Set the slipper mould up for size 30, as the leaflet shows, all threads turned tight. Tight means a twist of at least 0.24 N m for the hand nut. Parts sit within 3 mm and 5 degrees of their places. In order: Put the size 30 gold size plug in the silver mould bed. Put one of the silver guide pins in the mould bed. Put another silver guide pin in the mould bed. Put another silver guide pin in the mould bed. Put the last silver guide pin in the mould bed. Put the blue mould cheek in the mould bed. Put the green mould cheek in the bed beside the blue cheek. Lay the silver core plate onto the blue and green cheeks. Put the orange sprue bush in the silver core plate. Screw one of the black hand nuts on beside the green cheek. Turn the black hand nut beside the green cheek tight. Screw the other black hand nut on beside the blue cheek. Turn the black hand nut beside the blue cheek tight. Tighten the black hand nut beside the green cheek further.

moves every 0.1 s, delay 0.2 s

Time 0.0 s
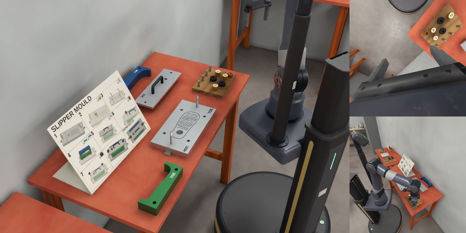C539 R595724699500600500415500447110e613645618

hold
B501500504
B504499514
R500500500 B509497528
B513496541
B516495552
B519495562
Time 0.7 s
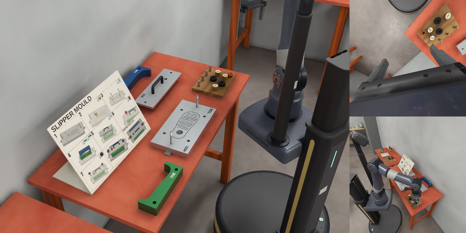C539 R586724699500600500419500441110e609645621

B521495570
B522495574
B523494575
B522494571
B521494568
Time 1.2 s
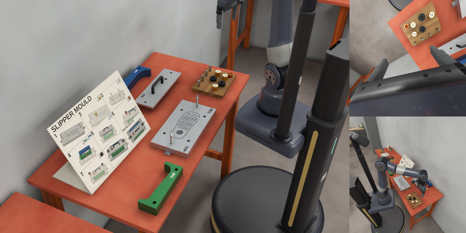C539 R554724696500600500437500422110e597645627

B518495562
B515496553
B512497542
B509498527
B504499513
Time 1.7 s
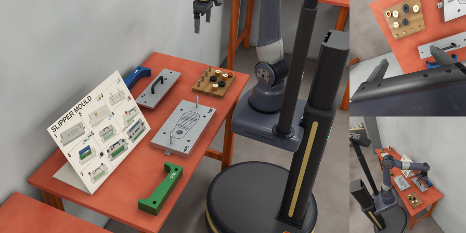C539 R529724688500600500455500411110e586645629

hold
hold
hold
hold
R504505500500503500460
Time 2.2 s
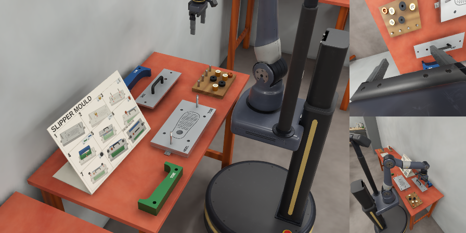C539 R526724687500600500457500410110e585645629

R509512499500508500460
R516523498500515500460
R521532497500521500460
R527540496500526500460
R529543496500528500464
R530545496500529500500
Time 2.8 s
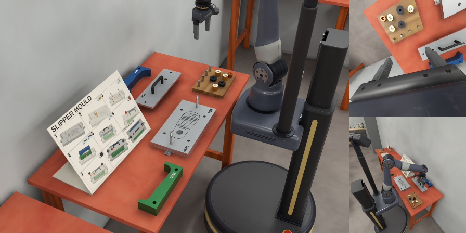C539 R534736686500600500436500423078e587645628

R530546496500529500500
R529545496501529500500
R528545496501528500500
R528545496500527500500
R526542496500525500500
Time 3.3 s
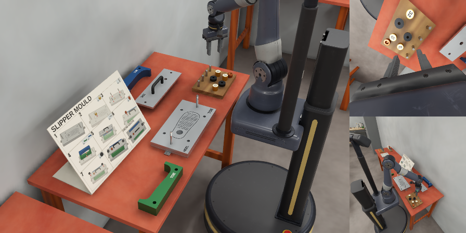C539 R550760683500600500405500468046e586646633

R522538496500522500500
R516530498500517500500
R510520499500510500500
R506512499500505500500
R502505499
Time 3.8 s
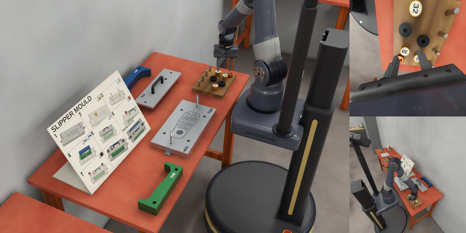C539 R561780681500600499400500507046e582649644

hold
R500500500
hold
R501501500
R501505500
R501510500
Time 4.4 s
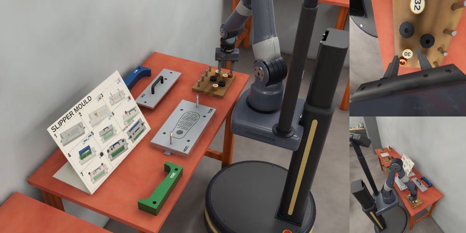C539 R562783681500600500400500510046e582650646

R501511500
R500508500
R500504500
hold
hold
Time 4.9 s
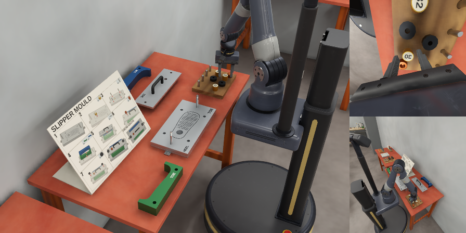C539 R562787681500600500400500510046e580652650

R500500500500500500460
R500500500500500500460
R500500500500500500460
R501499500500500500464
hold
hold
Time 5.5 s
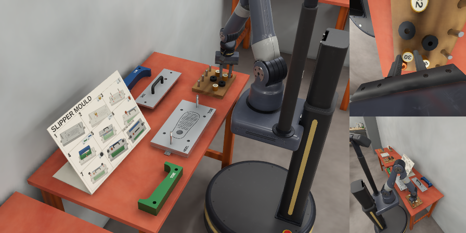C539 R562787681500600500400500510028e580652650

hold
hold
R500495499
R500489498
R499483492500497500500
R497478483500493500500
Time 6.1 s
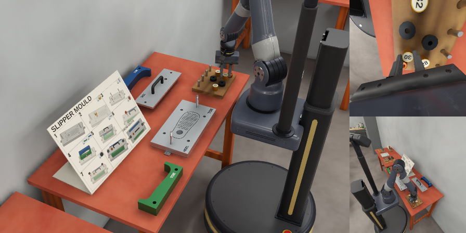C539 R562785681500600500400500510027e581651648

R494478468500487500500
R490481455500482500500
R487486450500479500500
R484489448500478500500
R482492449499478500500
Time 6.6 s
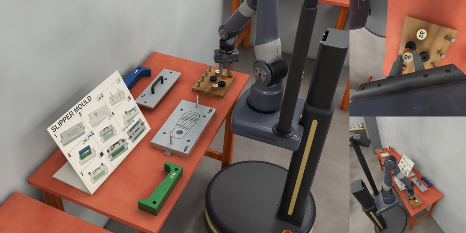C539 R558775663500600501401500484027e587645629

R480494448499477500500
R478496449499477501500
R477497450499477501500
R475498451499477500500
R472499452499477500500
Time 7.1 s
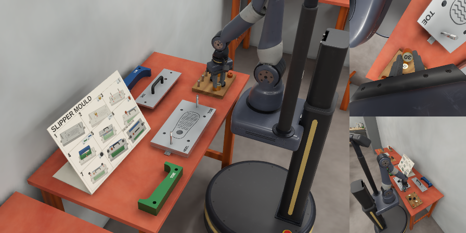C539 R547772635500600501417501445027e590643618

R470501452499477500500
R469502452499478500500
R467503453499478500500
R467503456499478501500
R465505456499477501500
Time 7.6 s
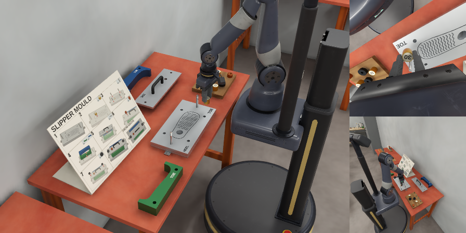C539 R531773610501600501446501416027e579645613

R464507458499478500500
R463509461499479500500
R463511464499480500500
R468512470499483500500
R475514477500487501500
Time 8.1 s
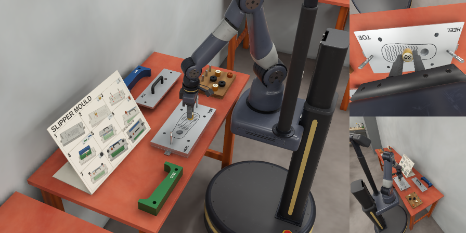C539 R512777589500600500483500401027e561652604

R485512487500492501500
R493509495
R497505499499499500500
hold
hold
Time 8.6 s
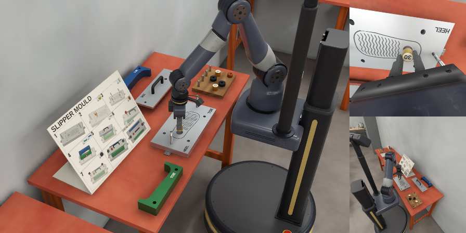C539 R504783582500600500497500400027e552657599

R501499501
hold
hold
R501499501
R502498501
hold
R501499501
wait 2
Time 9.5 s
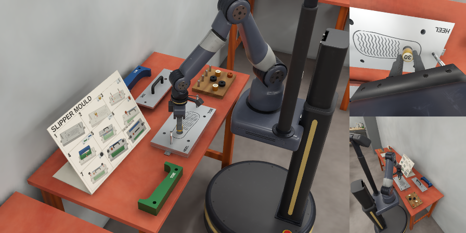C539 R504783582500600500497500400027e552657599

R501502501
R501505501
R500508501
R500509501
R501509501
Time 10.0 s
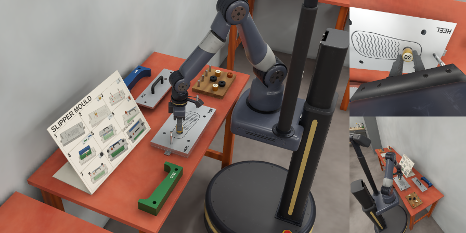C539 R504785582500600500497500400027e551658599

R501510501
R501510501
R501509501
R501505500
hold
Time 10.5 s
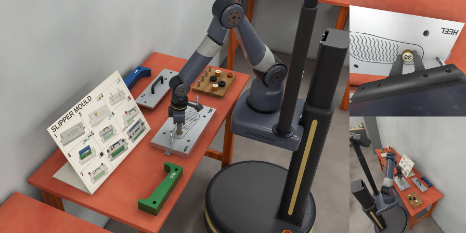C539 R504791582500600500497500400027e547661597

hold
R501501501500500500515
hold
hold
hold
R501498502
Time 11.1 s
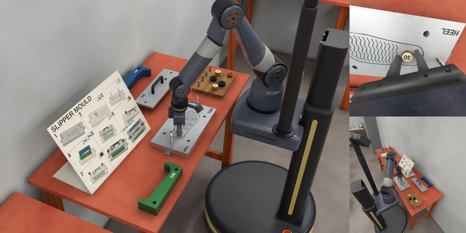C539 R504791582500600500497500400041e547661597

R501494502
R502488505
R504483512500502501500
R507481523500504500492
R511481536500505500500
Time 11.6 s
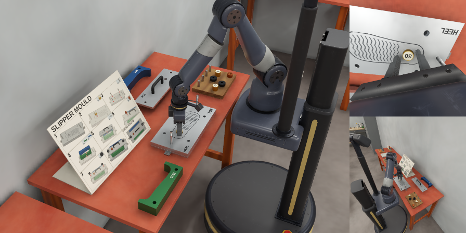C539 R504788583500600500497500400042e550658600

R513484545500506500500
R514487549500507500500
R514489549500507500500
R514490550501507500500
R515492550501507500500
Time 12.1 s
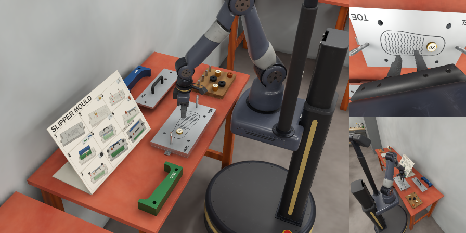C539 R510779605500600499486499401034e561651612

R515494551501507500500
R515495551501507500500
R514496552501507500500
R515497552500507499500
R515498551500507499500
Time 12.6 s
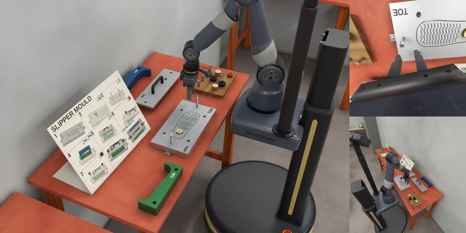C539 R518776631499600500473500404034e568648622

R514500550501507500500
R514503550501507500500
R512506544501506500500
R510509537501505500500
R507510527501504500500
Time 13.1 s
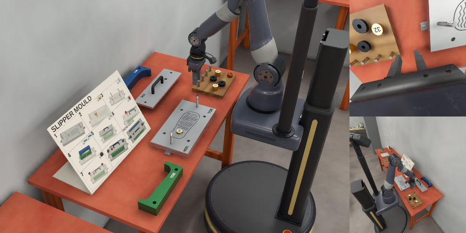C539 R526776658500600499461499408034e570650633

R504510515
R501507505
R501503501
hold
hold
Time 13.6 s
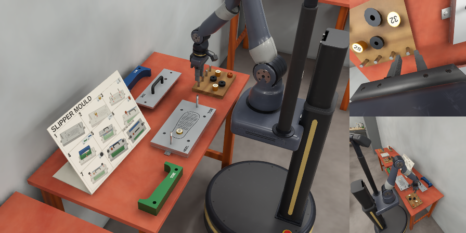C539 R528780667500600500456500410034e567652639

hold
R500500500
hold
R499500500
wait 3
R501506500
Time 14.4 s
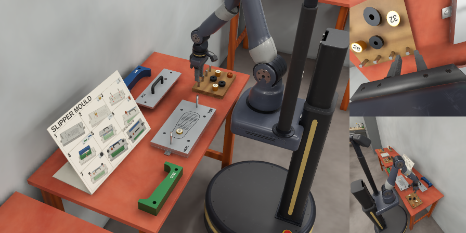C539 R528781667500600500456500410034e567652639

R501512500
R501516500
R501517500
R501513500
R500508500
R500503500
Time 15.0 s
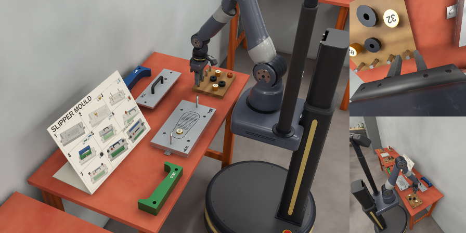C539 R528788667500600500456500410034e562655643

hold
hold
R501500500500500500466
hold
hold
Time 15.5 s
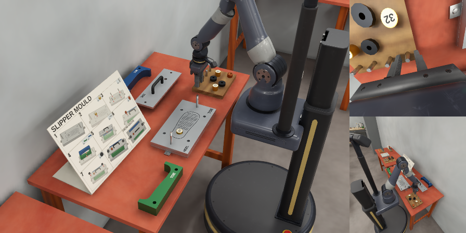C539 R528789667500600500456500410030e561656643

hold
hold
hold
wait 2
R500495500
R500490500
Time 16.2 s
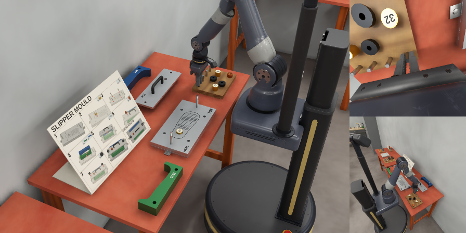C539 R528789667500600500456500410011e561656643

R501486500
R501482499
R500473495
R499464488
R497462475
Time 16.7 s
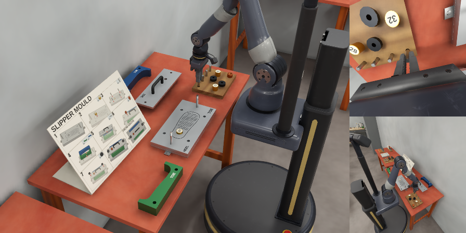C539 R528780666500600500456500410011e567652638

R495465463
R493473455
R493481449
R493489447
R492493446
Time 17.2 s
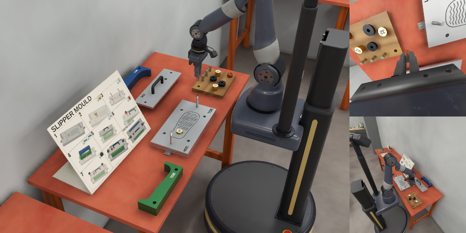C539 R525764646500600501456501410011e580645623

R492497445
R492500445
R492503445
R492505444
R492507446
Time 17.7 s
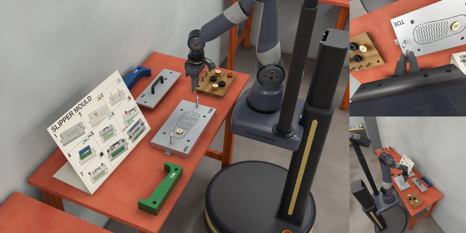C539 R520762617500600501456501410011e581645615

R492509445
R492512447
R492515446
R492518449
R493521452
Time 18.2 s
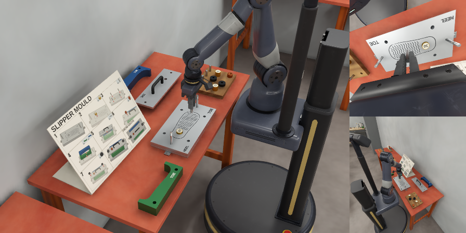C539 R516768588500600501456501410011e571648606

R494524459
R495523470
R497519483
R499513494
R500507499
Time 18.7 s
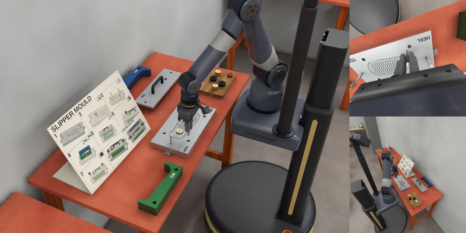C539 R513779569500600501456501410011e560654594

R501502500
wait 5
R501499501
hold
hold
R501502501
R501504501
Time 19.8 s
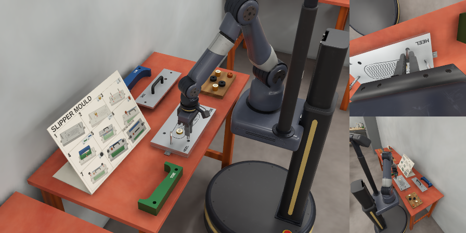C539 R513781568500600500456500410011e558655593

R501507501
R501509501
R500509501
R500509501
R500509501
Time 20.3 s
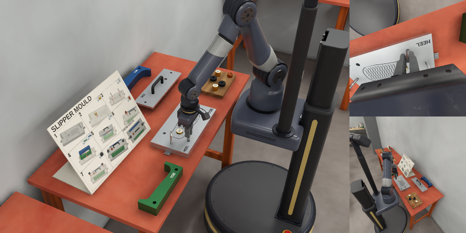C539 R513785568500600500456500410011e556657592

R501508501
R501505500
hold
hold
R500501501500500500518
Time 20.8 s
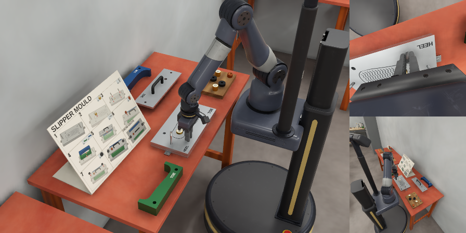C539 R513788568500600500456500410011e553658591

hold
hold
R501499500
hold
hold
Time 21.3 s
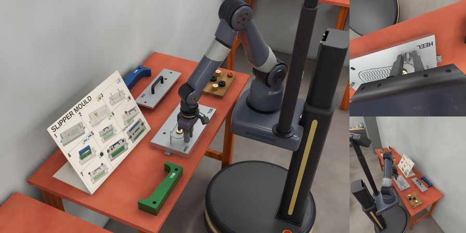C539 R513789569500600500456500410029e553659590

R501497501
R501493501
R500488501
R500485501
R502480507
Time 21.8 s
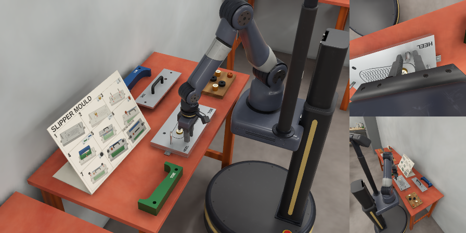C539 R513787568500600500456500410029e555657591

R504474518
R506474533500500500505
R509479545
R510485553
R510489555
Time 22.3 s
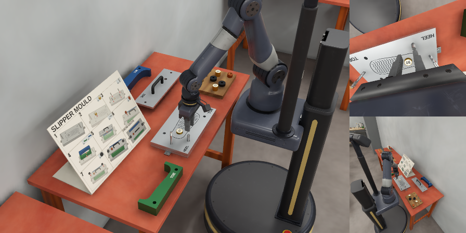C539 R515775578500600500456500410033e565650602

R511492556
R511494556
R511496558
R510498556
R511499557
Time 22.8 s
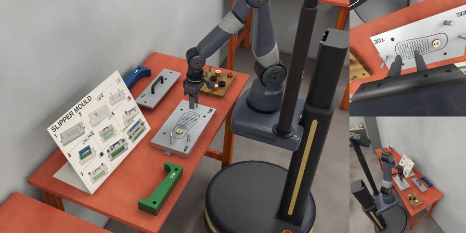C539 R520770608500600500456499410034e575646614

R511500558
R510501557
R510503556
R510504557
R510506558
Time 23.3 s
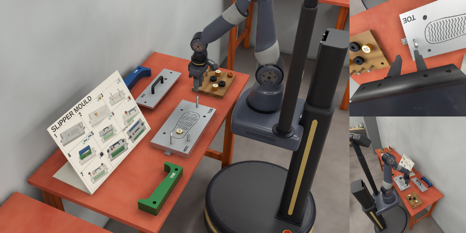C539 R526770638500600499456499410034e577646623

R510508558
R510510555
R509512551
R508515543
R506515531
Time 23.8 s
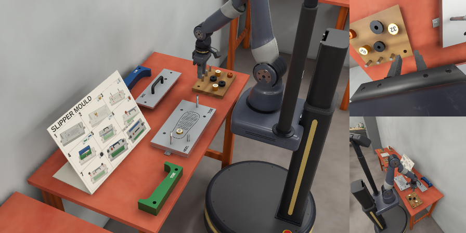C539 R532774667499600499456499410034e573649637

R503514518
R501509507
R500504502
R500501500500500500500
R500500500
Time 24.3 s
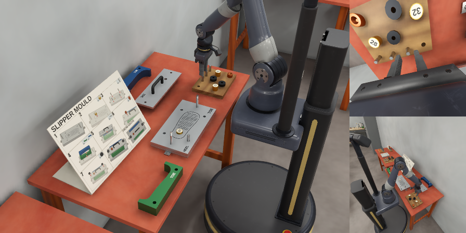C539 R534780679500600500456500410034e569653644

hold
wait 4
R500506499
R500512499
R500516500
R501517500
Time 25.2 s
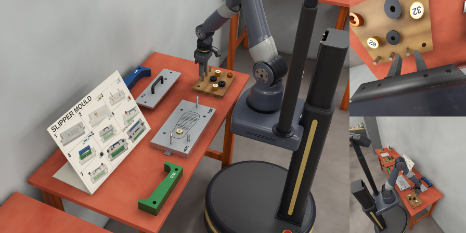C539 R534783678500600500456500410034e568654646

R501513500
R501508500
R500503500
hold
hold
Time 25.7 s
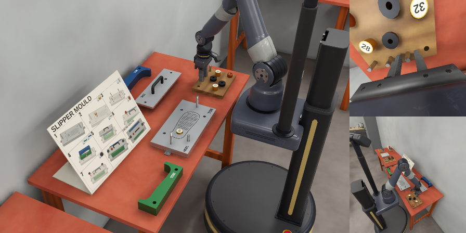C539 R534789679500600500456500410034e564657649

R501499500500500500466
hold
hold
hold
hold
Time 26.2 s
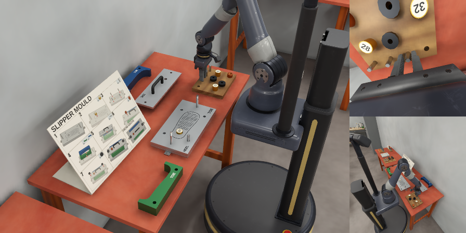C539 R534789679500600500456500410012e564657649

hold
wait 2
R500496499
R500491499
R501486500
R500482499
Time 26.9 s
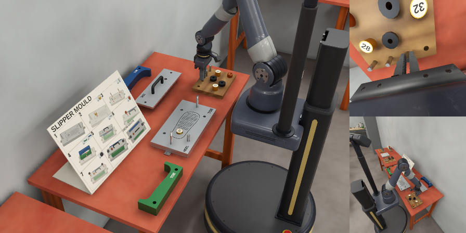C539 R534787678500600500456500410011e565656648

R496479490
R490478478
R484480465
R480484456
R479488452
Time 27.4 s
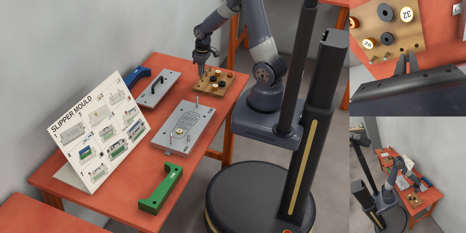C539 R530777670500600500456500410011e570651638

R478491450
R478493450
R477495450
R477496450
R477497450
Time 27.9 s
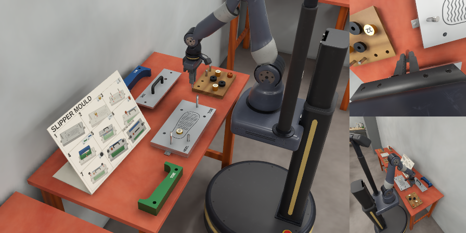C539 R517772643500600501456501410011e569649625

R477498450
R477499451
R477501450
R477502450
R477503450
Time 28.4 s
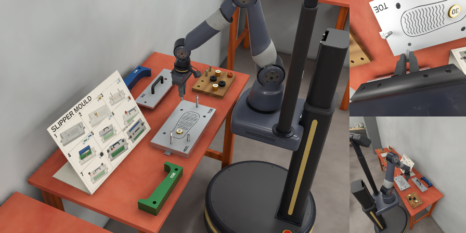C539 R505771616500600501456501410011e562650615

R477504450
R477507451
R478509453
R481512460
R486514469
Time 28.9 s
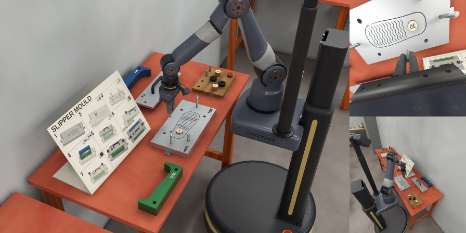C539 R492775590500600501456501410011e551657604

R492513482
R497510492
R499505498
hold
hold
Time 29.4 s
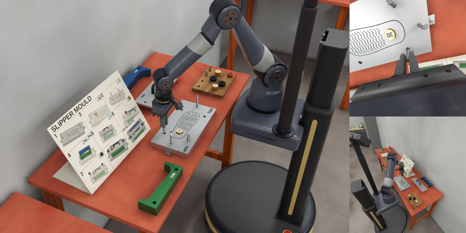C539 R488781580500600500456500410011e545662599

hold
hold
R501499501
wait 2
R501501501
R501504501
R501507501
R501508501
R501509501
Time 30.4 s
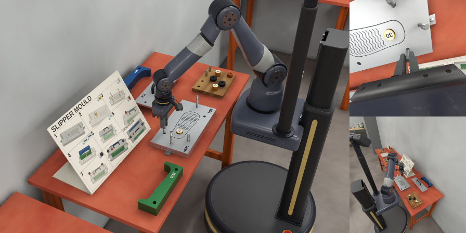C539 R488783581500600500456500410011e544663598

R501509500
R501510501
R501508501
R501504501
hold
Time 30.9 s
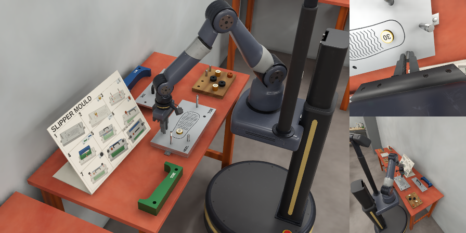C539 R488788581500600500456500410011e541665598

hold
R501500500500500500518
hold
hold
R501500501
hold
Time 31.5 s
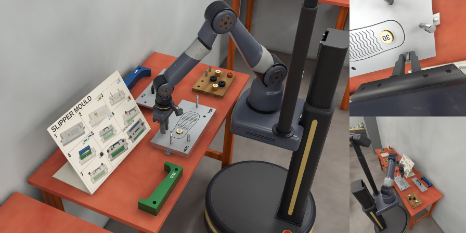C539 R488788581500600500456500410026e541665597

hold
R500497500
R500493500
R501488501
R501484501
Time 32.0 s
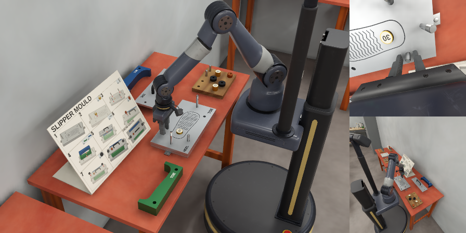C539 R488788581500600500456500410029e541665598

R504480506
R508478516
R514480529500500500505
R519483541
R523487548
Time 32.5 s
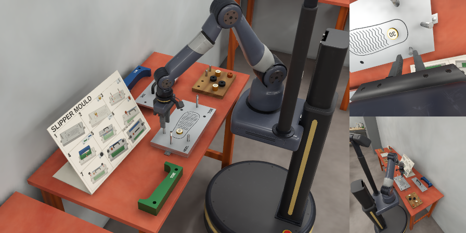C539 R490778585500600500456500410029e549658602

R524490550
R523492549
R523494550
R524495551
R524496550
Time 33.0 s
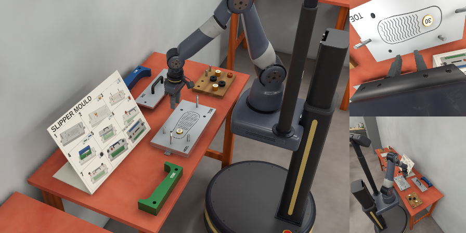C539 R502772611500600499456499410034e561651615

R524497550
R524498551
R523499551
R523500551
R524501551
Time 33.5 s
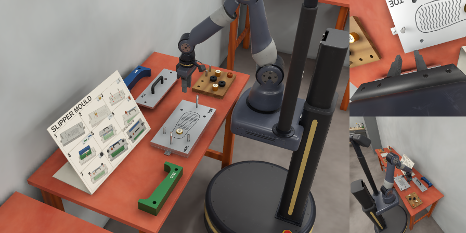C539 R515771637500600499456499410034e569648624

R524502551
R523503551
R523505551
R523507551
R523508550
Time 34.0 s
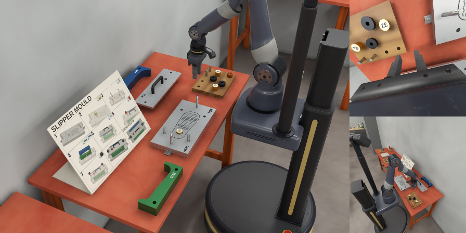C539 R528772664499600499456499410034e573649635

R521511546
R517513539
R512513526
R507512515
R503509506
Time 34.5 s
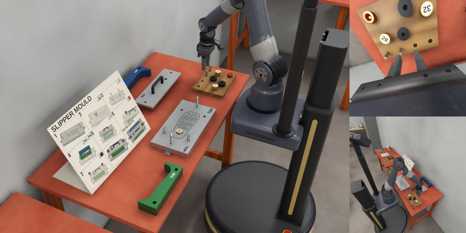C539 R538777687499600499456499410034e572653648

hold
R500500500
hold
hold
hold
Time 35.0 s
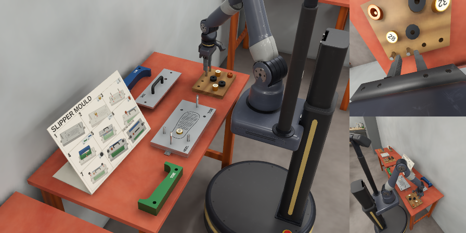C539 R540780690500600500456500410034e571654650

hold
R499500499
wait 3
R501506500
R501512500
R500516500
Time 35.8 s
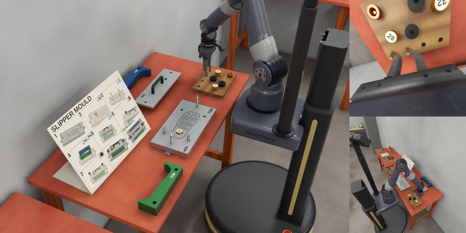C539 R539781690500600500456500410034e571655650

R500516500
R500513499
R501509499
hold
hold
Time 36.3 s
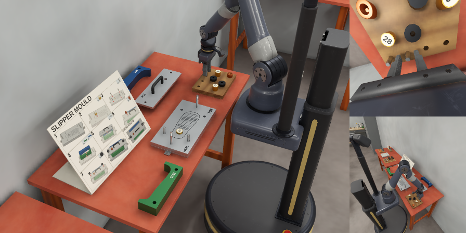C539 R539789690500600500456500410034e567658655

R500500500500500500466
hold
hold
R501499500
hold
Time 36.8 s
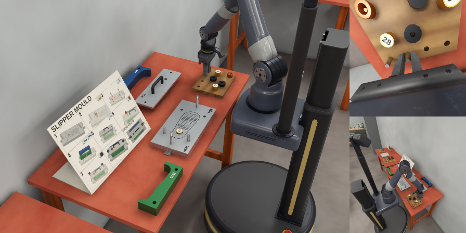C539 R539789690500600500456500410012e567658655

hold
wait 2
R500495500
R500491500
R501486500
R501482498
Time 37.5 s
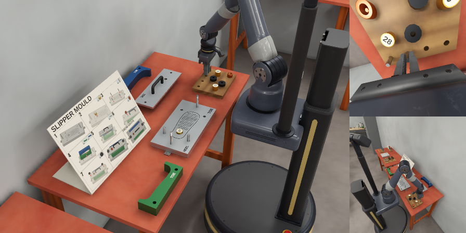C539 R539787690500600500456500410011e568658654

R500478489
R498476477
R497478463
R497484453
R497489448
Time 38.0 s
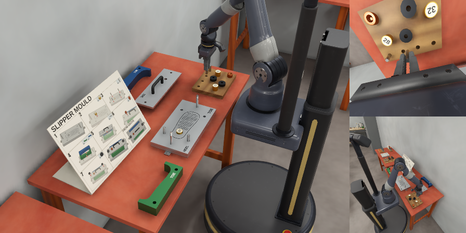C539 R538776681500600500456500410011e574651642

R496492446
R496495447
R496497447
R496499446
R496501446
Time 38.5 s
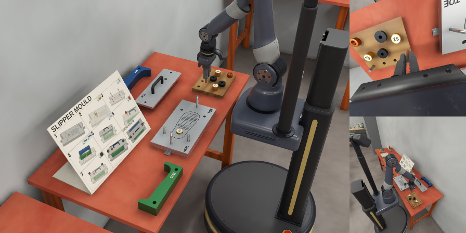C539 R536772652500600501456501410011e579646626

R496503446
R496504447
R495506448
R496508450
R497511457
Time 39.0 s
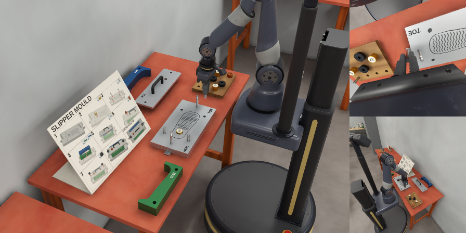C539 R534774623500600501456501410011e580645617

R497513466
R497512479
R499510490
R500506497
hold
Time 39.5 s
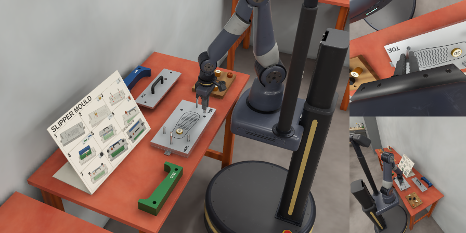C539 R532780608500600500456500410011e572647612

hold
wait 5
R500502501
R500505501
R500507501
R501509500
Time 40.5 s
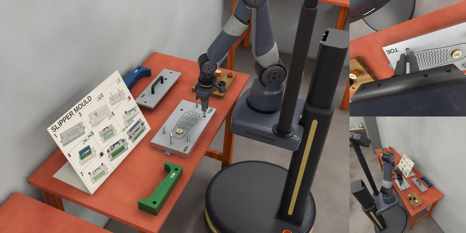C539 R532781608500600500456500410011e570648612

R501509500
R501510500
R500510501
R500509501
hold
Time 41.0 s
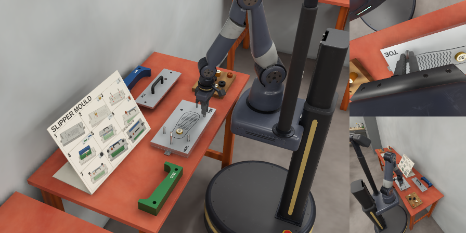C539 R532787608500600500456500410011e563650611

R501501500
hold
hold
R500501500500500500518
hold
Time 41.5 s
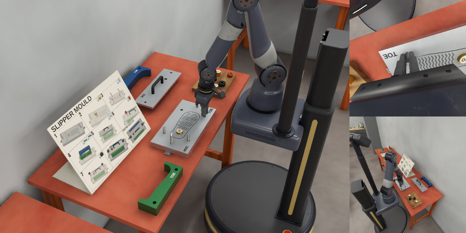C539 R532788608500600500456500410011e562650611

hold
hold
R501499501
hold
R501497501
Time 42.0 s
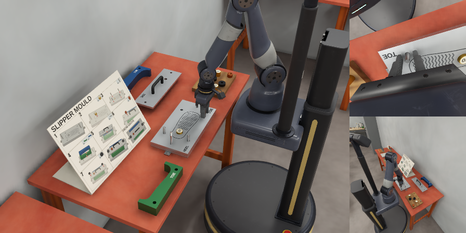C539 R532789608500600500456500410029e562651611

R500494500
R500489500
R501485501
R501481507
R502479517
R504480530500500500505
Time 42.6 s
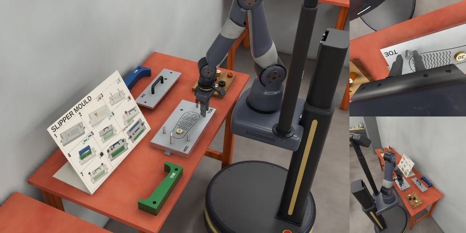C539 R532783608500600500456500410029e570648612

R507484543
R507488551
R507491554
R507493554
R508495553
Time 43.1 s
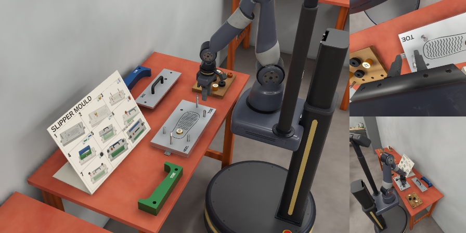C539 R535774628500600499456499410034e580645620

R508497555
R507498556
R508499556
R508501554
R507503553
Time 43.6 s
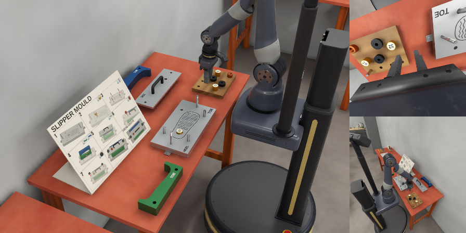C539 R539772657500600499456499410034e580646629

R507504554
R507505553
R507507553
R506510547
R505513539
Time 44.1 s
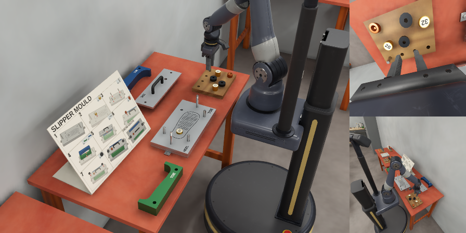C539 R543774686500600499456499410034e576651645

R504513527
R502512515
R501508506
hold
hold
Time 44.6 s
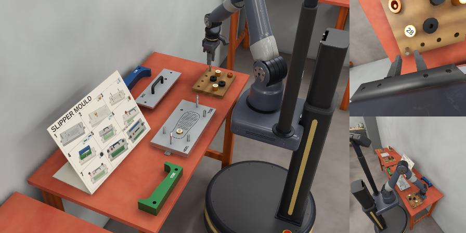C539 R545780701500600500456500410034e574656656

hold
hold
hold
R500500499
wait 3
R500505499
R500512499
R500516500
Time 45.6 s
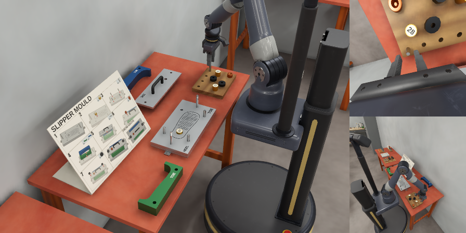C539 R545781701500600500456500410034e573657656

R500517500
R500513500
R500508499
hold
hold
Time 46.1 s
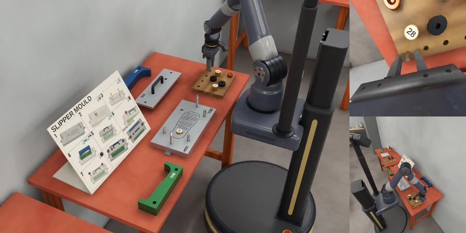C539 R545789701500600500456500410034e570660660

R501499500500500500466
hold
hold
R500500500
hold
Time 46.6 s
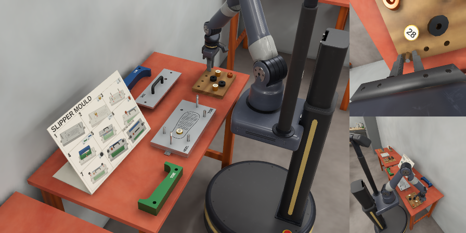C539 R545789701500600500456500410016e570660661

hold
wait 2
R501496500
R501491500
R500486499
R499483498
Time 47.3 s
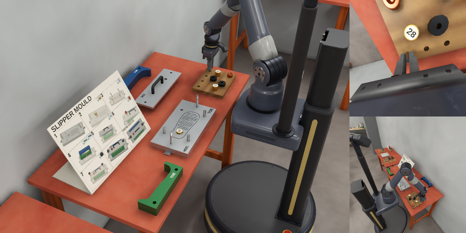C539 R545788701500600500456500410011e571659660

R496480490
R492479480
R486482468
R482486459
R479489455
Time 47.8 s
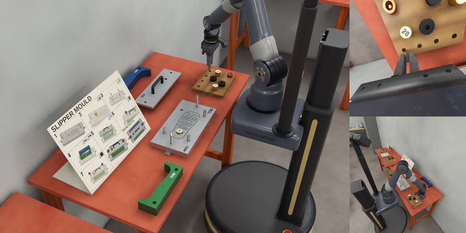C539 R542778695500600500456500410011e573654649

R479492454
R479494453
R479495453
R480497454
R479498454
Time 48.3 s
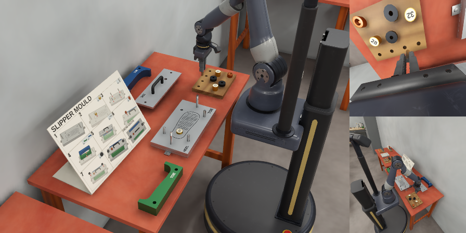C539 R530774670500600501456501410011e572649635

R478499453
R479500454
R479502454
R479503453
R479505455
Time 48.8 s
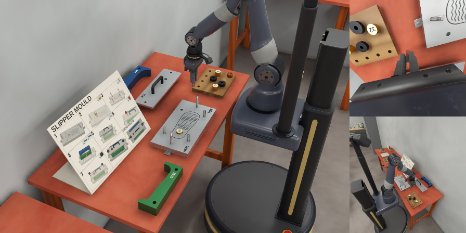C539 R519773645500600500456501410011e568649625

R480508456
R483510464
R487512473
R492511484
R497509492
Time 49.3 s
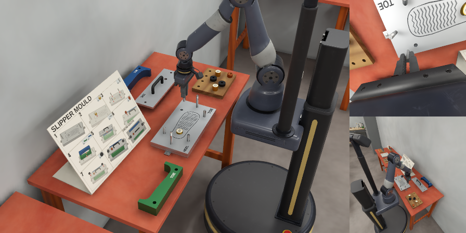C539 R508777623500600500456501410011e559652618

hold
R501501500
hold
hold
hold
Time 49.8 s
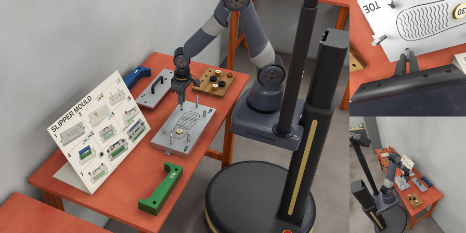C539 R507781620500600500456500410011e556653617

hold
R501499502
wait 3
R501502500
R501505500
R501508500
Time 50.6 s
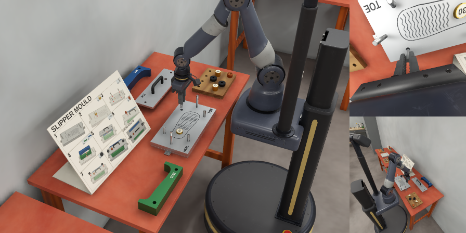C539 R507781620500600500456500410011e556653618

R500509500
R501509500
R501509500
R501509500
R501509500
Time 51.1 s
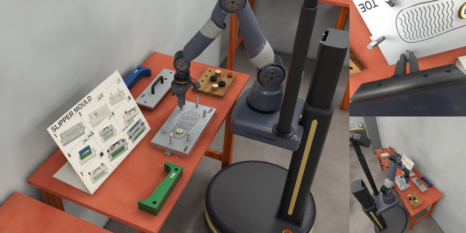C539 R507786620500600500456500410011e552655618

hold
R501501500
hold
hold
R501501500500500500518
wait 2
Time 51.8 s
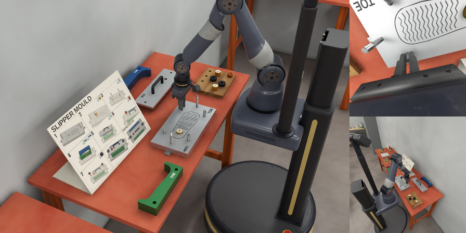C539 R507788620500600500456500410014e550657618

hold
hold
hold
R500497501
R500493501
R501488501
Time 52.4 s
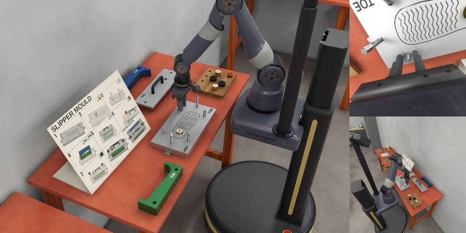C539 R507788620500600500456500410029e550657618

R501484500
R497481504500498500500
R491477510500493500500
R482476519500486500540
R473479528500479500540
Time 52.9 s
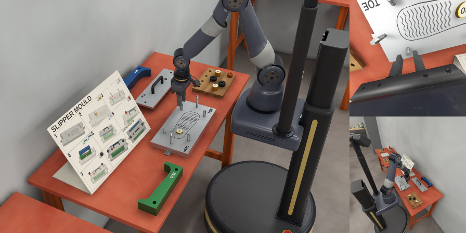C539 R505779622500600500460500408029e556653618

R467484535500475500540
R465488537500474500540
R466492536500474500534
R465494537500473500500
R464496538500472500500
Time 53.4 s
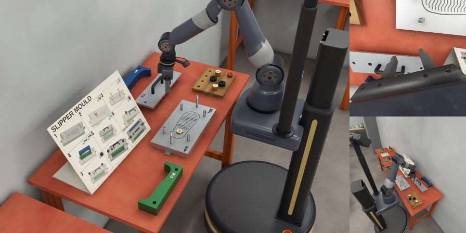C539 R488771639500600500503500400066e551657626

R464498538501472500500
R465500537501473501500
R465502536500473501500
R464505537500472500500
R465507536500473500500
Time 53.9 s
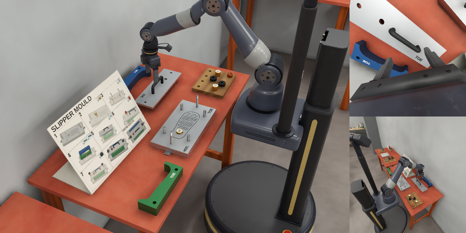C539 R468771660500600499553499415082e538669636

R466510536501474501500
R468514534501475501500
R473517527500479501500
R481519520500485501500
R489517512500491501500
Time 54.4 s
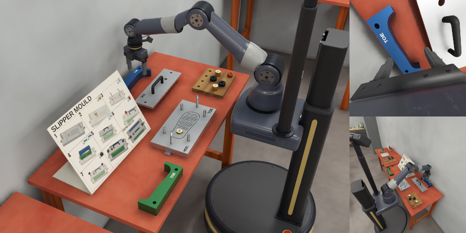C539 R451778678501600499585499448082e524691647

R495514506501496501500
R498508502
hold
hold
hold
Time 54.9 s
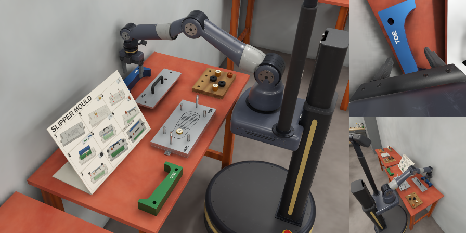C539 R448784681500600500589500455082e521699649

hold
hold
hold
R501499499
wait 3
R502505501
R502513501
R501518501
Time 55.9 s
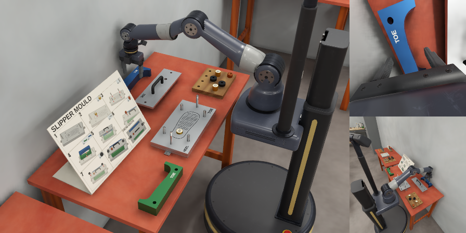C539 R447784681500600500589500455082e521699649

R501518501
R501514500
R501508500
R501504500
hold
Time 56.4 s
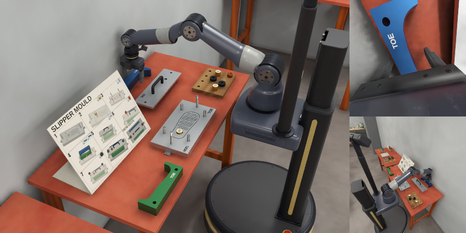C539 R448793682500600500589500455082e520703650

hold
R501499500500499500460
R501499500499499500460
R501499500500500500460
R501499500500500500460
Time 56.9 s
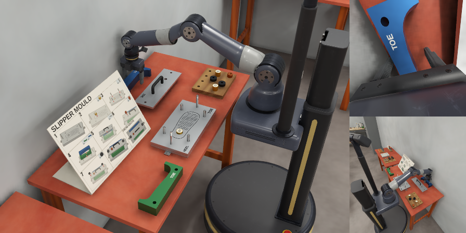C539 R448794682500600500590500456076e520703650

R501499499500500500460
R502499499500500500460
R503499499500500500460
R502499500500500500490
R501499500500500500490
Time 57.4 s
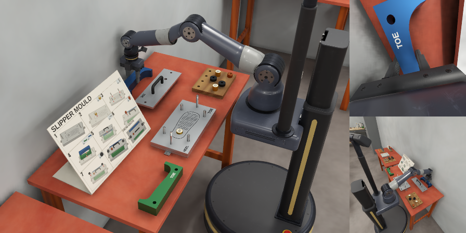C539 R448794682500600500589500455041e520703650

R501499500500500500490
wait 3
R501499500
hold
hold
R501493500
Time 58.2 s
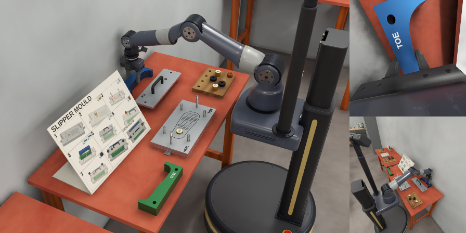C539 R448794682500600500589500455040e520703650

R501486500
R503473497
R508463492
R516455483
R524456474
R530461467
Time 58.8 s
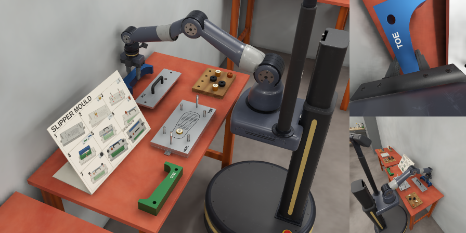C539 R450784679500600500589500455040e524692647

R532469464
R533474461
R533478459
R533481458
R533484458
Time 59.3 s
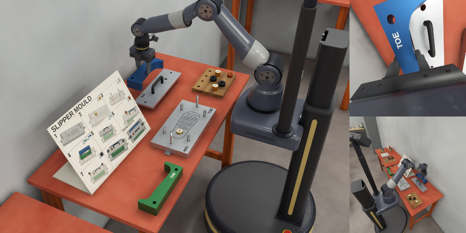C539 R466768660500600501589500455040e539668634

R532486457
R532488454
R530491454499499500500
R530494453
R528497453
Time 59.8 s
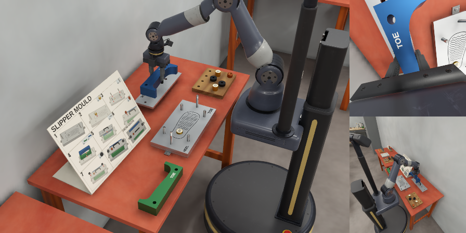C539 R482762636500600501589500455040e553655622

R526500452
R524507451
R520513454
R514519464
R508521476
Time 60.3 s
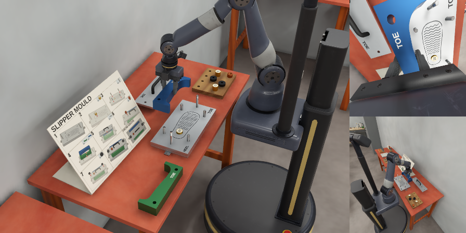C539 R496765610500600500590500456040e561651612

R503518488
R501511496
R501503500
hold
hold
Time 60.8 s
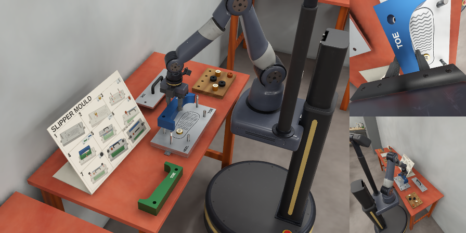C539 R499775601500600500590500456040e556654609

R500499501
R500502501500499500500
R501504501
R501504501
R502504501
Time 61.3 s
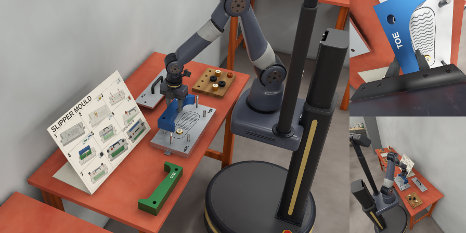C539 R498777601500600501590500457040e554655609

R501504501
R502502501
hold
hold
R500498499
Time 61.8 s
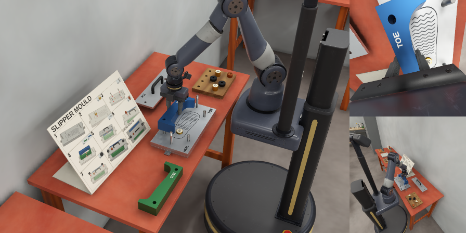C539 R499780602500600500590500456040e552656609

R500499499
R500502499
R500506499
R500511499
R500516498
R500521498
R500523499
R501520499
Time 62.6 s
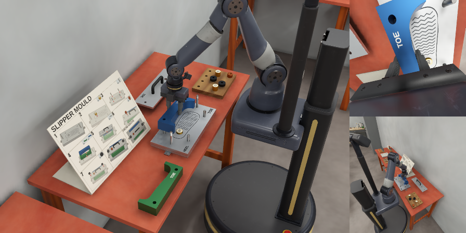C539 R498781602499600499590501457041e551656609

hold
hold
hold
R501506499
R501498499
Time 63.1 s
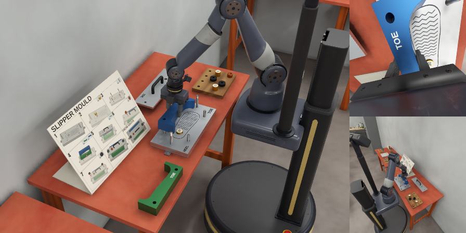C539 R498783602498600499590501457041e550657609

R501487499
R501476499
R501472500
R501477500
R501488501
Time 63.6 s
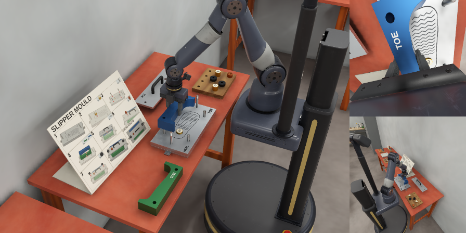C539 R498778601500600501590500457041e554654609

R501498501
hold
hold
hold
hold
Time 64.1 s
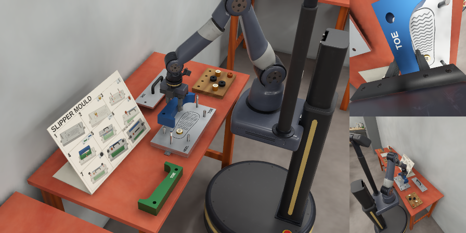C539 R498775602500600501590500457041e555654609

hold
R502497501
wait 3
R501498500500500500500
R501500500501500500500
R501501501502500499500
R501500501503499499500
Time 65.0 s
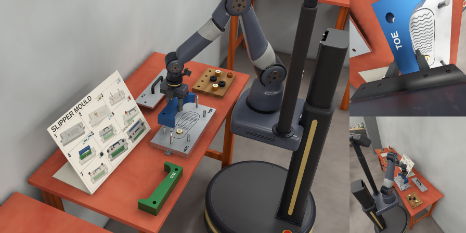C539 R499776602500600501590500457041e555654609

R501500500502499499500
R501500500502500499500
R501504500
R501507500
R501508501
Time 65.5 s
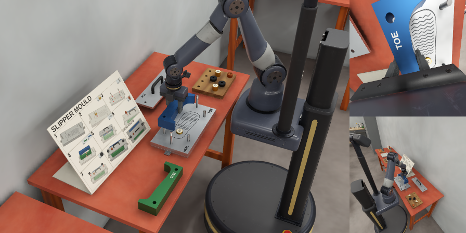C539 R498778602502600506590500457041e552656607

R501506501
R501502501
R501498500
hold
hold
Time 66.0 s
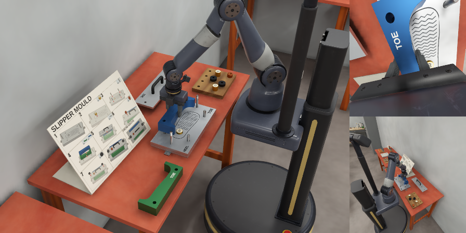C539 R498783602502600506590500457041e549658607

hold
R501500500
R501504501
R501508501
R501509501
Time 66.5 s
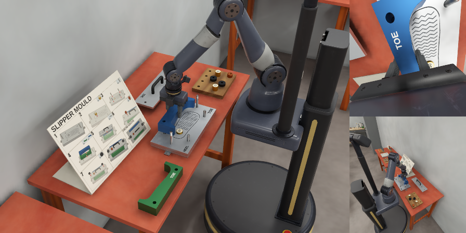C539 R498785602502600506590500457041e548659607

R501508500
R501505500
R501501500
hold
hold
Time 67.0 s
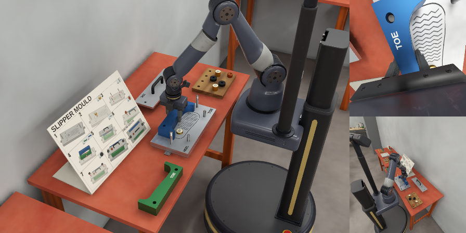C539 R498790602503600506590500457041e544661606

R501500500500500501515
hold
hold
R502500501500500500500
hold
hold
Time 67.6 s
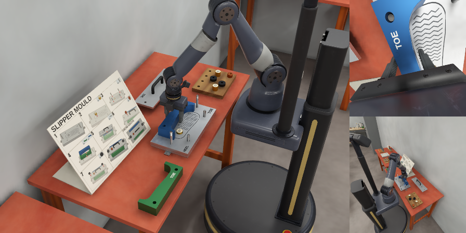C539 R498790602502600506590501457056e544661606

R501497501
R501492501
R501487501
R500482500
R500477495
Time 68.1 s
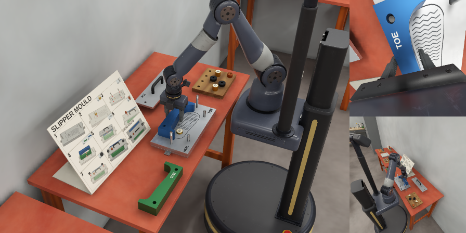C539 R499787602502600506590501457056e546660606

R500471485
R499470471499500500506
R497477458
R496484450499500501500
R497490446
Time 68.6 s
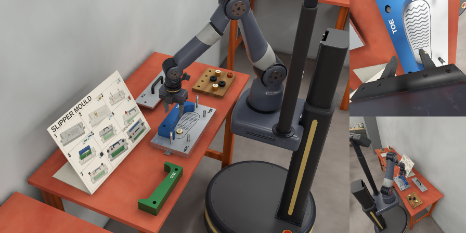C539 R497774590502600505590500457062e554655603

R497494445498501500500
R496497445
R496499446
R496501446498500501500
R496502445
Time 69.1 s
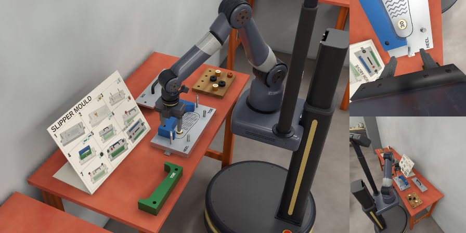C539 R495771560502600504590500456062e552659590

R497504447
R496506446498500501500
R496507445
R496509446
R496512449498501500500
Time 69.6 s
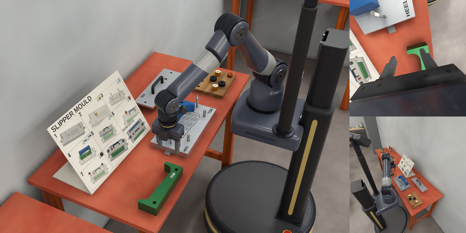C539 R492774530500600502590500456062e548670574

R497515454
R498516463
R498515473499500501500
R499512486
R500508495
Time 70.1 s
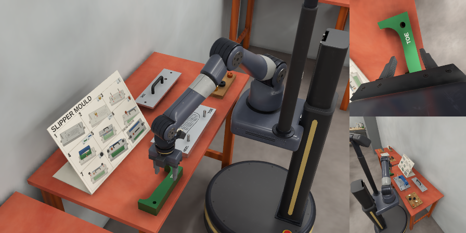C539 R490782507500600501589500455062e544685561

hold
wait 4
R500499501
hold
hold
hold
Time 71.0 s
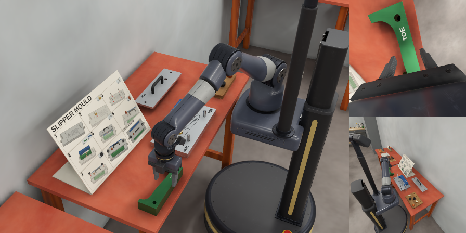C539 R490784506500600500589500455062e543686560

R501506501
R501513501
R501518501
R501519501
R501515501
R501509501
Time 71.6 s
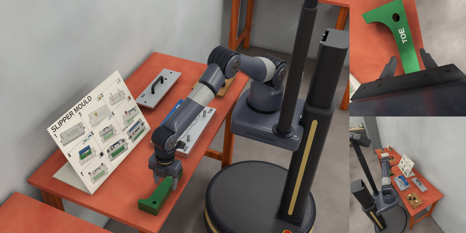C539 R490791506500600500589500455062e542690559

hold
hold
R500499501500500500460
R500499501500500500460
R500499500500500500460
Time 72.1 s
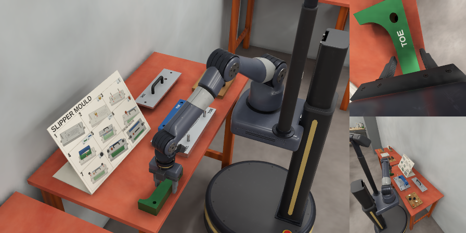C539 R490794506500600500589500455061e541691558

R501499500499500500460
R501499501500500500460
R501499501500500500490
R501499501500500500490
R501499501500500500490
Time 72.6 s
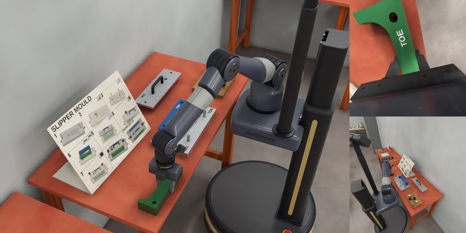C539 R490794506500600500589500455040e541691558

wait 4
R500493501
R501486502
R502474504
R503465509
R507458519
R512458530
R515462538
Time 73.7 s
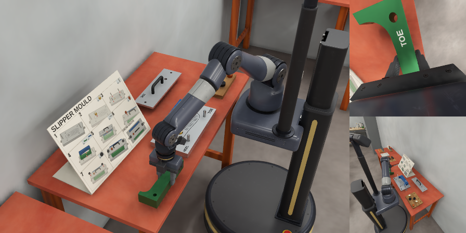C539 R492782511501600500589500455040e545681563

R517469543
R518474545
R518477546
R519480547
R519483549500499501500
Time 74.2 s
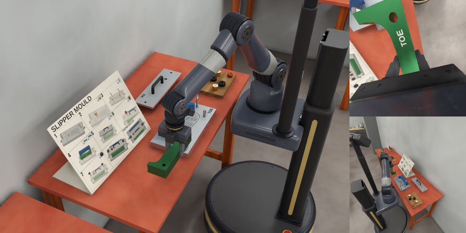C539 R501767533500600500590500455040e555662579

R519486548
R519488548
R520491550
R520494550
R519498549
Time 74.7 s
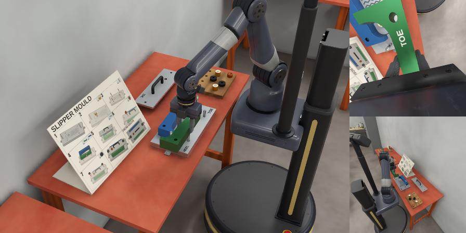C539 R511762559500600500590500456040e568650595

R519502549
R518508547
R517514543
R513520532
R508521520
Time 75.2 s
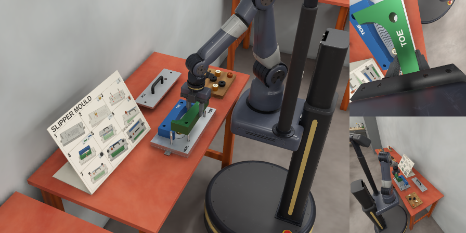C539 R521766584500600499590500456040e576646606

R504517510
R502510504
R501503502500500500500
R501498501
hold
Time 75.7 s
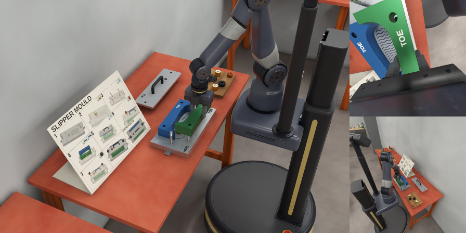C539 R523775589500600500590500456040e570648605

hold
R500499501
R498502501
R498502501
R499502501
R500504501
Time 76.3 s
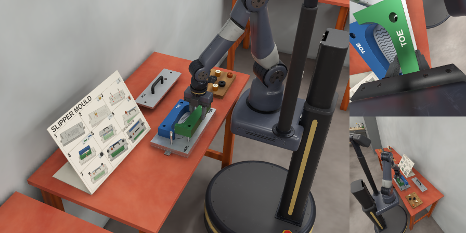C539 R523777589500600500590500456040e568649605

R501505501
R501502501
hold
hold
hold
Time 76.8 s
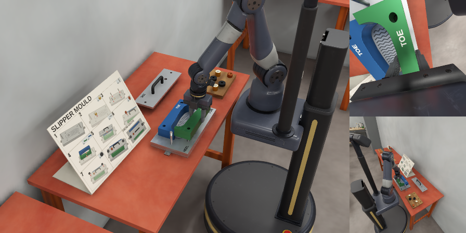C539 R523780590500600500590500456040e565650604

R500500501
R500504501
R501508500
R501509500
R501508501
R501505501
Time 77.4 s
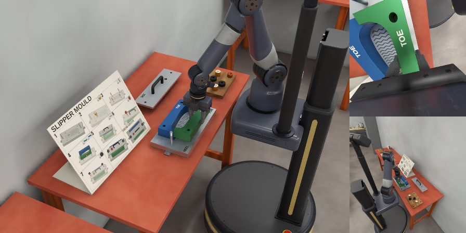C539 R523784590500600500590500456040e561652603

hold
hold
R500497501
hold
R501500500500500501516
R501500500
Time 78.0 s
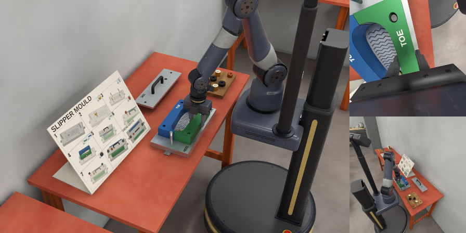C539 R522787590500600500590500456040e559653602

R501500501500500500500
hold
R501499501
R501495501
R501490501
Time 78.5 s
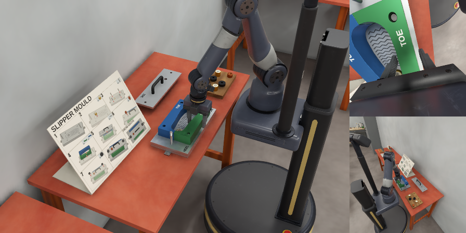C539 R522787590500600500590500456056e559653602

R501485501
R500481502
R495478509
R488478519500500500480
R481480531
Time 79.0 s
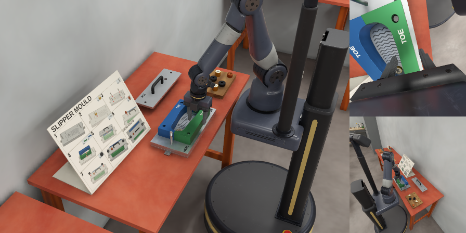C539 R522780590500600500590500456056e566649605

R476483539
R473486543
R472489544
R471491544
R472493544
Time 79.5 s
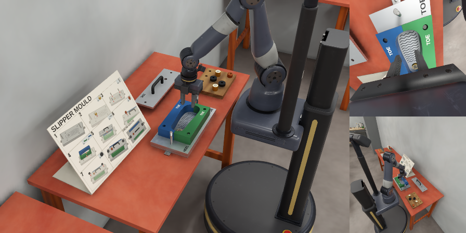C539 R510771609500600500590500456036e566649614

R472494544
R471495545
R472497545
R472498544
R472500543
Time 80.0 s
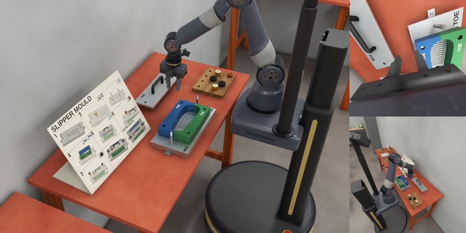C539 R495767633500600500590500456036e557654623

R473502542
R477505537
R483508528
R490509517
R495508508
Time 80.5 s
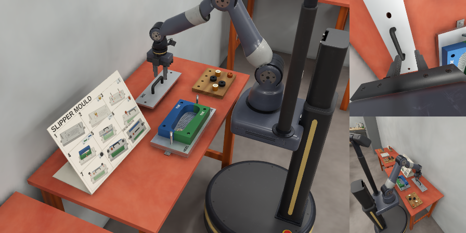C539 R481769655500600500590500456036e546662633

R498504503
R501501501500500500500
hold
hold
hold
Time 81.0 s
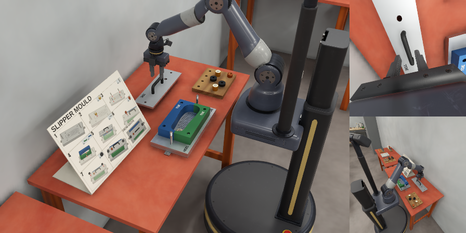C539 R478772658500600500590500456036e544664635

hold
R501500499
R501500498
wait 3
R501505501
R501513501
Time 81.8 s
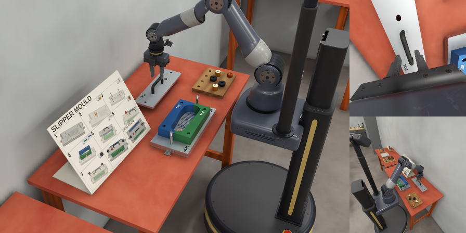C539 R478772658500600500590500456036e544664635

R501518501
R501518501
R501514501
R501508500
R501504500
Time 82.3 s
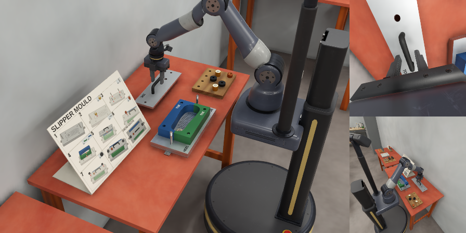C539 R479780658500600500590500456036e540667636

hold
R501499500
R501498500500500500464
hold
hold
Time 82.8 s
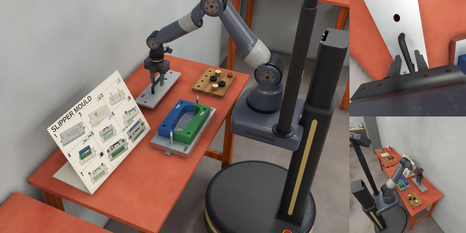C539 R479782658500600500590500456031e540668636

hold
hold
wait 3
R501494500
R501487500500501500500
R503475497500505500500
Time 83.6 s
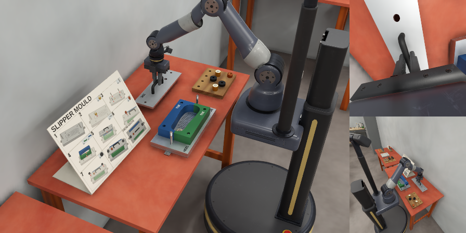C539 R479782658500600500590500456014e540668636

R505465493500511501500
R508460486500520501500
R511466481500527501500
R512474479500530500500
R512481479500530500500
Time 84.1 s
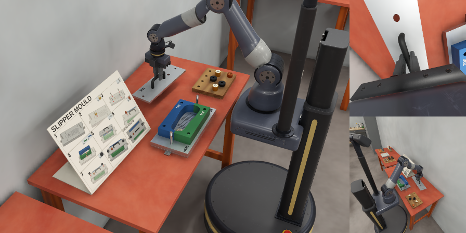C539 R481769654500600500577500437014e548660631

R511484480500530500500
R512485480500530500500
R513486480500530500500
R513488479500530500500
R513489479500530500500
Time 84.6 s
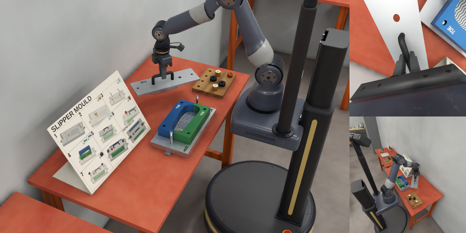C539 R487762642500600500530500405014e556654625

R512490479500530500500
R512490480500530501500
R512491479499530501500
R513491480499530500500
R513492479500531500500
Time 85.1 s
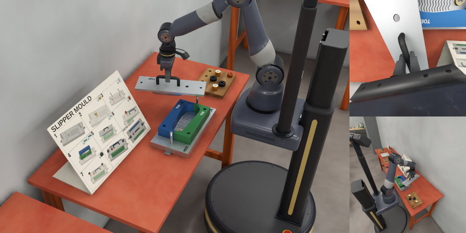C539 R493759631499600501473500404014e562650620

R513493479500531500500
R513493479499530500500
R512494480499530500500
R513494480500531500500
R512495480500530500500
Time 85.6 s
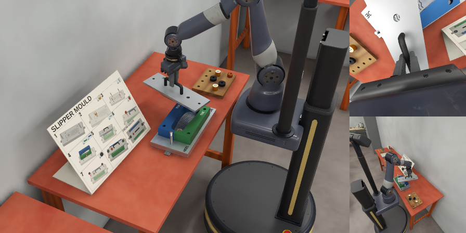C539 R499757619500600500424500435014e568648616

R512495480499529500500
R512496479499530501500
R513497480500530500500
R513498480500530500500
R513499480499530500500
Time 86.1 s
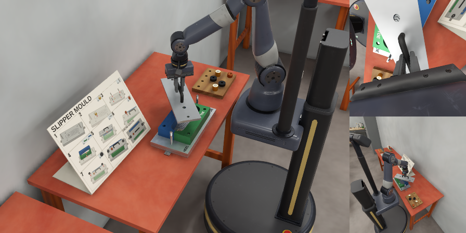C539 R505758608499600500401499488014e572647613

R511501481499528500500
R510503483500526500500
R507503489500517500500
R505503494500509500500
hold
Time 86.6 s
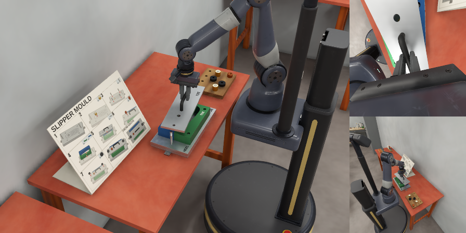C539 R510761598500600501408500539014e573647610

hold
R501494501499500501500
R501495501
hold
hold
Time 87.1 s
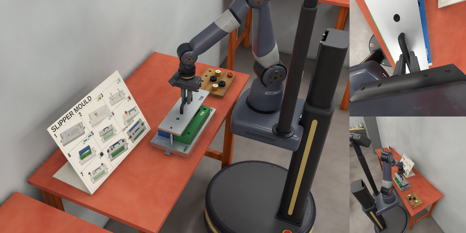C539 R511762597500600500410500544014e573647610

hold
hold
R501495501
hold
hold
R501495501
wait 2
R501497501
R500500500499500499500
R501500500
R501500501
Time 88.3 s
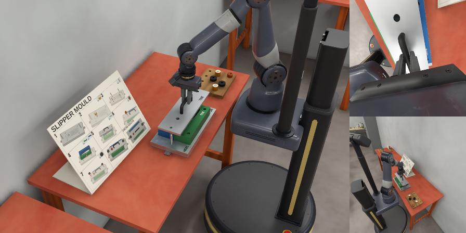C539 R511763597500600500410500544014e572647610

R501502501
R501504501
R501501501
hold
hold
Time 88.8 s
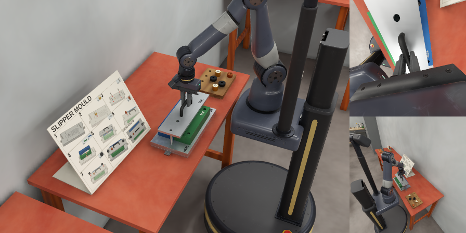C539 R511767597501600499410501544014e569648609

R501497500
R501501500
R501504501
R501504501
R501503501
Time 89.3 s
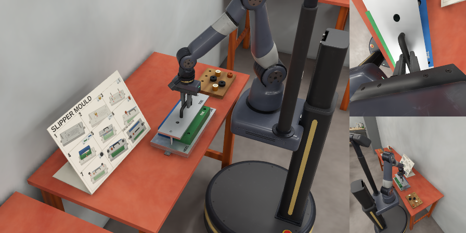C539 R511769597501600499410501544014e567649609

R501501500
hold
R501496501
hold
hold
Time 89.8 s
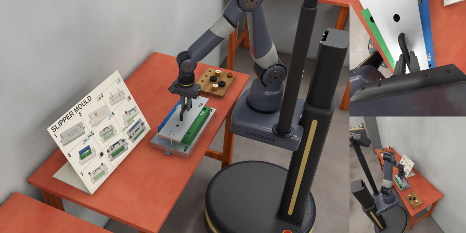C539 R511772597501600499410501544014e565649608

R501500501500500500520
hold
hold
hold
hold
hold
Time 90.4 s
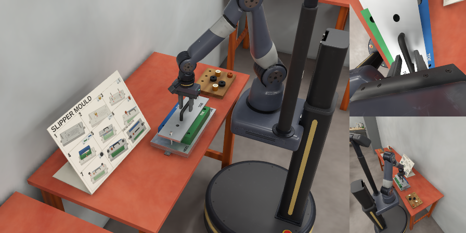C539 R511772597501600499410501544034e565649608

R501497500
R501493500
R501487501
R501482501
R504480506500497500500
R510481515500493500500
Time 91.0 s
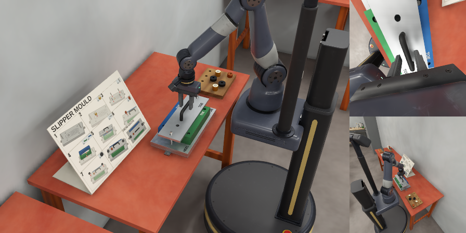C539 R511767597501600499410501544034e569648609

R517485527500487500512
R524491538500482500500
R529496546500478500500
R531500548500477500500
R531504548500476500500
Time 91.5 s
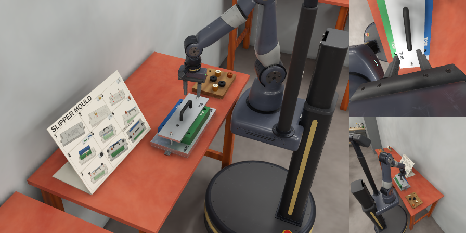C539 R521761612501600499402501519046e583644615

R530506548501476500500
R530507549501476500500
R530508549501476500500
R530509549501477500500
R529510547501477500500
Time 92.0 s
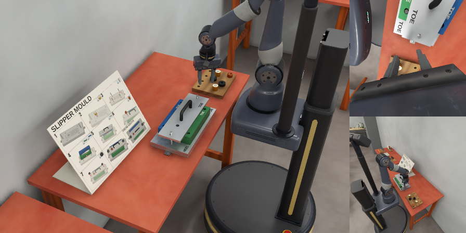C539 R537764638500600499403500474046e591643618

R530512548501477500500
R529513547501477500500
R529514548501477500500
R529515547501477499500
R529517546501477499500
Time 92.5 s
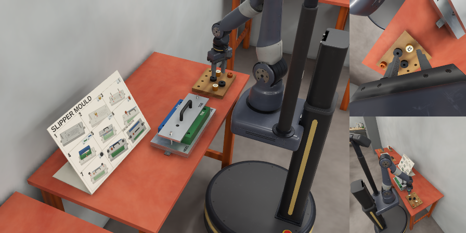C539 R553770663499600499423499436046e588644626

R528519545501478500500
R525520541501481500500
R520521533501485499500
R514519523501489499500
R507515513501494500500
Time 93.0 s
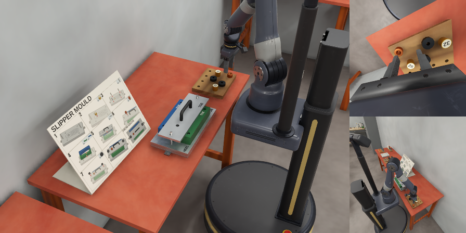C539 R567780685499600499451499413046e585649645

R503509505501497500500
R501504502
hold
hold
hold
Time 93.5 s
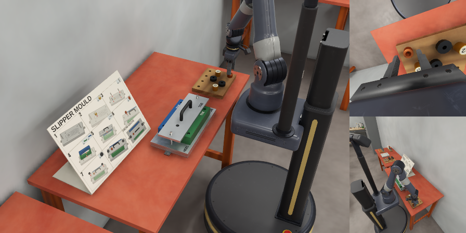C539 R569785688500600500456500410046e584651651

hold
hold
R499500499
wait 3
R500504500
R500509500
R500512500
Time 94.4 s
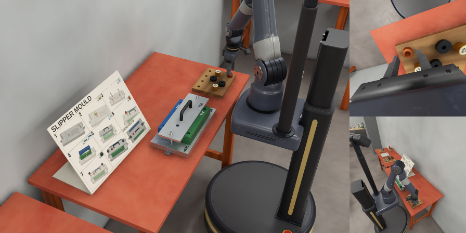C539 R569785688500600500456500410046e584652651

R501512500
R501510500
R500506500
hold
hold
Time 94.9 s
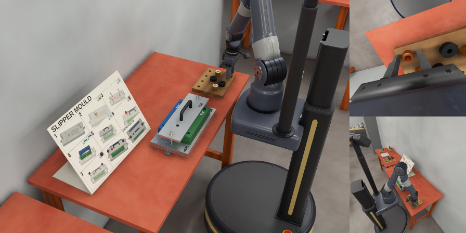C539 R569791688500600500456500410046e582655657

R500500499500500500460
R500500499500500500460
R501500500500500500460
hold
hold
R500499500500500500462
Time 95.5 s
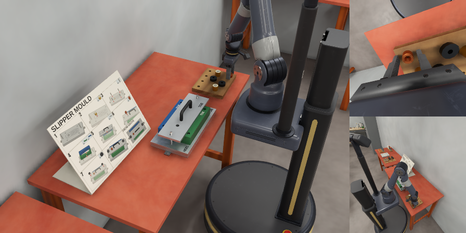C539 R569791688500600500456500410038e582655657

hold
hold
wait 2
R500496499
R500491499
R500486500
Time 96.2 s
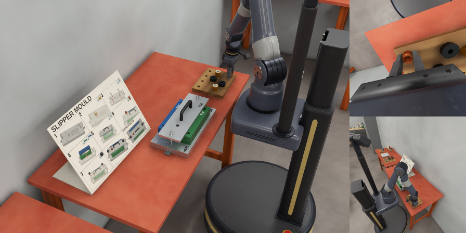C539 R569791688500600500456500410027e582654656

R500483499
R496475493500495500500
R492468485500490500500
R486466475500483500500
R480467466500477500500
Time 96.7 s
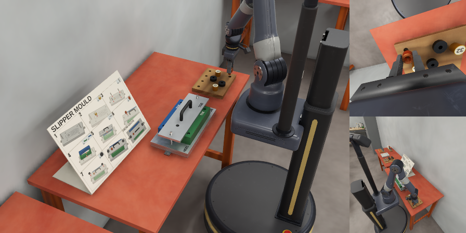C539 R567779685500600500463500407027e586649644

R476470460500474500500
R476474458499473500500
R474476457499472500500
R474478456499473500500
R473481456499474500500
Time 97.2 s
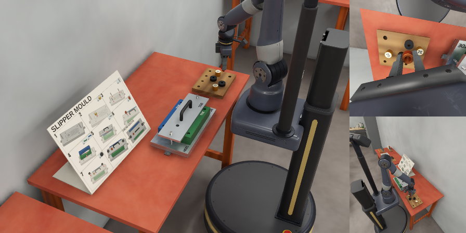C539 R554763664500600501510501400027e593643621

R473482455499474501500
R473484455499474501500
R472485455499475500500
R471486454499476500500
R471488453499477501500
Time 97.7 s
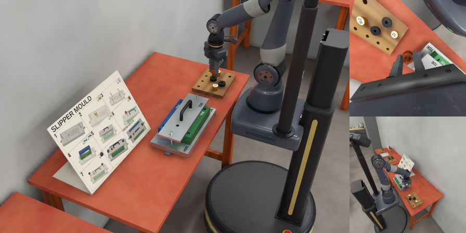C539 R540754640500600501555500416027e601643614

R472491454499479501500
R470492452499480500500
R470494452499482500500
R471496453499484500500
R470500452500487500500
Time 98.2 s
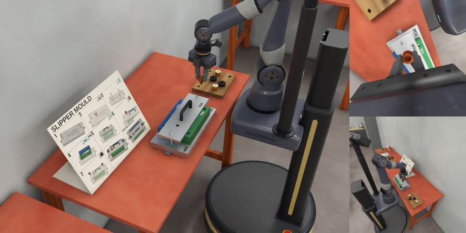C539 R525749615500600500582500443027e595643615

R470504452500491501500
R471509453499495501500
R472514454
R474523459
R478531465
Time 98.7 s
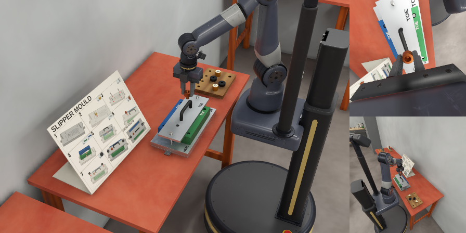C539 R509752590500600501590500456027e576646609

R484535475
R490534485
R496525494
R499516499
R500507500
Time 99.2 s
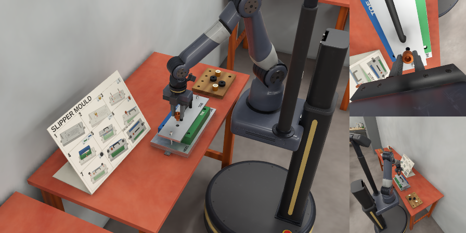C539 R502768578500600500590500456027e560652600

hold
hold
R501500501
hold
hold
hold
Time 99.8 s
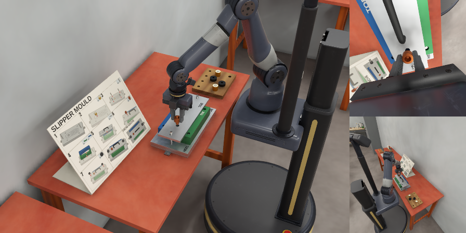C539 R502771578500600500590500456027e559653600

hold
hold
hold
R501498501
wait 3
R501502502
R501504502
R501506501
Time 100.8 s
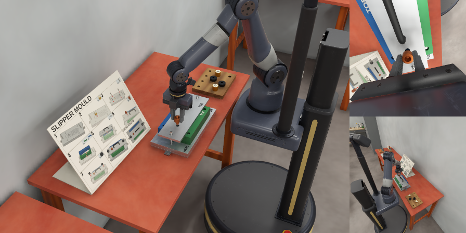C539 R502771578500600500590500456027e559653600

R501507501
R501508501
R501509501
R501509501
R501508501
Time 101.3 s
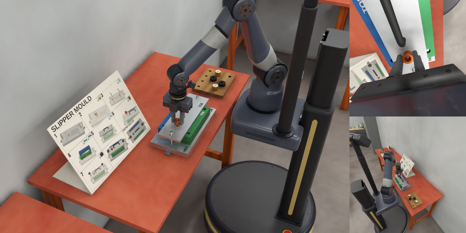C539 R502775578500600500590500456027e556655599

hold
hold
R501501501500500500515
hold
hold
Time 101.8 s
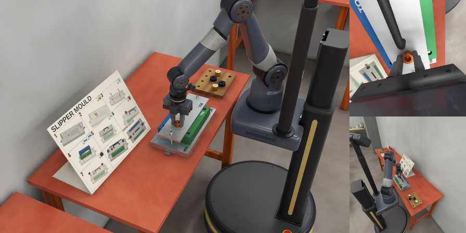C539 R502777578500600500590500456028e555656598

hold
R501498501
R501492501
R501483501
R504474506500499500500
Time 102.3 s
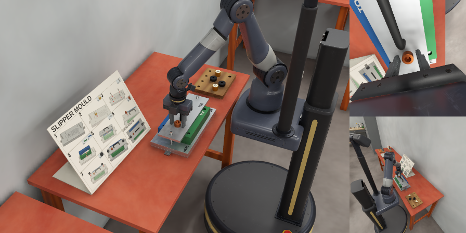C539 R502777578500600500590500456042e555655599

R508468513500498500510
R515470525500497500500
R522477535500496500500
R526484542500495500500
R527490544500494500500
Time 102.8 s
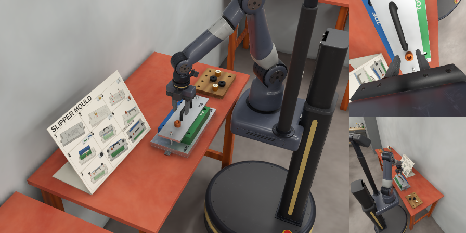C539 R508762588499600500592500460042e569648606

R527495545500494500500
R527499545501495499500
R527502546501495499500
R527504545501494500500
R527506545501494500500
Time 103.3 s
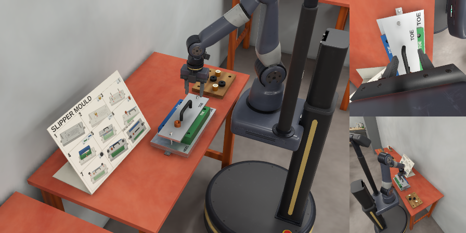C539 R522760612500600499595500469052e585644614

R527508545501495500500
R527509545500495500500
R527510545500494500500
R526512545501494500500
R526514544501495499500
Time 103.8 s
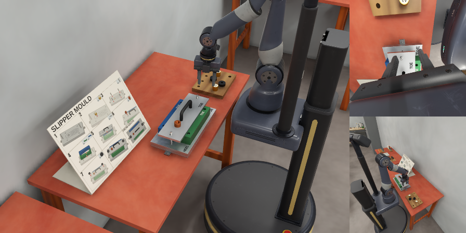C539 R537764635499600499598501480052e592643617

R526516544501495499500
R525518543501494500500
R524521542501494500500
R522523538501495499500
R519524532501496499500
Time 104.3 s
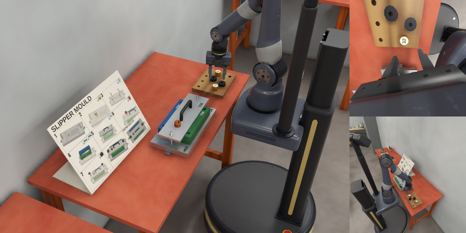C539 R551773658499600499599501490052e586644626

R513523523
R508519514501499500500
R503513506
R501506501
hold
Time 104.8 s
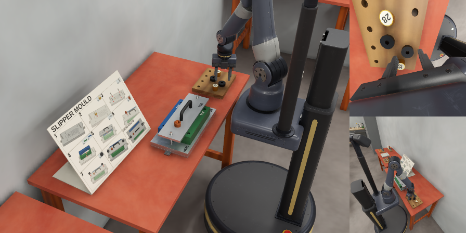C539 R557784668500600500600500494052e579648640

hold
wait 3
R499500500
hold
R500500500
hold
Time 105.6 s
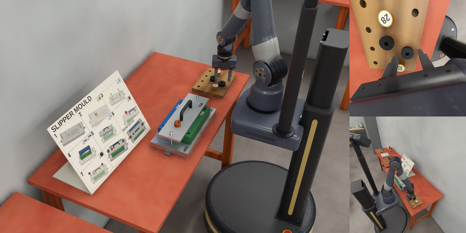C539 R557784668500600500600500494052e579649640

hold
R500504500
R500509500
R500513500
R501514500
R501511500
R500506501
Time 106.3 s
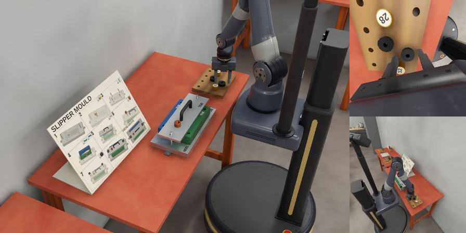C539 R557789668500600500600500494052e575651645

R500502500
hold
hold
R500500500500500500460
R500500500500500500460
R500500500500500500460
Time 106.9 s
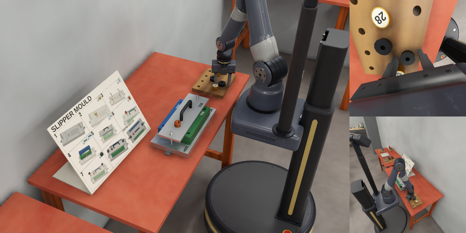C539 R557791668500600500600500494052e574652647

R500500500500500500460
hold
hold
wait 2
R501495500
R500488500
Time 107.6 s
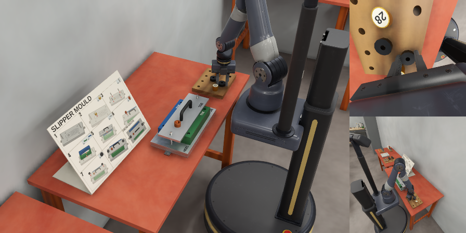C539 R557791668500600500600500494033e574652647

R498479497500497500500
R495471492500493500500
R487466481500485500500
R479466470500476500500
R472471462500469500500
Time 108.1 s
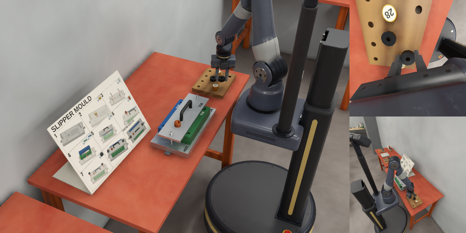C539 R554779664500600500600500505033e582646634

R470478459499465500500
R467484456499463500500
R467489455499463500500
R467494456499463500500
R469498458499465500500
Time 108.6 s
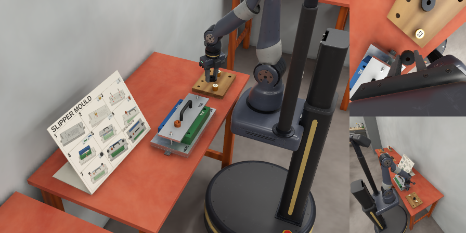C539 R538768642501600501578499563033e586644620

R475503465499471501500
R480506472499477501500
R487508483499485500500
R493507491499492500500
R497504497
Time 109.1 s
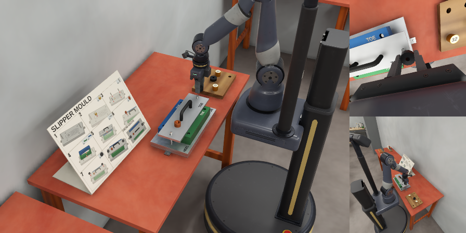C539 R525769626500600500539500592033e578645618

hold
hold
hold
R501500500
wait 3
R500502501
R500504501
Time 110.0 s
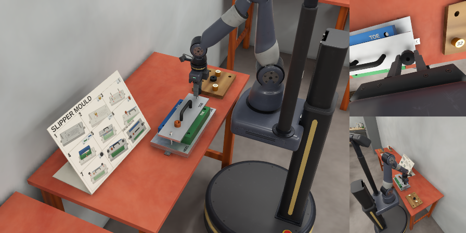C539 R524771625500600500537500593033e576646618

R500507501
R500508501
R500509501
R500509500
R500505500
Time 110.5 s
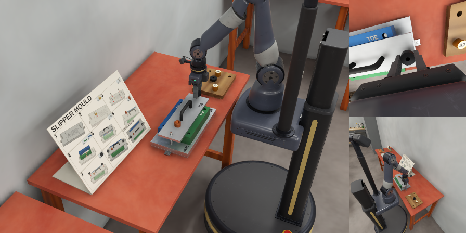C539 R524775625500600500537500593033e572647619

hold
hold
R500502501501524501500
R500502501501549501500
R500502501500559500500
R500502500500561500500
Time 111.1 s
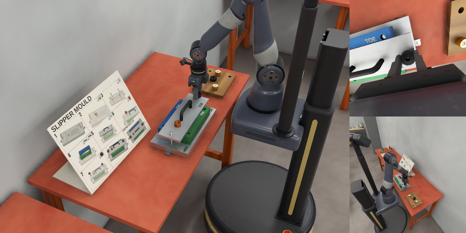C539 R524776625500600500558500582033e571647619

R500502500501561500500
R500502500500560500500
R500502500500562500500
R500502500500561500500
R499502500500560500500
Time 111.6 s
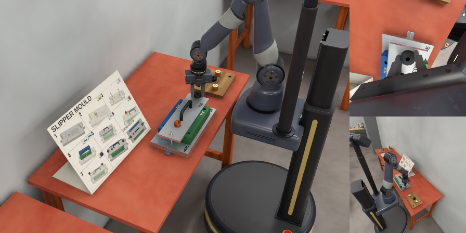C539 R524776625500600500599500484033e572647619

R499502500500560500500
R499502500500561500500
R499502500500561500500
R499502500500561500500
R499502501500560500500
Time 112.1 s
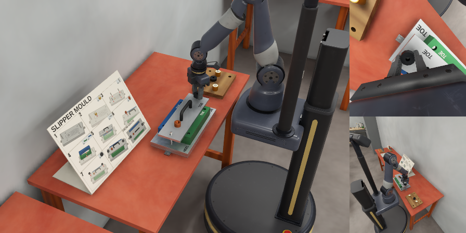C539 R525776625500600500529500404033e572647619

R499502501500560500500
R499502501500561500500
R499502501500560500500
R499502501500560500500
R499502501500561500500
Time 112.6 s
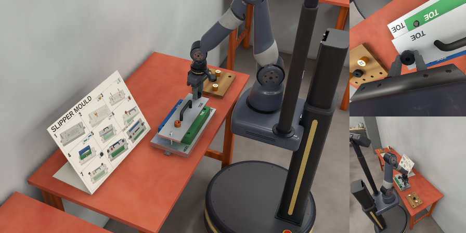C539 R525776625500600500427500432033e571647619

R499502501500561501500
R499502501500560501500
R499502501500560500500
R499502501500561501500
R499502501500561501500
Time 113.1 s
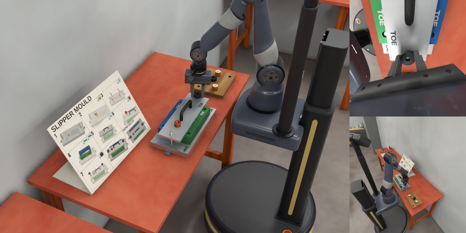C539 R524776625500600500406500535033e571647619

R500502501500560501500
R500502501500557501500
R500502501500536500500
R500502501500514500500
hold
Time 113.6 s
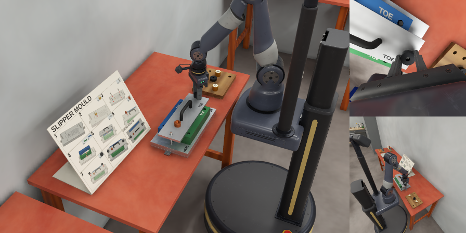C539 R524776625500600500484500599033e571647619

hold
R500502501500501500511
hold
hold
hold
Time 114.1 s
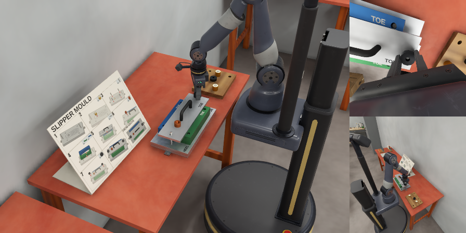C539 R524777625500600500490500599043e570647619

R500499500500496501500
R500499500500476501500
R501500500500455500500
R501500501500446500500
R501500501500443500500
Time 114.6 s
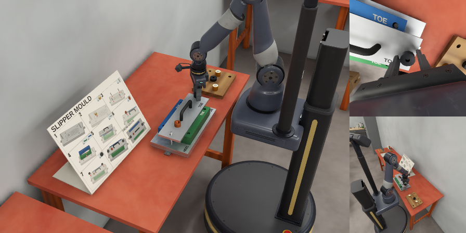C539 R524776625500600500467500594044e571647619

R501499500500444500500
R500499500500443500500
R500499500500443500500
R501500500500444500500
R501500500500444500500
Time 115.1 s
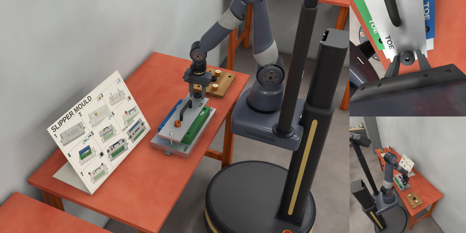C539 R524776625500600500401500517044e571647619

R500500501500444500500
R500500501500443500500
R501499501500442500500
R501499500500443500500
R501500500500444500500
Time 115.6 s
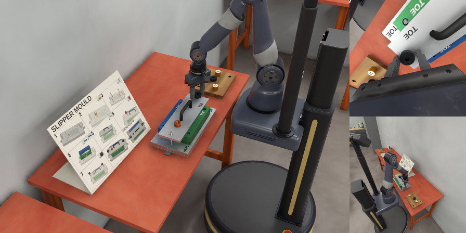C539 R524776625500600500436500423044e571647619

R500500500500443500500
R500499501500443500500
R501499501500444500500
R501500501500444500500
R501500500500444500500
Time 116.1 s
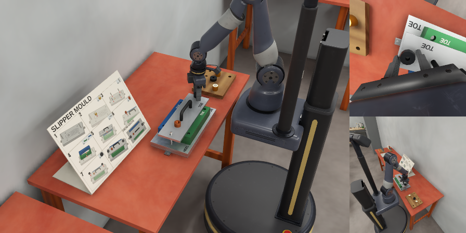C539 R524776625500600500536500407044e571647619

R500499500500442500500
R500499500500443500500
R500500501500444500500
R501500501500443500500
R501499500500443500500
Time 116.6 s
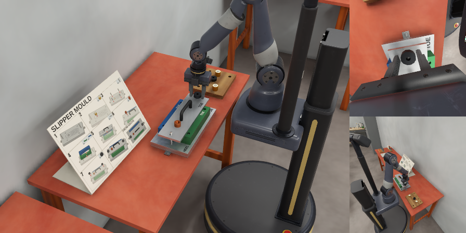C539 R524776625500600500599500485044e571647619

R501499500500443500500
R500500500500447501500
R500500501500467501500
R501499501500487500500
hold
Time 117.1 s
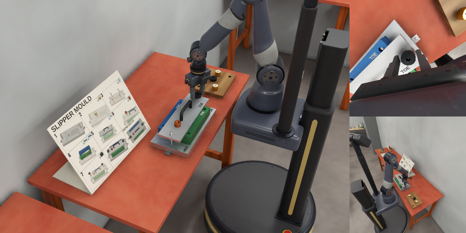C539 R524776625500600500566500575044e571647619

R500500500
R500500500500501500460
R501500500500500500460
R501500500500500500460
R500500500500500500465
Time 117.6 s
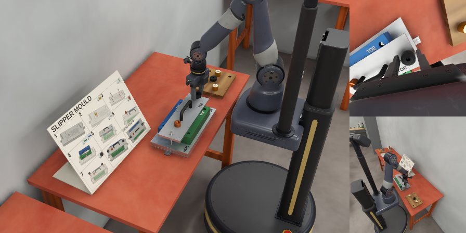C539 R524776625500600500563500578040e571647619

R500500500
hold
R500500500500504500500
R500500500500524500500
R500500500500545500500
R500500500500555500500
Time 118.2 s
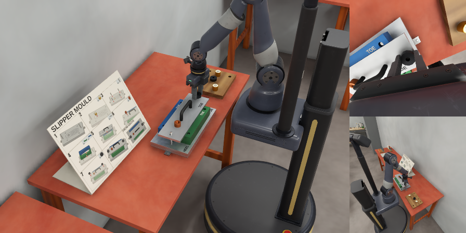C539 R524776625500600500568500574033e571647619

R500500500500557501500
R500500500500557501500
R499500500500557500500
R499500500500558500500
R499500500500558501500
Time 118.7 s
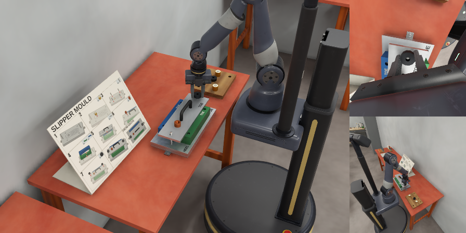C539 R524776625500600500598500482033e571647619

R499500500500557501500
R499500500500557500500
R499500500500558501500
R498500500500557501500
R498500501500558500500
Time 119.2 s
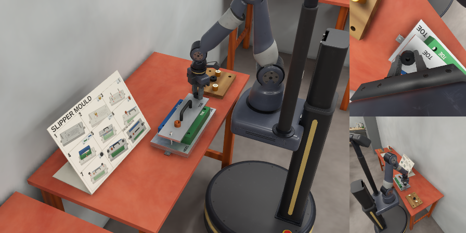C539 R525776625500600500533500406033e571647619

R498500501500558500500
R498500501500558500500
R498500501500557500500
R498500501500557500500
R499500501500557500500
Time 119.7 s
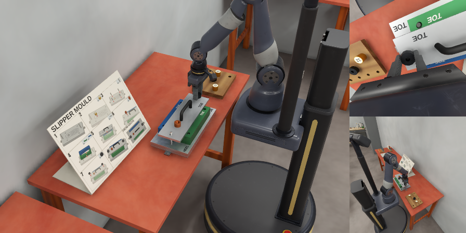C539 R525776625500600500433500425033e571647619

R499500502500558500500
R499500502500558500500
R499500502500558500500
R499500502500558500500
R500500502500557500500
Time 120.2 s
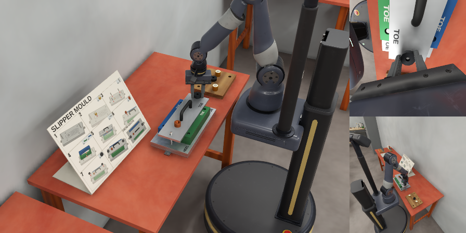C539 R524776624500600500402500521033e571647619

R500500502500557500500
R500500501500558500500
R500500501500554500500
R500500501500535500500
hold
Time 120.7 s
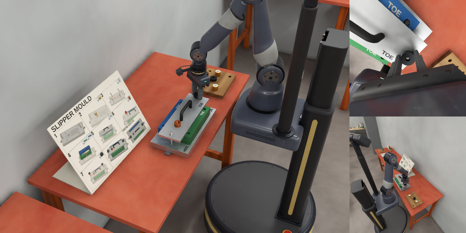C539 R524776625500600500470500595033e571647619

hold
hold
R500500501500500500511
hold
hold
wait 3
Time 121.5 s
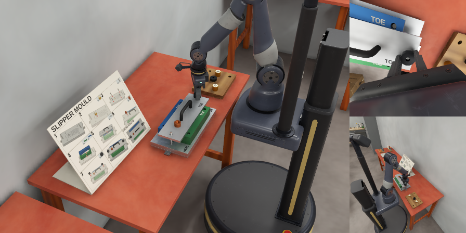C539 R524776625500600500490500599034e571647619

hold
hold
R501499500500487500500
R501499500500465500500
R501500500500450500500
R501500501500444500500
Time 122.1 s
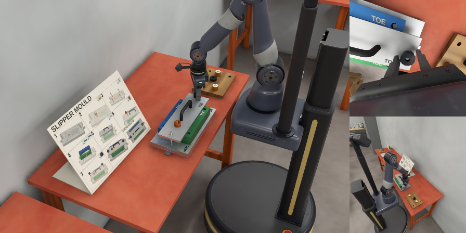C539 R524776625500600500476500597044e571647619

R500500501500443500500
R500499500500443500500
R501500500500443500500
R501500501500444500500
R501500501500442500500
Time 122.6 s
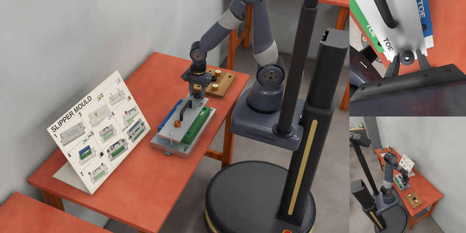C539 R524776625500600500404500529044e571647619

R500499500500444500500
R500499500500444500500
R500500500500443500500
R501500501500443500500
R501500501500443500500
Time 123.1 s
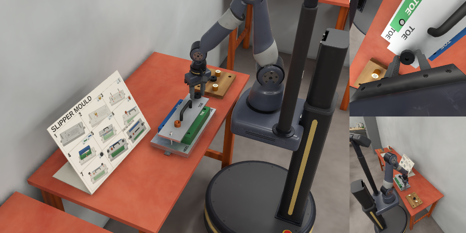C539 R524776625500600500428500431044e571647619

R501500500500443500500
R500500500500443500500
R500499500500443500500
R501499501501442500500
R501500501501444500500
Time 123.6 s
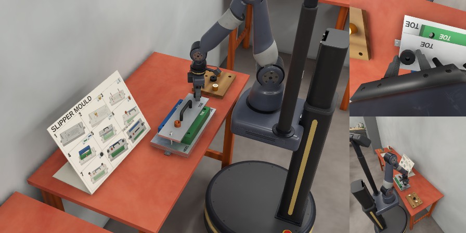C539 R524776625500600500526500403044e571647619

R500500500500444500500
R500500500500443500500
R501500501500443500500
R501500501500442500500
R500499500500443500500
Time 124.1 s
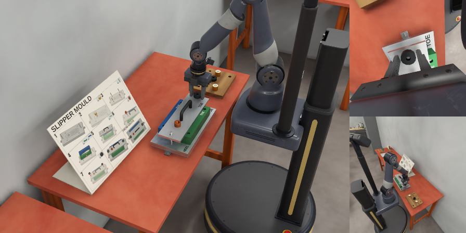C539 R524776625500600500597500475044e571647619

R500499500500444500500
R501500500500443500500
R501500501500456500500
R501500501500478500500
R500499500500495500500
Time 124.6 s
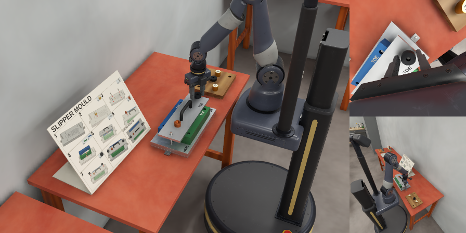C539 R524776625500600500571500571044e571647619

hold
hold
R501500501500500500460
R501500501500500500460
R501500500500500500460
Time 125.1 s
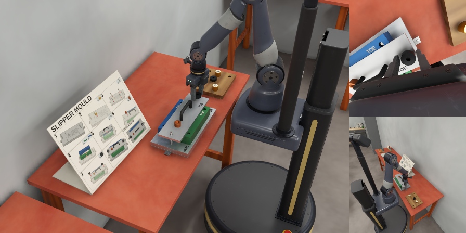C539 R524776625500600500563500578044e571647619

R500500500500500500466
hold
hold
R500500500500513500500
R500500500500535501500
R500500500500551501500
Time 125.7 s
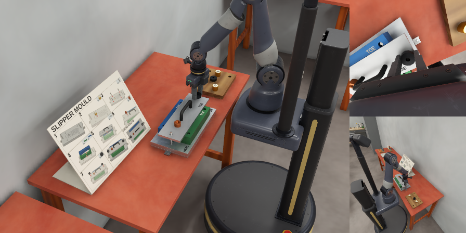C539 R524776625500600500564500577033e571647619

R500500500500558500500
R500500500500557500500
R500500500500557501500
R499500500500558501500
R499500500500558500500
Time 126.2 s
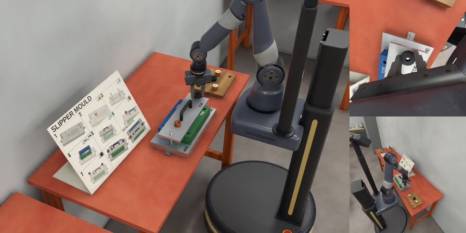C539 R524776625500600500600500493033e571647619

R499500500500557500500
R499500500500558501500
R498500500500557501500
R498500500500558500500
R498500500500557500500
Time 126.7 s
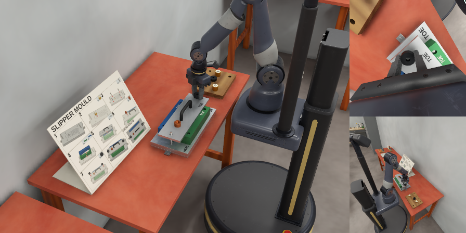C539 R525777625500600500543500410033e571647619

R498500501500559500500
R498500501500557500500
R498500501500557500500
R498500501500558500500
R498500501500557500500
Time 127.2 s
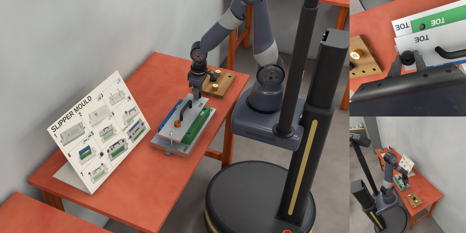C539 R525777625500600500442500418033e571647619

R499500502500558500500
R499500502500557500500
R499500502500557500500
R499500502500557500500
R499500502500558500500
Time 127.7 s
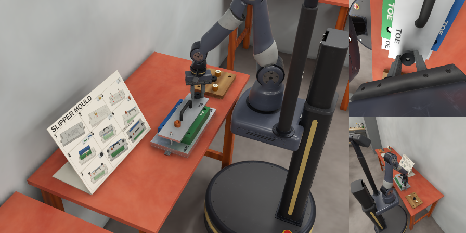C539 R524777624500600500400500510033e571647619

R500500502500557500500
R500500502500558500500
R500500502500558500500
R500500501500545500500
R500500501500522500500
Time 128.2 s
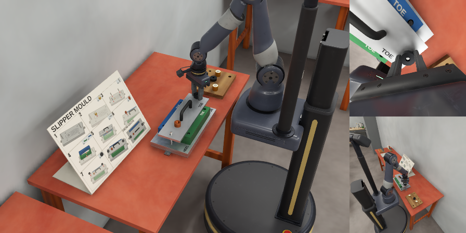C539 R524777625500600500461500592033e570647619

hold
hold
R501500501500500500511
hold
hold
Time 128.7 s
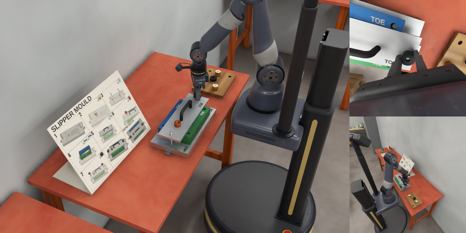C539 R524777625500600500490500599033e570647619

hold
R500499500500496500500
R500499500500476500500
R500500501500456500500
R501500501500445500500
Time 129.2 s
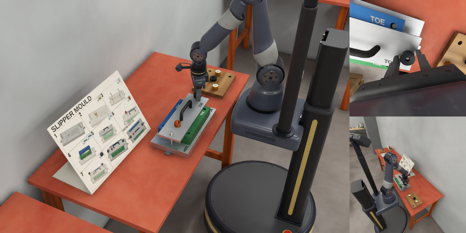C539 R524777625500600500483500599044e570647619

R501500500500443500500
R501499500500444500500
R500500500500443500500
R500500501500443500500
R500500501500443500500
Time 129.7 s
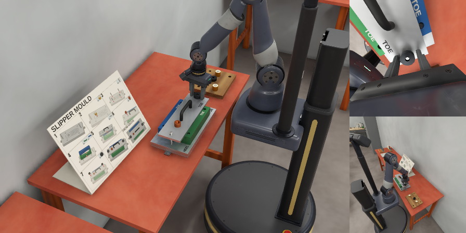C539 R524777625500600500408500539044e570647619

R501499500500443500500
R501499500500443500500
R501500500500444500500
R500500501500443500500
R500500501500443500500
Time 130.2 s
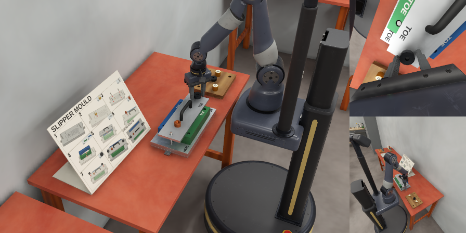C539 R524777625500600500421500438044e571647619

R501500500500444500500
R501500500500444500500
R501499500500443500500
R500499501500443500500
R500500501500444500500
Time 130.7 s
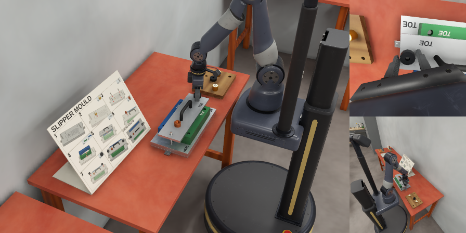C539 R524777625500600500516500401044e571647619

R501500501501443500500
R501500500501442500500
R500499500500443500500
R500500500500444500500
R501500501500443500500
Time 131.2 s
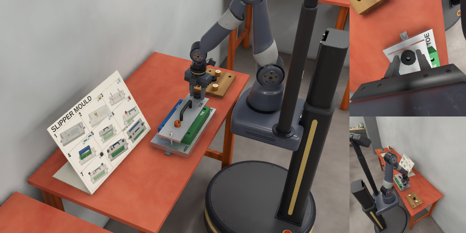C539 R524777625500600500594500465044e570647619

R501500500500442500500
R500499500500443500500
R500499500500448500500
R501500501500467500500
R501500501500487500500
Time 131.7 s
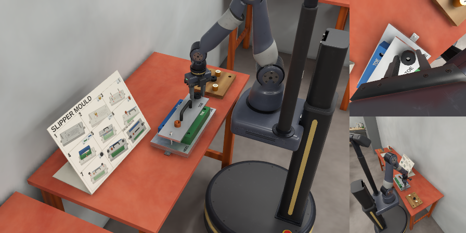C539 R524777625500600500577500564044e570647619

hold
hold
R500499500500501500460
R500499500500500500460
R501500500500500500461
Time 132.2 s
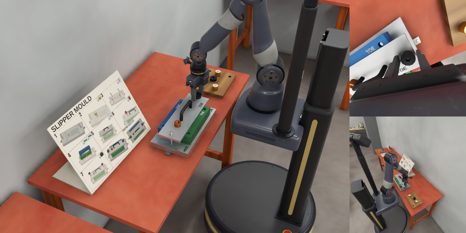C539 R524777625500600500563500578043e570647619

R500500500
R500500500500504500500
R500500500500524501500
R500500500500545501500
R500500500500554501500
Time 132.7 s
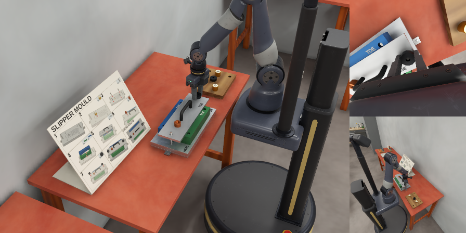C539 R524777625500600500568500573033e570647619

R500500500500557501500
R500500500500558501500
R499500500500557501500
R499500500500557501500
R499500500500557501500
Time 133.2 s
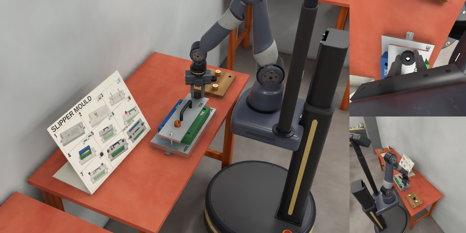C539 R525777625500600500598500481033e570647619

R499500500500557501500
R498500500500558501500
R498500500500558500500
R498500500500558500500
R498500500500557500500
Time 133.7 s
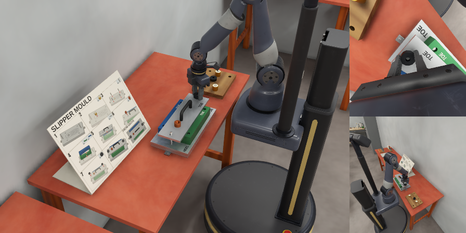C539 R525777625500600500533499405033e570647619

R498500501500558500500
R498500501500558500500
R498500501500558500500
R498500501500557500500
R498500502500557500500
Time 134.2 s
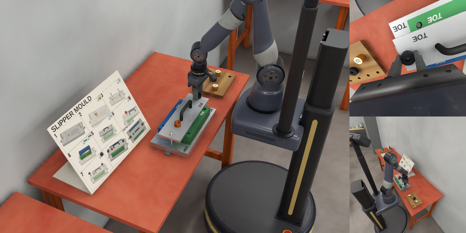C539 R525777624500600500434500425033e571647619

R499500502500557500500
R499500502500557500500
R499500502500557500500
R499500502500558500500
R500500502500557500500
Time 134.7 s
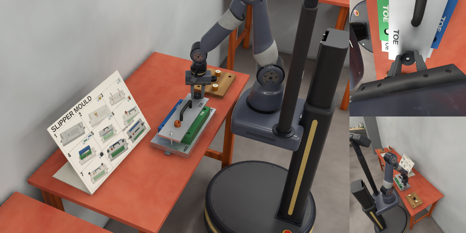C539 R524777624500600500402500521033e570647619

R500500502500557500500
R500500502500557500500
R500500501500553500500
R500500501500534500500
R500500501500513500500
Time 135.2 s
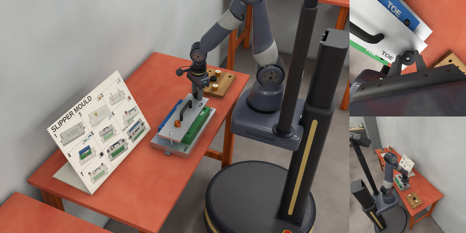C539 R524777625500600500469500595033e570647619

hold
hold
R500500501500500500513
hold
hold
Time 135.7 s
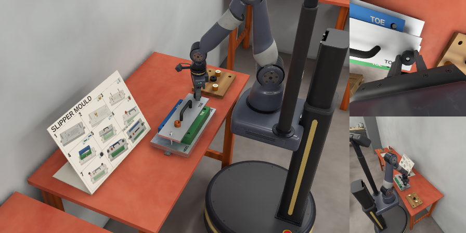C539 R524777625500600500490500599033e570647619

hold
R501499500
R501497500
R501494500
R501490501
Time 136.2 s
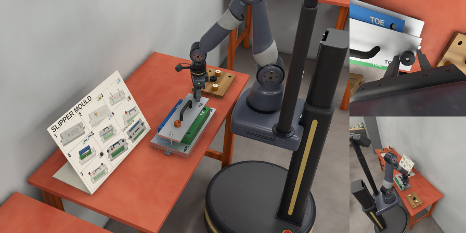C539 R524777625500600500490500599046e571647619

R501488501500499500500
R502486505500491500500
R504487510500481500506
R507490516500470500500
R509494520500461500500
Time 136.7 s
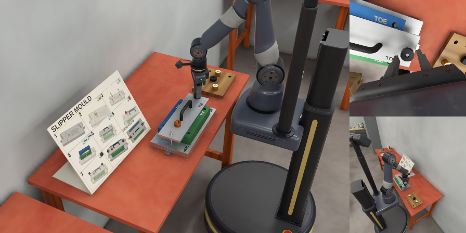C539 R525771626500600500480500598046e577645618

R510497522500457500500
R510499524500454500500
R510501523500454500500
R510502522500455500500
R510503523501454500500
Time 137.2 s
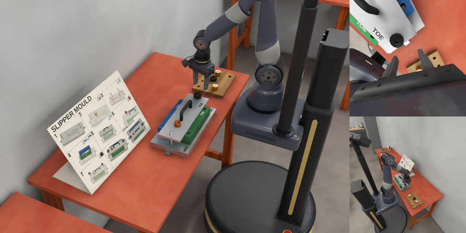C539 R529769637499600499419500559052e581645621

R510504524501454500500
R510504523501455499500
R510504523500455499500
R510505523500454500500
R510506523500454500500
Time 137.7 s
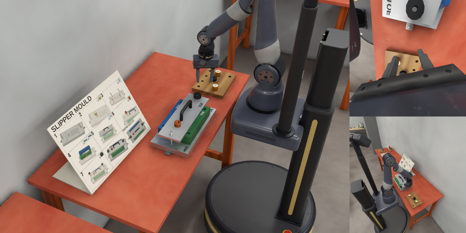C539 R535771649500600500402500478052e580645625

R510506523501454500500
R509506523501454500500
R509507522500455500500
R510508522500455500500
R510508523500455500500
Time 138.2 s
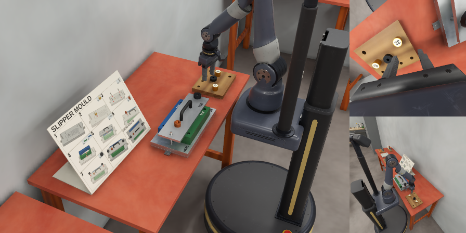C539 R540774661500600500452500413052e578647632

R510509523501455500500
R509510522501455500500
R509511521500456500500
R508511518500463500500
R507510514501471500500
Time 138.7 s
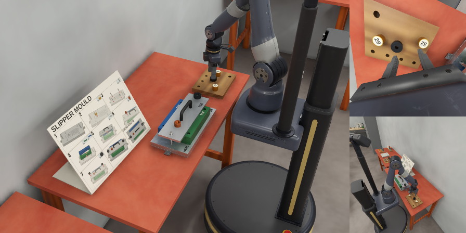C539 R545779673500600499532500405052e576650641

R504509509501481500500
R502507505500490500500
R501504502500496500500
R501501501
hold
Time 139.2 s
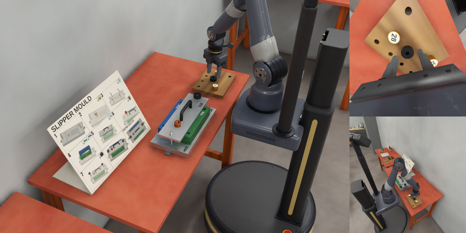C539 R547784679500600499566499425052e574652647

hold
R500501500500496500500
R500504500500492500500
R500510500500493500500
R500516499500496500500
R500514499
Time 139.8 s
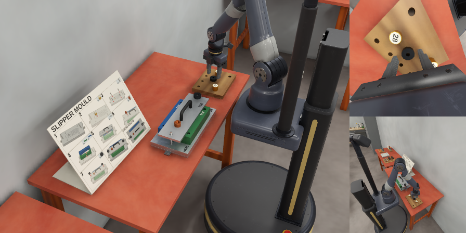C539 R547786679500600500571500430052e572653648

R501509500
R501504500
hold
hold
R500499500500500500460
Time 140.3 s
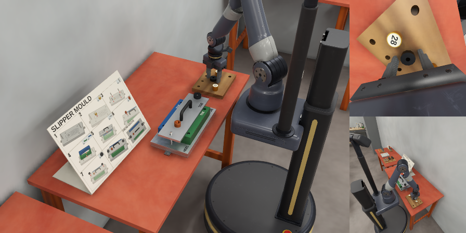C539 R547791679500600500573500432052e570656652

R500499500500500500460
R500499500500500500460
R500500500500500500460
R500500500500500500465
hold
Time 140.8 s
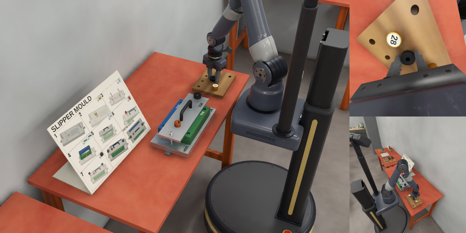C539 R547791679500600500573500432035e570656651

hold
R501500500
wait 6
R501495500
R501489499
R498481494500497500500
R494474487500492500500
R489470474500484500500
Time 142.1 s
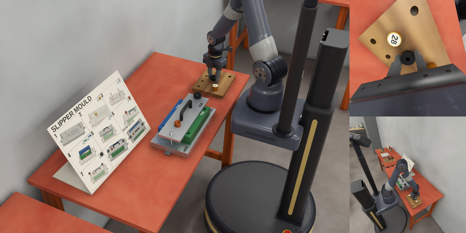C539 R547788679500600500573500432035e572653648

R484470463500476500500
R481474455500472500500
R479477452499470500500
R479481451499469500500
R478484451499469501500
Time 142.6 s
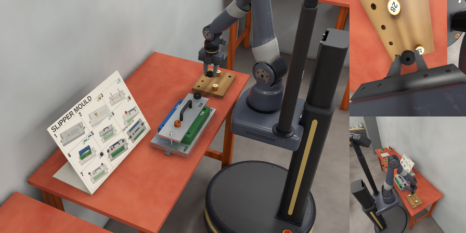C539 R539773661501600500593500464035e579646629

R478486450499469501500
R477487450499468500500
R476488449499467500500
R477489448499467500500
R478491449499468500500
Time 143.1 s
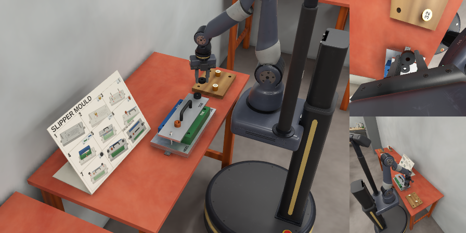C539 R527765635501600500597499522035e582644619

R477492448499467500500
R476494449499467500500
R477495449499467500500
R477497448499467500500
R476498447499467500500
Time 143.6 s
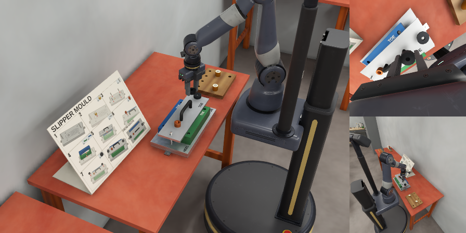C539 R515761607501600501568499574035e576646612

R476501448498468500500
R477503449498468500500
R478507451499468501500
R479511453499470501500
R483516462499476500500
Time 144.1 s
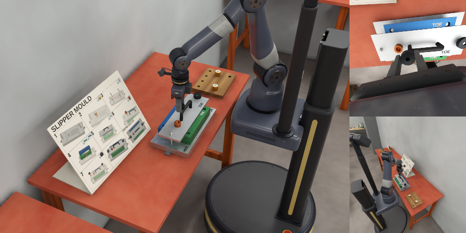C539 R502761580501600500513500599035e563651601

R488518473499483500500
R493516485499490500500
R497513494
R499507499500499501500
hold
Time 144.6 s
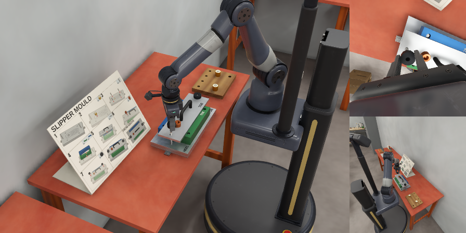C539 R495770564502600500479501598035e553658593

hold
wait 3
R501499502
hold
hold
hold
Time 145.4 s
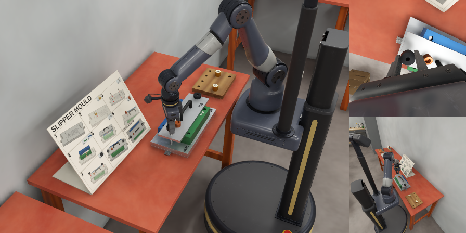C539 R495771564501600500479500598035e553658593

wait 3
R501501500
R501503500
R501506501
R500508501
R500509501
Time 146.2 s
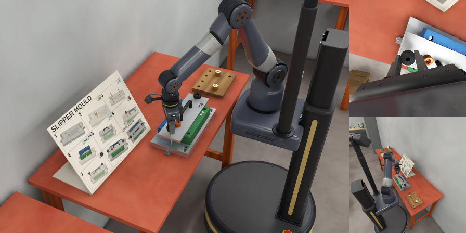C539 R495772564501600500479500598035e552658593

R501508501
R501505501
hold
hold
R500501501500524500500
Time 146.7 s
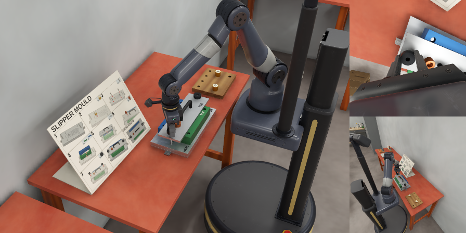C539 R495776564501600500479500598035e551660592

R500501501500549500500
R500501501500559500500
R501501501500560499500
R501501501500562499500
R501501501500561499500
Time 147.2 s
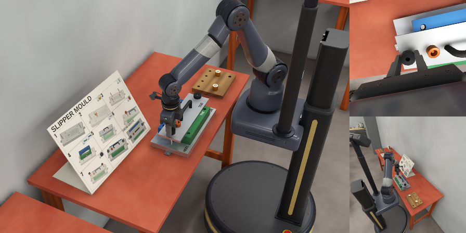C539 R495776564501600499554500584035e551660592

R500501501501560499500
R500501500501561499500
R500501500501562499500
R500501500500560500500
R500501500500560500500
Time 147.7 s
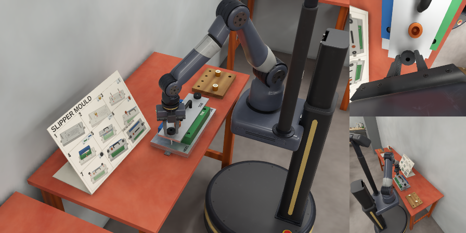C539 R495776564501600500599499487035e551660592

R500501500500561500500
R499501500500561500500
R499501500500562500500
R499501500500562500500
R499501500500560500500
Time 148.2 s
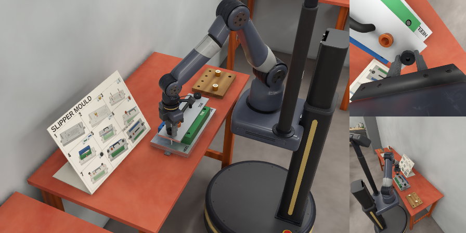C539 R495776564501600500532499405035e551660592

R499501500500560500500
R499501501501560500500
R499501501501560499500
R499501501500562499500
R499501501501561500500
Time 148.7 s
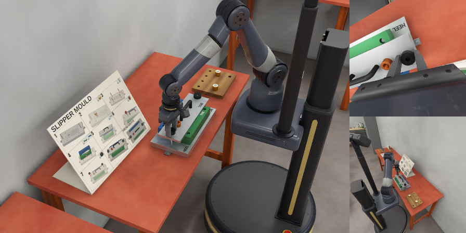C539 R495776564501600499429500429035e551660592

R499501501501561500500
R499501501501561499500
R499501501500560499500
R499501502500561500500
R500501502500557500500
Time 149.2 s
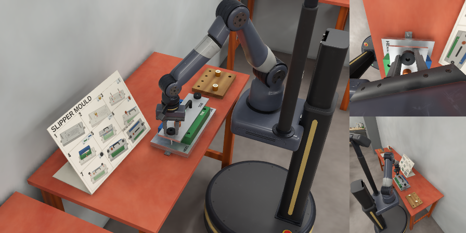C539 R495776564501600500405501532035e550660592

R500501501500537500500
hold
hold
R500501501500501500500
hold
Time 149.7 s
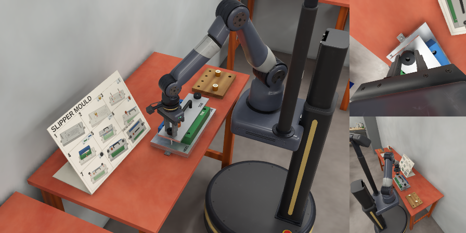C539 R495776564501600499436501576035e551660592

hold
R500501501500500500510
hold
hold
hold
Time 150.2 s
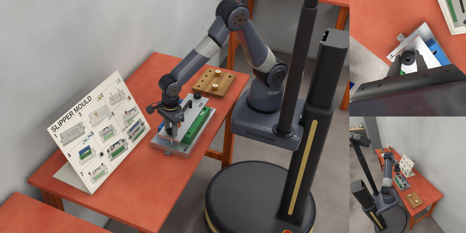C539 R495776564501600499436501577044e550660592

R501499501500496500500
R501499501500476500500
R501499501500454500500
R501499500499444500500
R501499500499442500500
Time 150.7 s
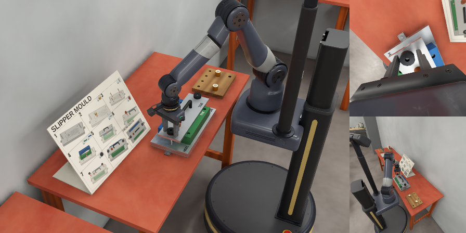C539 R495776564501600500413501550045e550660592

R500499501499441500500
R501499501500441501500
R501500501500441501500
R501499500499442500500
R500499501499442500500
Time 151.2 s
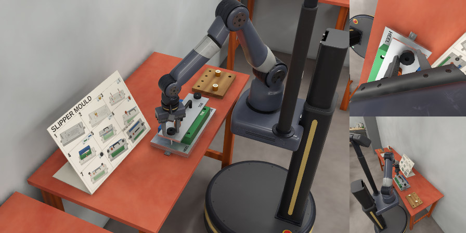C539 R495776564500600500416500446045e551660592

R501499501500441500500
R501500501500442500500
R501500500499441500500
R501499501499441500500
R501499501500442501500
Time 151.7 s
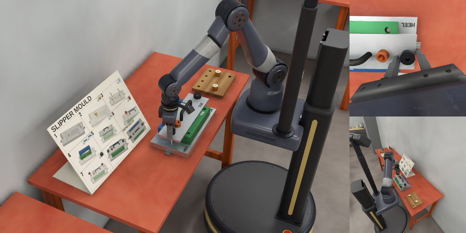C539 R495776564501600499509499400045e550660592

R500499501500440501500
R500499501500441500500
R501499501499442500500
R501499500499441500500
R501499501500442500500
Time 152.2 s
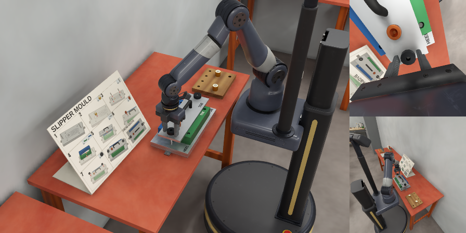C539 R495776564501600499592499462045e550660592

R500500501500441501500
R501500501499442501500
R501499500499441500500
R500499500500442500500
R500499500500446500500
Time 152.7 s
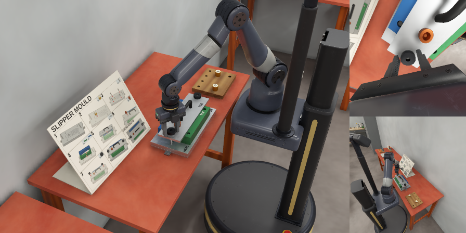C539 R495776564501600499577500564045e550660592

R501499501500466500500
hold
hold
hold
R501500501499500500460
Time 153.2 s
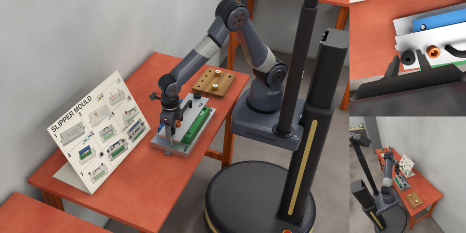C539 R495776564501600500535500594045e550660592

R501500501499500500460
R501499501500500500460
R501499500500500501464
hold
hold
R501499501500513500500
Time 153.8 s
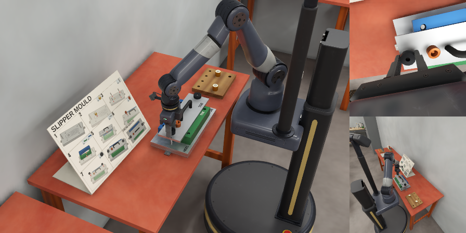C539 R495776564501600499535501594035e551660592

R501499501501536500500
R501499500501552500500
R501499500501557499500
R500499500500558499500
R500499500500558499500
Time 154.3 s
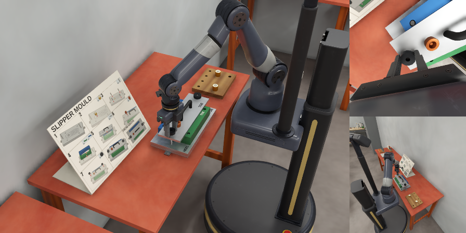C539 R495776564500600499580500560035e551660592

R500499500501558499500
R500499500501559499500
R500499500500558499500
R500499500500559499500
R499499500500559499500
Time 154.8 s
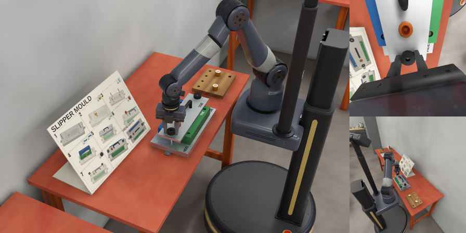C539 R495776564501600500591499458035e551660592

R499499500500558500500
R499499500500558500500
R499499500500558500500
R499499501500559500500
R499499501500559500500
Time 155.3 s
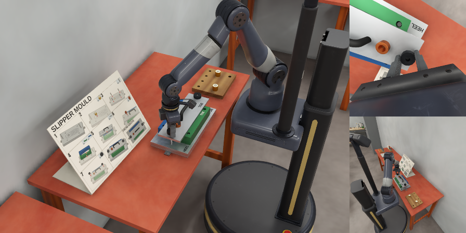C539 R495776564501600500505500400035e550660592

R499499501501558500500
R499499501501559500500
R499499501501558500500
R499499502501559500500
R499499502501558499500
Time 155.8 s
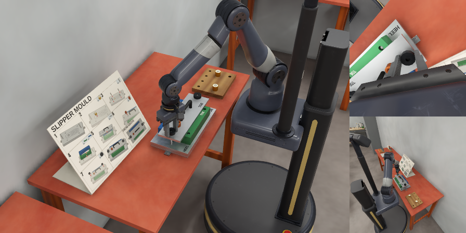C539 R495776564501600499413500450035e551660592

R500499502501559499500
R500499502501558499500
R500499502501559499500
R500499502501545499500
R500499501501522499500
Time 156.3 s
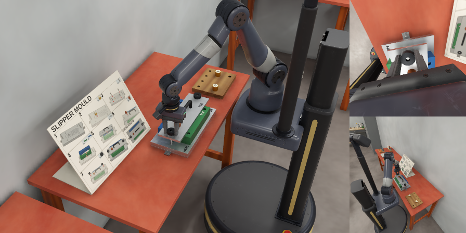C539 R495777564500600499416501554035e551660592

hold
hold
hold
R500499501500500500510
R500499501500500500509
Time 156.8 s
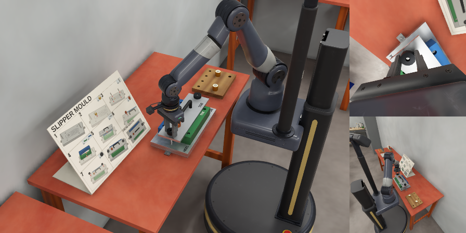C539 R495777564501600500436501577035e550660592

hold
R501499501
R501499501499487500500
R501499501499464500500
R501500501500447500500
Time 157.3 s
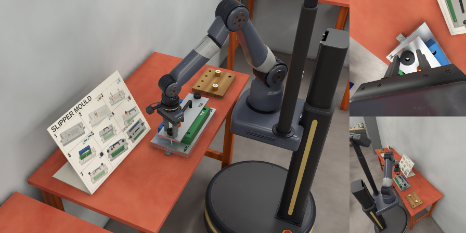C539 R495776564501600499431501572044e550660592

R501500501500441500500
R501499500499442500500
R501499500499441500500
R501499501499441501500
R501500501500442501500
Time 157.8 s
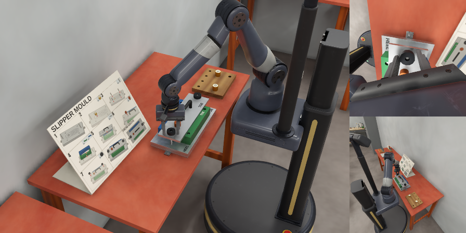C539 R495776564501600499403501476044e550660592

R500500501500441500500
R500499500500442500500
R501499501499442500500
R501499501499441500500
R501500501499441500500
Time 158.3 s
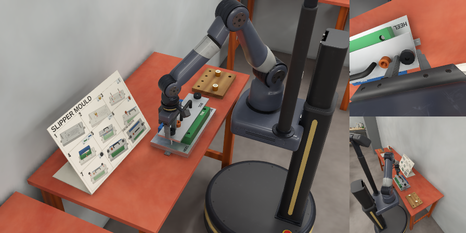C539 R495776564501600500475500403044e550660592

R501500500500440500500
R501499501500440501500
R500499501499442501500
R500499501499442500500
R501500500500441500500
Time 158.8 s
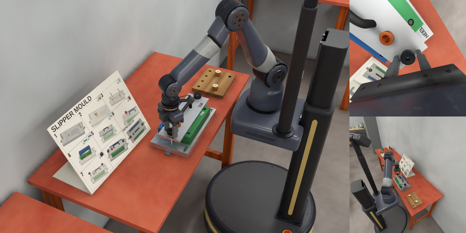C539 R495776564501600499575499434044e550660592

R501500500500441500500
R501499501500442500500
R500499501499441501500
R501499501499442501500
R501500501499441500500
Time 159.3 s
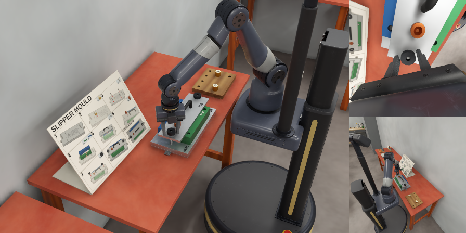C539 R495776564501600500594499535044e550660592

R501499500500440500500
R500499500500453500500
R501499501500477501500
R501500501
hold
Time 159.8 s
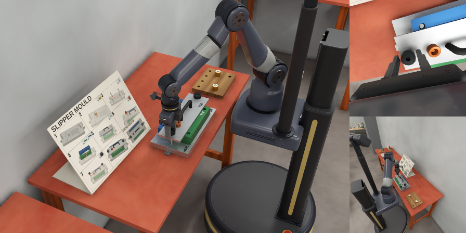C539 R495776564501600500535500594044e550660592

R500499500500500500500
hold
R501500501
R501500501
R501499501499500500460
R501499501499500500460
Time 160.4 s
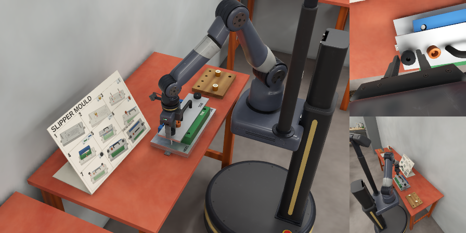C539 R495777564501600500534500594044e550660592

R501499501500500500460
hold
R500500501500504500500
R500500501500524500500
R500500501501546500500
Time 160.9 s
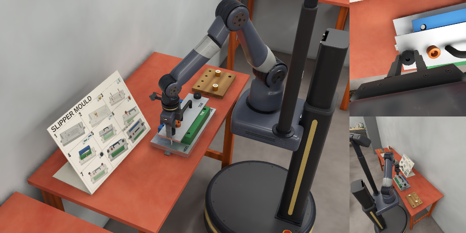C539 R495776564501600499535500594033e550660592

R500500500501557499500
R500500500501558499500
R500500500501559499500
R500500500501558499500
R500500500501559499500
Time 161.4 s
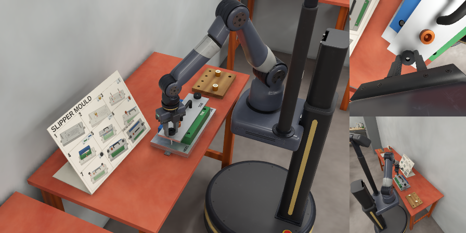C539 R495777564500600499595500532033e550660592

R500500500501558499500
R500500500500559499500
R500500500500559499500
R499500500500559499500
R499500500500558499500
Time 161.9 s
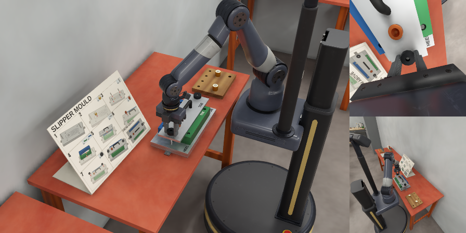C539 R495777564500600500572500431033e551660592

R499500500500558499500
R499500500500559499500
R499500501500559499500
R499500501500559500500
R499500501500559500500
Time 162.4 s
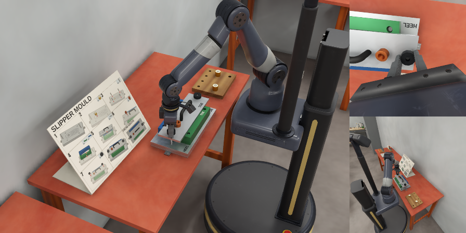C539 R495777564501600500472500404033e550660592

R499500501500558500500
R499500501500558499500
R499500501500559499500
R499500501501559499500
R500500501501560499500
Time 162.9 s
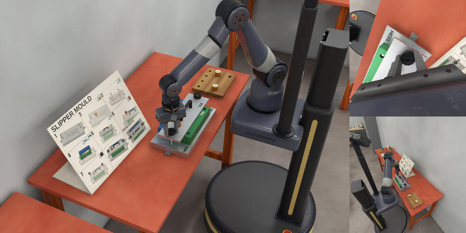C539 R495777564501600499402500480033e550660592

R500500501501558499500
R500500501500554499500
R500500501500534499500
R500500501500513499500
hold
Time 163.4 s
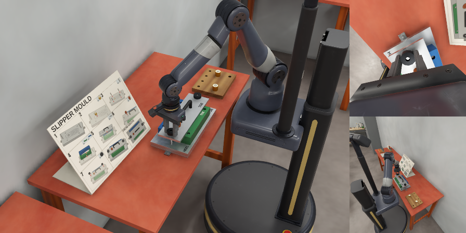C539 R495777564500600499432501574033e550660592

hold
R500500501500500499511
hold
hold
R501499501
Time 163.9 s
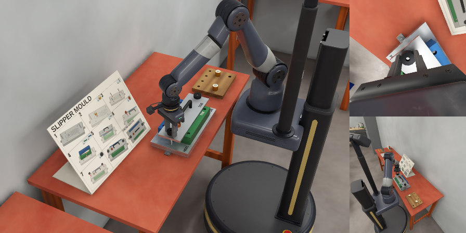C539 R495777564500600499436501577038e550660592

R501499501500496500500
R501499501500476500500
R501499501500455500500
R501499500499445500500
R501500500499443500500
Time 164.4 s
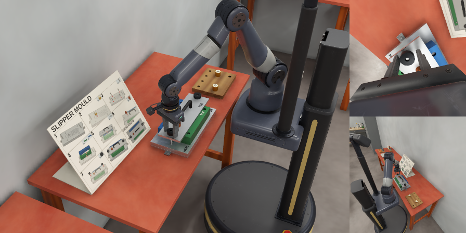C539 R495777564501600500420501560044e550660592

R501500501499443500500
R501499501500442501500
R500499501500444501500
R501499500499443500500
R501500501499444500500
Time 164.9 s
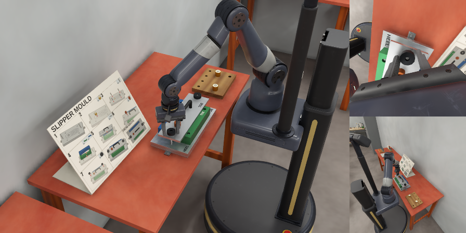C539 R495777564501600500409500459044e550660592

R501499501500443500500
R500499501500442500500
R500499500499444500500
R501500501499443500500
R501500501500443501500
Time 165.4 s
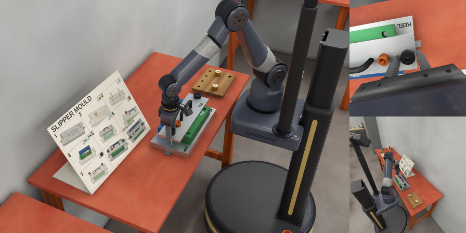C539 R495777564501600500490500401044e550660592

R501499501500442501500
R501499500499444500500
R501499500499444500500
R500500501500444500500
R501499501500443500500
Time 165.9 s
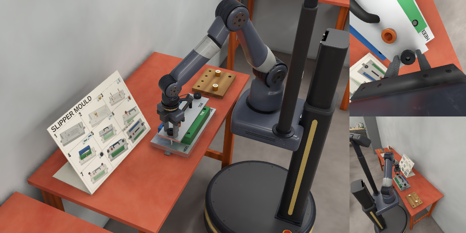C539 R495777564501600499582499443044e550660592

R501499501500443500500
R501499501499444501500
R500500500499444501500
R500500500499444500500
R501499501500443500500
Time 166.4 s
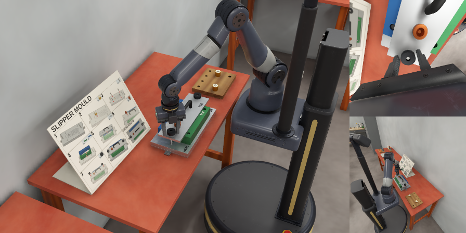C539 R495777564501600499590499543044e550660592

R501499501500443501500
R501499501499446501500
R501499500499466500500
hold
hold
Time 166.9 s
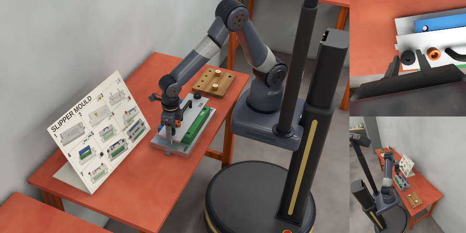C539 R495777564501600499513501599044e550660592

R500500501
hold
hold
R501499501500500500460
R501499501500500500460
R501499501500500500460
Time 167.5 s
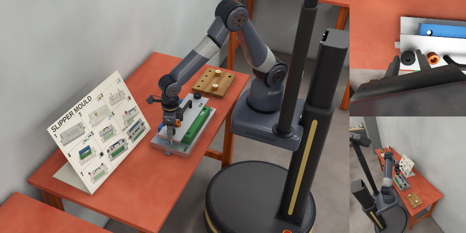C539 R495777564501600499509501600044e550660592

R501500501500500500466
hold
hold
R501500501500512500500
R501500501501535500500
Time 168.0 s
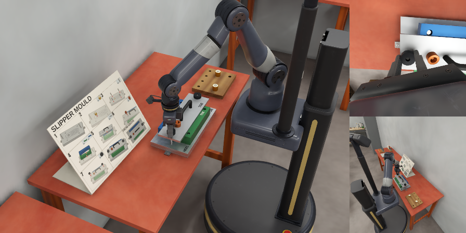C539 R495777564501600499509501600033e550660592

R501500501501551500500
R501500500501557500500
R501500500501556499500
R501500500501557499500
R500500500501557499500
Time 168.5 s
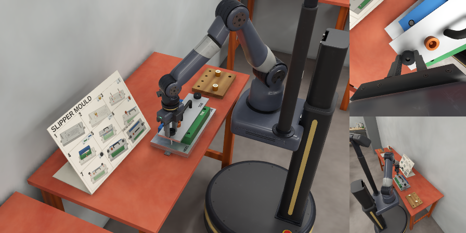C539 R495777564500600499582500558033e550660592

R500500500501556499500
R500500500501557499500
R500500500501557499500
R500500500500556499500
R499500500500556499500
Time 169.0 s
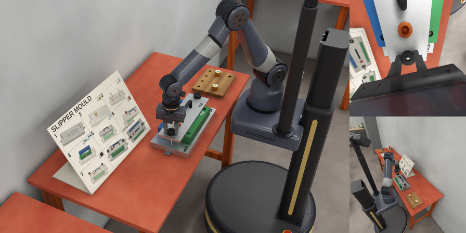C539 R495777564500600500590500457033e551660592

R499500500500557499500
R499500500500558499500
R499500500500556499500
R499500500500557499500
R499500500500557499500
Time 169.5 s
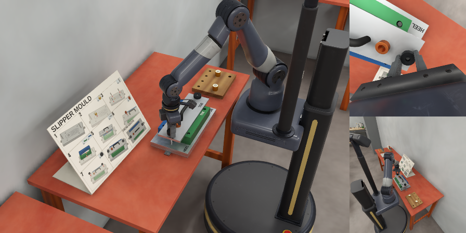C539 R495777564500600500508500400033e550660592

R499500501500557500500
R499500501500556500500
R499500501500556500500
R499500501500557500500
R499500502500557499500
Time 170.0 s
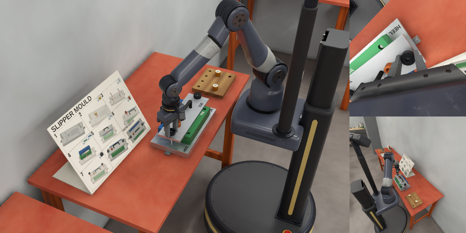C539 R495777564501600500417500445033e550660592

R499500502500556499500
R500500502501556499500
R500500502501557499500
R500500502501558499500
R500500502500544499500
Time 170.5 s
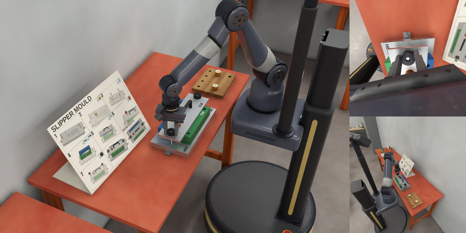C539 R495777564500600499411500546033e550660592

R500500502500521499500
hold
hold
R501499501500500499511
hold
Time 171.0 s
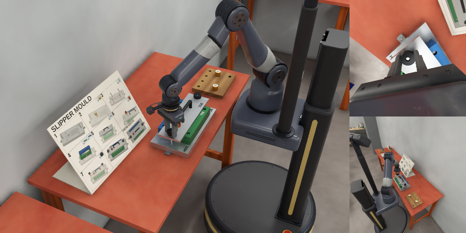C539 R495777564500600499436500577033e550660592

R500499501500499499500
R500500501
R501500501500496500500
R501499501500476500500
R501499500500455500500
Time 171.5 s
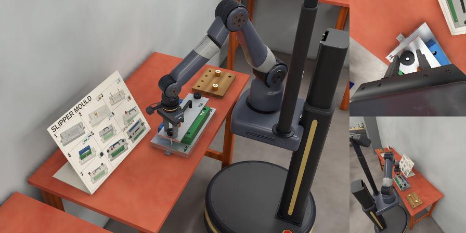C539 R495777564501600500434501575044e550660592

R501499500499444500500
R501500501499442500500
R500499501499442500500
R500499501500443501500
R501499501500444501500
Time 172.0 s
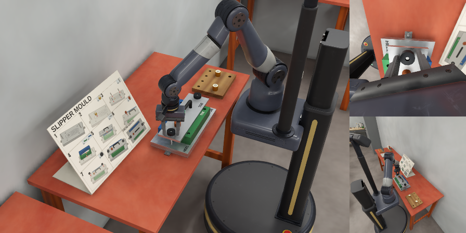C539 R495777564501600499401501488044e550660592

R501500500499442500500
R501500500499442500500
R501500501500442500500
R501499501500442500500
R500499500499442500500
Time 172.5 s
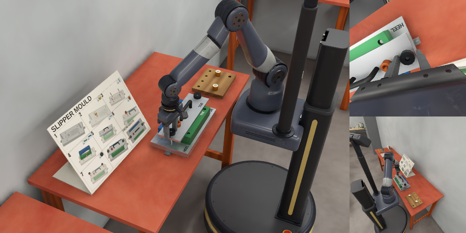C539 R495777564501600500462500408044e550660592

R500499501499443500500
R501499501500442501500
R501499501500442501500
R501499500499443500500
R500500501499443500500
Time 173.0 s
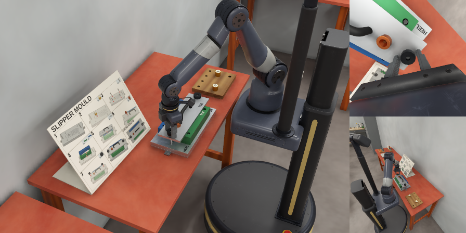C539 R495777564501600500563499422044e550660592

R501500501500442500500
R501499501500441500500
R501499500499442500500
R500500501499442501500
R501500501500446501500
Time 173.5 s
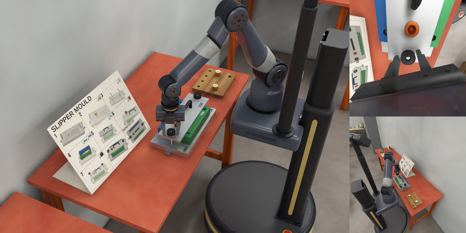C539 R495777564502600499598499518044e550660592

R501499501500466500500
R501499500500488500500
hold
hold
R500499501500500500460
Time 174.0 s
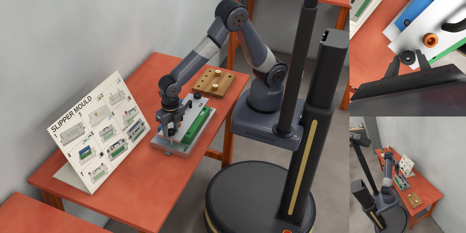C539 R495777564501600500577499564044e550660591

R500499501500500500460
R501499501500500500460
R501499500499500500466
R500499500499504500500
R500499500500524500500
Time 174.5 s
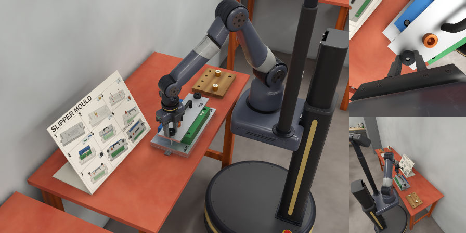C539 R495777564501600500577499564033e550660592

R500500500500545500500
R500500500500557500500
R500500500501558500500
R500500500501557500500
R500500500501558500500
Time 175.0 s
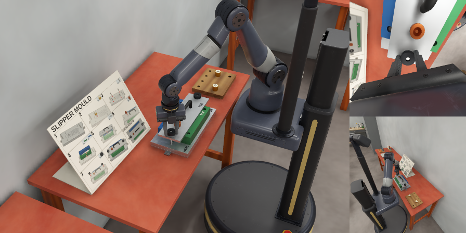C539 R495777564501600499600499493033e550660592

R499500500501558500500
R499500500501557499500
R499500500500559499500
R499500500500558500500
R499500500500558500500
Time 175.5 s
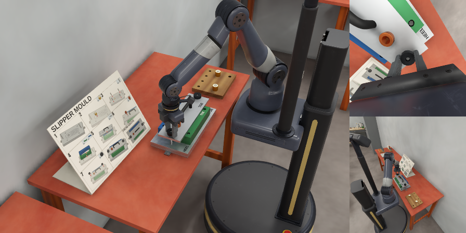C539 R495777564501600500541499409033e550660592

R499500500500559500500
R499500501501558500500
R499500501501558499500
R499500501501558499500
R499500501501558499500
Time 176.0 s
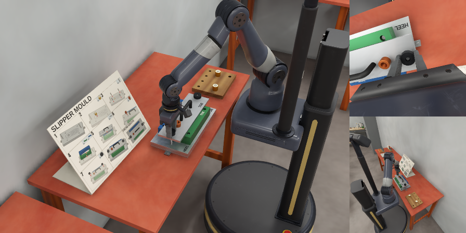C539 R495777564501600499440500420033e550660592

R499500502501558499500
R499500502501555499500
R499499502501535499500
hold
R500499502500504500500
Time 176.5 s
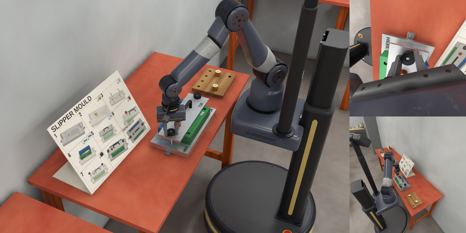C539 R495777564501600499400501499033e550660592

hold
hold
R500499502500502500513
hold
hold
hold
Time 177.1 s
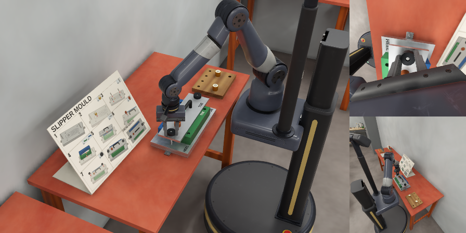C539 R495777564501600499400501501041e550660592

hold
R501497500
R501494500
R500490501
R501487502
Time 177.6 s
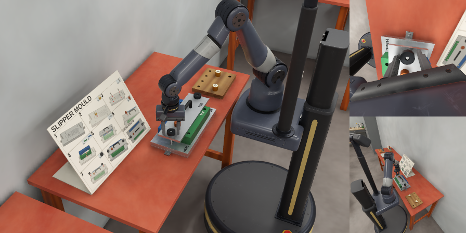C539 R495776564501600499400501502046e551660592

R503481506500495500500
R506476512500487500500
R511475523500474500500
R516477532500463500500
R518483538500457500500
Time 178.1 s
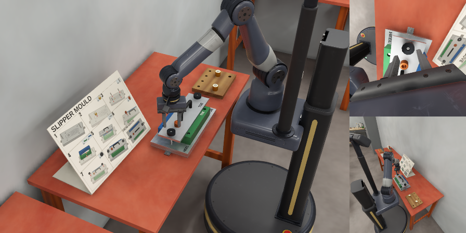C539 R497766569501600499402501481046e558654597

R519488539500455500500
R519492540500454500500
R519494539500454500500
R519497540500453500500
R519499540500453501500
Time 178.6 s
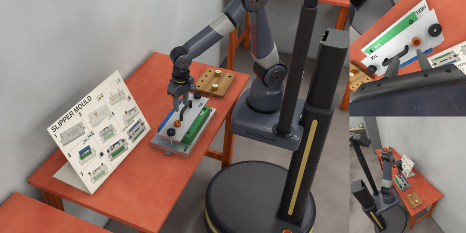C539 R507760590501600499447500415046e570648607

R519502540501453501500
R520504540501453500500
R519507540501453500500
R518509538500455500500
R517514536501458500500
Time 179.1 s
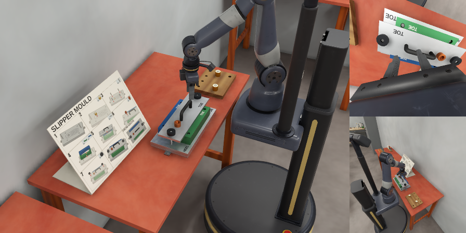C539 R517761611500600499530499405046e579645614

R514517530501465500500
R511521522501474500500
R507522513500484500500
R503520506500492500500
R501516502
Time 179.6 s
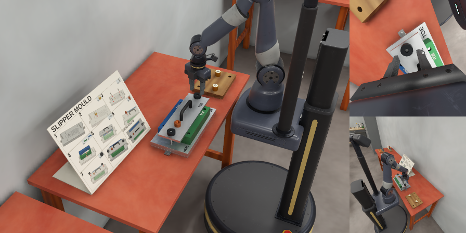C539 R524771624500600499577500436046e576646618

R500511501
R500508500501501500460
R500504500500500500460
R501501500500500500460
R501500501500500500463
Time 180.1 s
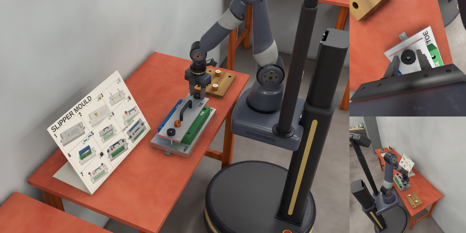C539 R524777625500600500578500437037e570647619

hold
hold
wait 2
R500500501500525501500
R500500501500549501500
R500500501500558500500
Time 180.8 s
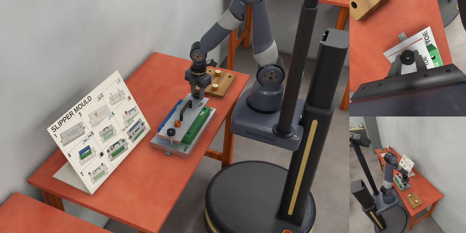C539 R524777625500600500568500427033e570647619

R499500501500560500500
R499500501500559500500
R499500501500559500500
R500500501500559500500
R500500501500559500500
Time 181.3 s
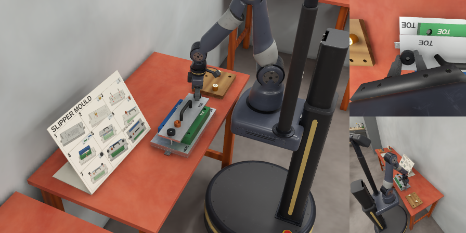C539 R524777625500600500466500406033e570647619

R500500501500561500500
R500500501500560500500
R500500501500559500500
R500500501500559500500
R500500501500560500500
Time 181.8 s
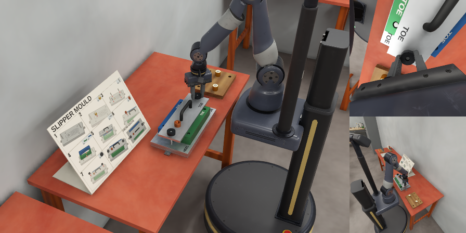C539 R524777625500600500401500487033e570647619

R500500501500556500500
R500500501500534500500
R500500501500514500500
hold
hold
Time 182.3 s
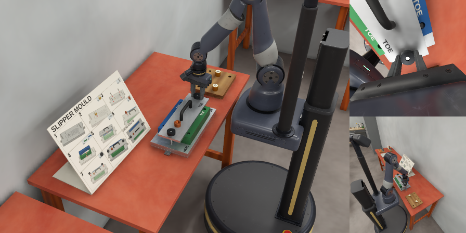C539 R524777625500600500418500557033e570647619

R499500501500502500513
hold
R500500501
hold
R501499500
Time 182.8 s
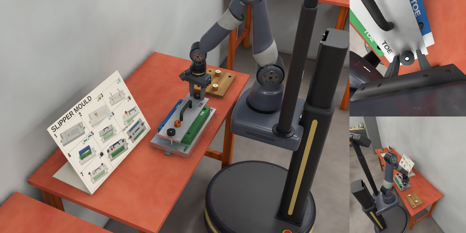C539 R524777625500600500418500558046e570648619

R501496500
R501493501
R501490501
R501487500
R503480498
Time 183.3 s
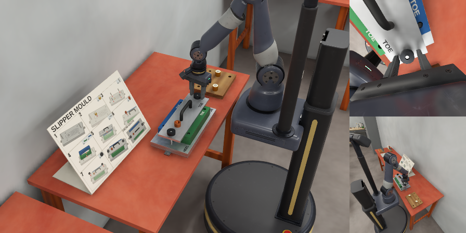C539 R524775625500600500419500558046e573647619

R508473497500500500524
R513465495
R515460494
R515463494
R513471495
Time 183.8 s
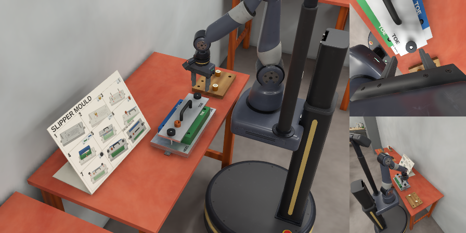C539 R529759623500600500419500558067e592643616

R509482496
R506491497
R503497499
hold
hold
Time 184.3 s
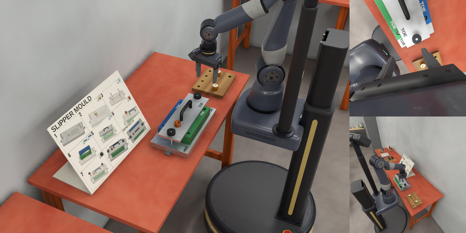C539 R533749620500600500419500558070e603643614

hold
hold
R500500500
hold
hold
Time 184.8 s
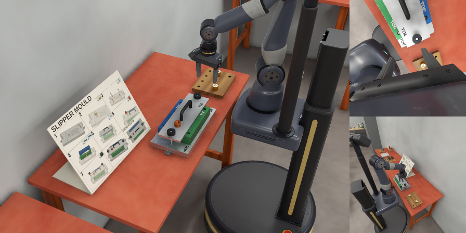C539 R533750620500600500419500558070e603643614

hold
hold
hold
hold
hold
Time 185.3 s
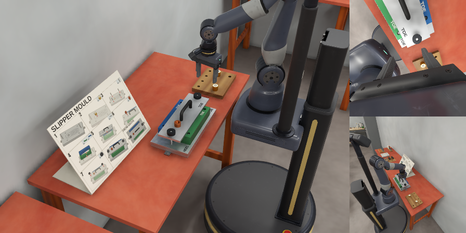C539 R533750620500600500419500558070e603643614

done
